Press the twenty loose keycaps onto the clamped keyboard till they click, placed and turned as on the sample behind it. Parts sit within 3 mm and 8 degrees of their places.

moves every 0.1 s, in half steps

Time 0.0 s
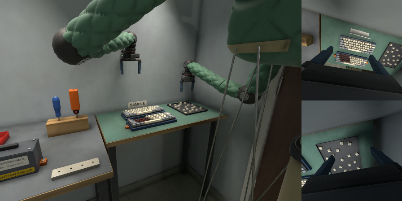C517 R579570562500600500588500547110e646551460 L469529504500600500588500547110e438492383

R502498499 L504496499
B499502501
B496507503
B493515507
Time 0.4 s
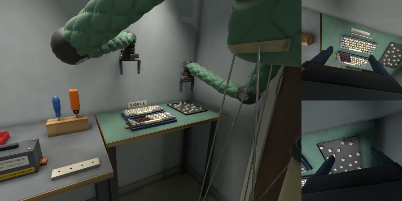C517 R577571560500600500588500548110e645551459 L467529502500600500588500548110e437492381

B489522510
B486528513
B482535516
B479541519
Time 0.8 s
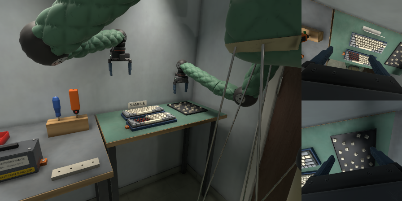C517 R560571545500600500586500551110e633551449 L453528482500600500586500551110e429492362

R501496497 B477544520
B476548522
B475550524
B473553525
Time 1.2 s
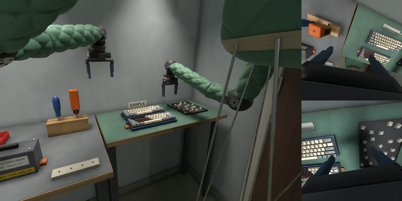C517 R535571522500600500582500557110e615551431 L431529451500600500582500557110e417492331

B473552524
B473552525
B473551525
B475548523
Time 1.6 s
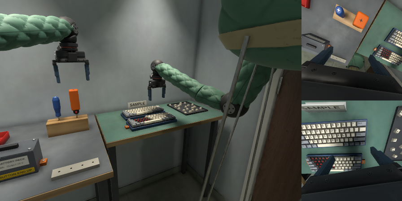C517 R510570495500600500578500563110e597551410 L412529417500600500578500563110e406492296

B477545521
B479541519
B482534516
B486528513
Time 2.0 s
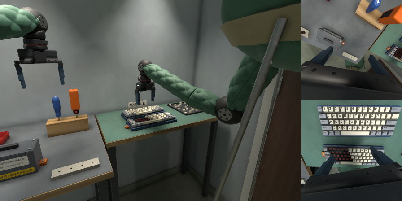C517 R493570473500600500574500567110e583551393 L399529390500600500574500567110e399493269

B489522510
B493514507
B497507503
hold
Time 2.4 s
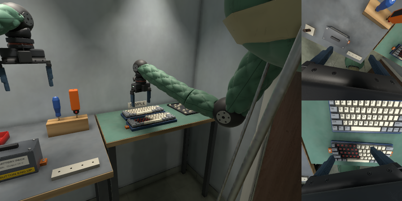C517 R488570467500600500573500568110e578551386 L396529382500600500573500568110e397493258

hold
hold
hold
hold
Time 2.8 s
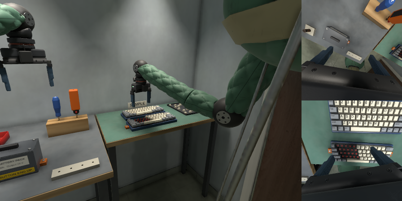C517 R488571467500600500573500568110e578551386 L396529383500600500573500568110e397492257

hold
hold
hold
R509500507500498500460
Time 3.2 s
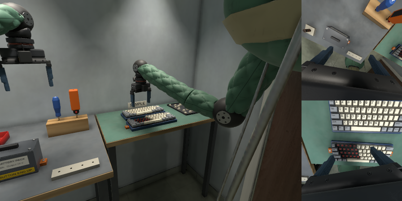C517 R488571467500600500573500568110e578551386 L396529383500600500573500568110e397492258

R518500515501494502460
R538504535501486502460 L504496499
R556510556501478502460
R576514575501472504460
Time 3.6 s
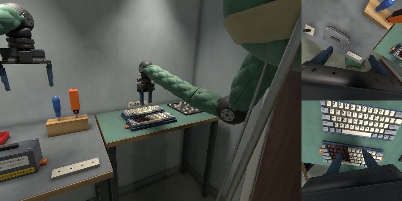C517 R496572476499600501564500577051e585551391 L396529383500600500573500568110e397492258

R583516583502470506460
R587518588503468503481
R587518588503468503500
R585516584502468506500
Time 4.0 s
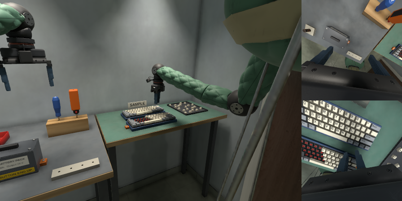C517 R515577496496600502543500590021e601547403 L396528383500600500573500568110e397492257

R585516584502466506500
R585516584501468504500e545468554
R586514586501468504500e538466554
R583516585501468504500e537462555
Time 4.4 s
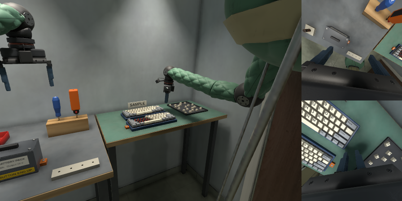C517 R533581514493600501520501598021e614540414 L396528383500600500573500568110e397492257

R585516584501468504500e535460556
R579522578501470504500e524462551
R566528566501474504500e513466542
R545526541503484503500
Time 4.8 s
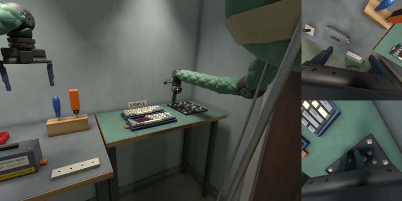C517 R548587531490599499499501600021e622533423 L396528383500600500573500568110e397493257

R524518521503492501500
R508508504
hold
hold
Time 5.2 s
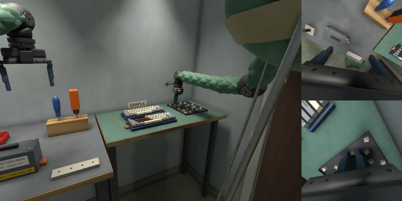C517 R550589532489599500497500600021e623532424 L396528383500600500573500568110e397492257

hold
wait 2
R499494496
R498492494
hold
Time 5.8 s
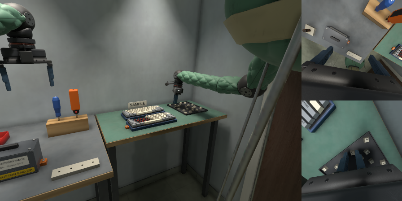C517 R550589532489599500497500600021e623532424 L396528383500600500573500568110e397492257

hold
hold
R501502497
R499508498500498500500
R499512498
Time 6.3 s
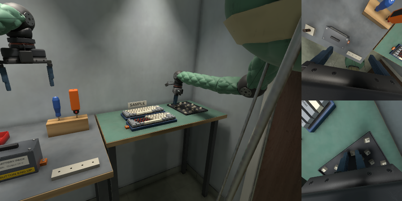C517 R549590532489599499496500600021e623532424 L396528383500600500573500568110e397492257

R502514499
R501514497
R499510498
R499508498
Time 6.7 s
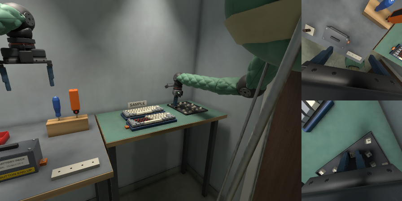C517 R550594532490599499496500600021e622532424 L396528383500600500573500568110e397492257

R501508497
R501508497
R499504498500500500497
R499500498500500500496
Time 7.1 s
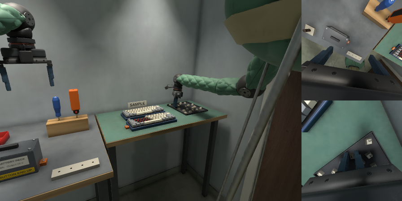C517 R550596532490599499496500600017e621532424 L396528383500600500573500568110e397492257

hold
R501496497500500500497
hold
R501496497500500500497
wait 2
R499494498500500500496
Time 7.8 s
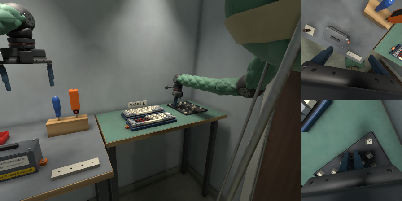C517 R550596532490599499496501600014e621532424 L396528383500600500573500568110e397492257

R499484498500500500509
R501474496
R497466491500502500500
R486462486500506500500
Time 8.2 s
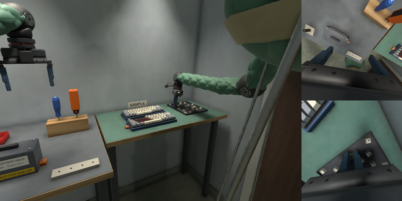C517 R549592532490599499497501600014e622532424 L396528383500600500573500568110e397492257

R465452468500514500500
R444450446500524500500
R425466427500532500500e450534462 L499498496
R413486418500536500500e434540453
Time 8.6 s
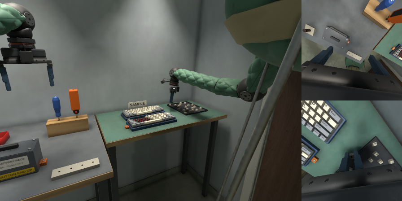C517 R538583522489599501513500599014e619537418 L396528383500600500573500568110e397492257

R405496413500538500500e426538448
R408496414500540500500e426534448
R408498414500540500500e424532447
R407498412500540500500e419530446
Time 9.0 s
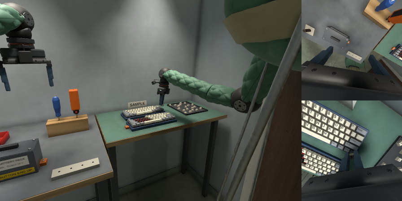C517 R518583503490599504542500591014e605546405 L396529383500600500573500568110e397492257

R409496411500540500500e417526445
R410496413500538500500e416520443
R410498415500538500500
R409498411500540500500
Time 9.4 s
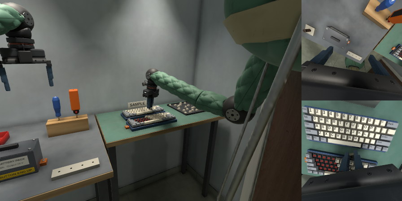C517 R498583484492599507567500574014e589551390 L396528383500600500573500568110e397492257

R411498413500540500500
R415498418500538500500
R425504427500534500500
R438510439500528500500
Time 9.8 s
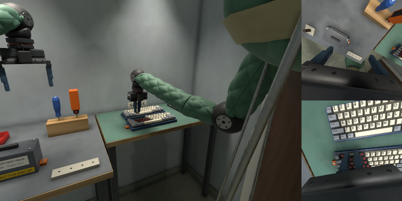C517 R479583466495599509585500552014e573553376 L395529382500600500573500568110e397492257

R463510462500516500500
R482508479499508503500
R498504494499504503500
R502500499
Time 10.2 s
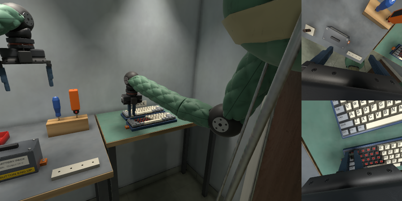C517 R473585460495599509590501544014e569553371 L396529383500600500573500568110e397492258

hold
hold
hold
hold
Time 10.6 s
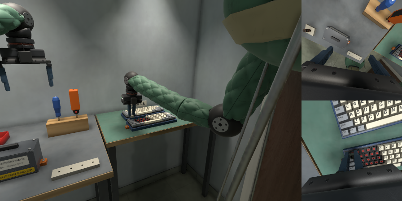C517 R473585460495599509590501544014e568553371 L395529382500600500573500568110e397492257

R504498501
R507498502
hold
hold
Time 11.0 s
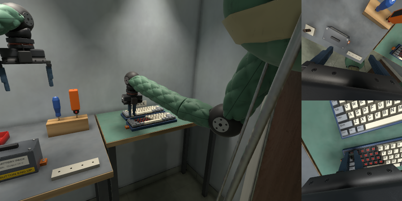C517 R474586461495599509590501544014e569553371 L396529382500600500573500568110e397492258

hold
R500510500
R499520498
R501516497
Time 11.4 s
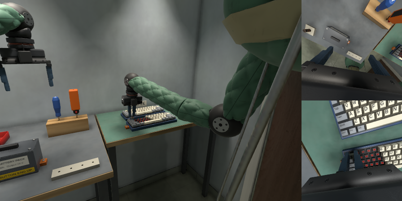C517 R473588460495599509590500544014e569553371 L396529382500600500573500568110e397492258

R502508499502500499510
R503504501502500499505
hold
hold
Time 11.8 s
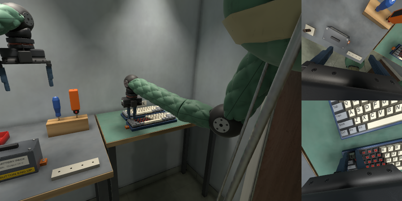C517 R473590460496599510590500545020e569553371 L396529382500600500573500568110e397492258

hold
hold
R502492499
R502488499500500500481
R502490499
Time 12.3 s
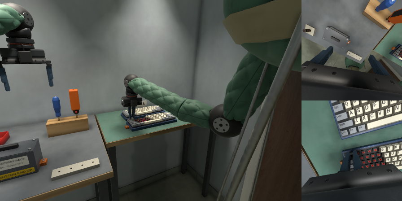C517 R473589460496599510590500545000e569553371 L396529383500600500573500568110e397492258

hold
hold
hold
R503506501
R503516501
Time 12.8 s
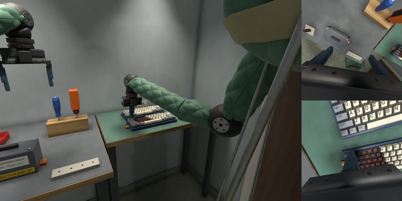C517 R473589460496599510590500545000e569553371 L396529383500600500573500568110e397492258

R504522499
R504526499
R504528499
hold
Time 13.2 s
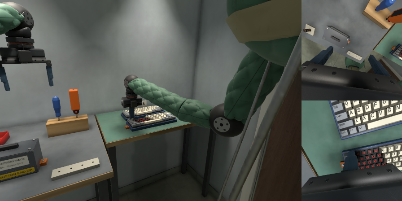C517 R473590461495599510590500545000e569553371 L396528382500600500573500568110e397492258

hold
R504528499
R504524499
R504502499
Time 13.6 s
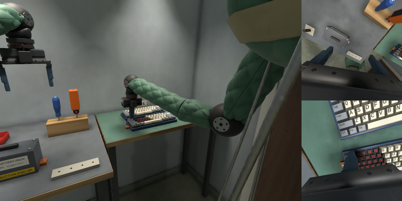C517 R473590461496599510590500545000e568553371 L396529382500600500573500568110e397493258

R504482499500500500521
R510472503
R520472508501498502500
R545478520501496502500
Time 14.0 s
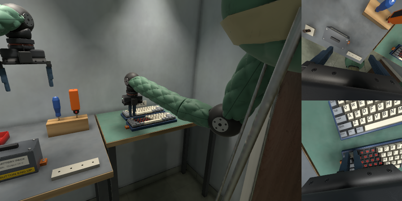C517 R475586462496599509589500545021e570553372 L395529383500600500573500568110e397493258

R568482535500494500500
R591490552500494500500
R606498564500492500500
R609500567500492500500
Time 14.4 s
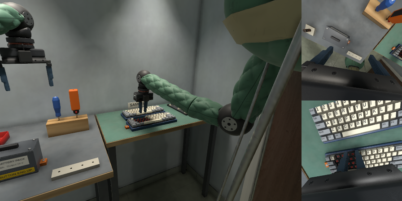C517 R492584472495599509587500549021e581554377 L396528382500600500573500568110e397492258

R612498568500492500500
R613498566500492500500
R610498563500490500500
R612498564500490500500
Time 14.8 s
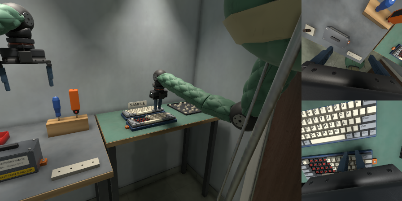C517 R516584487494599509583500555021e597554385 L396528383500600500573500568110e397492257

R610498565500492500500
R610498565500492500500
R613498568500492500500
R610498565500492500500
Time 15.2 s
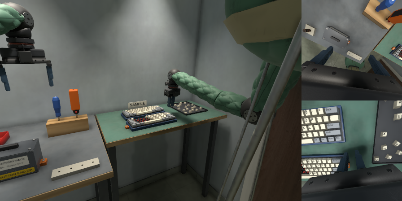C517 R540584501494599508580500561021e612551392 L396528383500600500573500568110e397492257

R607502562500492500500e546480539
R594514554500492500500e537482531
R577526545500494500500
R551528529
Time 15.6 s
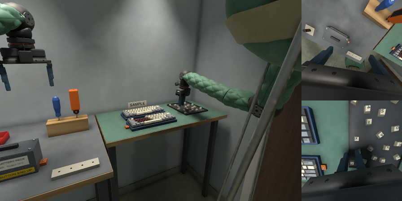C517 R560588514493599507576501565021e623547398 L396528383500600500573500568110e397492257

R524522513502498499500
R510512503
hold
hold
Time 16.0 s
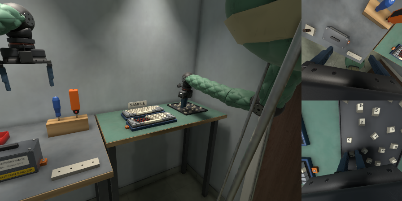C517 R563591516493599508575500566021e624547399 L396528383500600500573500568110e397492257

hold
hold
hold
R499496496
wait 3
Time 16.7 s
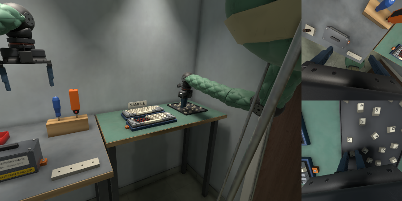C517 R563591516493599508576500566021e624547398 L396528383500600500573500568110e397492257

R501510497
R501522496
R499522496
R499514498500500500497
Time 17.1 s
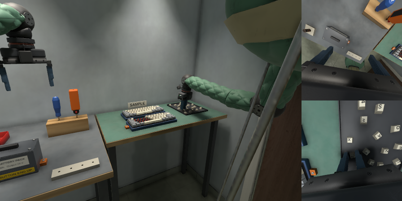C517 R563595515493599508576500566021e624547398 L396528383500600500573500568110e397492257

hold
hold
R501498497500500500497
hold
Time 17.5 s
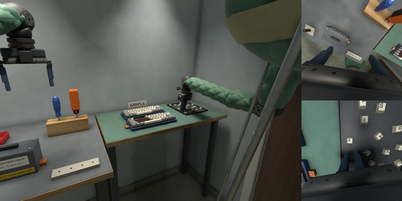C517 R563596515493599508575500566015e624547398 L396528383500600500573500568110e397492257

R502498499500500500497
hold
hold
R501494497500500500496
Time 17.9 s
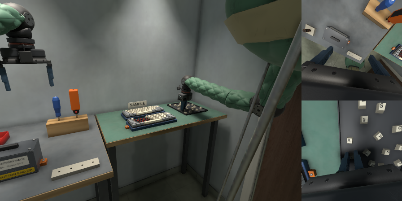C517 R563596515494599508575500566014e624547398 L396528383500600500573500568110e397492257

R501486497500500500509
R499476498500502500500
R494464494501506502500
R483458487500512500500
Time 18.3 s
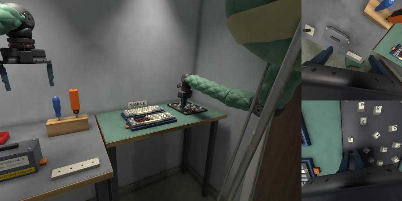C517 R562590515493599508578500563014e624547398 L396528383500600500573500568110e397492257

R455454469500528500500
R426452454500546500500
R404466441500560500500
R394486434500566500500e373524448
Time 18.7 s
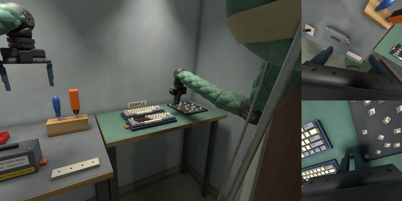C517 R545583504496599510595501531015e610552391 L396528383500600500573500568110e397492257

R389498427500570500500
R390498429499570498500
R394498430499570498500
R392496428500570500500
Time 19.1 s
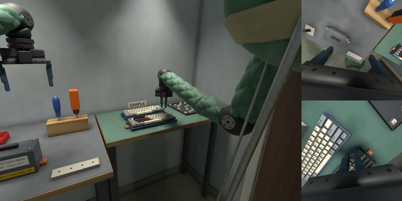C517 R521583489502600510598500478015e582555376 L395529383500600500573500568110e397492257

R393498426500570500500
R393498426500570500500e396482452
R391498426500572500500e440486481
R396500429500570500500e474490505
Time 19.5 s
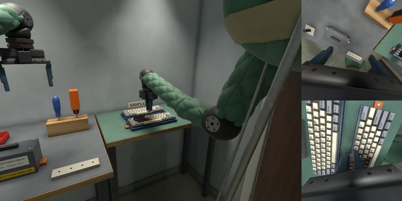C517 R497583473508599508573500432015e562552365 L395529382500600500573500568110e397492258

R404506432500564500500e483492517
R415510441501554502500e481490517
R443512461499538503500e479492512
R471510478499520503500
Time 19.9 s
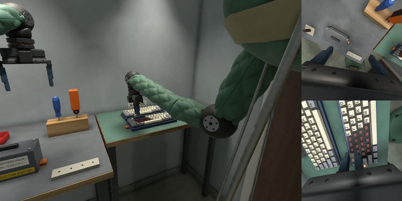C517 R481585462510599505546500411015e560551366 L396529383500600500573500568110e397492258

R492506490
R501500497500502500500
hold
hold
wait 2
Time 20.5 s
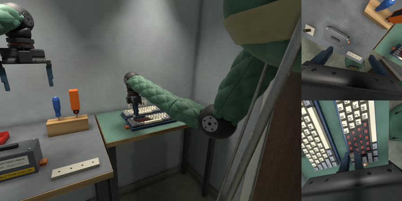C517 R480586461510599504544500410015e558551365 L396529383500600500573500568110e397493258

R504498501
R505498502
hold
hold
hold
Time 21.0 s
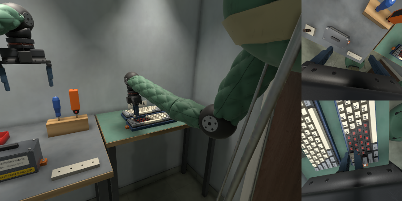C517 R481586462510599504544500410015e558551365 L396529382500600500573500568110e397493258

R502508499
R502520499
R502518499
R502508499501500502510
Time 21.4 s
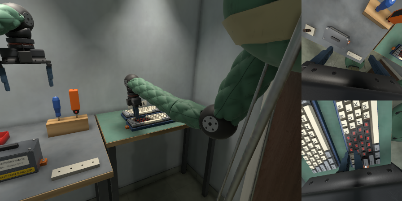C517 R481590462510599504544500410015e559551365 L396529383500600500573500568110e397493258

R502502499501500502505
hold
hold
hold
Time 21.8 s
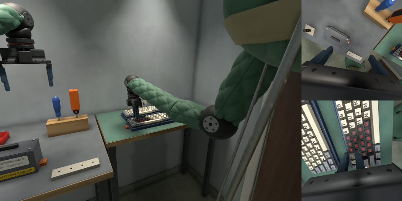C517 R481590462509599505544500410020e559552364 L396529383500600500573500568110e397493258

hold
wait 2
R504490501
R504484501500500500481
R504486499
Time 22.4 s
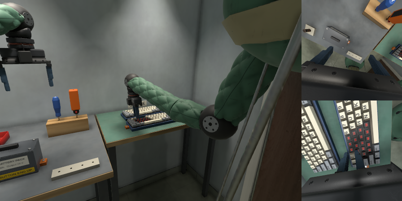C517 R481588462509599505544500410020e559551364 L396529383500600500573500568110e397493258

R502494499
hold
hold
hold
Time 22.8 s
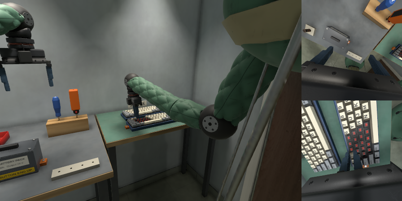C517 R481588462509599505544500410001e559551364 L395529383500600500573500568110e397493258

hold
hold
R504498499
R504506499
R502516499
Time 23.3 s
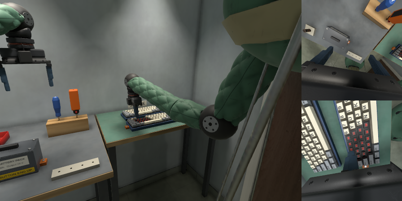C517 R481589462509599505544500410000e559552364 L396529383500600500573500568110e397493258

R502522499
R502526499
R502528499
hold
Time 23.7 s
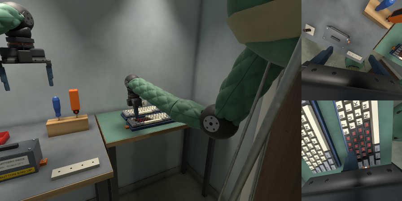C517 R481590462509599505544501410000e559551364 L396528382500600500573500568110e397493258

hold
hold
R502502499
R503480501500500500521
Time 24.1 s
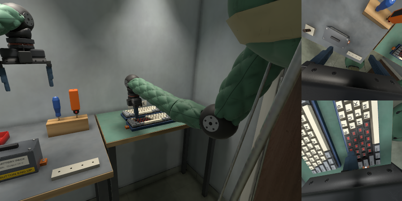C517 R481590462509599504544500410000e558551365 L396529383500600500573500568110e397493258

R506472506500498500500
R515472512500494500500e506494523
R534478535503486501500e522496543
R551482560501476502500e533496563
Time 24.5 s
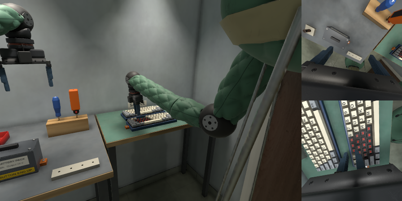C517 R483585466509599505549500413021e561551368 L395529383500600500573500568110e397492258

R567490587500468500500e542494581
R574496601500464500500e549490591
R576500607500460500500e554486593
R576498605500460500500e556480591
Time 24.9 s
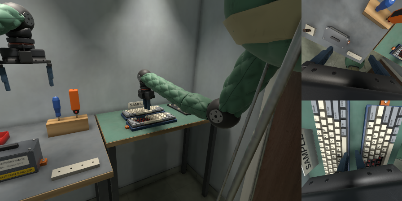C517 R498584486508599507571500429021e573551385 L396528383500600500573500568110e397493258

R576496600500460500500
R579496603501460502500
R579496601501460502500
R579496603500460500500
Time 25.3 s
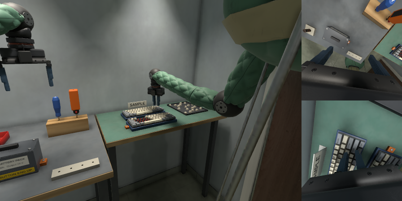C517 R515584509505599509589500454021e587546402 L396528382500600500573500568110e397492257

R577498604500460500500
R575498603501462502500
R579498603501460502500
R575500598500460500500
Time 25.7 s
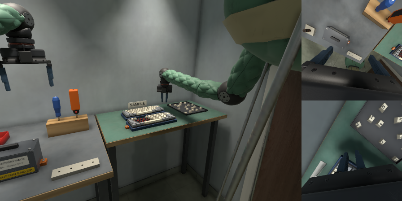C517 R531585532502599510598500482021e597538418 L396529383500600500573500568110e397492257

R567512587500466500500
R555524570501472502500
R537528544502482499500
R516520520502492499500
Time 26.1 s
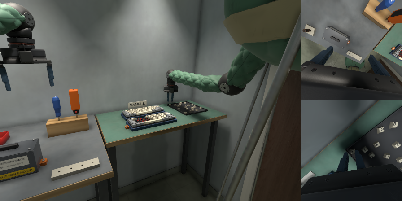C517 R542590548500600510600500503021e601530429 L396528383500600500573500568110e397492257

R503510503
hold
hold
hold
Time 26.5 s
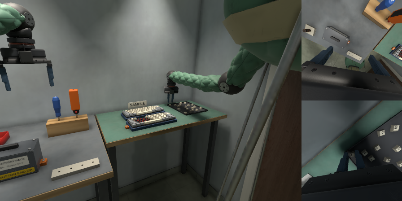C517 R543591549500599510600500504021e601529430 L396528383500600500573500568110e397492257

R501498497
hold
R499498496
R498496494
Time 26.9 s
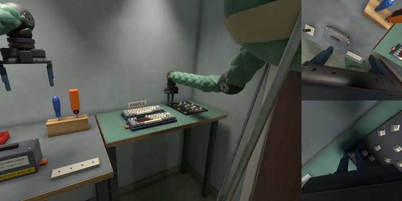C517 R543591548500599510600500504021e601529430 L396528383500600500573500568110e397492257

hold
hold
hold
R499508498
R499520498
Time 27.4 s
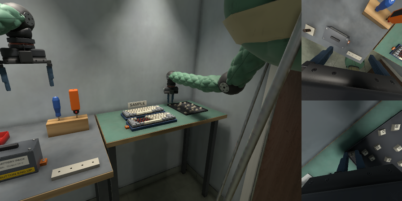C517 R543592548500599510600500504021e601529429 L396528383500600500573500568110e397492257

R501520497
R502510499502500499497
R501504497502500499496
hold
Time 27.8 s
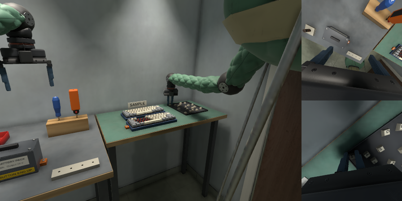C517 R542596548500599511600500504017e600530429 L396528383500600500573500568110e397492257

R503498497500500500497
hold
R502498499500500500497
hold
hold
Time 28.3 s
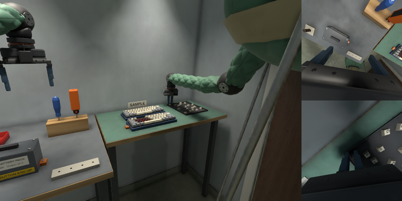C517 R542596548500599511600500504014e600530429 L396528383500600500573500568110e397492257

R501496497
R501488497
R501476497
R497466492
R490460483500498500500
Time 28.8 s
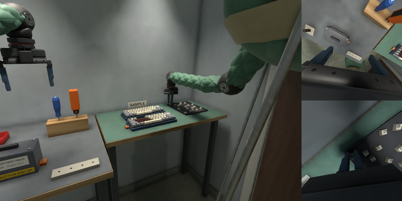C517 R542592548500599511600500504014e601530429 L396528383500600500573500568110e397492257

R473452461500494500500
R457450439500492500500e498514484
R441464417500488500500
R432484403500486500500
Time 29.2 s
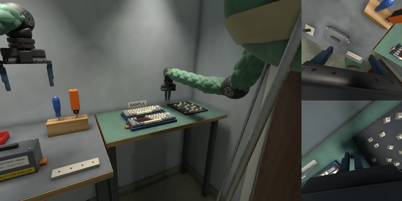C517 R534583536499599511599500510014e604535423 L396528383500600500573500568110e397492257

R426496399498486501500
R423498396498486501500
R428498400500486500500
R426500399500484500500
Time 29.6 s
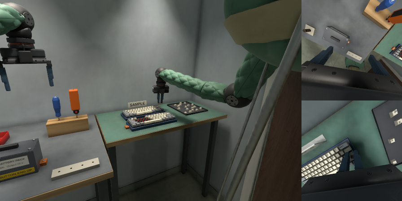C517 R517583514498599511598500521014e601542412 L396529383500600500573500568110e397492257

R428498400498484501500
R428498400498486501500
R430498400500486500500
R428500398500486500500
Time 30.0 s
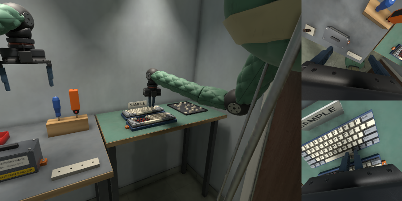C517 R501583492497599510595499532014e597547403 L396529383500600500573500568110e397492257

R428498400498486501500
R432498403498486501500
R440504415500488500500
R452512430500490500500
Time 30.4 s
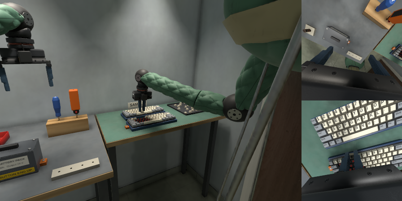C517 R486583471496599510591499541014e591550394 L395529382500600500573500568110e397492257

R469512454499492503500
R486508479
R497504492
R501500497500500500500
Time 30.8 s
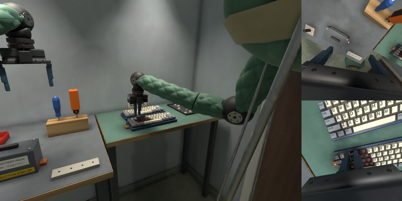C517 R481586464495599509590500544014e590551391 L396529383500600500573500568110e397492258

hold
hold
hold
hold
hold
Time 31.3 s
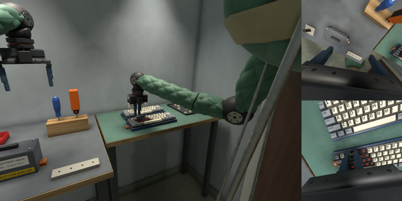C517 R481586464495599509590500544014e590551391 L395529382500600500573500568110e397492257

R505496502
hold
hold
R502498499
hold
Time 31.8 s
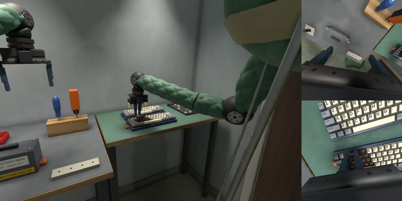C517 R482586465495599509590500544014e590551391 L396529383500600500573500568110e397492257

R502504499
R504512499
R504516499
R503512501
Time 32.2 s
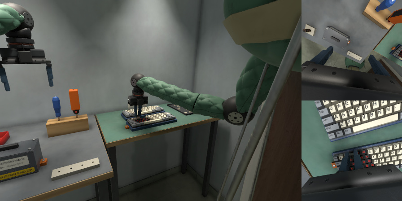C517 R482589465495599509590500544014e590551391 L396529382500600500573500568110e397492257

R503506501500500500505
hold
R502498499
hold
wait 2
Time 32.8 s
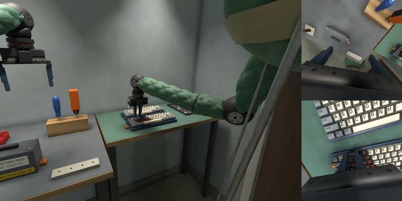C517 R482590465496599509590500544019e590551391 L396529383500600500573500568110e397492257

R502492499
R502488499500500500481
R502490499
hold
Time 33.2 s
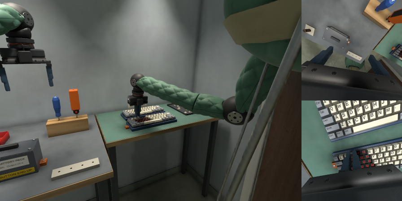C517 R482588465496599509590500544000e590551391 L396529383500600500573500568110e397492257

hold
hold
R503506501
R503516501
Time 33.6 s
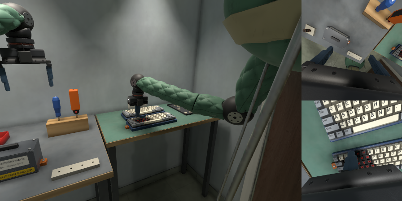C517 R482589465496599509590500544000e590551391 L396529383500600500573500568110e397492257

R504522499
R504526499
R504528499
hold
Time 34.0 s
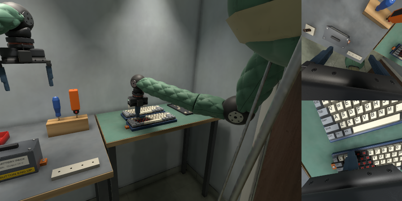C517 R482590465495599510590500544000e589551391 L396528382500600500573500568110e397492258

hold
hold
R504502499
R504480499500500500521
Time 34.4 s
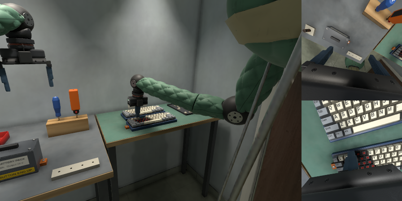C517 R481589465496600509590500544000e589551391 L395529383500600500573500568110e397493258

R508472504
R517472511
R537480531501498502500
R554484557
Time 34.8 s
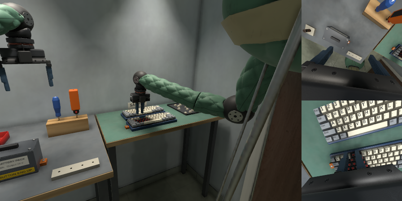C517 R486585470495599509589500545021e592551393 L395528382500600500573500568110e397492257

R573490580500498500500
R582496594e537476557
R590498604500498500500
R589498600
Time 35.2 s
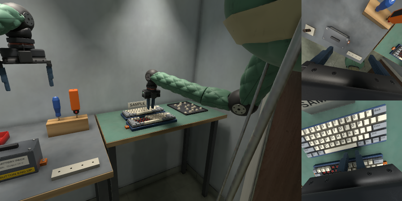C517 R504584491495599509589500546021e602547403 L396529383500600500573500568110e397492257

R587498596500498500500
R587496596
R587496596502498499500
R587496596
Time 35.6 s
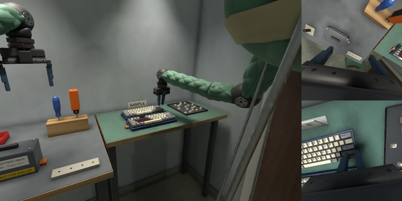C517 R522584512495599509588500548021e610541413 L396528383500600500573500568110e397492257

R586496599501498502500
R588498598
R588498598500498500500
R586498597
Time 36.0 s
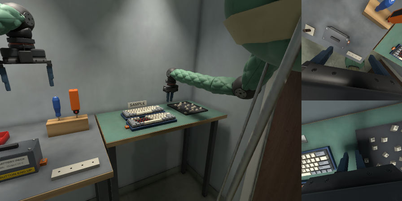C517 R541584534495599509587501549021e616534423 L396528383500600500573500568110e397492257

R576510583502498499500
R561524565502498499500
R538528540
R519522519
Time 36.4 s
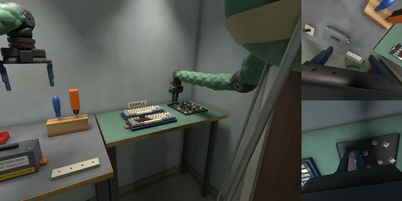C517 R552590547495599509587500550021e617527431 L396528383500600500573500568110e397492257

R507510502
hold
hold
R499496498
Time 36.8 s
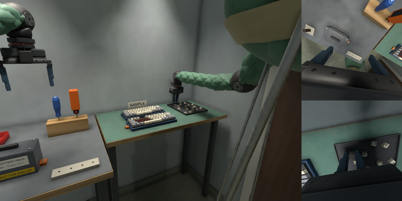C517 R553591547495599509587500550021e617527431 L396528383500600500573500568110e397492257

R499498498
R499510498
R501520496
R499520496
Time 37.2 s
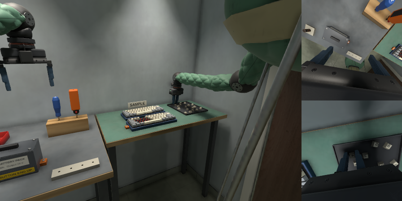C517 R553595548495599509587500550021e616527431 L396528383500600500573500568110e397492257

R499512496500498500497
R501504496
hold
R501496497500500500497
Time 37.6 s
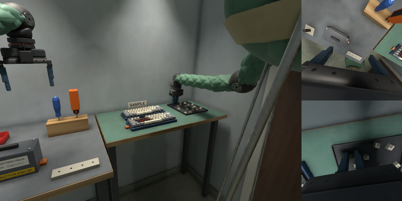C517 R552596547495599509586500551015e616528431 L396528383500600500573500568110e397492257

R499494498
R499496498500500500497
hold
hold
R499494496502500499496
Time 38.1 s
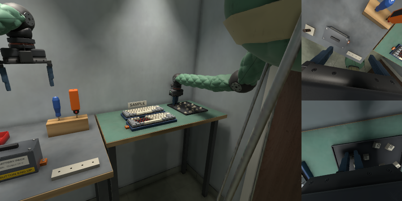C517 R552596548495599509586500551015e615527431 L396528383500600500573500568110e397492257

R501484496502500499509
R501474496
R497466492500498500500
R488460485500494500500
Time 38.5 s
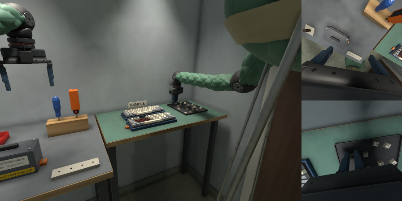C517 R552591547495599509586499552015e617528431 L396528383500600500573500568110e397492257

R469450462500482500500
R450448437498468501500
R434464417498458501500
R421484405500452500500
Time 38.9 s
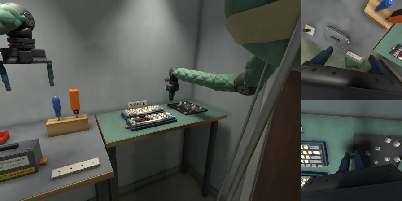C517 R540583532493599507570500572015e621530427 L396528383500600500573500568110e397492257

R415496399500448500500
R417498398498448501500
R417498398498448501500
R417498398500448500500
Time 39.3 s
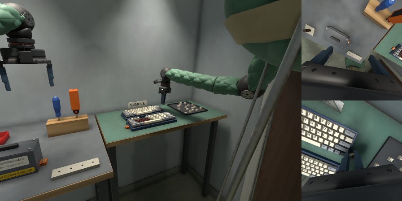C517 R522583511491599504537499593015e621533423 L396528383500600500573500568110e397492257

R418498395500446500500
R421498397498448501500
R418498395498448501500
R419496397498448501500
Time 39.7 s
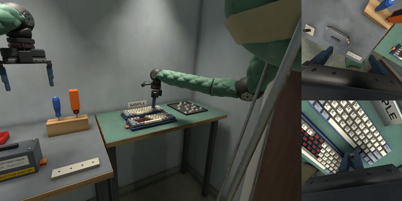C517 R504583488490600500498500600015e618535421 L396528383500600500573500568110e397492257

R421496399499448503500
R425498402499450503500e451508494
R432504412500456500500
R447510430500464500500
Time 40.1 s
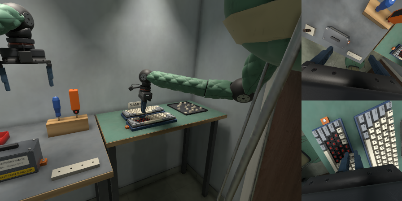C517 R488584468491600497463500593015e611537419 L396529383500600500573500568110e397492257

R467512455500476500500
R486508478500488500500
R497504492
hold
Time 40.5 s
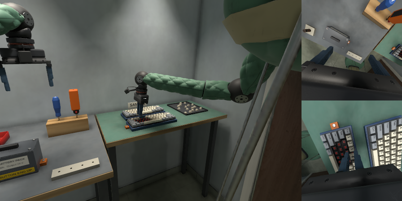C517 R485586463491600496456500590015e608537419 L396529383500600500573500568110e397492257

hold
hold
R502506499500498500500
R503516501
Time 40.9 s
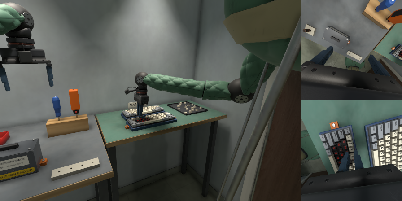C517 R485587463491600496455500589015e608537419 L396529382500600500573500568110e397492257

R503514501
R502508499501500502510
R502502499501500502504
hold
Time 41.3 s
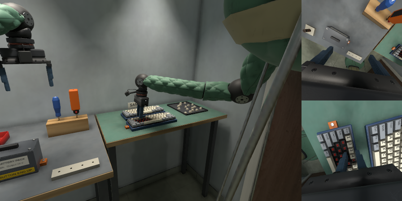C517 R485590464491599496455499589025e608538418 L396529383500600500573500568110e397492257

R502498499500500500497
hold
R502496499500500500497
hold
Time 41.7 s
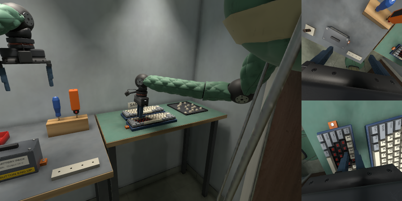C517 R485589463491599496455500589019e608537419 L396529383500600500573500568110e397492257

hold
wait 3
R502494499
R502488499500500500481
hold
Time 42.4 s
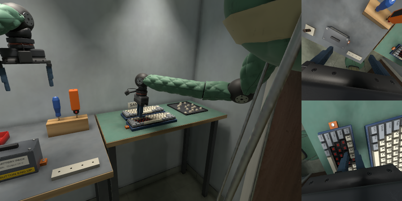C517 R485588464491599496455500589013e608537419 L396529383500600500573500568110e397492257

hold
hold
hold
R504506499
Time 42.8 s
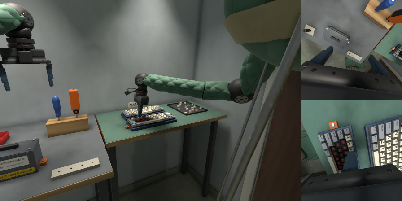C517 R485588464491599496455500589000e608537419 L396529383500600500573500568110e397492257

R504516499
R502522499
R502526499
R502528499
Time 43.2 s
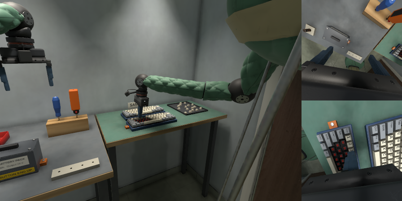C517 R485590463491600496455499589000e608537419 L396528382500600500573500568110e397492257

hold
hold
hold
R502502499
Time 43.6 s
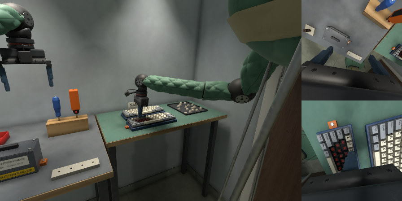C517 R485590463492600496455500589000e607537419 L396529382500600500573500568110e397493258

R502480499499500503521
R508472504
R520474508501502502500
R541480519500508500500
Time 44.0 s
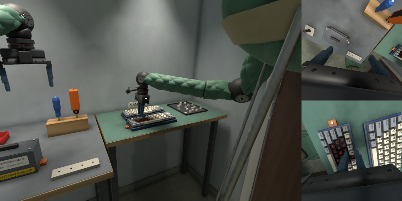C517 R487586465491599496456500590021e610537420 L395529383500600500573500568110e397492257

R564482537500512500500
R585488554501516502500e546492505
R600496566500520500500
R603500569500522500500
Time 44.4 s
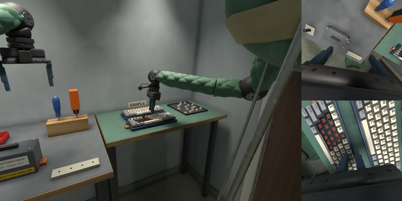C517 R506584478490599497468500595021e622535421 L396528382500600500573500568110e397492257

R604500571500522500500
R603500569500522500500
R605498569500522500500
R607496568500520500500e544482503
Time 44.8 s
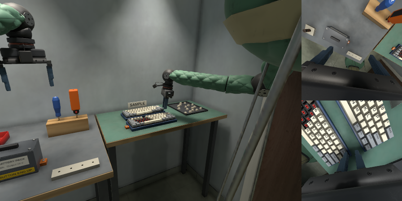C517 R528584493490599498484500599021e637530422 L396528383500600500573500568110e397492257

R604496565500520500500
R605498567500522500500
R603498569502522499500
R603498567500520500500
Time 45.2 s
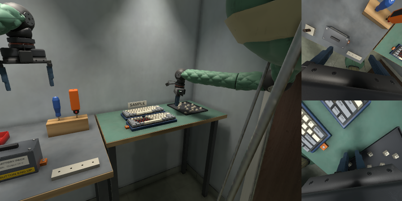C517 R551584509489599500500500600021e648526422 L396528383500600500573500568110e397492257

R600500566500520500500
R588512556502518499500
R574524546502516499500e499498504
R546526528500510500500e486506503
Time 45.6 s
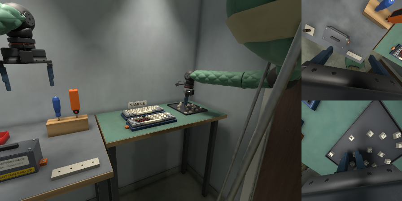C517 R569589521489599501513500599021e655522422 L396528383500600500573500568110e397492257

R521522512
R507512502501502497500
hold
hold
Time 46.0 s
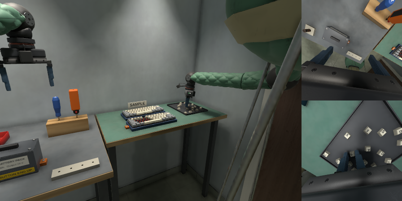C517 R570591522490599501514500599021e654523422 L396528383500600500573500568110e397492257

hold
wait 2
R499496496
R496494495
hold
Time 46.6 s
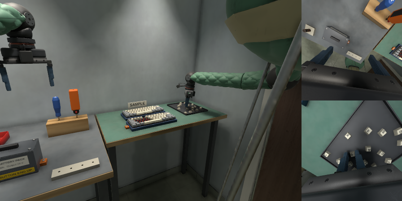C517 R570591522490599501514500599021e654523422 L396528383500600500573500568110e397492257

hold
R501496497
hold
R501504497
R501516497
R501522497
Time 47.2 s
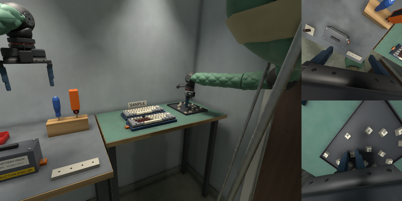C517 R570593522490599501514500599021e654523422 L396528383500600500573500568110e397492257

R501516497
R501508497501500502497
R501500497501500502496
hold
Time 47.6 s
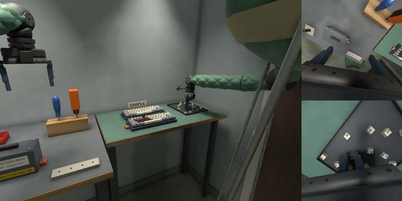C517 R570596522489599501514500599017e653524421 L396528383500600500573500568110e397492257

R501494497500500500497
hold
R499496498
R499490498
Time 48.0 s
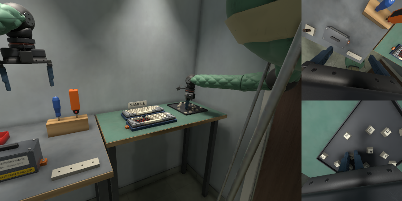C517 R570596522489599501514500599015e653524421 L396528383500600500573500568110e397492257

R499480498
R496470495502502499500
R490460489502504499500
R470454477500510500500
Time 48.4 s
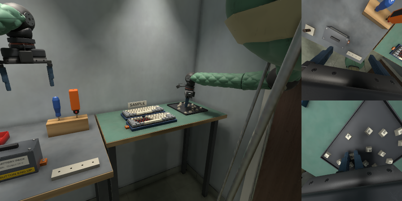C517 R569591521489599502516499599015e655523421 L396528383500600500573500568110e397492257

R443450459500520500500
R416458443500528500500
R401478436500534500500
R390494429498538501500e415554475
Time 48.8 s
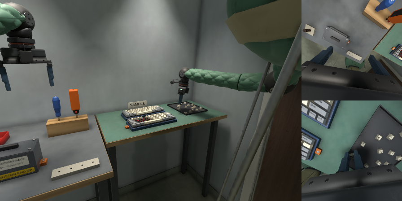C517 R552583510490599504535500594015e648529418 L396528383500600500573500568110e397492257

R394496430500536500500e411554470
R394496430500536500500
R390498425500538500500
R396498429500536500500
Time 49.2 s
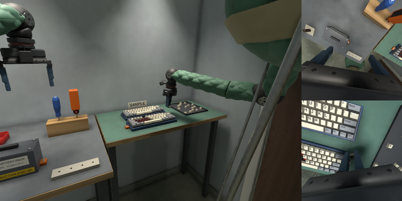C517 R529583495492599506560500580015e631540410 L396529383500600500573500568110e397492257

R394496430500536500500
R396498429500536500500
R393498426500538500500
R399500430500536500500
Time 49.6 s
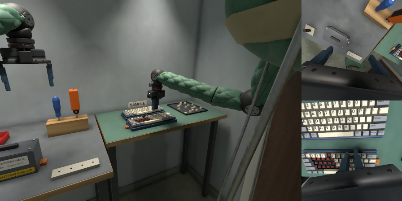C517 R506583479494599509580500561015e611547401 L396529383500600500573500568110e397492257

R410506439500530500500
R433510454501524502500
R463510473501514502500
R487508488500506500500
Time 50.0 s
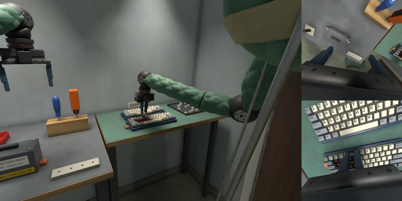C517 R491585469495599510589500545015e598551394 L395529382500600500573500568110e397492257

R499502496
hold
R503498501
hold
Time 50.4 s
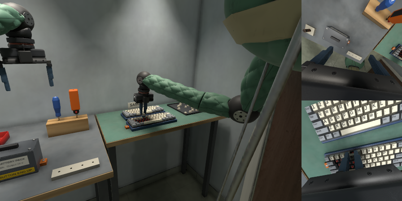C517 R490586469496599510589500545015e597551393 L396528383500600500573500568110e397492257

hold
hold
R507500502
hold
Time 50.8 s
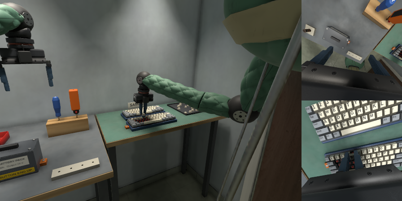C517 R490586469496599510589500545015e597551394 L395529382500600500573500568110e397492257

hold
hold
hold
R502506499
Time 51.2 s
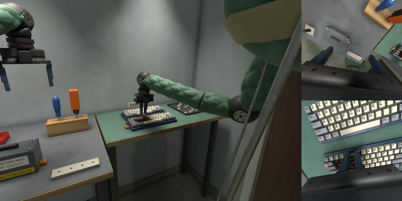C517 R490586469496599510589500545015e597551394 L396529383500600500573500568110e397492257

R503516501
R503516501
R502508499500500500504
hold
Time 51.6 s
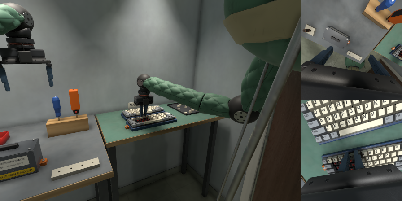C517 R490590469496599510589499545019e597551393 L396529383500600500573500568110e397492257

hold
hold
R503498501
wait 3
R502492499
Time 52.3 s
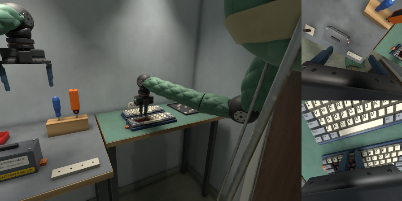C517 R490590469496599510589499545019e597551393 L396529383500600500573500568110e397492257

R504488499501500502481
R504490499
hold
hold
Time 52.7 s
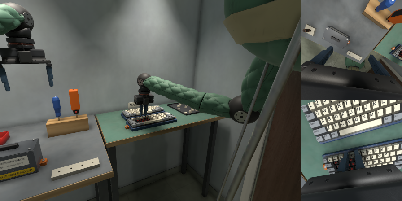C517 R490588469495599510589500545019e597551393 L396529382500600500573500568110e397492257

hold
hold
hold
R502506499
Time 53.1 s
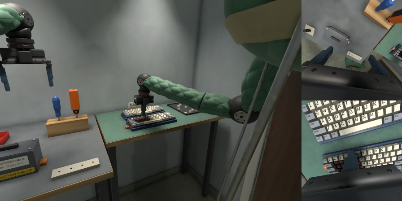C517 R490588469495599510589500545000e597551393 L395529383500600500573500568110e397492257

R502516499
R502522499
R504528501
R504530501
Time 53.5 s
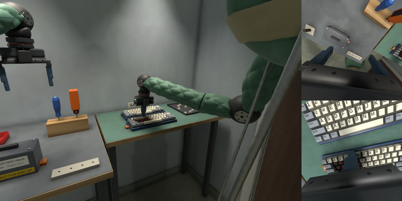C517 R490590469495599510589500545000e597551393 L396528382500600500573500568110e397492258

hold
hold
R502504499
R504482501500500500521
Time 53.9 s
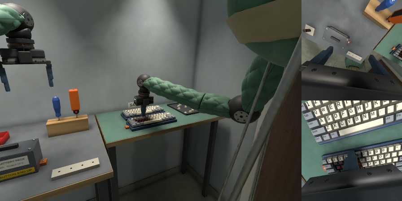C517 R490590469495599509589500545000e597551393 L395529383500600500573500568110e397493258

R510472503
R522472507
R547478517
R575484531500498500500
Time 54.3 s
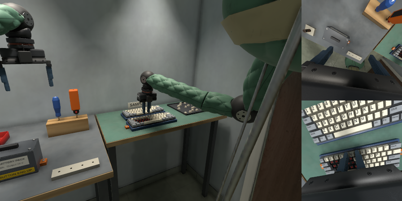C517 R497585472495599510589500545021e601551394 L395528383500600500573500568110e397492257

R599490545
R614498557
R620500561
R621500561500498500500
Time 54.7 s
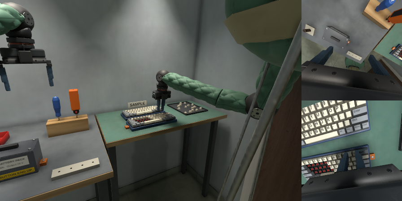C517 R521584485495599509589500546021e617548397 L396528383500600500573500568110e397492257

R621498559
R623498558
R620498557
R618498558500498500500
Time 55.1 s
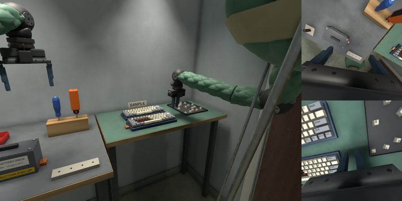C517 R547584498495599509588500547021e634544400 L396528383500600500573500568110e397492257

R620498557
R618496558
R618498558
R618500558
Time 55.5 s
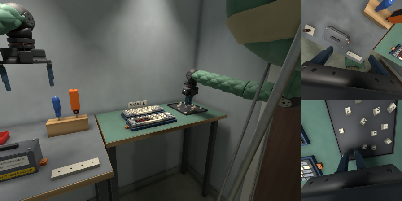C517 R573585511495599509588500547021e649538403 L396528383500600500573500568110e397492257

R602512547500498500500
R584524540
R556528525
R525522510
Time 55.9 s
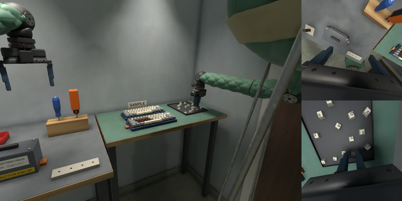C517 R588590519494599509588501548021e656533405 L396528383500600500573500568110e397492257

R509510501
R501500497
hold
hold
hold
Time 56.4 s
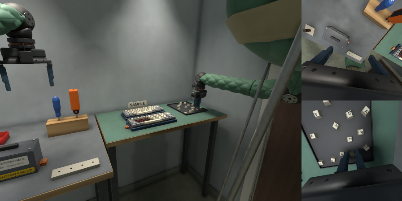C517 R589591519495599509588500548021e656533405 L396528383500600500573500568110e397492257

hold
R497496497
R496494495
hold
R499496496
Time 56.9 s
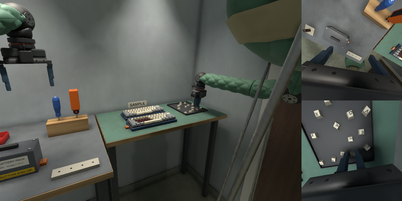C517 R589591519495599509588500548021e656534405 L396528383500600500573500568110e397492257

hold
hold
R501508497
R501520497
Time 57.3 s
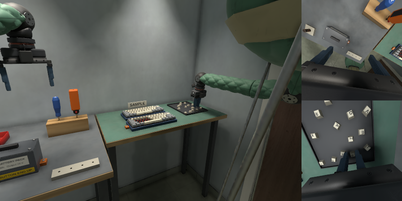C517 R588592519495599509588500548021e656534405 L396528383500600500573500568110e397492257

R501520497
R501512497500500500497
R499504496
hold
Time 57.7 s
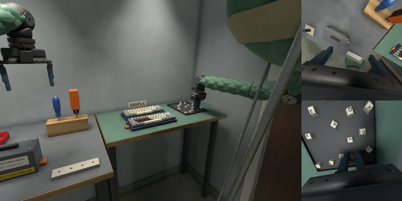C517 R588596519495599509588501548018e655534404 L396528383500600500573500568110e397492257

R501496497502500499497
hold
R499496498500500500497
R499496498
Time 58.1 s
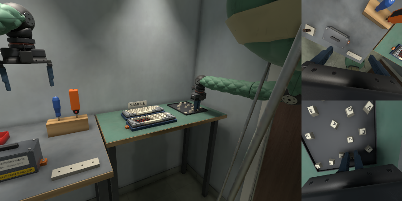C517 R588596519495599509588500548015e655534404 L396528383500600500573500568110e397492257

hold
R501494497500500500496
R501486497500500500509
R499476496
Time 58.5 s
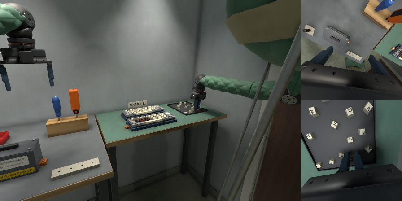C517 R589594519495599509588500548014e655534404 L396528383500600500573500568110e397492257

R496468495500502500500
R488464491500506500500
R470456481500514500500
R449454469500522500500
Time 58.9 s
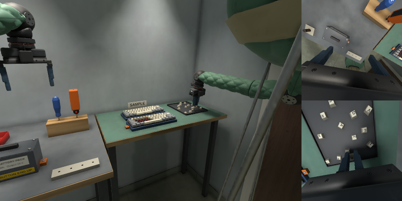C517 R584587516495599509591500541015e655535404 L396528383500600500573500568110e397492257

R424464455500532500500e438534486
R404478445500540500500e416546479
R393488438500544500500e404548475
R393494438500546500500e399544472
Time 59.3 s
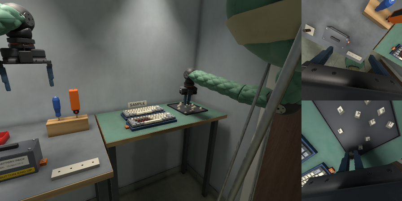C517 R563583505498599510599500512015e641543398 L396529383500600500573500568110e397493257

R392498437500546500500
R390496437500546500500
R395496438500546500500
R392498435500546500500
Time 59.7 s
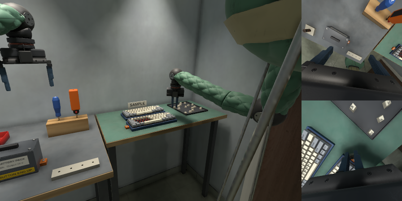C517 R540583491502599510597500477015e619552389 L396529383500600500573500568110e397493258

R392498437500546500500
R392496437500546500500
R392498435500546500500
R395498438500546500500
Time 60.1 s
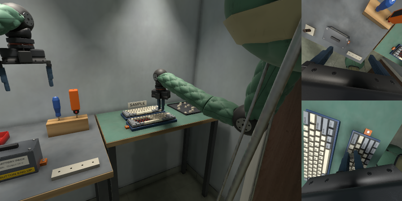C517 R516583477506599509583500445015e595556378 L395529383500600500573500568110e397493257

R394498436500546500500e386496460
R395498438500546500500e391490462
R397500437500544500500e392486460
R403500441500542500500e397482460
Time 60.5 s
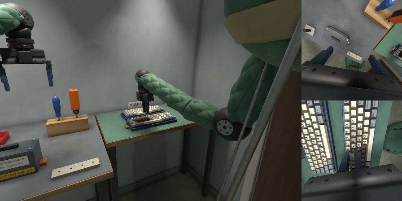C517 R492583463509599506560500420015e572555367 L395529382500600500573500568110e397492257

R420506450500536500500e424484476
R440510462501528502500e450486492
R465510479501516502500e477492506
R486508490e493494515
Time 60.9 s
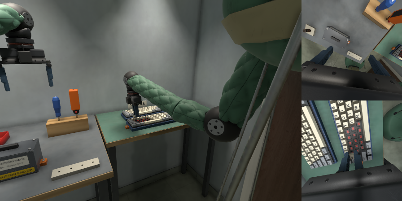C517 R481585456509599505545500411015e562553363 L395529383500600500573500568110e397492258

R499504496500502500500e497496516
hold
R502498499
hold
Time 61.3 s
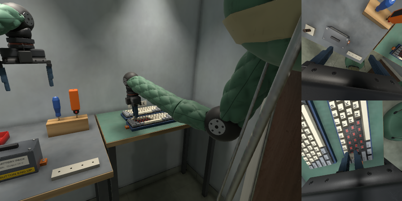C517 R480586456510599505545500410015e563553364 L396529383500600500573500568110e397492258

hold
hold
R504498501
R508498504
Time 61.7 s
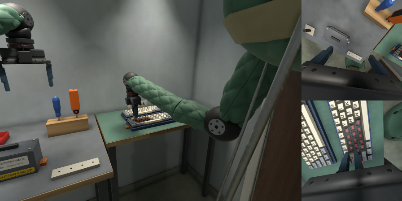C517 R480586456510599505545500410015e563553364 L395529382500600500573500568110e397492258

hold
hold
hold
R502508499
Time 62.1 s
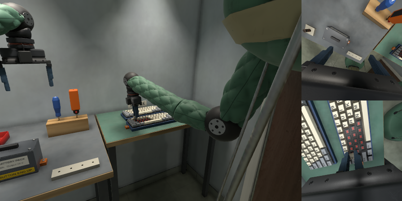C517 R481586456510599505545500410015e563553364 L396529383500600500573500568110e397492258

R501516497
R502514499
R502508499500500500510
R503504501500500500505
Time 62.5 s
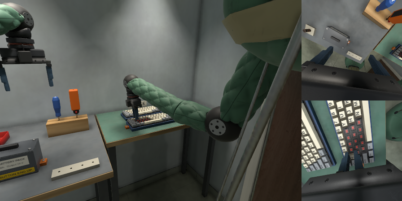C517 R481589456510599505545500410015e563553363 L396529383500600500573500568110e397492258

hold
hold
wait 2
R504492499
R504488499501500502480
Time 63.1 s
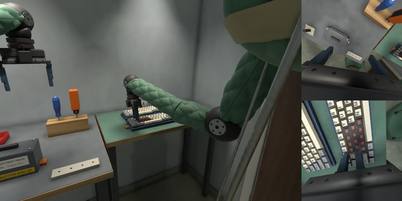C517 R481589456510599505545500410020e563553363 L396529383500600500573500568110e397492258

R502490499
hold
hold
hold
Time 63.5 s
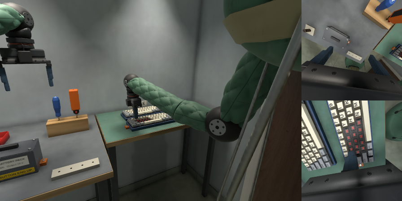C517 R481588456509599505545501410000e563553363 L396529382500600500573500568110e397492258

R503506501
R504516501
R504522499
R504528499
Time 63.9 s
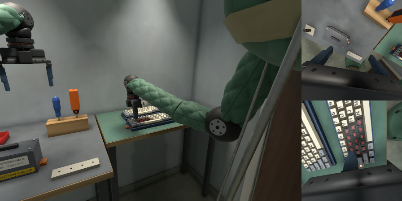C517 R481590456509599506545501410000e563553363 L396528382500600500573500568110e397492258

R504530499
hold
hold
R504502499
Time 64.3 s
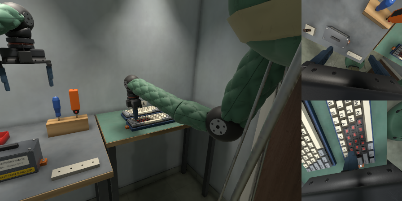C517 R481590456508599505545501411000e563553363 L396529382500600500573500568110e397493258

R504480501499500498521
R508472504499498498500
R515472507500492500500e506496523
R534480524500482500500e524500538
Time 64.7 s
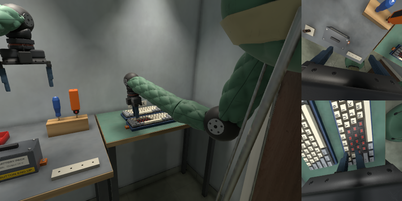C517 R481586458510599505547500412021e564553365 L395529383500600500573500568110e397492258

R552482550500474500500e537500555
R569490573501462502500e553498572
R580496586500454500500e568494582
R587500594500450500500e576490588
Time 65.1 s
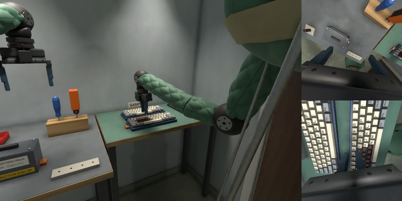C517 R495584472508599508569500428021e577553378 L396528382500600500573500568110e397492258

R586498592498448501500e575486586
R588498592498448501500e577480585
R589496594500448500500
R586496592501450502500
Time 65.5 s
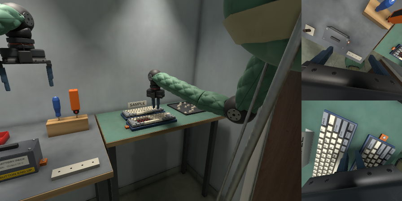C517 R513584493505599509591500460021e595550395 L396528383500600500573500568110e397492257

R587498590501450502500
R585498591500448500500
R588496592500448500500
R585496591500448500500
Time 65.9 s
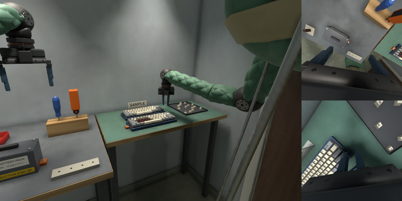C517 R532584513501599510600500497021e612543410 L396528383500600500573500568110e397492257

R587498590500448500500
R584498587501450502500
R583502585501452502500
R569512569500458500500
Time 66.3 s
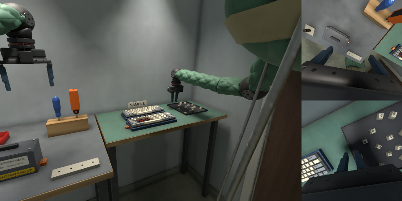C517 R550585533496599509594500535021e624533423 L396528383500600500573500568110e397492257

R555522553502466499500
R535526532502480499500
R515520514502492499500
R505508502
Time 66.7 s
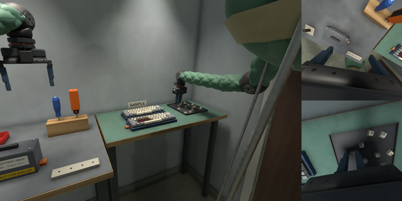C517 R558591541495599509586500550021e627528428 L396528383500600500573500568110e397492257

hold
R499496496500500500500
hold
R499498498
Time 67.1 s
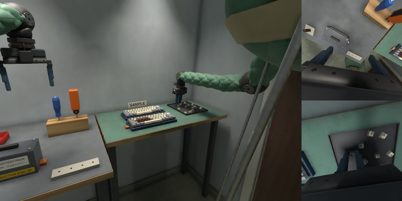C517 R558591541495599509586500551021e627528428 L396528383500600500573500568110e397492257

R499508498
R499520496
R499520496
R499512498500502500497
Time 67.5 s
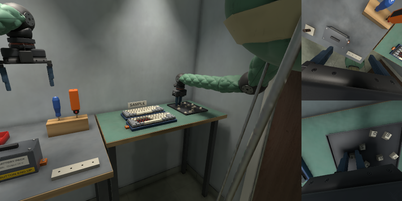C517 R558596541495599509586500550021e626529427 L396528383500600500573500568110e397492257

R501502497
R501498497501500502497
hold
R501496497502500499497
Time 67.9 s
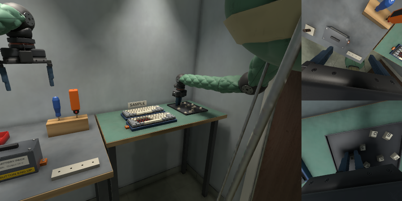C517 R558596541494599509587501550015e625529427 L396528383500600500573500568110e397492257

hold
R501494496
R501484497500500500496
R499474496500500500509
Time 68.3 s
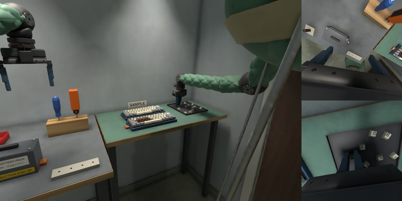C517 R558594541495599509587500550014e626529427 L396528383500600500573500568110e397492257

R495466493500504500500
R488458483500508500500
R468450463500520500500
R447448440500534500500
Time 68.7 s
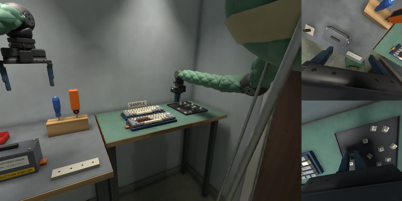C517 R553586536496599510592500540015e627530425 L396528383500600500573500568110e397492257

R429468419500544500500
R415486405500552500500
R412496402498556501500
R411498398498558501500
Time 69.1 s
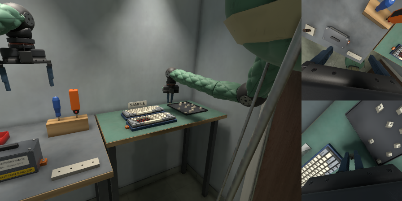C517 R535583516499599510600500501015e617540414 L396528383500600500573500568110e397492257

R413498399500556500500
R414498401500556500500
R412498397500558500500
R413498399500556500500e407526436
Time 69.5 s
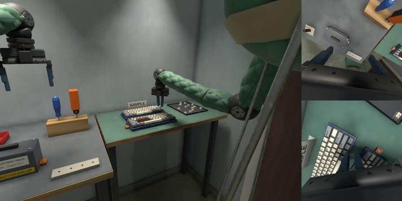C517 R516583494504599510591500460015e600549397 L396529383500600500573500568110e397492257

R412498397500556500500e404520432
R415498399500556500500e400514429
R412500396500558500500e396510423
R413500399500556500500e398504424
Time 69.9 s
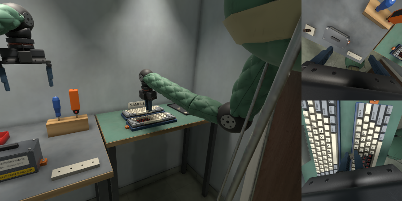C517 R497583472508599507567501425015e580554379 L395529382500600500573500568110e397492257

R427504414500548500500e411498436
R438510429500540500500e425494446
R463512456500526500500
R484510478498512501500
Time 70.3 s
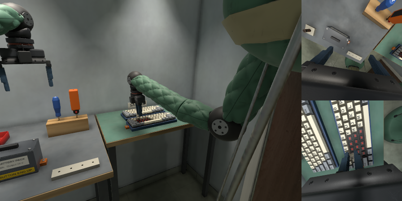C517 R485585459510599505546500411015e567554366 L395529382500600500573500568110e397493258

R497506492498504501500
hold
hold
hold
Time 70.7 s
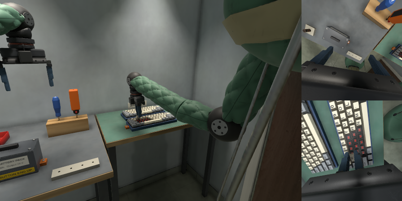C517 R485586458510599504545500411015e566554365 L396529383500600500573500568110e397493258

hold
hold
R503506501
R504516501
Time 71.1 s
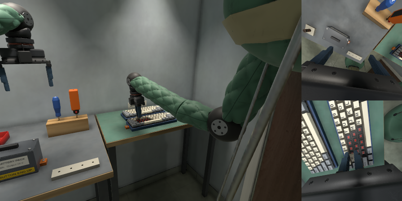C517 R485587458510599504545500411015e566554365 L395529382500600500573500568110e397493258

R504514501
R502508499501500502510
R502502499501500502504
hold
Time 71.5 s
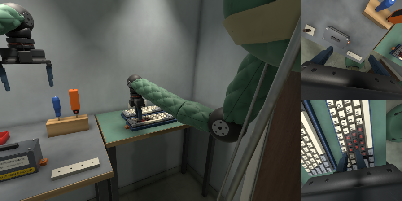C517 R485589458509599505545500411023e566554364 L396529383500600500573500568110e397493258

R503498501500500500497
hold
hold
R502496499500500500497
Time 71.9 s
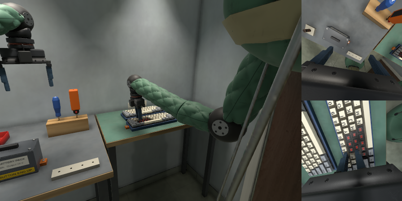C517 R485590458509599505545500411022e566554364 L396529383500600500573500568110e397493258

hold
hold
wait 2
R502492499
R502488499500500500481
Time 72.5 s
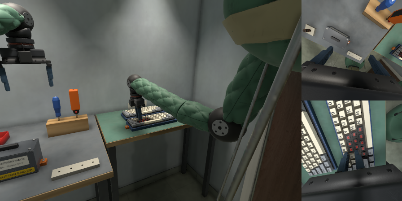C517 R485589458509599505545500411019e566554364 L396529383500600500573500568110e397493258

hold
hold
hold
hold
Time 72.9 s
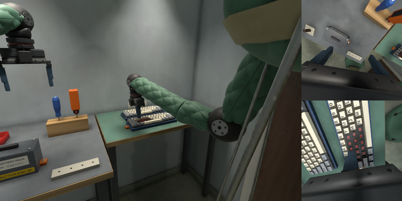C517 R485588458510599505545500411000e566554365 L396529383500600500573500568110e397493258

R504506499
R504516499
R503522501
R503526501
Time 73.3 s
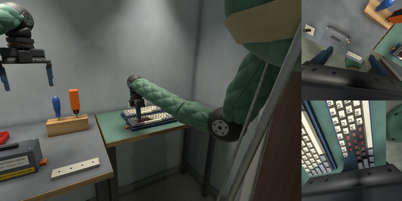C517 R485590458509599505545500411000e566554364 L396528382500600500573500568110e397492258

R503528501
hold
hold
hold
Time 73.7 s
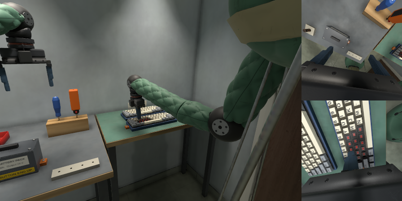C517 R485590458509599504545500411000e565553365 L396529382500600500573500568110e397493258

R503502501
R504480501502500499521e499498509
R508472504
R517474505
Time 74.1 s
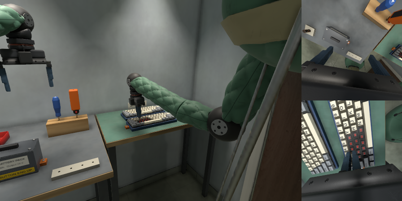C517 R485587459510599505545500411017e566554365 L395529383500600500573500568110e397493258

R536480517501502502500
R555482536
R579488555
R597496569e545500550
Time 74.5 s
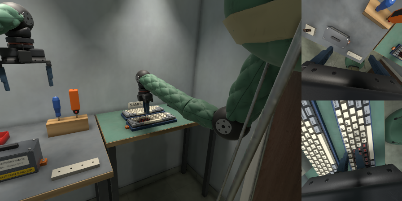C517 R499584468509599505544500410021e571554368 L396528382500600500573500568110e397492258

R606500577500502500500e551500554
R611500579e550498552
R613498579500502500500e550494550
R612496577e549492553
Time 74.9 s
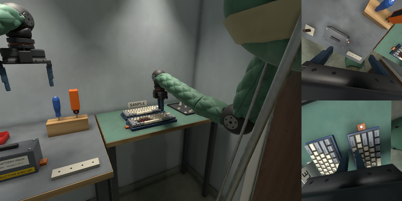C517 R522584486509599505543500410021e584555378 L396528383500600500573500568110e397492258

R612496575e547490553
R612498577500502500500e547488555
R613498579e548484557
R613500579e546482558
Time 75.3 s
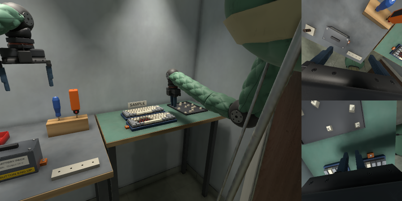C517 R546584502509599504542500409021e596553388 L396528382500600500573500568110e397492257

R613500579500502500500e544480559
R613498579e544476559
R613496579e542472559
R612496577e541470562
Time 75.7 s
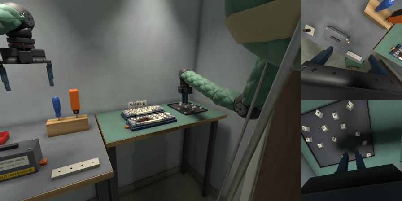C517 R570584520509600504541500409021e607549399 L396528383500600500573500568110e397492257

R610500575502502499500e539468562
R600504571
R582514558
R564524543
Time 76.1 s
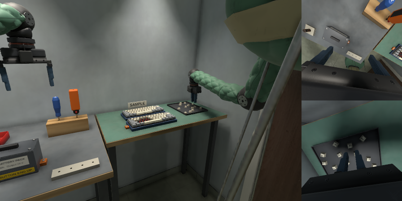C517 R589587534509599504541500409021e616543409 L396528383500600500573500568110e397492257

R540526524
R519516510
R504508501
hold
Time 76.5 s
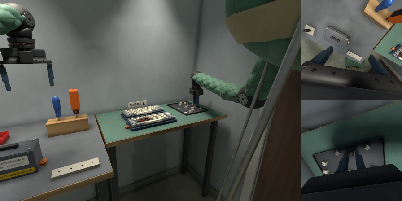C517 R594591537509599504540500409021e618541411 L396528383500600500573500568110e397492257

R499496496500502500500
hold
hold
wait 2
R499496496
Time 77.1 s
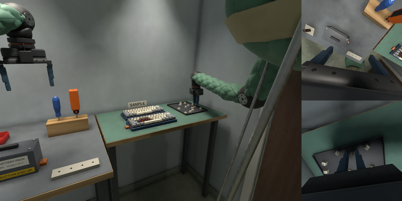C517 R593591537509599504540500408021e617541411 L396528383500600500573500568110e397492257

R496496495
hold
hold
hold
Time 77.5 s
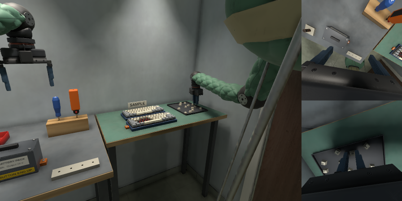C517 R593591537509599504540500408021e617541411 L396528383500600500573500568110e397492257

R499508498
R502520499
R502520499
R499510498500500500497
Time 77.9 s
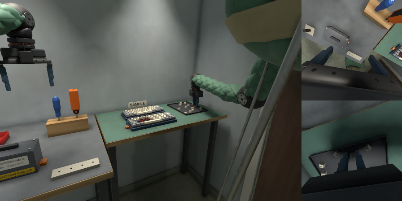C517 R593595537509599504540500408021e617541411 L396528383500600500573500568110e397492257

R499504496500500500496
hold
R501496497502500499497
hold
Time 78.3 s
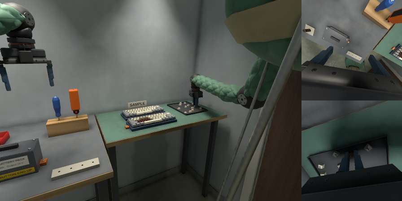C517 R593596537510599504540500408015e616542411 L396528383500600500573500568110e397492257

hold
R501494497
R501484497
R499474498
R496468495500496500500
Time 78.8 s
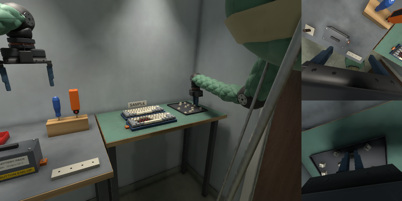C517 R593594537510599504540500408015e617542411 L396528383500600500573500568110e397492257

R488464491500490500500
R471458478500474500500
R449452463500456500500
R424462447500436500500e521506486
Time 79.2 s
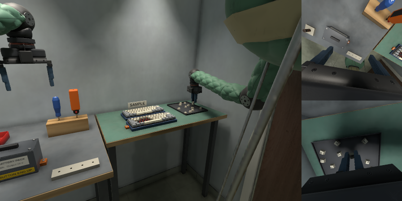C517 R587585533509599506557500418015e619543409 L396528383500600500573500568110e397492257

R403478437500420500500e525504487
R393492428498412501500e523502487
R391496426498410501500
R388498425498408501500
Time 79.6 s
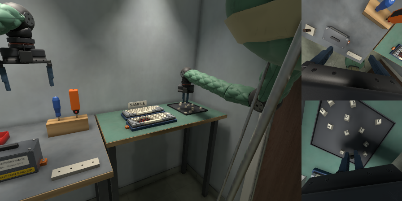C517 R564583518504599510595500468015e626544404 L396528383500600500573500568110e397492257

R388498423500408500500
R384498418501404502500
R389498421499406503500
R386498420498406501500
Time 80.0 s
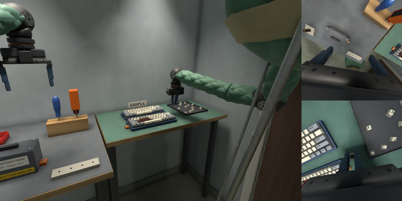C517 R540583501497599510593499536015e630542405 L396528383500600500573500568110e397492257

R386498418498406501500
R387496415498406501500
R389496414499406503500
R391496416499406503500
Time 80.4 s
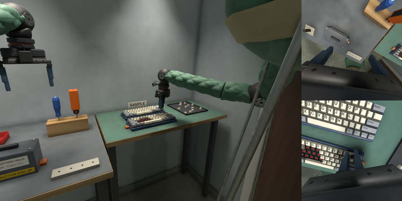C517 R516583483491599505549500587015e627539412 L396529383500600500573500568110e397492257

R391496414500406500500
R396498416500408500500
R402500422499414503500
R421504435499428503500
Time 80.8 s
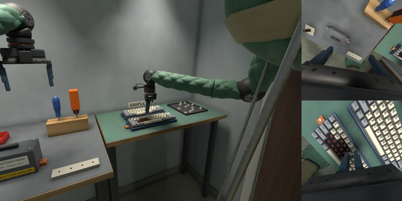C517 R494583465490599499483500599015e617536420 L396529383500600500573500568110e397492257

R439508449500444500500
R466510470500468500500
R485508486499484503500
R498504494
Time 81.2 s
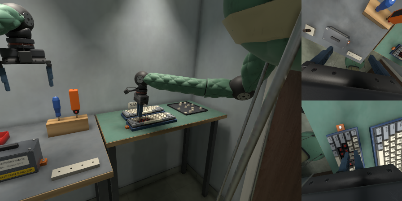C517 R485586458491599496456500590015e611535422 L395529383500600500573500568110e397492257

hold
R502496499500500500500
hold
R503500501
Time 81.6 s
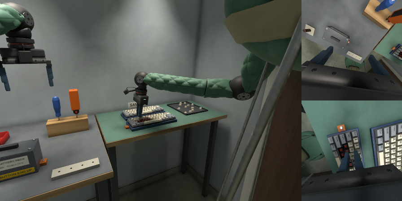C517 R484586458491599495455500589015e611535422 L396529383500600500573500568110e397492257

R505508502
R505516502
R505514502
R504508501500498500504
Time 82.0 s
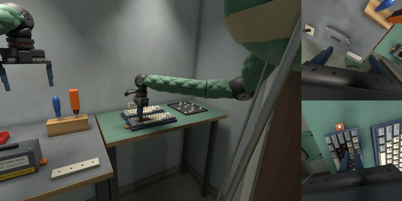C517 R485589458491599495455500589015e611535422 L396529383500600500573500568110e397492257

hold
R502500499500500500500
hold
hold
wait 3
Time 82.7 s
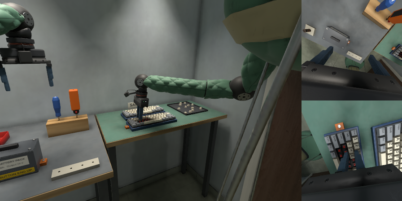C517 R485589458491599495455500589019e611535422 L396529383500600500573500568110e397492257

R506498500
hold
hold
hold
R499492498
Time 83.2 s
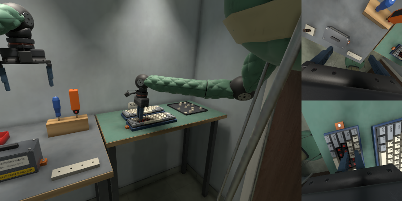C517 R485590458491599495455500589019e611535422 L396529383500600500573500568110e397492257

R499488498500500500481
hold
hold
R502496499
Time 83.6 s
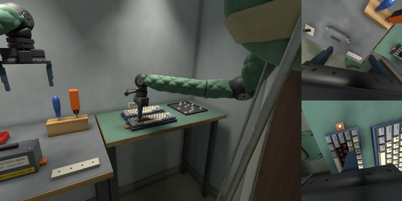C517 R485588458491599495455500589000e611535422 L396529383500600500573500568110e397492257

R502498499
R502506499
R502516499
R502522499
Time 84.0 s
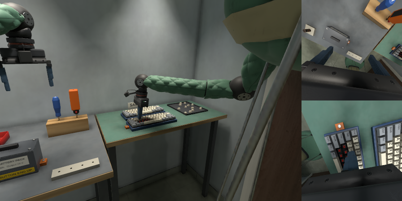C517 R485589458491599495455500589000e611535422 L396528383500600500573500568110e397492257

R504528499e483510489
R504528499
hold
R502528499
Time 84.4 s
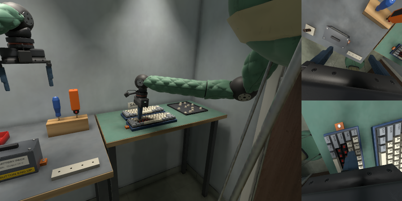C517 R485590458491600496455500589000e610535421 L396528382500600500573500568110e397492258

hold
hold
hold
R504504499
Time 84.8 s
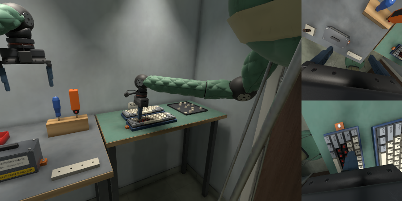C517 R485590458492600496455500589000e610535421 L396529382500600500573500568110e397493258

R504482499501500502521
R504474501501504502500
R512474504501512502500
R533480514501528502500
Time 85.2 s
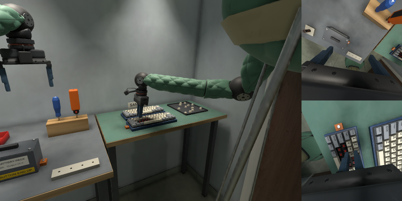C517 R485587459491600496459500591021e611535422 L395529383500600500573500568110e397492257

R550480527501546502500
R566486542500568500500
R583498555498586501500
R592500563500596500500
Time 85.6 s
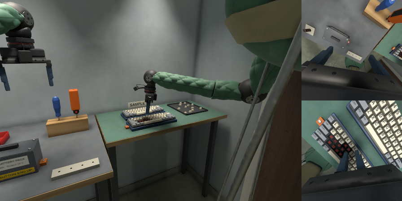C517 R499584468490599500506500600021e621538416 L396528382500600500573500568110e397492257

R598500565500600500500e525526451
R601498564500600500500e513528448
R602498559502598499500
R604498560502602499500
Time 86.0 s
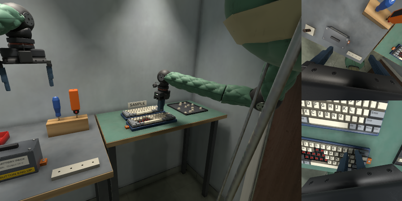C517 R521584482492599507572500569021e627543405 L396528383500600500573500568110e397492257

R602498559502602499500
R604498559499602498500
R605498556499602498500
R605498556502600499500
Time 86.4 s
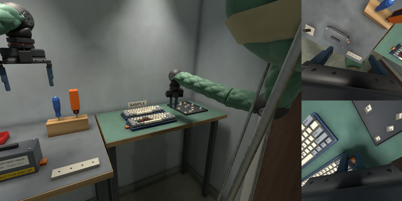C517 R543584495500600510600500499021e626548395 L396528383500600500573500568110e397492257

R602498553502600499500
R603498550499600498500
R602498548499600498500
R598502548502598499500
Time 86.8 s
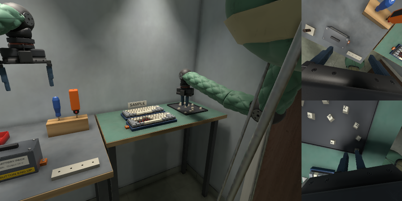C517 R566584507507600507572500431021e618551391 L396528383500600500573500568110e397492257

R590508544502592499500
R575516537501578497500e457494522
R554522527499560498500
R531522516500534500500
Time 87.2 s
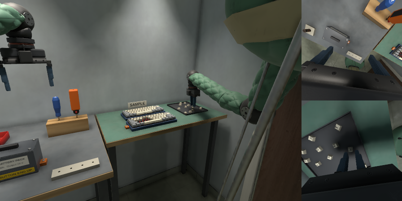C517 R582588514510599502522500403021e609551392 L396528383500600500573500568110e397492257

R516518509502516499500
R504508501502506499500
hold
hold
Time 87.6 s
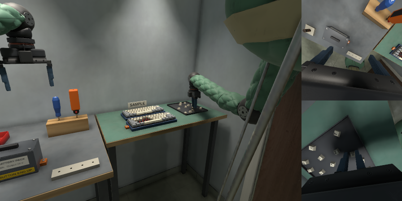C517 R584591516510599502514500401021e608551392 L396528383500600500573500568110e397492257

hold
hold
hold
R500498500
hold
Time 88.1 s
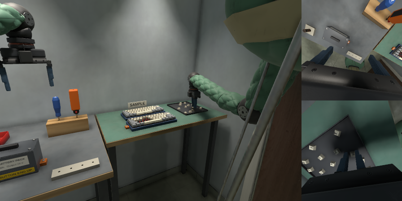C517 R584591516510599502514500401021e608551392 L396528383500600500573500568110e397492257

hold
R499496498
hold
hold
R501510497
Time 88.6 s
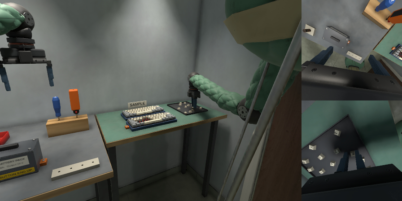C517 R584591516510599502515500401021e608551393 L396528383500600500573500568110e397492257

R501522497
R501522497500498500500
R500514500500498500497
R502506499
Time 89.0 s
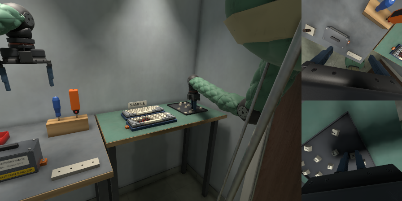C517 R583596516510599502515500401021e608551392 L396528383500600500573500568110e397492257

R502500499500500500496
R501496497
R499496498500500500497
hold
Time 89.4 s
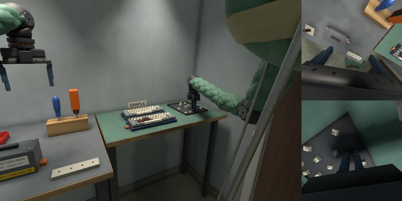C517 R583596516510599501515500401015e607551392 L396528383500600500573500568110e397492257

R502496499
R502486499
R501476497
R497470497500496500500
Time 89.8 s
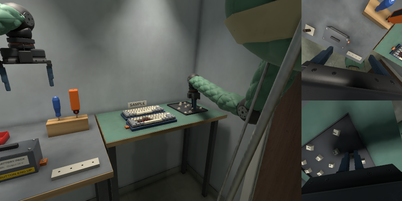C517 R583593516510599501516500401015e607551392 L396528383500600500573500568110e397492257

R491468493500490500500
R476462485500474500500
R458458477500454500500e523498505
R435464468500432500500e536496504
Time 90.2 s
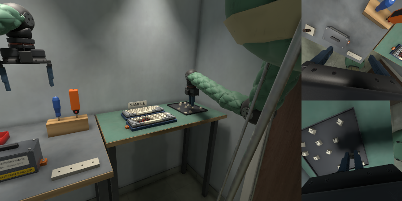C517 R576585512510599504541500409015e611551392 L396529383500600500573500568110e397492257

R419474459500414500500
R409488452500404500500
R404496451498400501500
R403498450498400501500
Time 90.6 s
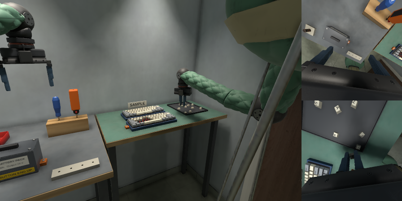C517 R556583502506599510591499459015e621550392 L396528383500600500573500568110e397492257

R403498450499400503500
R400498446499400503500
R402498446499400503500
R401498444499400503500
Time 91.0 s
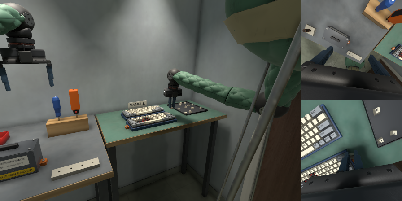C517 R535583490497599510595499532015e627547398 L396529383500600500573500568110e397492257

R401496442499400503500
R400496440500398500500
R404496439500398500500
R403496437499396503500
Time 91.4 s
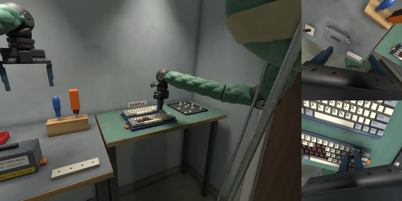C517 R514583477492600506547499588015e627542408 L396529383500600500573500568110e397492257

R406496438499398503500
R408498439498402501500
R416500443498406501500
R433504454499422503500
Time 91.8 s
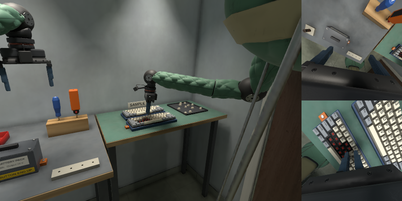C517 R495584465491600498478500598015e620536419 L396529383500600500573500568110e397492257

R447508464501440502500
R469506477500464500500
R485506488498482501500
hold
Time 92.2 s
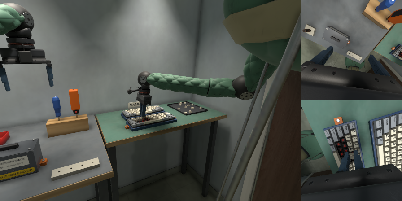C517 R489586460491599495456500590015e615534423 L396529383500600500573500568110e397492257

R502498499501498502500
hold
R502498499
hold
R502508499
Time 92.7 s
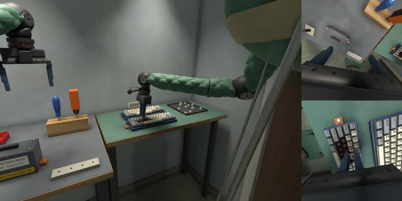C517 R489586460491599496455500590015e615534423 L396529383500600500573500568110e397492257

R504516499500498500500
R504514499
R502508499500498500504
hold
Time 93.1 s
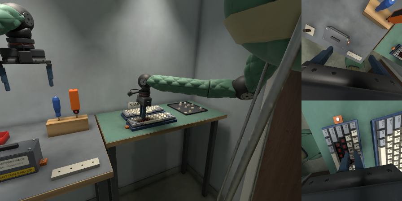C517 R489589460491599495454500589019e615534422 L396529383500600500573500568110e397492257

hold
hold
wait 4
R504498501
hold
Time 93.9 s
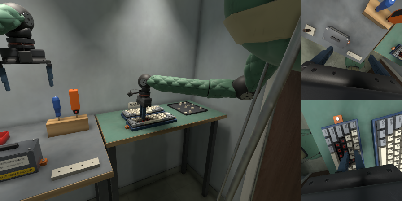C517 R489590460491599495454500589019e615534422 L396529383500600500573500568110e397492257

hold
hold
R501492497
R501488497500500500481
R502490499
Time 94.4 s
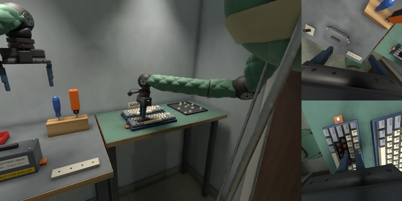C517 R489588460491599495454500589019e615534423 L396529383500600500573500568110e397492257

hold
hold
hold
R502506499
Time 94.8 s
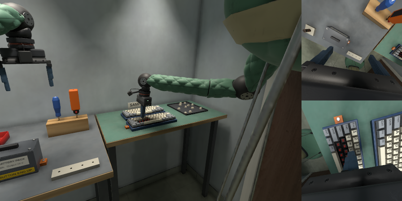C517 R489588460491599495454500589000e615534423 L396529383500600500573500568110e397492257

R502516499
R504522499
R504526499
R504528499
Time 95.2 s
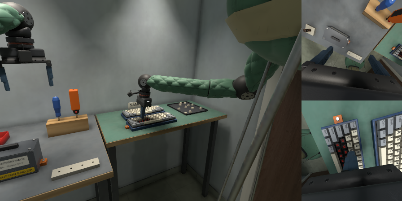C517 R489590460491599496454499589000e614534422 L396528382500600500573500568110e397492257

hold
hold
R504528499
R504524499
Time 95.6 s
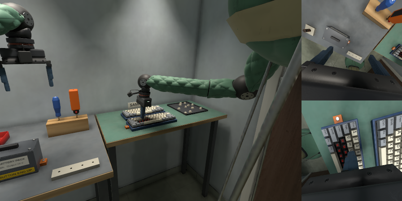C517 R489590460491600496454500589000e614534423 L396529382500600500573500568110e397493258

R504504499
R504482499498502501521
R507474502499504503500
R515472505501508502500
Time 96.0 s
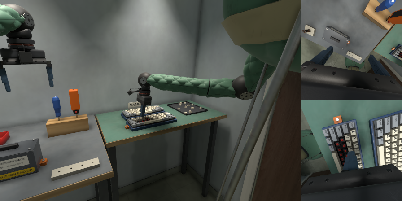C517 R490587461491599495456501590008e615534423 L395529383500600500573500568110e397493258

R535480515501520502500
R553482530501534502500e524504489
R578490546500550500500e538506482
R594496560500562500500e546506479
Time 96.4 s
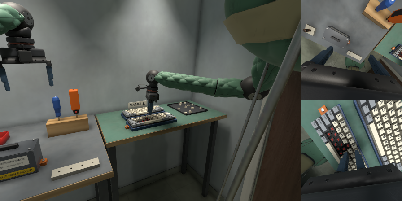C517 R503584469490599498484500599021e623534421 L396528382500600500573500568110e397492257

R608500570500570500500e551506476
R612500570500572500500e548506474
R612498568500572500500e544504474
R611498567502572499500e536504475
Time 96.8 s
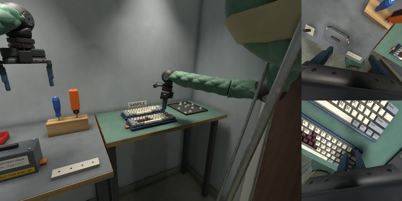C517 R526584485490599503538501593021e637535414 L396528383500600500573500568110e397492257

R611498567501572497500e527506475
R615498567499572498500
R615498567500572500500
R613498566502572499500
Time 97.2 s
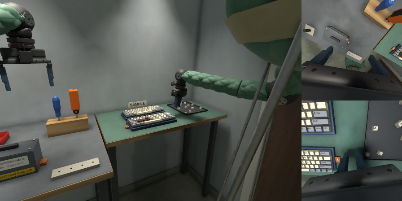C517 R551584500493599508581501559021e645536408 L396528383500600500573500568110e397492257

R615498565502572499500
R614498563499572498500
R616498563499574498500
R614496563502572499500
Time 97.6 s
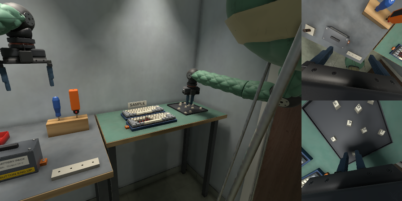C517 R576584514499600510600501508021e648537404 L396528383500600500573500568110e397492257

R611500560502570499500
R607504557501568497500
R589514547501556497500
R565524534502542499500
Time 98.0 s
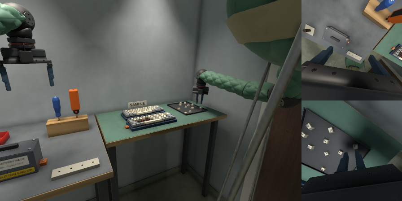C517 R597587526504599509593500463021e646538404 L396528383500600500573500568110e397492257

R538526518500526500500
R518518508499512498500
hold
R499498498502500499500
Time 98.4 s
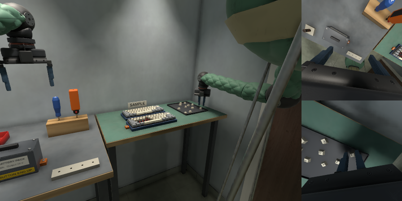C517 R601591528505600509589500455021e644538405 L396528383500600500573500568110e397492257

hold
hold
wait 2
R497496497
hold
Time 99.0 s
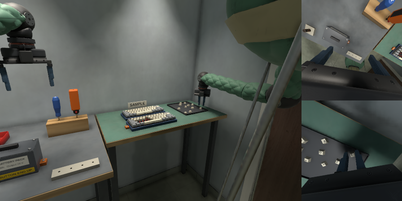C517 R601591528505599509589500455021e644539405 L396528383500600500573500568110e397492257

hold
R499494496
hold
R499498498
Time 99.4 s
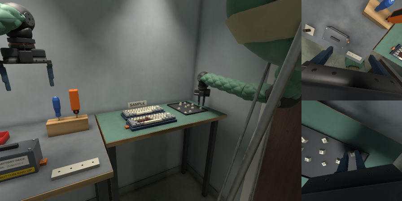C517 R601591528505599509589500455021e644539405 L396528383500600500573500568110e397492257

R501510497
R501520496
R499518496
R499512496500498500497
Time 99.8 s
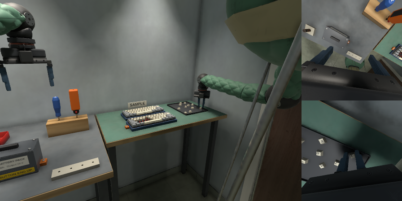C517 R601595528505599509589500455021e643539404 L396528383500600500573500568110e397492257

R499504498
hold
R501496497500500500497
hold
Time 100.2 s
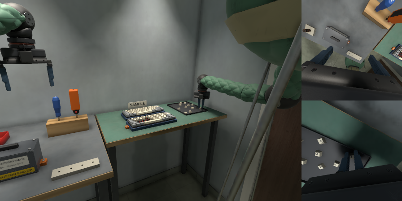C517 R601596528505599509590500456015e643539404 L396528383500600500573500568110e397492257

R501496497502500499497
hold
R499496496
R499494496500500500496
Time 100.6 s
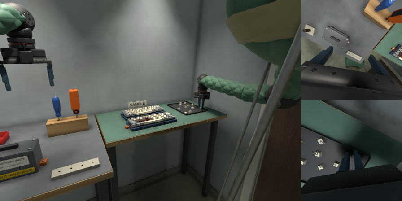C517 R601596528505599510590500456014e643539404 L396528383500600500573500568110e397492257

R499486498500500500509
R499474498
R495466493
R487462488500498500500
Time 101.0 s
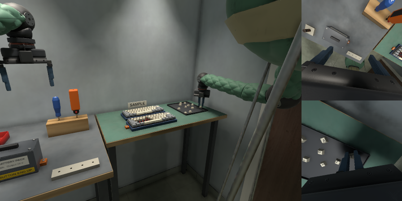C517 R600592528505599510590500456014e644539404 L396528383500600500573500568110e397492257

R462454477500490500500
R438450463500484500500
R411464447500478500500
R395484438498474501500
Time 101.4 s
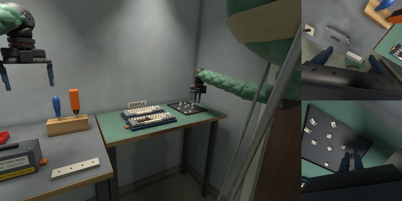C517 R588583521504599510594500466014e643540402 L396528383500600500573500568110e397492257

R384494431498472501500
R385496433500472500500
R381498430500470500500
R384496431501470502500
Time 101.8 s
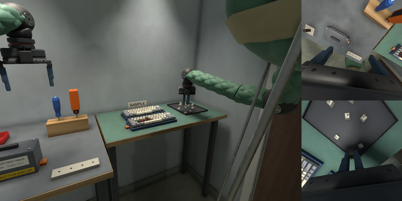C517 R562583506502599511599499487014e637544399 L396529383500600500573500568110e397492258

R384496431499472503500
R384498431498472501500
R385498433500470500500
R383498429501470502500
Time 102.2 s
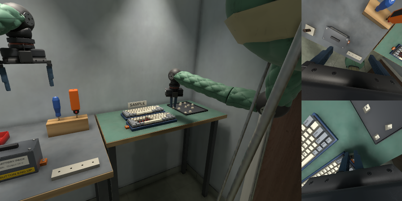C517 R537583491500599511600499509014e627547398 L396528383500600500573500568110e397492257

R385496433501472502500
R384498431498472501500e436504512
R387498432498472501500
R392498435500472500500
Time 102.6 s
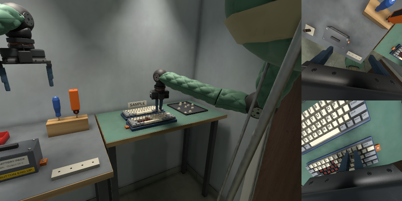C517 R511583476497599510595500530014e615548398 L396529383500600500573500568110e397492257

R408504444500476500500
R429510455499482503500
R456510471499488503500
R480508486
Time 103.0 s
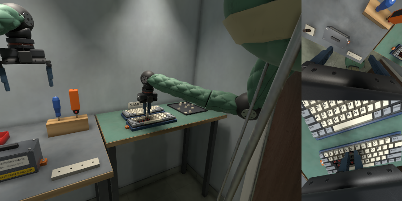C517 R495585466496599509590500544014e606549398 L395529383500600500573500568110e397492257

R496504495500498500500
R502500499
hold
hold
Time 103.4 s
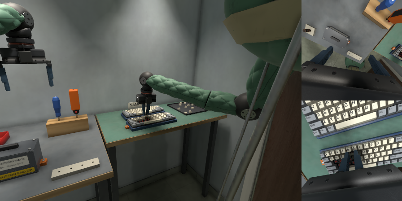C517 R494586465496599509590500544014e605549398 L396529383500600500573500568110e397492257

hold
hold
R505498502
R507498502
hold
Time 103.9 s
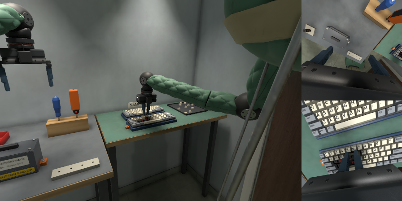C517 R495586466496599509590500544014e606549398 L395529382500600500573500568110e397492257

hold
hold
R502508499
R502516499500498500500
R502516499
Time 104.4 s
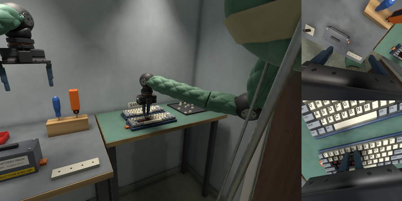C517 R494588466496599509589499545014e606549397 L396529383500600500573500568110e397492257

R504508499501498502510
R504504499501500502505
hold
hold
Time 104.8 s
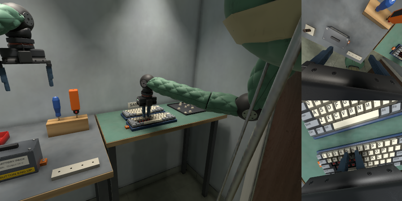C517 R495590466495599510589500545019e606549397 L396529383500600500573500568110e397492257

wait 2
R502492499
R503488501500500500481
R503490501
hold
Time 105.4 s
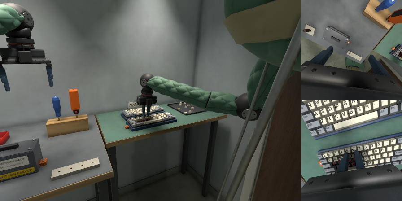C517 R494588466495599510589500545016e606549397 L396529383500600500573500568110e397492257

hold
R502500499
R502506499
R502516499
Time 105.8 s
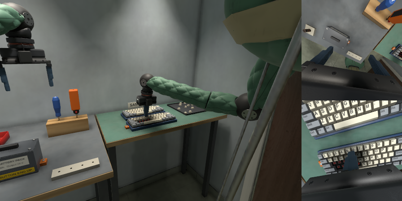C517 R494589466495599510589500545000e606549397 L396529383500600500573500568110e397492257

R504522499
R504528499
R504528499
hold
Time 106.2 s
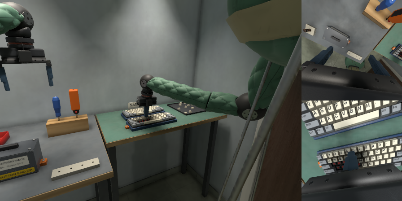C517 R494590466495599510589500545000e606549397 L396528382500600500573500568110e397492258

hold
R504528499
R504524499
R504504499
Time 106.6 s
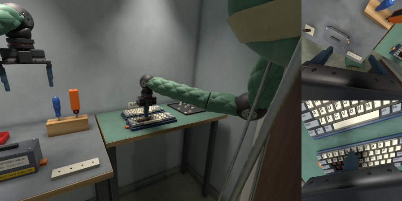C517 R494590466495599509589500545000e605549397 L396529382500600500573500568110e397493258

R504482501500500500521
R508472504
R517472511501504502500
R539480526501510502500
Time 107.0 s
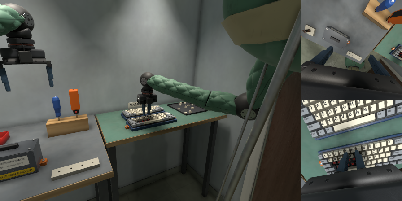C517 R496586467496599509590500544021e607549398 L395529383500600500573500568110e397492257

R562482548500516500500
R580490569500522500500
R591498582500526500500
R597500588500528500500
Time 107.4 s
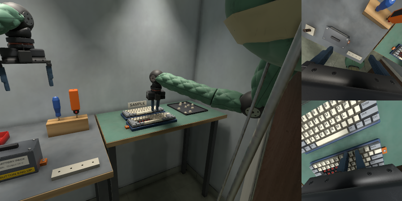C517 R511584481497599510595500530021e613548400 L396528382500600500573500568110e397492257

R600498590500528500500
R595498583500526500500
R601496585502528499500
R598496584502528499500
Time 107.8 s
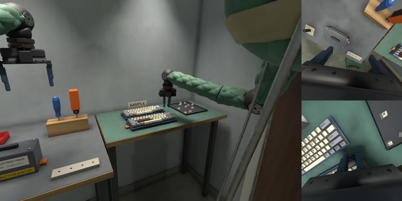C517 R532584500499599510600500510021e621545404 L396528383500600500573500568110e397492257

R599498586502528499500e517478536
R601498585500528500500
R599498586500528500500
R595496583502528499500
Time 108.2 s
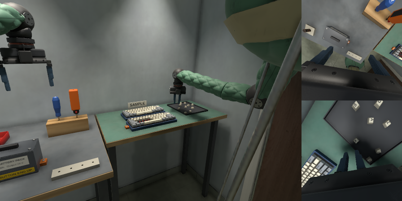C517 R553585519501600510599500488021e626540410 L396528383500600500573500568110e397492257

R591498578502526499500
R585512572500522500500
R570526558500518500500
R542526534502512499500
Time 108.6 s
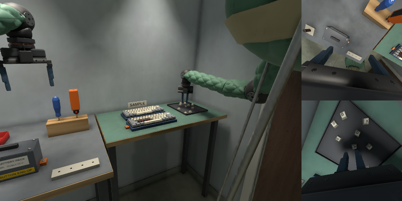C517 R571588535502600509596500472021e627536417 L396528383500600500573500568110e397492257

R521520518502508499500
R506510504
hold
R501496496
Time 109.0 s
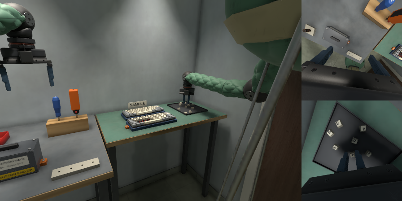C517 R574591538503599510595500468021e627536418 L396528383500600500573500568110e397492257

hold
hold
hold
R497496497
R496496495
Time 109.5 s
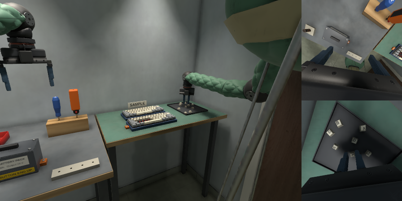C517 R573591538503599510595500468021e627536417 L396528383500600500573500568110e397492257

hold
hold
hold
R499508498
R499520498
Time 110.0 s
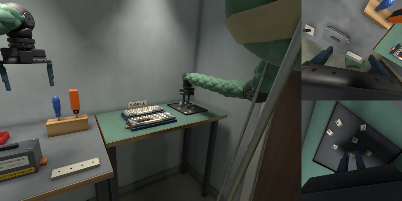C517 R573592538503599510595500468021e626536417 L396528383500600500573500568110e397492257

R501520497
R501512497500500500497
R499504496502500499496
hold
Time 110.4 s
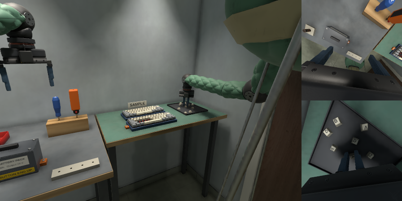C517 R573596538503599510595500468017e626536417 L396528383500600500573500568110e397492257

R501496497500500500497
R501496497
hold
R499496498
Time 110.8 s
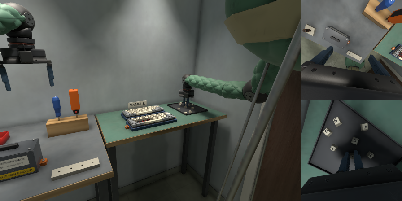C517 R573596537503599510595500468015e626536417 L396528383500600500573500568110e397492257

R499486498
R499474496
R495466493500498500500
R489462487500492500500
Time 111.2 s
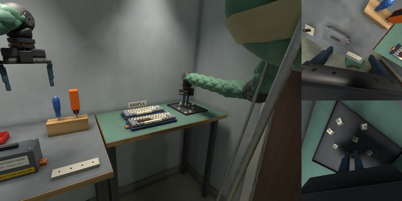C517 R572591537503599510595500470015e626536417 L396528383500600500573500568110e397492257

R468452469500476500500
R444450450500460500500
R419462429500444500500
R401482414500432500500
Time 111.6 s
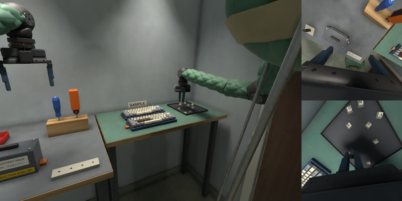C517 R558583525500599511600500504015e630537415 L396528383500600500573500568110e397492257

R397496407500428500500
R394496406500428500500
R394498406498426501500
R393498402498424501500
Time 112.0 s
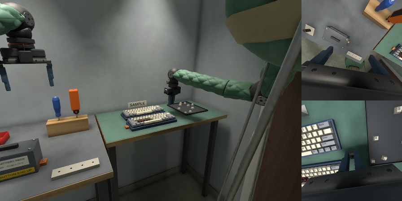C517 R536583505495599509583499555015e631538413 L396528383500600500573500568110e397492257

R395498404498426501500
R394498400498424501500
R395496402499424503500
R397498403501426502500
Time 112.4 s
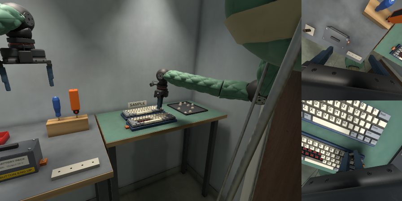C517 R513583484491599505541500591015e628537415 L396528383500600500573500568110e397492257

R396498399500424500500
R397496401498426501500
R399496402498426501500
R404498405498428501500
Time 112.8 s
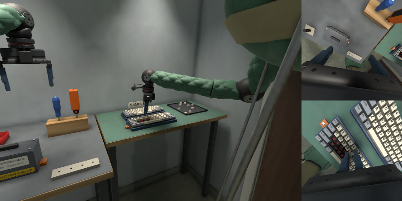C517 R491583462491600499486500599015e617536419 L396529383500600500573500568110e397492257

R420504418498438501500
R439510437501452502500
R463510462501472502500
R483508481498486501500
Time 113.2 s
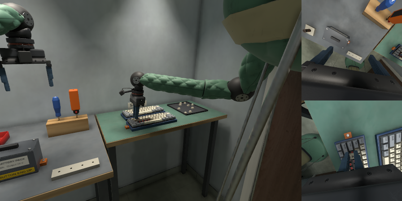C517 R480586450491600496457500590015e608536421 L395529383500600500573500568110e397492257

hold
hold
hold
R502498499
hold
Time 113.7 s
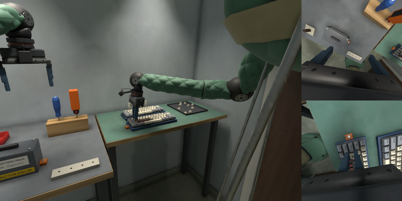C517 R479586450491599495456500590015e607536421 L396529383500600500573500568110e397492257

hold
R504498501
hold
R504498501
hold
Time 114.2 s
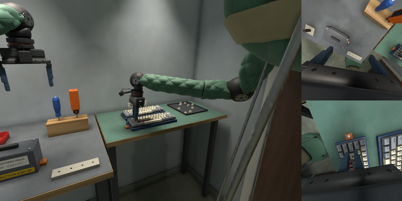C517 R479586450491599495456500590015e607536421 L396529383500600500573500568110e397492257

hold
hold
R504506501501498502500
R504514501
R504514501500498500500
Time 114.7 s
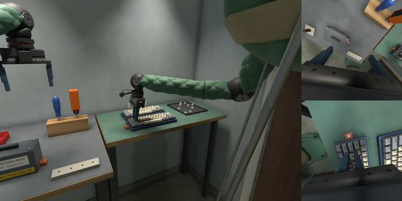C517 R480588450491599495455500589015e608536421 L396529383500600500573500568110e397492257

R502508499500498500504
R502504499500500500500
hold
hold
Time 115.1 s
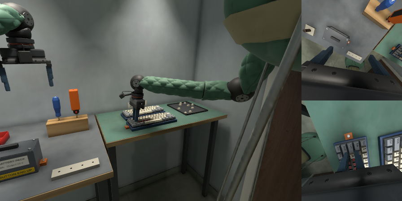C517 R480590450491599495455500589019e608536420 L396529383500600500573500568110e397492257

hold
hold
R502492499
R502488499500500500481
R502490499
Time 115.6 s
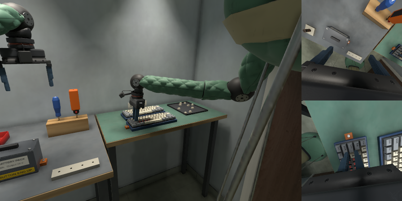C517 R480588450491599495455500589006e608536421 L396529383500600500573500568110e397492257

hold
hold
R502498499
R502506499
R502516499
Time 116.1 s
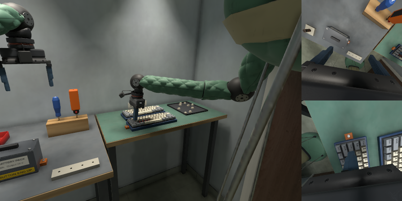C517 R480589450491599495455500589000e607536421 L396529383500600500573500568110e397492257

R502522499
R504528501
R504530501
hold
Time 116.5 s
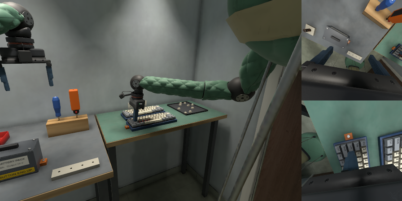C517 R479590450491599496455500589000e607536421 L396528382500600500573500568110e397492258

hold
hold
R504504499
R504482501501500502521
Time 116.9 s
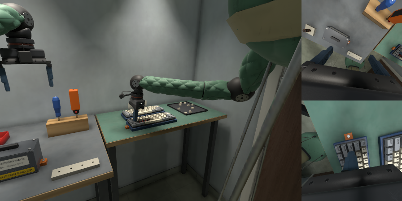C517 R479590450492600495455500589000e607536421 L395529383500600500573500568110e397493258

R506472504501502502500
R512472509501504502500
R527478522501512502500
R543482544500522500500
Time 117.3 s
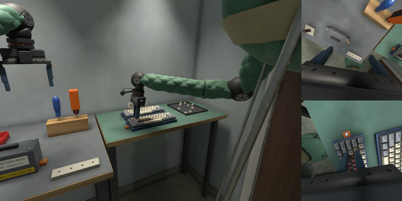C517 R482585453490599496459500591021e610535422 L395529383500600500573500568110e397492257

R564490571500532500500e524496502
R574498588500540500500
R581500596500544500500
R582498600500544500500
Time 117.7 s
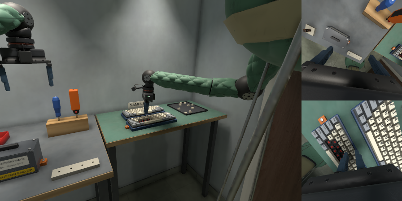C517 R496584471490599499485500599021e619534422 L396528383500600500573500568110e397492257

R587498601500546500500
R588496603500548500500
R586496597500546500500
R586498597502544499500
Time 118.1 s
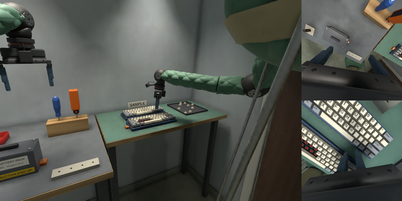C517 R514584493490599501520501598021e627531424 L396528383500600500573500568110e397492257

R586498599502546499500
R587498601502546499500
R584496598500544500500
R586496597500546500500
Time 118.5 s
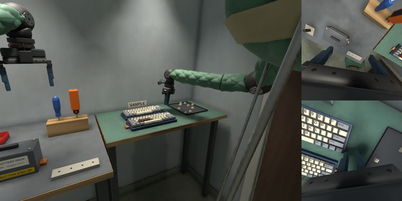C517 R533584515491599505552501585021e631528426 L396528383500600500573500568110e397492257

R586496597502546499500
R585498595502544499500
R584500593502544499500
R580504588502542499500
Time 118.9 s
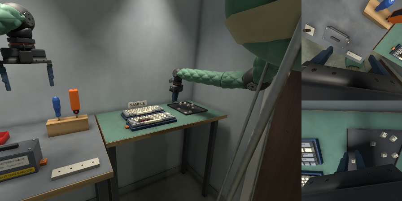C517 R552585537493599507578501563021e631525431 L396528383500600500573500568110e397492257

R566512572502534499500
R549522553502526499500
R531524533502518499500
R514518514
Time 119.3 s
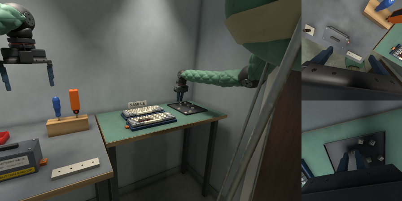C517 R563590550495599509589501545021e628522435 L396528383500600500573500568110e397492257

R504506501502502499500
R501498497
hold
R499496498
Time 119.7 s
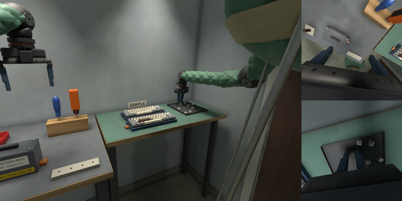C517 R563591551495599510590500544021e628522434 L396528383500600500573500568110e397492257

R499498498
R499508496
R499518496
R499520496
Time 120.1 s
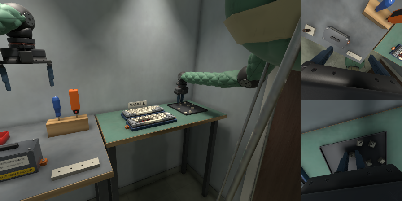C517 R563594551495599510590500544021e627522434 L396528383500600500573500568110e397492257

R499512498500502500497
R499504496
hold
hold
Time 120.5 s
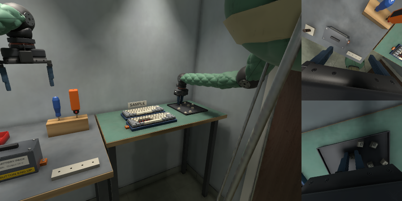C517 R563596551495599509590500543018e626523434 L396528383500600500573500568110e397492257

R501496497500500500497
hold
R499496498500500500497
hold
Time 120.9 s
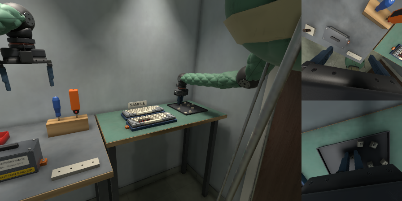C517 R563596551495599509590500544015e625523434 L396528383500600500573500568110e397492257

R501494497
R501484497500500500496
R501474496500500500509
R497466491
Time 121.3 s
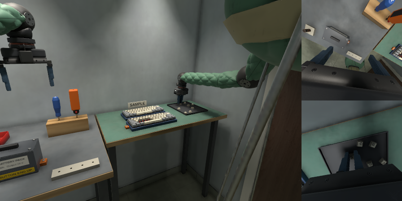C517 R563594551495599509590500544014e626522434 L396528383500600500573500568110e397492257

R490462484
R473452465
R454448442
R435464419
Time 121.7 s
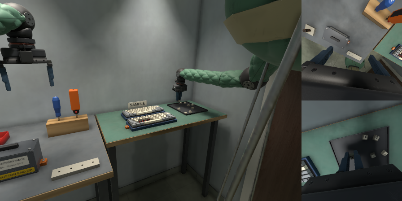C517 R557585544495599509590500544015e630524432 L396528383500600500573500568110e397492257

R421484405
R414496395
R413496393
R414498395500498500500
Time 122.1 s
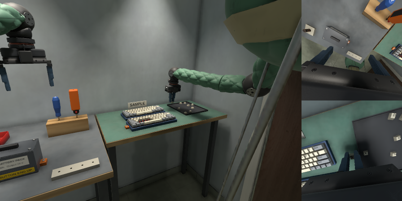C517 R539583522495599510590500543015e628532423 L396528383500600500573500568110e397492257

R416498396
R412498391
R414496395
R414498395
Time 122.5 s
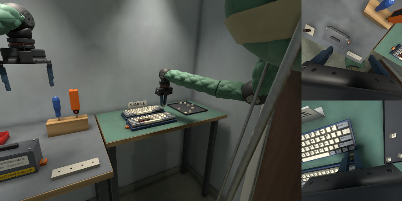C517 R521583500496599510590500544015e622539414 L396528383500600500573500568110e397492257

R413500393
R416498394
R415498392
R416498396
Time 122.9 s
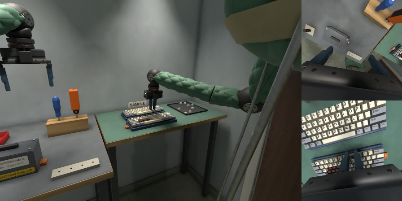C517 R502583477496599510590500544015e612545405 L396529383500600500573500568110e397492257

R421498403
R430504417
R446510432
R467512456
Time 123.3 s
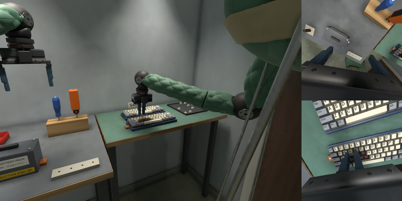C517 R487584458496599510590500544015e602549397 L395529382500600500573500568110e397492257

R489510481
R498506494
hold
hold
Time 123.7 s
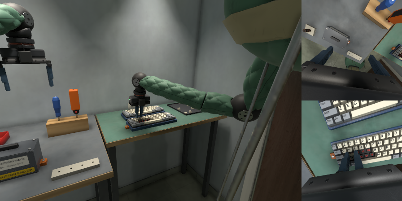C517 R485586456496599510590500544015e600550396 L396529383500600500573500568110e397492257

hold
R502506499
R502514499500498500500
R502514499
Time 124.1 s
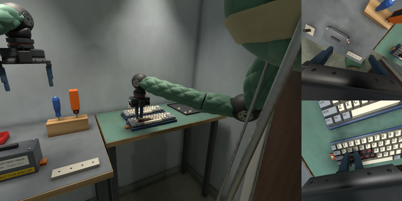C517 R485588455496599509589500545015e600550395 L395529382500600500573500568110e397492257

R502508499500500500510
R504504499500500500504
hold
R503498501500500500497
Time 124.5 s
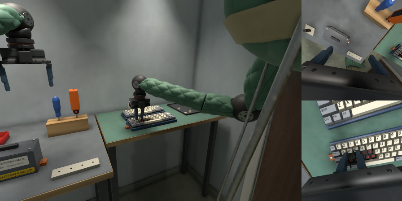C517 R485589455496599510589499545024e601550395 L396529383500600500573500568110e397492257

hold
hold
R502498499501500502497
hold
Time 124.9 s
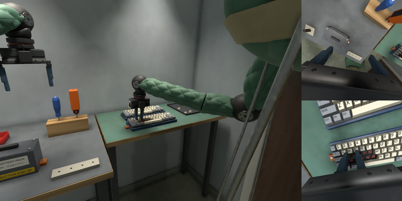C517 R485590456495599510589500545022e600550395 L395529383500600500573500568110e397492257

hold
hold
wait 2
R504492499
R504488499500500500481
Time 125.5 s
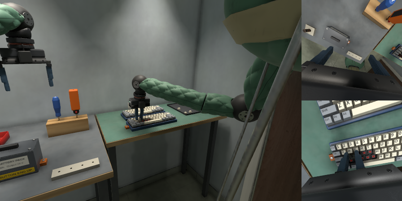C517 R485589455495599510589500545019e601550395 L396529383500600500573500568110e397492257

R502490499
hold
hold
hold
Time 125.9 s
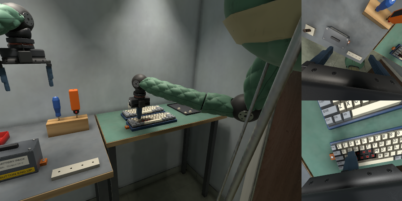C517 R485588455495599510589500545000e601550395 L396529383500600500573500568110e397492257

R504506501
R504516501
R502522499
R502528499
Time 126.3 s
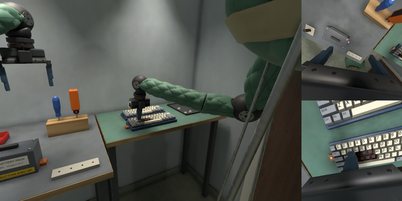C517 R485590456495599510589500545000e601550395 L396528382500600500573500568110e397492257

R502528499
hold
hold
hold
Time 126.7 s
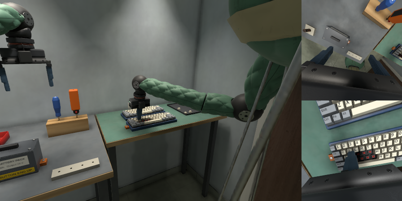C517 R485590456496599510589500545000e600550395 L396529382500600500573500568110e397493258

hold
R502502499
R503480501500500500521
R505472502501502502500
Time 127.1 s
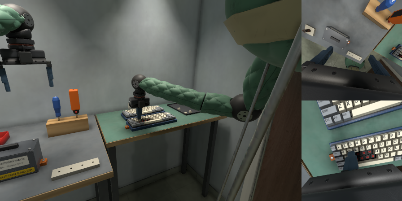C517 R484588456496600509589499545000e600550396 L395529383500600500573500568110e397493258

R515474507501504502500
R533480520501512502500
R551482541501520502500
R573490563500528500500
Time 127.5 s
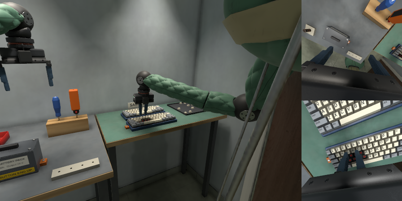C517 R492584462496599510594500535021e603550396 L396528382500600500573500568110e397492257

R589496583500534500500
R596500591500538500500
R601500591500540500500
R600498590500540500500
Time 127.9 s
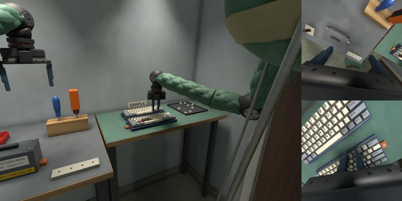C517 R513584482499600510600500507021e610549397 L396529383500600500573500568110e397492257

R603496591502540499500
R602496589502540499500
R599498586500538500500
R600498590500540500500e508482535
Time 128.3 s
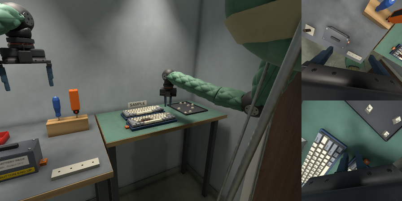C517 R534584502502600510597500477021e615547401 L396528383500600500573500568110e397492257

R597498588502540499500
R600496590501540497500
R602496589499540498500
R602496589500540500500
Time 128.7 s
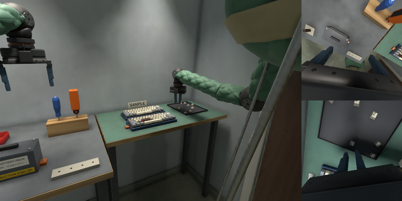C517 R556584522505600508586500449021e618543408 L396528383500600500573500568110e397492257

R599498586502538499500
R596498585502538499500
R590504578502536499500
R574514565502530499500e492468550
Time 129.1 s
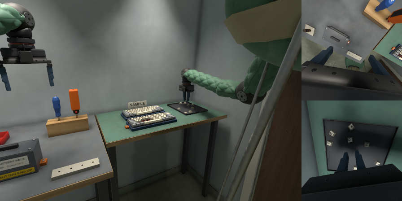C517 R576586540507600507568500427021e617538417 L396528383500600500573500568110e397492257

R557524547502524499500
R536524530502514499500
R515518512502506499500
R504506501
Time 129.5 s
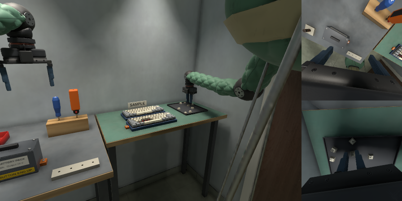C517 R582591546508599506561500421021e617535422 L396528383500600500573500568110e397492257

hold
R499496496500500500500
hold
R499498498
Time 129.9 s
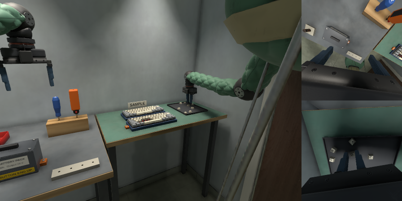C517 R582591546508599506561500421021e617535422 L396528383500600500573500568110e397492257

R499510498
R497520499
R499520496
R499512496500500500497
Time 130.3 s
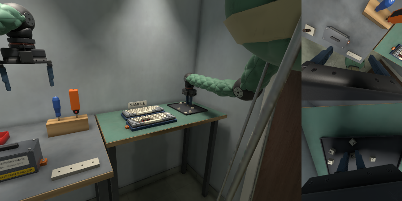C517 R582595546508599506561500421021e616535422 L396528383500600500573500568110e397492257

R501504496500500500496
hold
R501496497500500500497
hold
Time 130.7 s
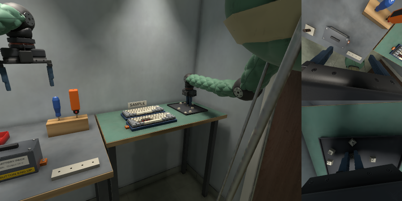C517 R582596546508599506561500421015e616535422 L396528383500600500573500568110e397492257

hold
hold
R501486497
R499474496
R495466493
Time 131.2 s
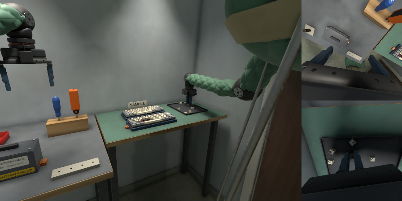C517 R582594546508599506561500421015e616535422 L396528383500600500573500568110e397492257

R490464489502496499500
R475458473500488500500
R457452456500482500500
R435462436500472500500
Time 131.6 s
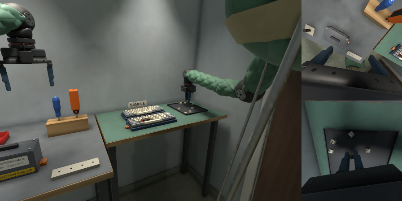C517 R576585541508599507567500426015e618537418 L396528383500600500573500568110e397492257

R420480425500466500500
R410490415500462500500e493520469
R407496412500462500500e494518470
R406498410498460501500
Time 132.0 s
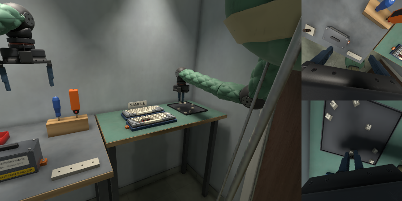C517 R558583523506599509585500447015e619542409 L396528383500600500573500568110e397492257

R410498413498460501500
R407498412498460501500
R404498409500460500500
R407496412501460502500
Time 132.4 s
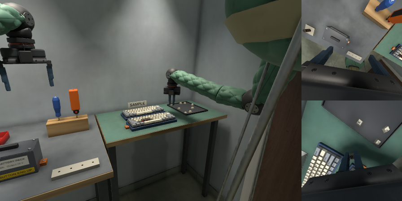C517 R537583504503599510597499475015e617546402 L396528383500600500573500568110e397492257

R409498411499460503500
R406498410498460501500
R406498410500462500500e470504498
R406498408500460500500
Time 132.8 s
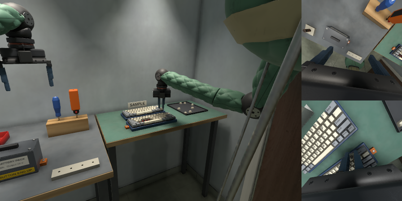C517 R517583484500599511600500505015e613548399 L396529383500600500573500568110e397492257

R409498411498460501500
R412498415498462501500
R418500419499464503500
R431504431501470502500
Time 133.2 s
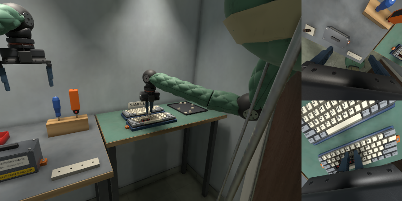C517 R497583465497599510594500534015e607549397 L396529383500600500573500568110e397492257

R448510449500478500500
R470512468498486501500
R488508485498492501500
R498502494
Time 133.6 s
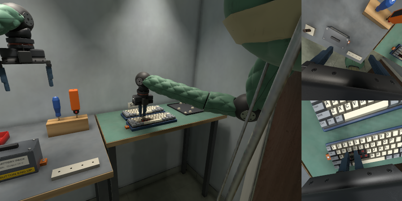C517 R489586458496599509590500545015e603550396 L395529383500600500573500568110e397492257

hold
hold
hold
R503508501
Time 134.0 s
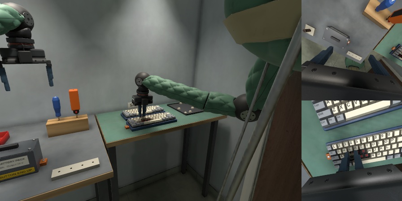C517 R489586457496599509589500545015e603550396 L396529382500600500573500568110e397492257

R503518501
R504516501
R504508501501498502504
R502502499
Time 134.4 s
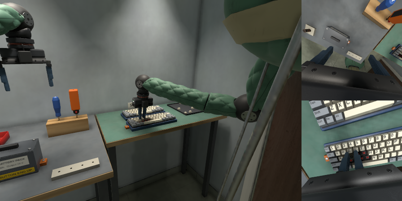C517 R489589458495599509589500546015e604550395 L395529383500600500573500568110e397492257

R502500499500500500500
hold
hold
hold
R502492499
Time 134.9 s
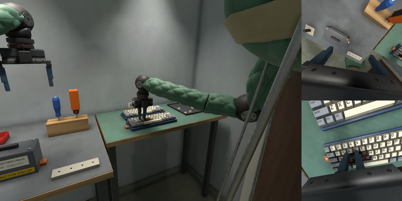C517 R489590458496599509589500545019e604550395 L395529383500600500573500568110e397492257

R502488499500500500481
hold
hold
hold
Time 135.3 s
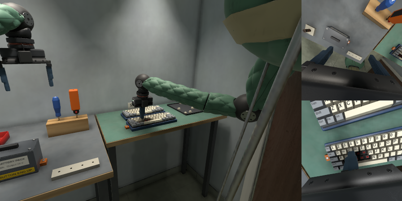C517 R489588458496599509589500545000e603550395 L396529383500600500573500568110e397492257

hold
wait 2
R504506499
R504514499
R504522499
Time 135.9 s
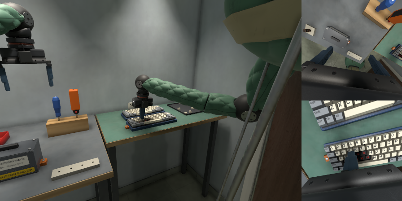C517 R489589458495599509589500545000e603550395 L396528382500600500573500568110e397492257

R504528499
R504530499
hold
hold
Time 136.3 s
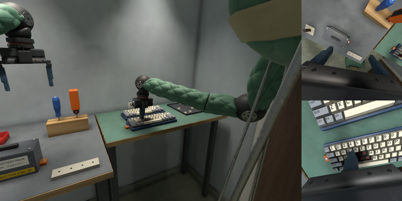C517 R489590458495599509589500545000e603550395 L396528382500600500573500568110e397492258

R502504499
R504482501500500500521
R510472505
R522472509501502502500
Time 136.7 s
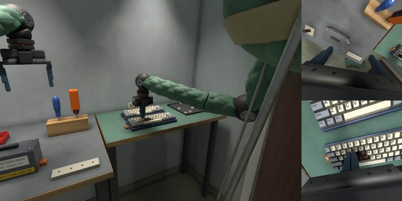C517 R490587459496600509589500545012e604550396 L395529383500600500573500568110e397493258

R553478524501506502500
R581484543500510500500
R602490559500512500500
R612496568500514500500
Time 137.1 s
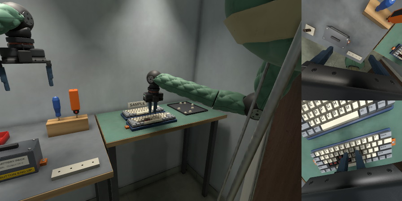C517 R508584469496599510592500538021e614549397 L396528382500600500573500568110e397492257

R617500571500514500500e568484518
R616500569500512500500
R619498570500514500500
R618496568500514500500
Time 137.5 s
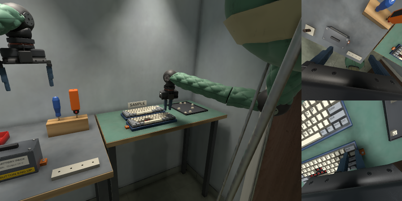C517 R532584484497600509596500529021e631545400 L396528383500600500573500568110e397492257

R615498565502514499500
R620498568502514499500
R615498567500514500500
R617500566500514500500
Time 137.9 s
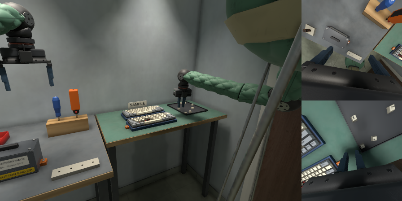C517 R558584500498599510598500518021e644541401 L396528383500600500573500568110e397492257

R604512560500512500500
R588524549500510500500
R561528533502506499500
R531524516501504497500
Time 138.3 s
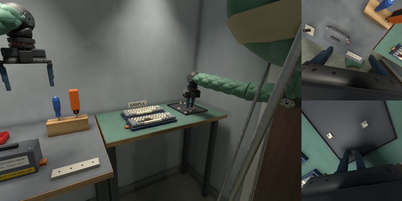C517 R574590509498599510599500512021e651538402 L396528383500600500573500568110e397492257

R510512505
hold
hold
hold
hold
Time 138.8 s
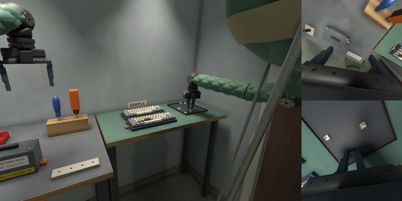C517 R575591510499599510599500512021e651538402 L396528383500600500573500568110e397492258

hold
R499496496
hold
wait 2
R499508496
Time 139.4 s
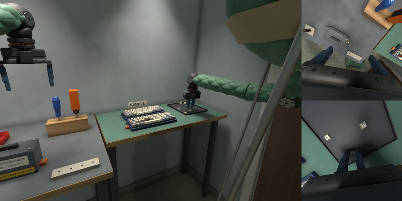C517 R574591510499599510599500512021e651538402 L396528383500600500573500568110e397492258

R499520496501498502500
R501522496
R501514497500500500497
R499504498500500500496
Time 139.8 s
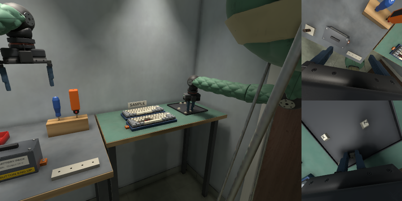C517 R574596509499599510599500512018e650538401 L396528383500600500573500568110e397492257

hold
R501496497502500499497
hold
R501498496500500500500
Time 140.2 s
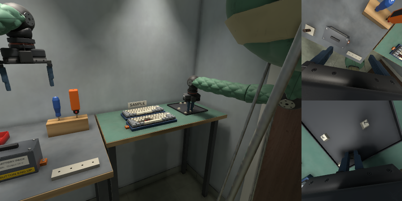C517 R574596510499599511599500512015e650538401 L396528383500600500573500568110e397492257

R499496496
R499486498
R499474498
R494464494500504500500
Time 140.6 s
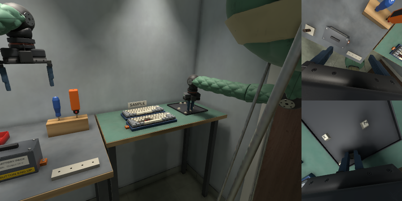C517 R574594509499599510599500512015e650538401 L396528383500600500573500568110e397492257

R483458487500508500500
R458450471500520500500
R431450455500532500500
R409466441500540500500
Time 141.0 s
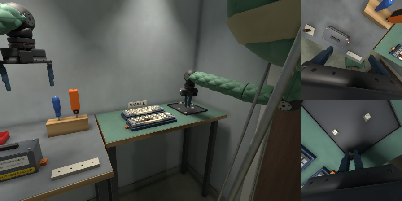C517 R565584504500599510600500498015e644541400 L396528383500600500573500568110e397493257

R400486434500546500500
R397498431500548500500
R394498430500548500500
R399498432500546500500
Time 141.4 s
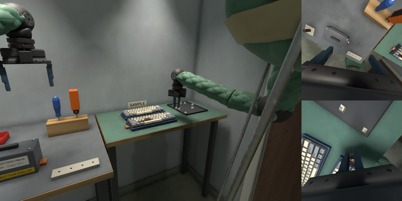C517 R543583489504599510593500463015e624550390 L396529383500600500573500568110e397492258

R397496431500546500500e389524463
R397498431500548500500e388520461
R394498430500548500500e383516457
R397498431500546500500e384510454
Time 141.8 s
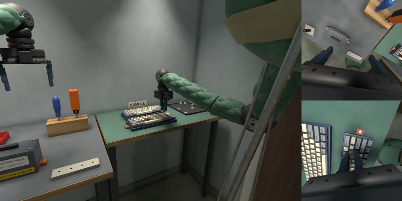C517 R520583474507599508574500433015e601556380 L396529383500600500573500568110e397492257

R400498434500546500500e386504454
R408504437500542500500e395500457
R424510448500536500500
R450512467500524500500
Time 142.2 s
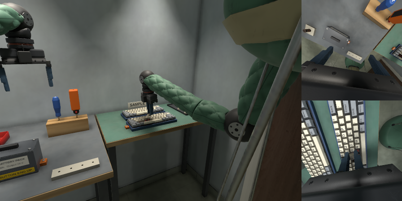C517 R500584461509599505549500413015e580556368 L395529382500600500573500568110e397493258

R477510483500512500500
R495506493
R501500497
hold
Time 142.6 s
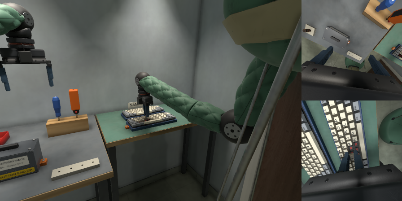C517 R496586458510599505545500410015e577556366 L396529383500600500573500568110e397493258

hold
hold
hold
R504498501
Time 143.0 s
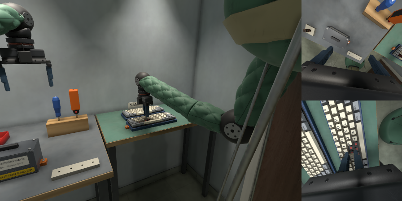C517 R496586458510599505545500411015e577556366 L395529382500600500573500568110e397493258

R505500502
hold
hold
hold
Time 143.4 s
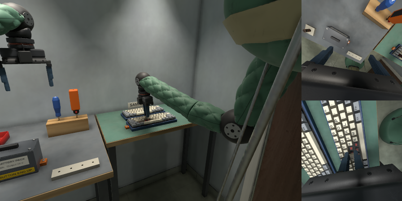C517 R497586459510599505545500411015e577556366 L396529383500600500573500568110e397493258

R504506501
R504514501
R504514499
R502508499500500500504
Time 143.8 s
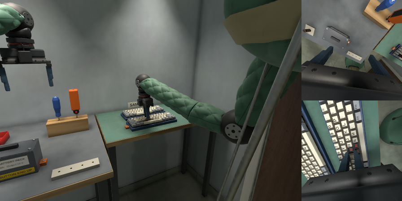C517 R497589459510599505545500411015e577556365 L396529383500600500573500568110e397493258

hold
R502500499
hold
hold
hold
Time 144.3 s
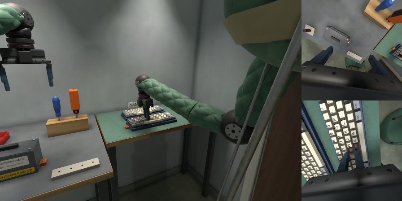C517 R497590459510599505545500411019e578556365 L396529383500600500573500568110e397493258

R503492501
R503488501501500502481
R503490501
hold
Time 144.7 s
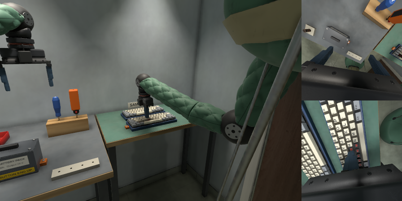C517 R497588459509599505545500411000e577556365 L396529383500600500573500568110e397493258

hold
R502500499
R502506499
R502516499
R502522499
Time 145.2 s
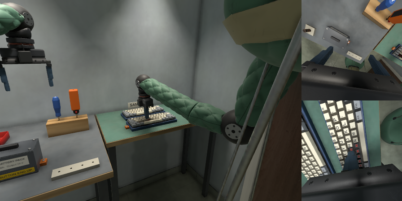C517 R497589459509599505545500411000e577556365 L396528382500600500573500568110e397493258

R504528499
R504528499
R504528499
hold
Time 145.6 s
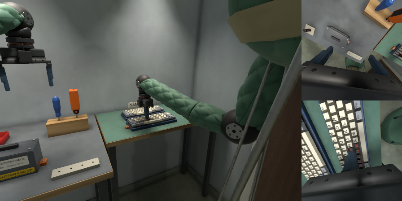C517 R497590459509599505545501411000e577556365 L396528382500600500573500568110e397493258

hold
R504502499e499498509
R504480499499500498521e496498512
R506472504e497496514
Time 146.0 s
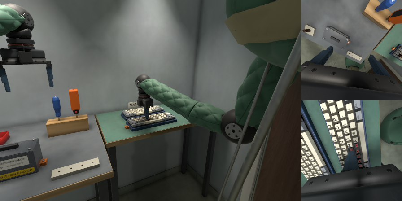C517 R496589459510599504545500411000e577556366 L395529383500600500573500568110e397493258

R513474512500496500500
R530478532500488500500
R548482557501480502500
R564490585501470502500
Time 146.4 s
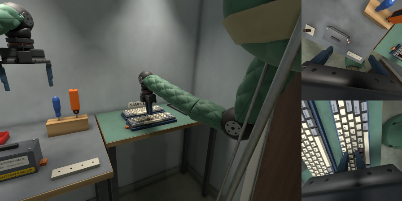C517 R502584466509599505552500415021e582556372 L396528382500600500573500568110e397492257

R576496605500464500500e554482593
R580498616500462500500e559476600
R580498616500462500500e558472596
R580498612500460500500e556468592
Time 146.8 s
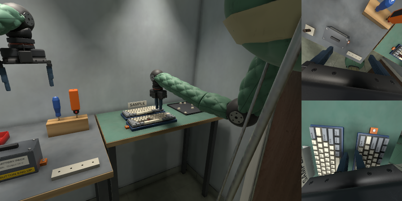C517 R518585490507599507574500433021e596552391 L396529383500600500573500568110e397492258

R580496610500460500500e552464587
R580496610501462502500e548458587
R583496613501462502500
R580496612501460502500
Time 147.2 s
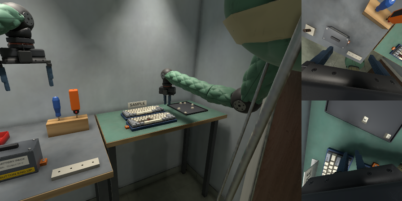C517 R535584515504599509590500457021e608544409 L396528382500600500573500568110e397492257

R580498610500460500500
R580498612502462499500
R580496612502462499500
R576496607500462500500
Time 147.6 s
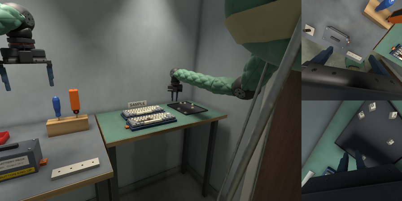C517 R552585539502599510599500485021e616532425 L396528383500600500573500568110e397492257

R574498601501462502500
R565510587501468502500
R549524565502476499500
R529526539502484499500
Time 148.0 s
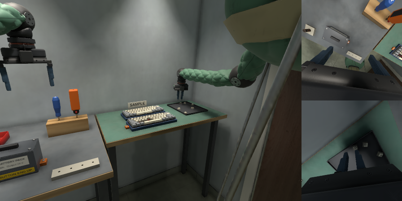C517 R565588559499600510600500509021e617521438 L396528383500600500573500568110e397492257

R514520516502492499500
R503510501
hold
hold
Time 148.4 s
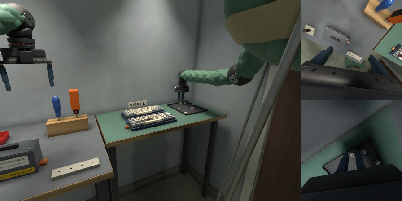C517 R567591562499599510599500513021e616520439 L396528383500600500573500568110e397492257

R501496496
hold
hold
R499494496
R496494495
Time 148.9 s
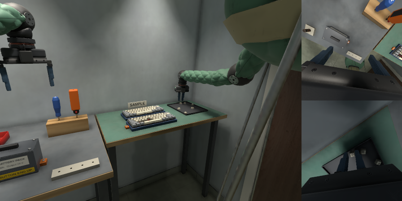C517 R567591562499599510599500513021e616520439 L396528383500600500573500568110e397492257

hold
hold
hold
R501506497
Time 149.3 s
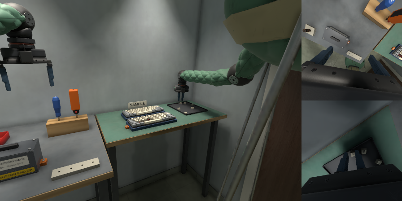C517 R567591562499599510599500513021e616520439 L396528383500600500573500568110e397492257

R501518497
R501520496
R501512497500500500497
R501502497500500500496
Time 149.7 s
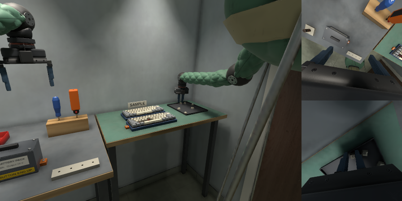C517 R567596562499599510599500513018e614520439 L396528383500600500573500568110e397492257

hold
R501496496500500500497
hold
R501496496500500500497
hold
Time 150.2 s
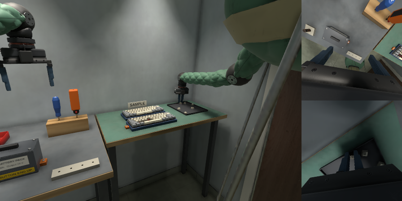C517 R567596562499599510599500513014e614520439 L396528383500600500573500568110e397492257

hold
R501494497502500499496
R501486497502500499509
R501474496
R497464492500498500500
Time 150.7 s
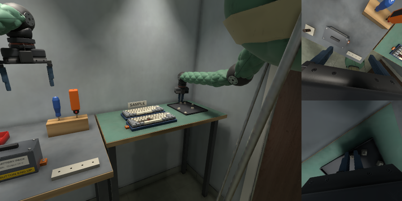C517 R567594561499599511599500513014e616520439 L396528383500600500573500568110e397492257

R490460484500494500500
R474454463500482500500
R456450437500468500500
R437464414498454501500
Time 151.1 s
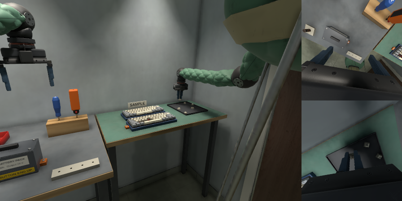C517 R562585554498599511596499526014e621523435 L396528383500600500573500568110e397492257

R428482398498446501500
R419494387498440501500
R416498383499438503500
R418500385499440503500
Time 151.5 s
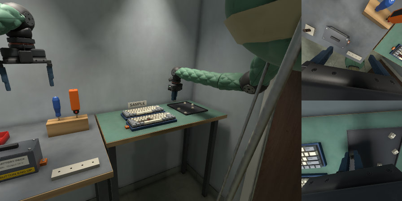C517 R545583532494599509577500564014e628529427 L396528383500600500573500568110e397492257

R418500383500438500500
R418498383500438500500
R420496384498440501500
R422498381498440501500
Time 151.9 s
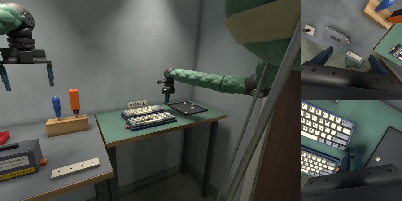C517 R528583507491599505541499591014e631532422 L396528383500600500573500568110e397492257

R422498383498438501500
R420498384498438501500
R420498384498438501500
R425498386500440500500
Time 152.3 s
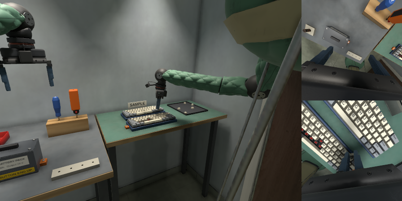C517 R511583482490599500496500600014e629533421 L396528383500600500573500568110e397492257

R429498391500444500500
R438504403498450501500
R452510426498460501500
R471510455498476501500
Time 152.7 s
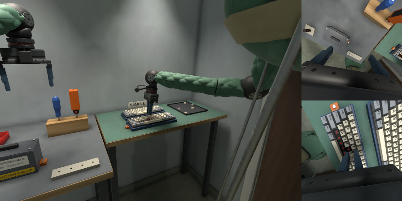C517 R498584461491600496460500592014e623534421 L396529383500600500573500568110e397492257

R487508477500488500500
R497504492
hold
hold
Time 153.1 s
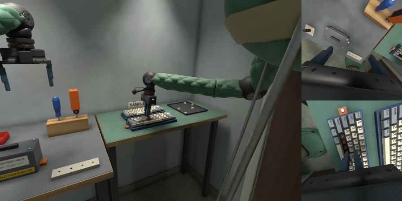C517 R496586458491600496455500589014e622534421 L396528383500600500573500568110e397492257

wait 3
R504498501
R506498500
R504498501
hold
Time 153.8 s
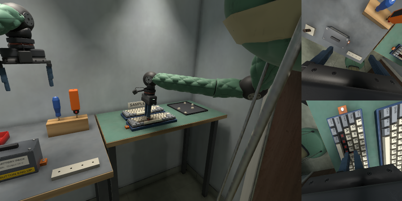C517 R497586459491600496456500590014e622534421 L396528383500600500573500568110e397492257

R502498499
hold
R502506499
R502516499
R501516497
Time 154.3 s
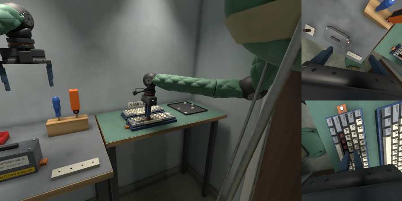C517 R497588459491600496455500590014e622534421 L396529383500600500573500568110e397492257

R502510499501500502510
R502504499501500502505
hold
hold
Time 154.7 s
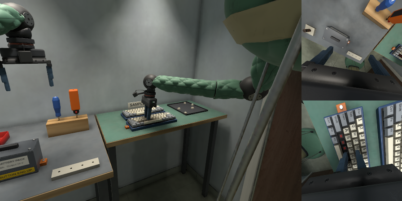C517 R497590459490599496455500590019e622535420 L396528383500600500573500568110e397492257

hold
hold
R502492499
R502488499500500500481
R502490499
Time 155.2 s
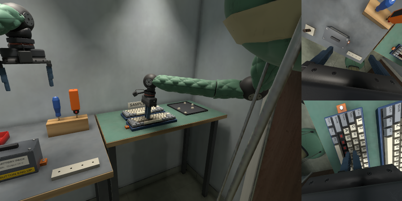C517 R496589459490599496455500590000e622535421 L396529383500600500573500568110e397492257

R504494499
hold
R502500499
R502508499
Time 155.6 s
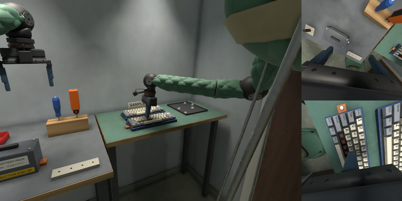C517 R497588459491599496455500590000e622534421 L396528383500600500573500568110e397492257

R502516499
R502520499
R502526499
R502528499
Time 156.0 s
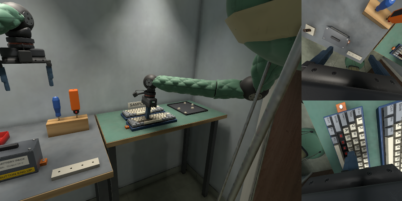C517 R497590459491599496456499590000e622535420 L396528382500600500573500568110e397492257

hold
hold
hold
R502502499
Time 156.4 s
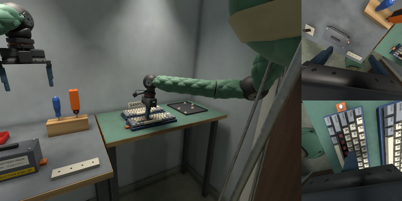C517 R497590459491600496456500590000e621535421 L396529382500600500573500568110e397493258

R504482499498500501521
R508472504499502503500
R517472511501508502500
R542478528501520502500e516498497
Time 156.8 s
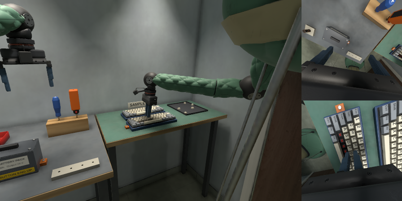C517 R498586460491599495458500591021e623534422 L395529383500600500573500568110e397492257

R564482547501532502500e529498492
R586490569500544500500
R598498580500552500500
R604500588500556500500
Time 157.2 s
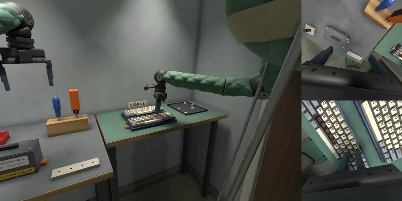C517 R515584474489599499488500599021e635532419 L396528382500600500573500568110e397492257

R606498589500558500500
R605498586500556500500e533496490
R606498583502556499500e526498491
R607496585502556499500e521496494
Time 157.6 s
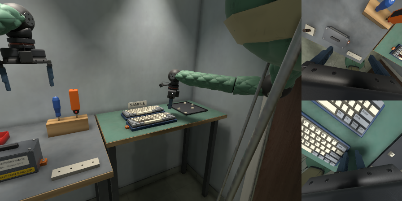C517 R537584493490599503530500595021e645531416 L396528383500600500573500568110e397492257

R607496585502556499500
R606498583500556500500
R609498586499558498500
R606496583501556497500
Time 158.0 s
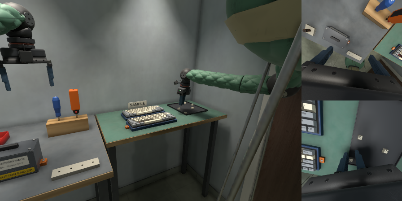C517 R561584513492599506567501574021e651529416 L396528383500600500573500568110e397492257

R602500578502554499500
R595512570502548499500
R575524556502538499500
R549528536502526499500
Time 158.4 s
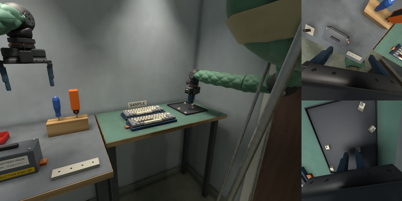C517 R581588529495599509589500545021e652528416 L396528383500600500573500568110e397492257

R521522516500512500500
R506510504
hold
R499496496502500499500
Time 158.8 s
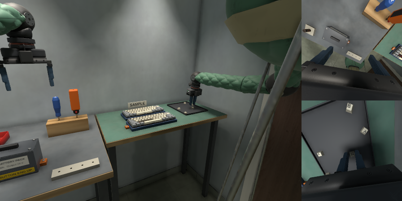C517 R584591531495599509591501540021e651528417 L396528383500600500573500568110e397492257

hold
R501498497
R501510497
R499520496
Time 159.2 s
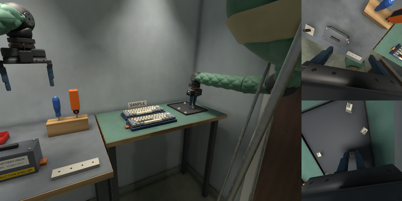C517 R584592531495599510592500540021e651529416 L396528383500600500573500568110e397492257

R499520496
R499512498500500500497
hold
hold
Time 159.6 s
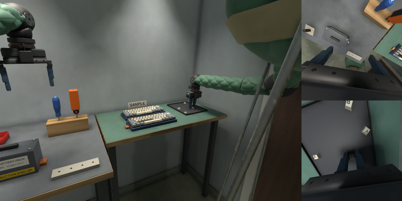C517 R584596531495599510592500540021e650529416 L396528383500600500573500568110e397492257

hold
R501496496500500500497
hold
R499496498500500500497
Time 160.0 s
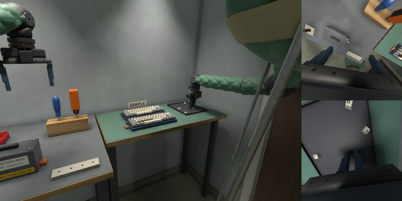C517 R584596531495599509592500540015e650529416 L396528383500600500573500568110e397492257

hold
hold
R501486496500500500496
R501476496502500499509
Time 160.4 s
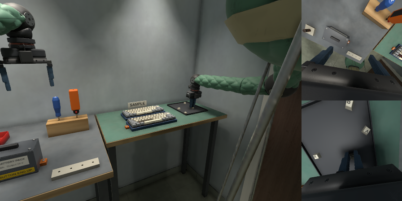C517 R584595531495599509592500540014e650529416 L396528383500600500573500568110e397492257

R496468495502498499500
R490462489500496500500
R472456476500488500500
R451452458500478500500
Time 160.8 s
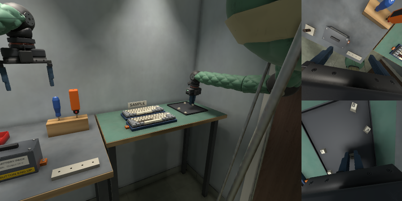C517 R581588529495599510590500544015e652528416 L396528383500600500573500568110e397492257

R427462439500466500500
R412478425498460501500
R400490417498456501500
R397496414500452500500e466516499
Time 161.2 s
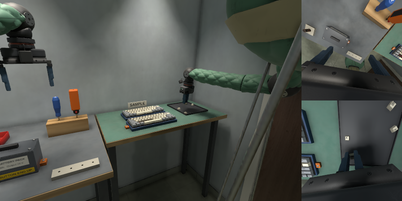C517 R563583514493599508574500568015e652529415 L396528383500600500573500568110e397492257

R398498416500452500500
R397498414500452500500
R397496414500454500500
R397496414498454501500
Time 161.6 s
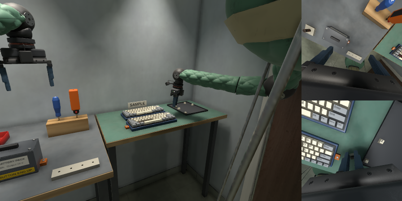C517 R541583496491599505545499589015e646532415 L396528383500600500573500568110e397492257

R399496413498454501500
R401496414499454503500
R399498413501452502500
R400496417500454500500
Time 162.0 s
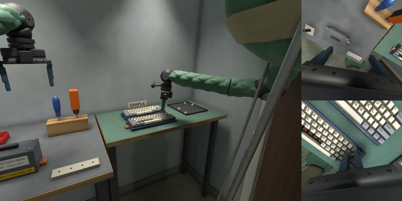C517 R519583477490599502512500599015e637534417 L396528383500600500573500568110e397492257

R401496412500452500500e422514509
R404496415498454501500
R406498417498456501500
R410500422500458500500
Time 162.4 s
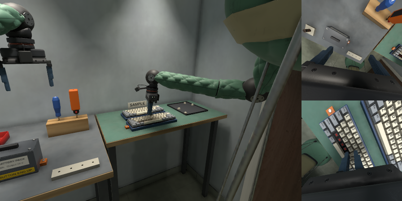C517 R497583459490599498477500597015e622536418 L396529383500600500573500568110e397492257

R426504435501464502500
R446508451501474502500
R468510469498484501500
R486508486498492501500
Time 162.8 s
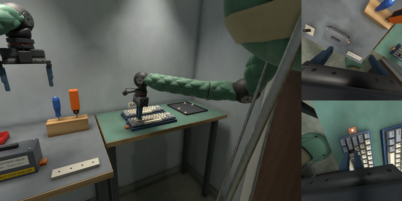C517 R484585447491599496457500590015e612537419 L395529383500600500573500568110e397492257

R499504496
hold
hold
R502508499
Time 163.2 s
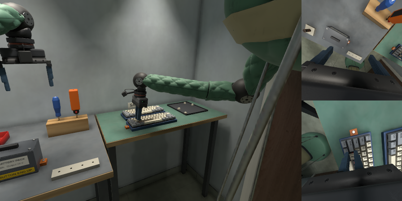C517 R484586447491599495456500590015e612537418 L396528383500600500573500568110e397492257

R502516499
R502514499
R502508499500498500510
R502502499500498500505
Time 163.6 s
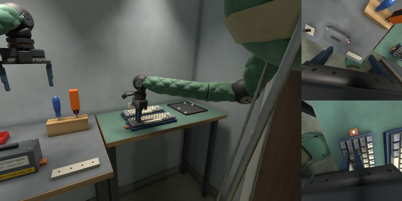C517 R483589447491599495455500589016e612538418 L395529383500600500573500568110e397492257

hold
hold
hold
hold
R504494501
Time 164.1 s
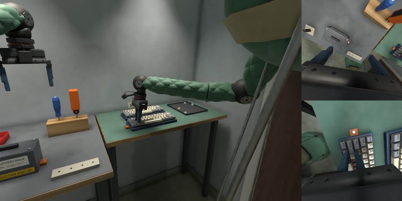C517 R483589447491599495455500589020e611538418 L396529383500600500573500568110e397492257

R504488501500500500480
hold
hold
hold
hold
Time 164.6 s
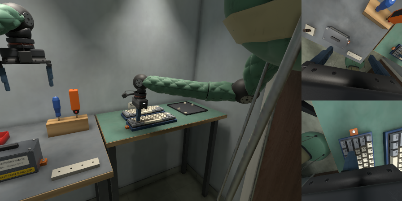C517 R484588447491599495455500589000e612537418 L396529383500600500573500568110e397492257

R502506499
R502516499
R502522499
R502526499
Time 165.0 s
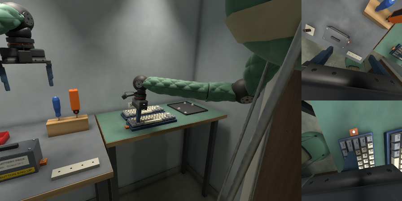C517 R484590447491599495455500589000e611537418 L396528382500600500573500568110e397492257

R504528499
hold
hold
hold
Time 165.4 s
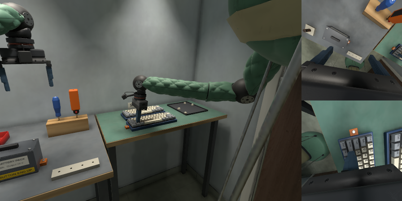C517 R484590447491600495455500589000e611537418 L396529382500600500573500568110e397492258

R504502499
R504480501501502502521
R508472504
R516472509501500502500e499496504
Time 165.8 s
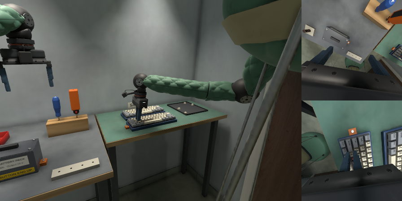C517 R484587448491599496456500590020e612537419 L395529383500600500573500568110e397493258

R535480528
R554484551
R573490574
R584496587
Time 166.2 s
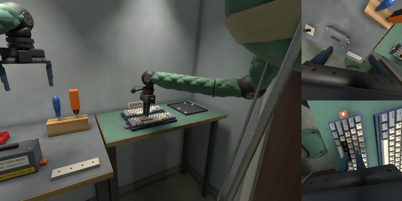C517 R497584460491599496456500590021e621534422 L396528382500600500573500568110e397492257

R588498592500502500500
R589498594
R587498590e540472522
R586496586e536474519
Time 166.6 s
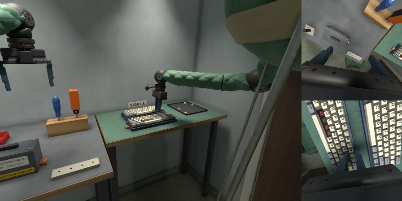C517 R515584481490599495456500590021e634526428 L396528383500600500573500568110e397492257

R588496585
R587496588500502500500
R590498591
R586498586
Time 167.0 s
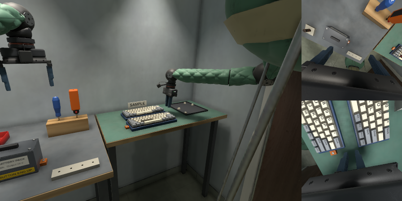C517 R534584500490599495457500590021e644519432 L396528383500600500573500568110e397492257

R584498587
R583498585
R573512574502502499500
R559524559
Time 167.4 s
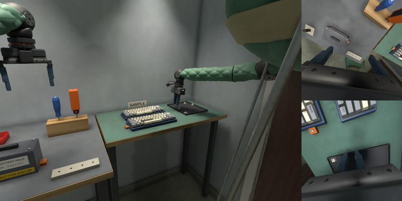C517 R551587518490599495458500591021e649513436 L396528383500600500573500568110e397492257

R539526539
R519520519
R507512502
hold
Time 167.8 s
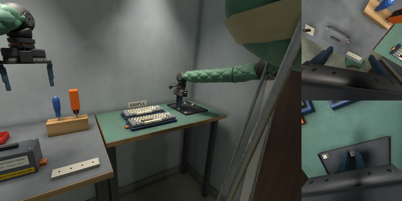C517 R555591522490599496458500591021e649513436 L396528383500600500573500568110e397492257

hold
R499496498
R499498498
R499508498
R499520498
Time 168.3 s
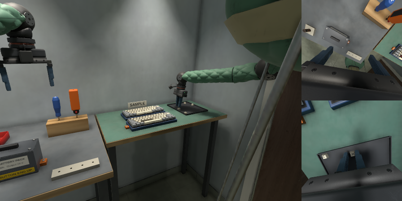C517 R555592523491599496458500591021e648513436 L396528383500600500573500568110e397492257

R499520498
R501512497500500500497
R501504497500500500496
hold
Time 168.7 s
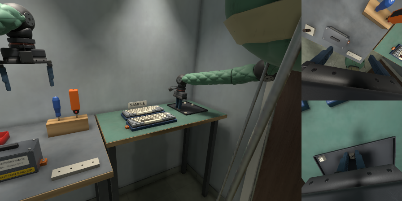C517 R555596523490599495458500591018e647514436 L396528383500600500573500568110e397492257

hold
R501496497500500500497
hold
R501494497
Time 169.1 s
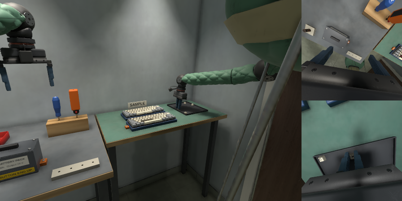C517 R555596523490599495458500591015e647514436 L396528383500600500573500568110e397492257

R501486496
R499474496
R495464491
R484456480
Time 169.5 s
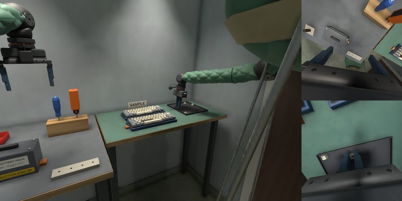C517 R554592522490599495458500591015e648513436 L396528383500600500573500568110e397492257

R463450456e489508498
R440450434
R422468413500498500500
R413486404
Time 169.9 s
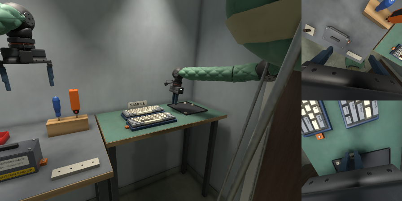C517 R543583510490599496457500590015e648515434 L396528383500600500573500568110e397492257

R406496398
R409498401
R411498400
R411496400500498500500e438542480
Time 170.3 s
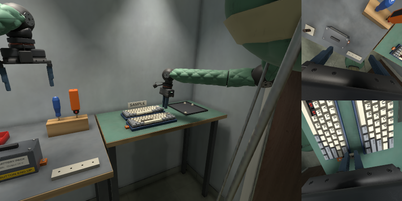C517 R523583488491599496457500590015e640522430 L396529383500600500573500568110e397492257

R409496399e430542476
R412498402e429538479
R409496401e424538478
R414498403e424536476
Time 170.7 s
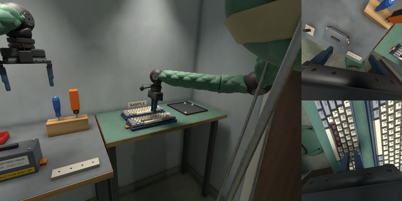C517 R504583466491599496456500590015e628530425 L396529383500600500573500568110e397492257

R421504409e425532476
R433510424500498500500e434526477
R456512448
R480508475
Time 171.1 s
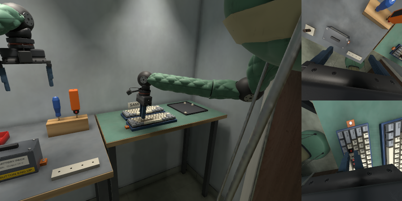C517 R489585450491600496455500590015e617536420 L395529383500600500573500568110e397492257

R495506491
hold
hold
hold
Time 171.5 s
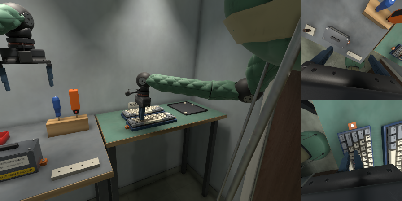C517 R488586449491600496455500590015e616537419 L396528383500600500573500568110e397492257

R502506499
R502514499
R504514499
R504508499500498500504
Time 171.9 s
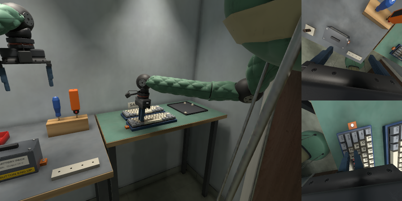C517 R488589449491599496455500590015e616537418 L396529383500600500573500568110e397492257

R502504499
hold
hold
hold
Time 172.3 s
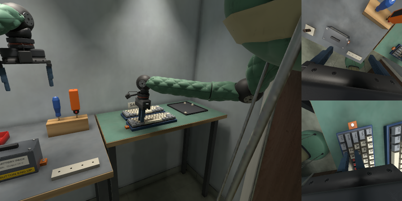C517 R488590449491600495455500589019e615537418 L396529383500600500573500568110e397492257

hold
R502492499
R502488499500500500481
R502490499
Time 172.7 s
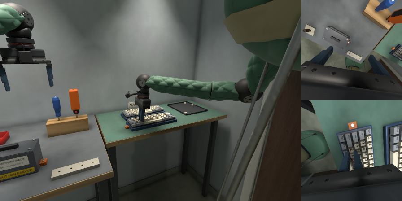C517 R488588449491600496455500589002e615537419 L396529383500600500573500568110e397492257

R502494499
hold
R502498499
R502506499
R502516499
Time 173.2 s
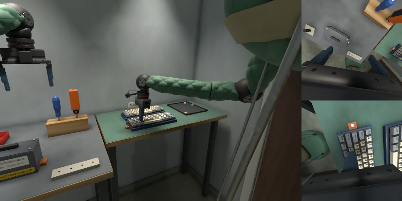C517 R488589449491600495455500589000e615537419 L396529383500600500573500568110e397492257

R504522499
R504526499
R504528499
hold
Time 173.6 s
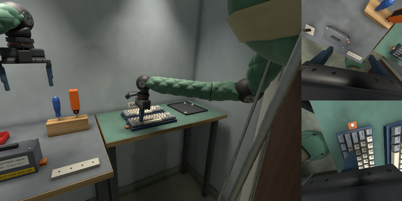C517 R488590449491600496455499589000e615537419 L396528382500600500573500568110e397492257

R504528499498500501500
hold
R504524499
R504502499
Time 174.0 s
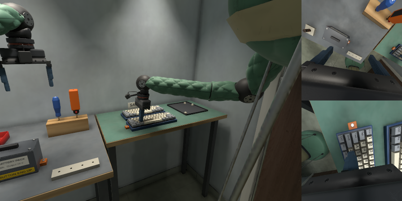C517 R488590449491600496455500589000e615537419 L396529382500600500573500568110e397493258

R504480501501502502521
R513470506501506502500
R526470514501514502500
R556478533500532500500
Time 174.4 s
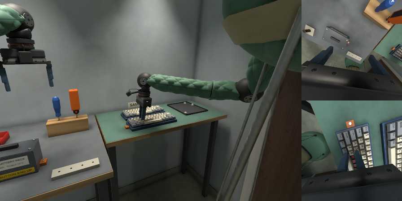C517 R490586451491599496460500591021e618536419 L395529383500600500573500568110e397492257

R586486556500548500500
R603494569500560500500e558504479
R611498579500566500500e558504473
R614500582500568500500e556502473
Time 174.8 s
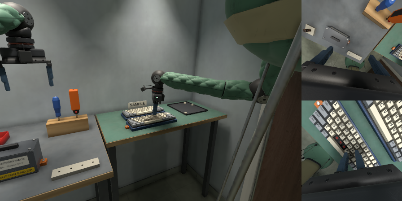C517 R511584465490599500501500600021e632536415 L396528382500600500573500568110e397492257

R614498580500566500500
R616500580500568500500
R617498579502568499500
R617498577502568499500
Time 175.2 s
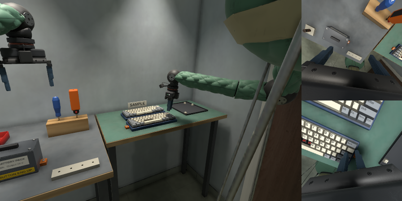C517 R535584484491599505550500586021e645536409 L396528383500600500573500568110e397492257

R614500574500566500500
R611510573500564500500e508508480
R598522565502556499500
R565528540501538497500
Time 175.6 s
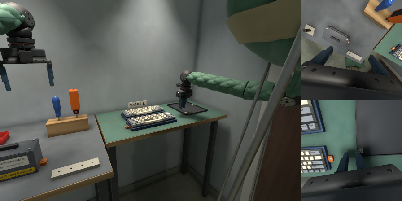C517 R559587499494599509584501554021e651537404 L396528383500600500573500568110e397492257

R535526521501520497500
R513516508502508499500
R502504499500502500500
hold
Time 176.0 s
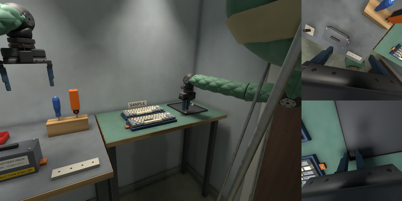C517 R564591503495599509589500546021e651537402 L396528383500600500573500568110e397492258

hold
hold
hold
R497496499
R497496497
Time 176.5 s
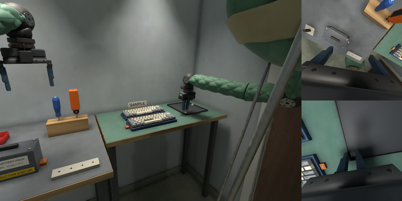C517 R563591503495599509589500546021e650537403 L396528383500600500573500568110e397492257

hold
hold
hold
R501508497
R501520497
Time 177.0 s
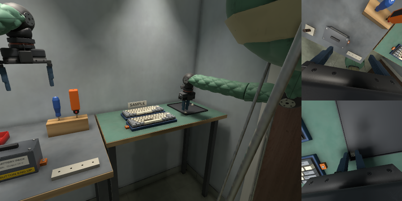C517 R563592502495599509589500546021e650537402 L396528383500600500573500568110e397492257

R501522497
R501514497502500499497
hold
hold
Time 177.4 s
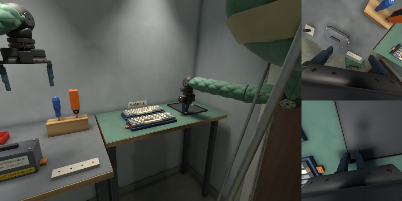C517 R563596502495599509589500546018e650538402 L396528383500600500573500568110e397492257

R499498498500500500497
hold
R499498498500500500497
hold
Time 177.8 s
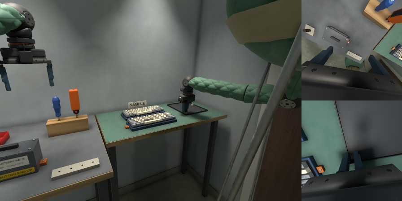C517 R563596502496599509589500546014e649538402 L396528383500600500573500568110e397492257

hold
R502496499
R502488499
R499476498
R493462492500506500500
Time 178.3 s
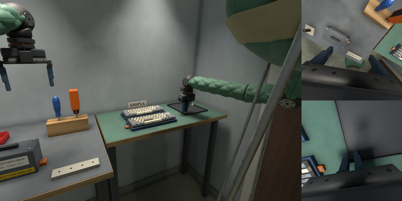C517 R563594502495599509589500546014e650538402 L396528383500600500573500568110e397492257

R481454483500514500500
R454452466500532500500
R425454446500550500500
R408470433500562500500
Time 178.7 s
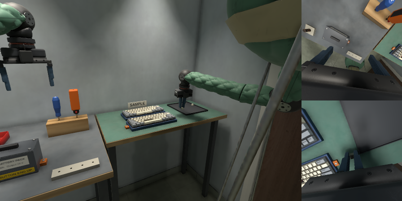C517 R554584496498599510597500524014e642542399 L396528383500600500573500568110e397492257

R400488427500568500500
R397496424500570500500
R401498425500568500500
R400498423500570500500
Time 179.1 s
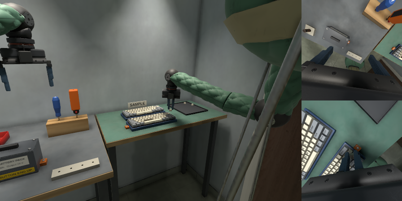C517 R532583480503599510597500474014e617553385 L396529383500600500573500568110e397492258

R401498425500570500500
R402498427500568500500
R401498425500568500500
R407504429502564499500e380500439
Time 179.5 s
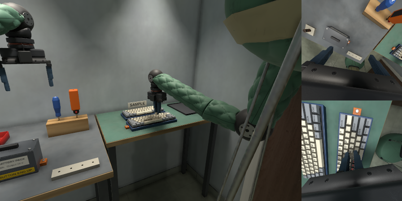C517 R510583463507599507570500429014e589557369 L395529382500600500573500568110e397492257

R418510436500556500500e398494447
R447510457500538500500
R472510476500522500500
R493508492
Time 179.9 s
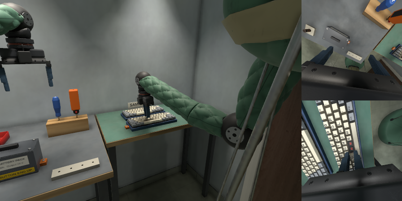C517 R497585453510599505545500411014e575557359 L395529382500600500573500568110e397493258

hold
hold
hold
hold
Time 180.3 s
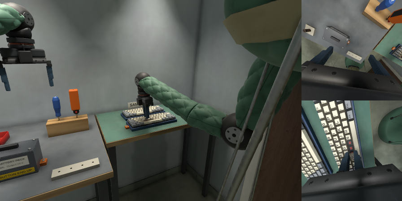C517 R496586453510599505545500411014e574557358 L396528383500600500573500568110e397492258

hold
R504498501
hold
hold
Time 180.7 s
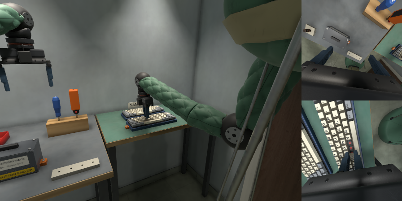C517 R496586453510599505545500411014e574557358 L395529382500600500573500568110e397493258

R504498501
hold
hold
R502508499500502500500
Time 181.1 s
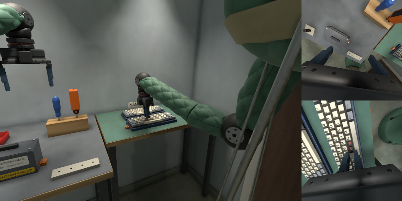C517 R497586453510599505545500411014e575557358 L396529383500600500573500568110e397492258

R502516499
R502514499
R502508499500500500505
R502504499
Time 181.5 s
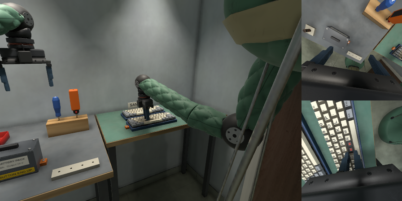C517 R497589453510599504544500410014e575557358 L395529383500600500573500568110e397492258

hold
hold
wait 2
R503492501
R503488501501500502481
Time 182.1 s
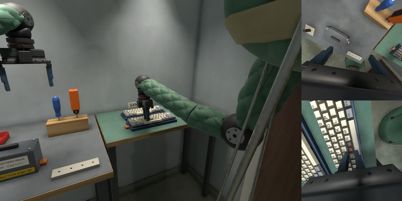C517 R497589453510599504544500410019e574557358 L396529383500600500573500568110e397493258

hold
R504496499
hold
hold
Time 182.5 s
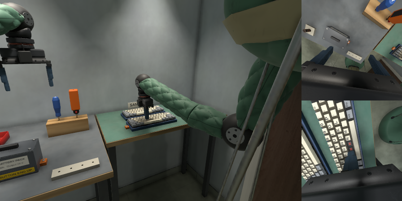C517 R497588453509599505544500410000e575557357 L396529383500600500573500568110e397493258

hold
R503500501
R503508501
R502516499
R504522499
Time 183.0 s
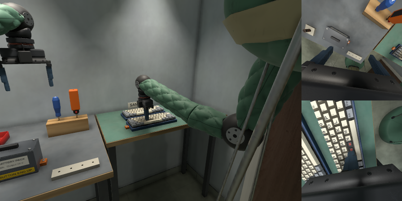C517 R497590454509599505544500410000e575557357 L396529382500600500573500568110e397492258

R504526499
R504528499
hold
hold
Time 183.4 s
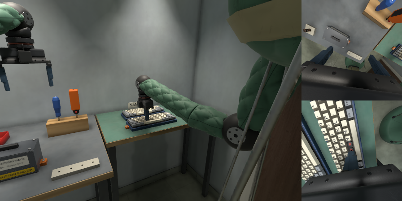C517 R497590454508599505544501410000e574557358 L396528382500600500573500568110e397493258

hold
R504502499
R504480499499500498521e496498512
R507472502500498500500
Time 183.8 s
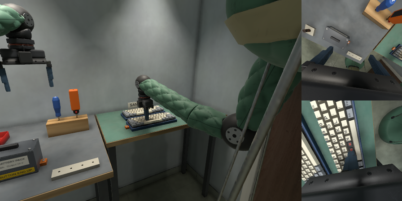C517 R497589454509599504544500410001e574557358 L395529383500600500573500568110e397493258

R513474508502492499500
R532480525500482500500
R548482546500470500500
R568490571500454500500
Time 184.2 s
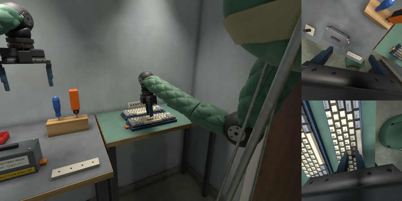C517 R502584459509599506556500417021e580557364 L396528382500600500573500568110e397492258

R583498589500442500500e587492594
R592500597498438501500e597486599
R596498602500434500500e601478600
R595496600501434502500e600470596
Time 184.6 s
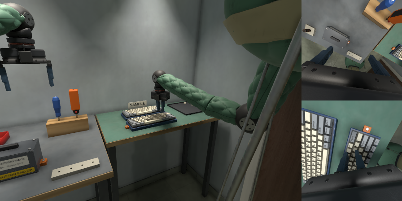C517 R521585480506599509587499450021e602555383 L396529383500600500573500568110e397493258

R594496596501434502500
R596496597500434500500
R594496598500432500500
R592498597500434500500
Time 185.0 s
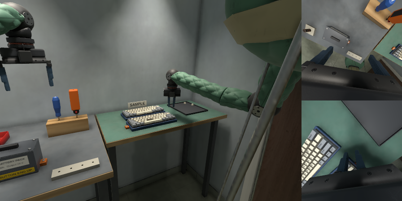C517 R540584501501599511600500498021e624546401 L396528382500600500573500568110e397492257

R594498596500434500500
R594498596500432500500
R596496595501432502500
R592496590501434502500
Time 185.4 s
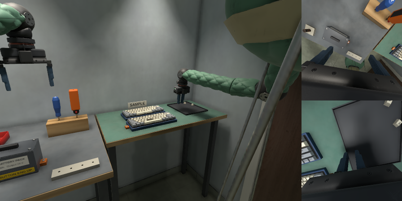C517 R560585522495599509589500546021e640533416 L396528383500600500573500568110e397492257

R594494592500432500500
R590496587500434500500
R587502584502438499500
R573512567502448499500
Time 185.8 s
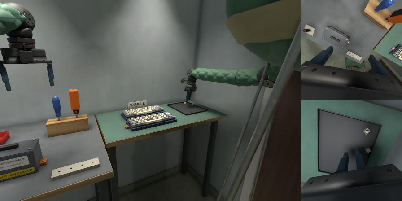C517 R580585542491599506557500582021e648519430 L396528383500600500573500568110e397492257

R554522549500462500500
R533524527500476500500
R515518512502488499500
R504508501
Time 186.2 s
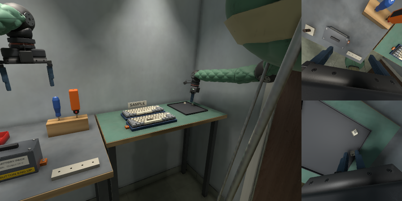C517 R588591550490599504539500592021e647515434 L396528383500600500573500568110e397492257

hold
hold
hold
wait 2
R499496496
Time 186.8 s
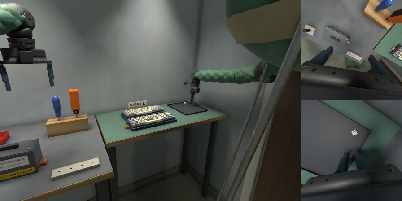C517 R588591550491599504539500592021e647515434 L396528383500600500573500568110e397492257

R496494495
hold
hold
hold
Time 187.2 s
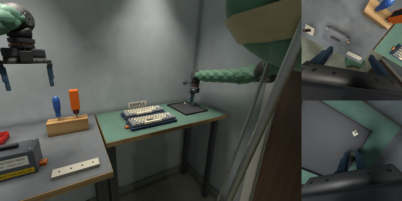C517 R587591550491599504539500592021e647515434 L396528383500600500573500568110e397492257

R503510497500498500500
R503522497
R501522496
R501512497500500500497
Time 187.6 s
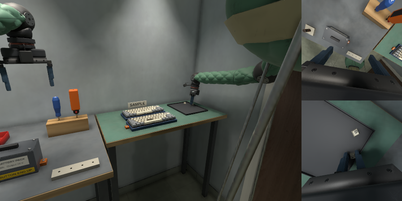C517 R588596550491599504538500592021e645516434 L396528383500600500573500568110e397492257

R501502497500500500496
hold
R499500496500500500497
hold
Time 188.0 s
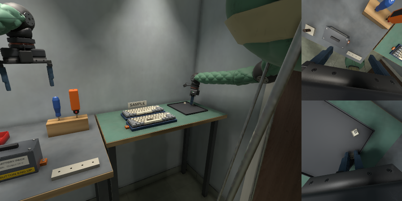C517 R588596550491600504538500592015e645516434 L396528383500600500573500568110e397492257

R499498496501500502497
hold
R501498496500500500500
R501496496
R501488496
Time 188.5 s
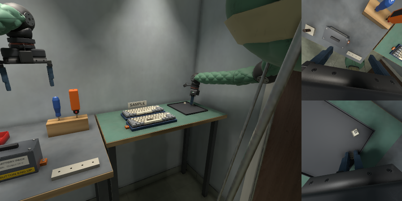C517 R588596550490599504538500593014e645516434 L396528383500600500573500568110e397492257

R499476496
R496466495500502500500
R492462488500508500500
R477454470500518500500
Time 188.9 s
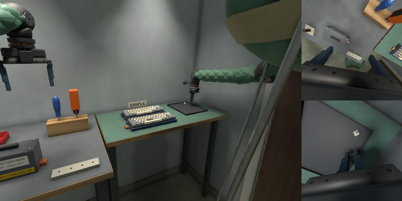C517 R586589549491599504542500591014e648516434 L396528383500600500573500568110e397492257

R458452453500530500500
R436462434500546500500
R422480419500558500500
R415490411500564500500e453562451
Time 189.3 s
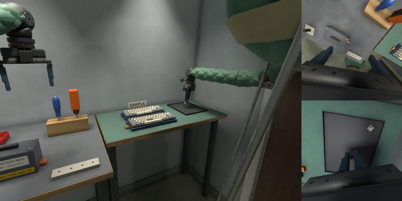C517 R572583534493599508572500570014e649522426 L396528383500600500573500568110e397492257

R412496408500566500500
R411498406500566500500
R411498404500568500500
R412498402500568500500
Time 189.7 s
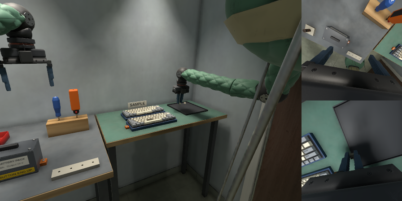C517 R553583514498599510596500526014e638536413 L396528383500600500573500568110e397492257

R414498403500566500500
R413496406500566500500
R413498404498566501500
R412498402500568500500
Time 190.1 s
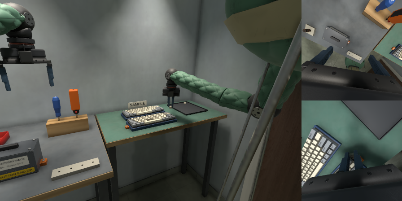C517 R534583493502599510597500477014e620548397 L396528383500600500573500568110e397492257

R414498403500566500500
R412498402500566500500
R414498403500566500500
R417498404500564500500
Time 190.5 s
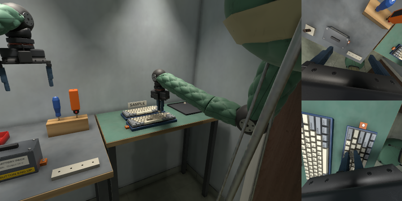C517 R515583472507599508574500433014e598556379 L395529383500600500573500568110e397492257

R420502406500562500500e393508421
R434506424500550500500e416502439
R449510442500538500500e434498453
R473512467500524500500
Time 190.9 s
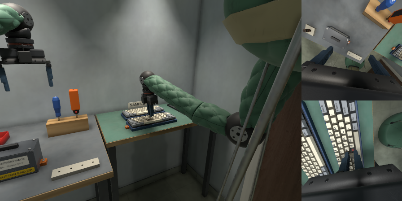C517 R501585456509599505547500412014e580557362 L395529382500600500573500568110e397492258

R488510485500512500500
hold
hold
hold
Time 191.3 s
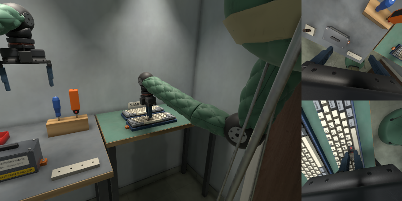C517 R501586455510599505544500410014e578557360 L396529383500600500573500568110e397492258

hold
hold
hold
R507500502
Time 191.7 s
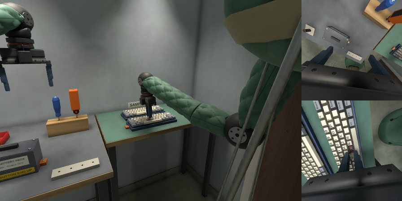C517 R500586455510599505544500410014e578557360 L395529382500600500573500568110e397492258

hold
hold
hold
R502506499
R500514500500502500500
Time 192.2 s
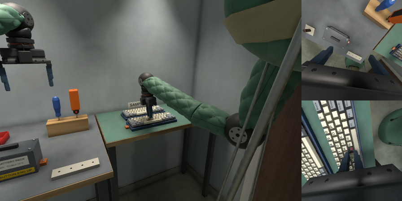C517 R501587456510599505544500410014e578557360 L396529383500600500573500568110e397492258

R502514499
R502508499501500502505
hold
R502500499
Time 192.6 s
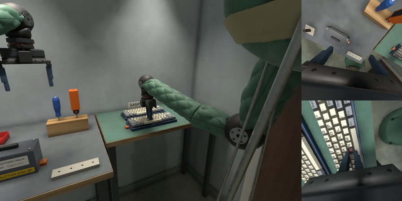C517 R501589455509599505544500410014e578557359 L395529383500600500573500568110e397492258

hold
hold
hold
R503492501
R504488501500500500481
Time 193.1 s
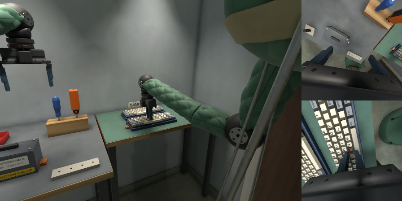C517 R501589456509599505544500410019e578557359 L396529383500600500573500568110e397492258

R504490501
hold
hold
R502500499
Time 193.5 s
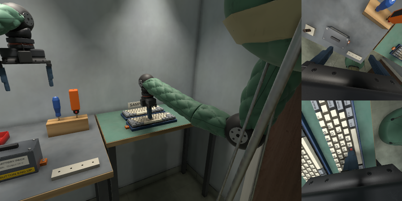C517 R501588456509599505544500410000e578557359 L396529383500600500573500568110e397492258

R502506499
R502516499
R502522499
R504528499
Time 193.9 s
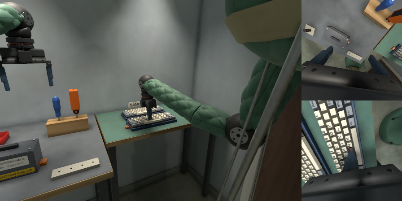C517 R501590456509599505544501410000e578557359 L396528382500600500573500568110e397492258

R504528499
hold
hold
R504528499
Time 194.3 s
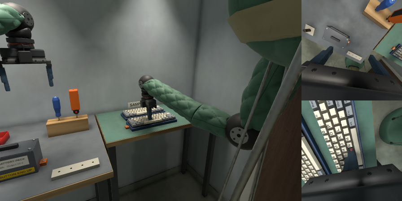C517 R501590456509599505544501410000e578557359 L396529382500600500573500568110e397493258

R504524499
R504502499
R504480501499500498521e496498512
R506472504
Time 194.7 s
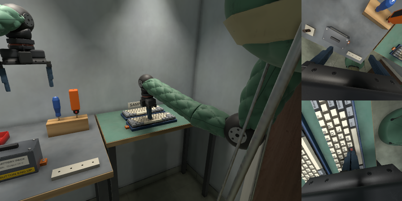C517 R501588456510599504544500410012e578557360 L395529383500600500573500568110e397493258

R512474509501498502500
R526480525501492502500
R543484548500486500500
R559490577500480500500
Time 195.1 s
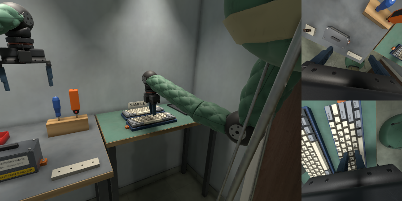C517 R507584464509599505551500414021e581557365 L396528382500600500573500568110e397492257

R570498596500476500500e547490585
R576500605500472500500e554484591
R581498609500472500500e554480591
R580496605501472502500
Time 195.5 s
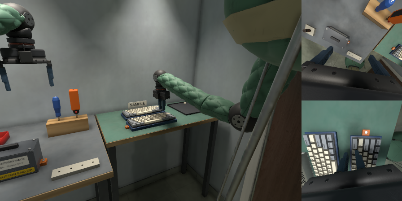C517 R523585487508599507567500426021e593554382 L396529383500600500573500568110e397492258

R583496606500470500500
R578496606500470500500
R581496609500472500500
R581498609501472502500e545460586
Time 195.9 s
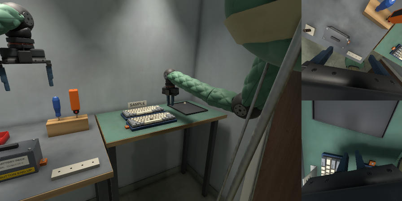C517 R540584510506599508582499442021e605548399 L396528382500600500573500568110e397492257

R578498606501472502500
R581498607502472499500
R577496604502472499500
R579494603501470502500
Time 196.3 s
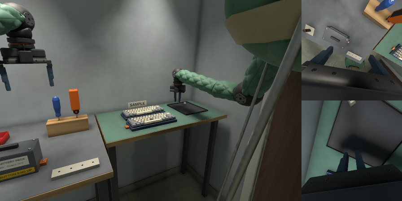C517 R557585534504599509592500461021e614539415 L396528383500600500573500568110e397492257

R580496605501470502500
R577500602502472499500
R570502596502474499500
R557512577502478499500
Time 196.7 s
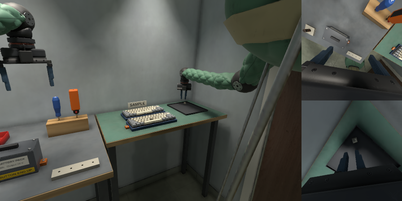C517 R573586556502600510598500481021e618527431 L396528383500600500573500568110e397492257

R544522557502484499500
R526524531502490499500
R511518513
R503506501
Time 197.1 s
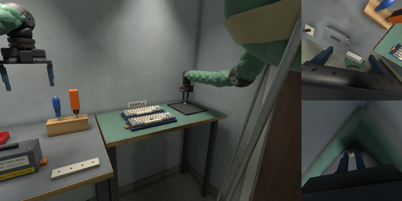C517 R578591563501599510599500488021e617522437 L396528383500600500573500568110e397492257

hold
R501496496500500500500
hold
hold
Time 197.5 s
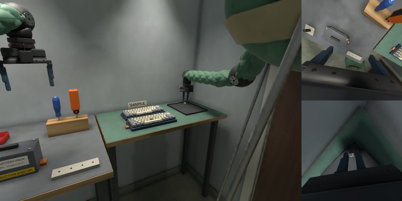C517 R578591563501599510599500488021e617521437 L396528383500600500573500568110e397492257

R499500496
R497504497
R497508497
R499510496
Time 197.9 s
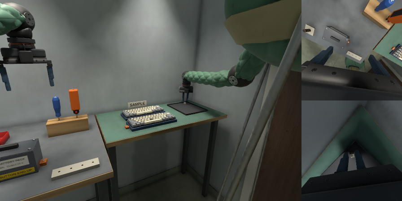C517 R577593563502599510599500488021e616521438 L396528383500600500573500568110e397492257

R499510496
R499510498
R501506497
R501504496500500500497
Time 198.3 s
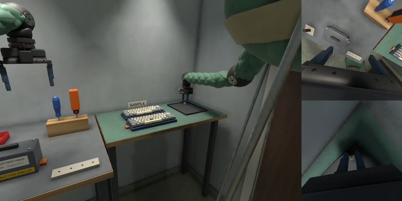C517 R577596563502599510599500488021e615521438 L396528383500600500573500568110e397492257

R499500496500500500496
hold
R501496496500500500497
hold
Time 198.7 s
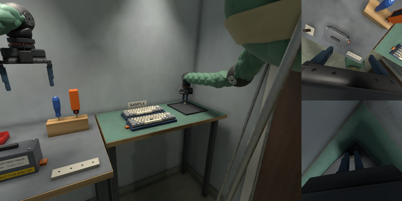C517 R577596563501599510599500488015e615521438 L396528383500600500573500568110e397492257

hold
R501494497
R501486497
R499474496
R497466492
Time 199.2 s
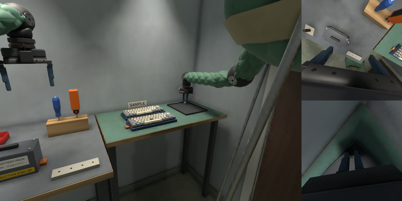C517 R577594563501599510599500488015e616521438 L396528383500600500573500568110e397492257

R493464486500498500500
R480456467500494500500
R464452447501492502500
R445462424501488502500
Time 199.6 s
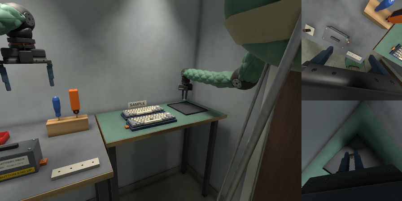C517 R573586557501599510600500491015e620525433 L396528383500600500573500568110e397492257

R433478407500486500500
R424490395499484498500e501536455
R424494395500484500500
R422498394498484501500
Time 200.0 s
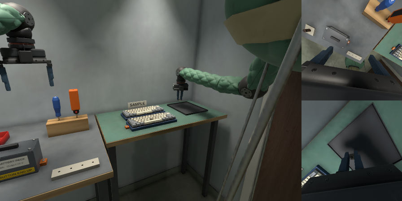C517 R558583536500599511600500503015e623534421 L396528383500600500573500568110e397492257

R424500393498482501500
R424498393500482500500
R423498392500484500500
R422498394498484501500
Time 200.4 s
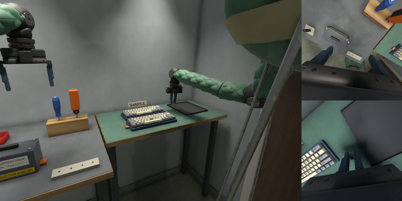C517 R541583513499599511599500515015e623541410 L396528383500600500573500568110e397493257

R424498393498482501500
R425496397500482500500
R423498392500482500500
R426500395498484501500
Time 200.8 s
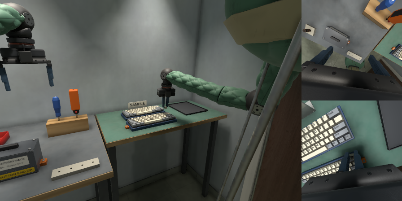C517 R524583490498599511596499528015e620547401 L396529383500600500573500568110e397493257

R426498395498484501500
R427498397500484500500
R432502403500484500500
R443506418499486503500
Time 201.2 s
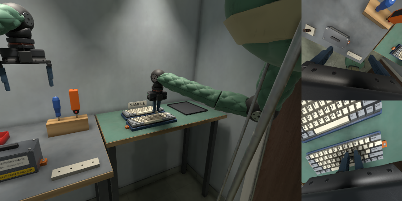C517 R508583468496599510592499540015e615551393 L396529383500600500573500568110e397493257

R460510440498490501500
R474510463
R488508483
R498504494501498502500
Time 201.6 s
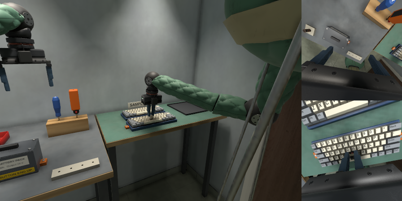C517 R502586459496599509590500544015e612552390 L396529383500600500573500568110e397493258

hold
hold
hold
R503508501
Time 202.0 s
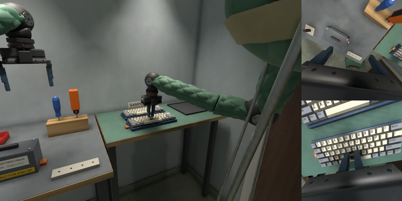C517 R502586459495599510589500545015e612552389 L396529383500600500573500568110e397493257

R503516503
R503516501500498500500
R503508501500498500504
R503504501
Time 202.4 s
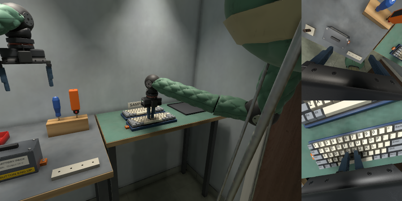C517 R502589459495599510589500546018e612552389 L395529383500600500573500568110e397493257

hold
hold
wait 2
R503492497
R503488497500500500481
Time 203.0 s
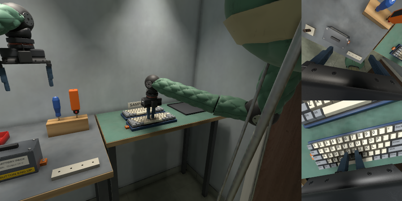C517 R502589459495599510589500546019e612552389 L396529383500600500573500568110e397493257

R504490499
hold
hold
hold
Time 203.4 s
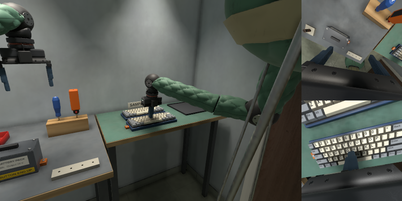C517 R502588459495599510589500546000e612552389 L396529383500600500573500568110e397493257

R502506499
R502516499
R502524499
R504526501
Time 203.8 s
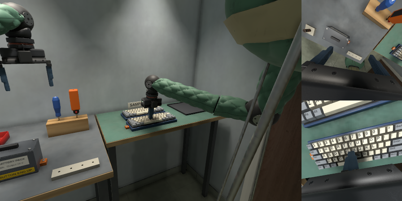C517 R502590459495599510589500546000e612552389 L396528382500600500573500568110e397492257

R504528501
hold
hold
hold
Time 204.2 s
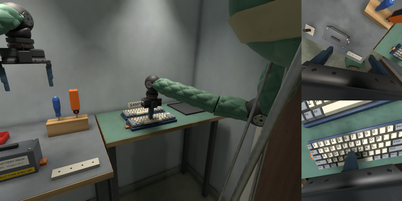C517 R502590459495599509589500546000e612552389 L396529382500600500573500568110e397493258

R504500501
R504474501500500500530
R512458504
R524452508501500502540
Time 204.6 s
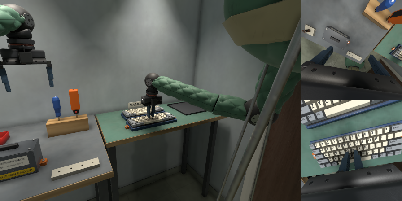C517 R502586460496600509589500545025e612552390 L395529383500600500573500568110e397493258

R546460515501500502540
R563464528500500500540
R572460536500500500540
R571454538500500500526
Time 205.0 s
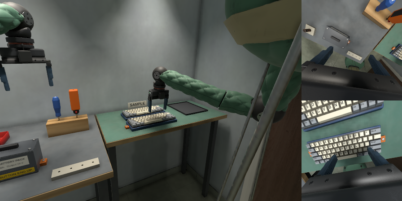C517 R514577465495599509589500546105e621550393 L396528382500600500573500568110e397492257

R570452536e540480530
R570450536
R570450536
R566452531
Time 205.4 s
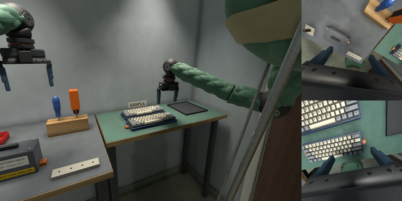C517 R529567473495599509589500546110e631546398 L396529383500600500573500568110e397492257

R550464522
R530478513
R513488506
hold
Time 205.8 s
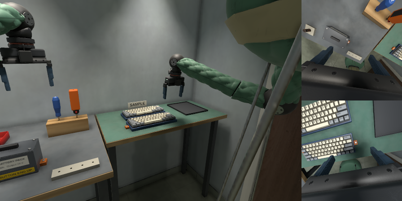C517 R536562477495599509589500546110e636544399 L396528383500600500573500568110e397492257

R502498499
hold
hold
hold
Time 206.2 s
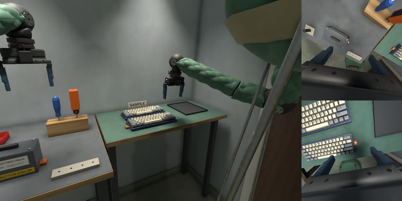C517 R536562477495599509589500546110e636544400 L396529383500600500573500568110e397492257

hold
hold
hold
hold
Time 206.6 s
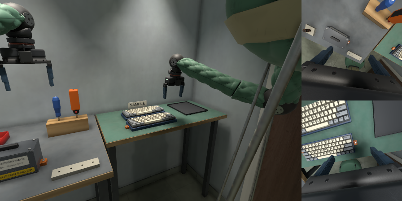C517 R536562477495599509589500546110e636544400 L396528383500600500573500568110e397492257

hold
hold
hold
hold
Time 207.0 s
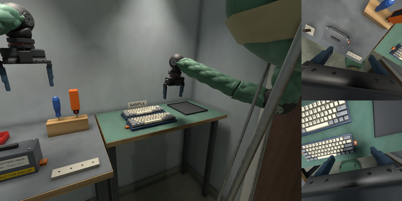C517 R536562477495599509589500546110e636544400 L396528383500600500573500568110e397492257

done
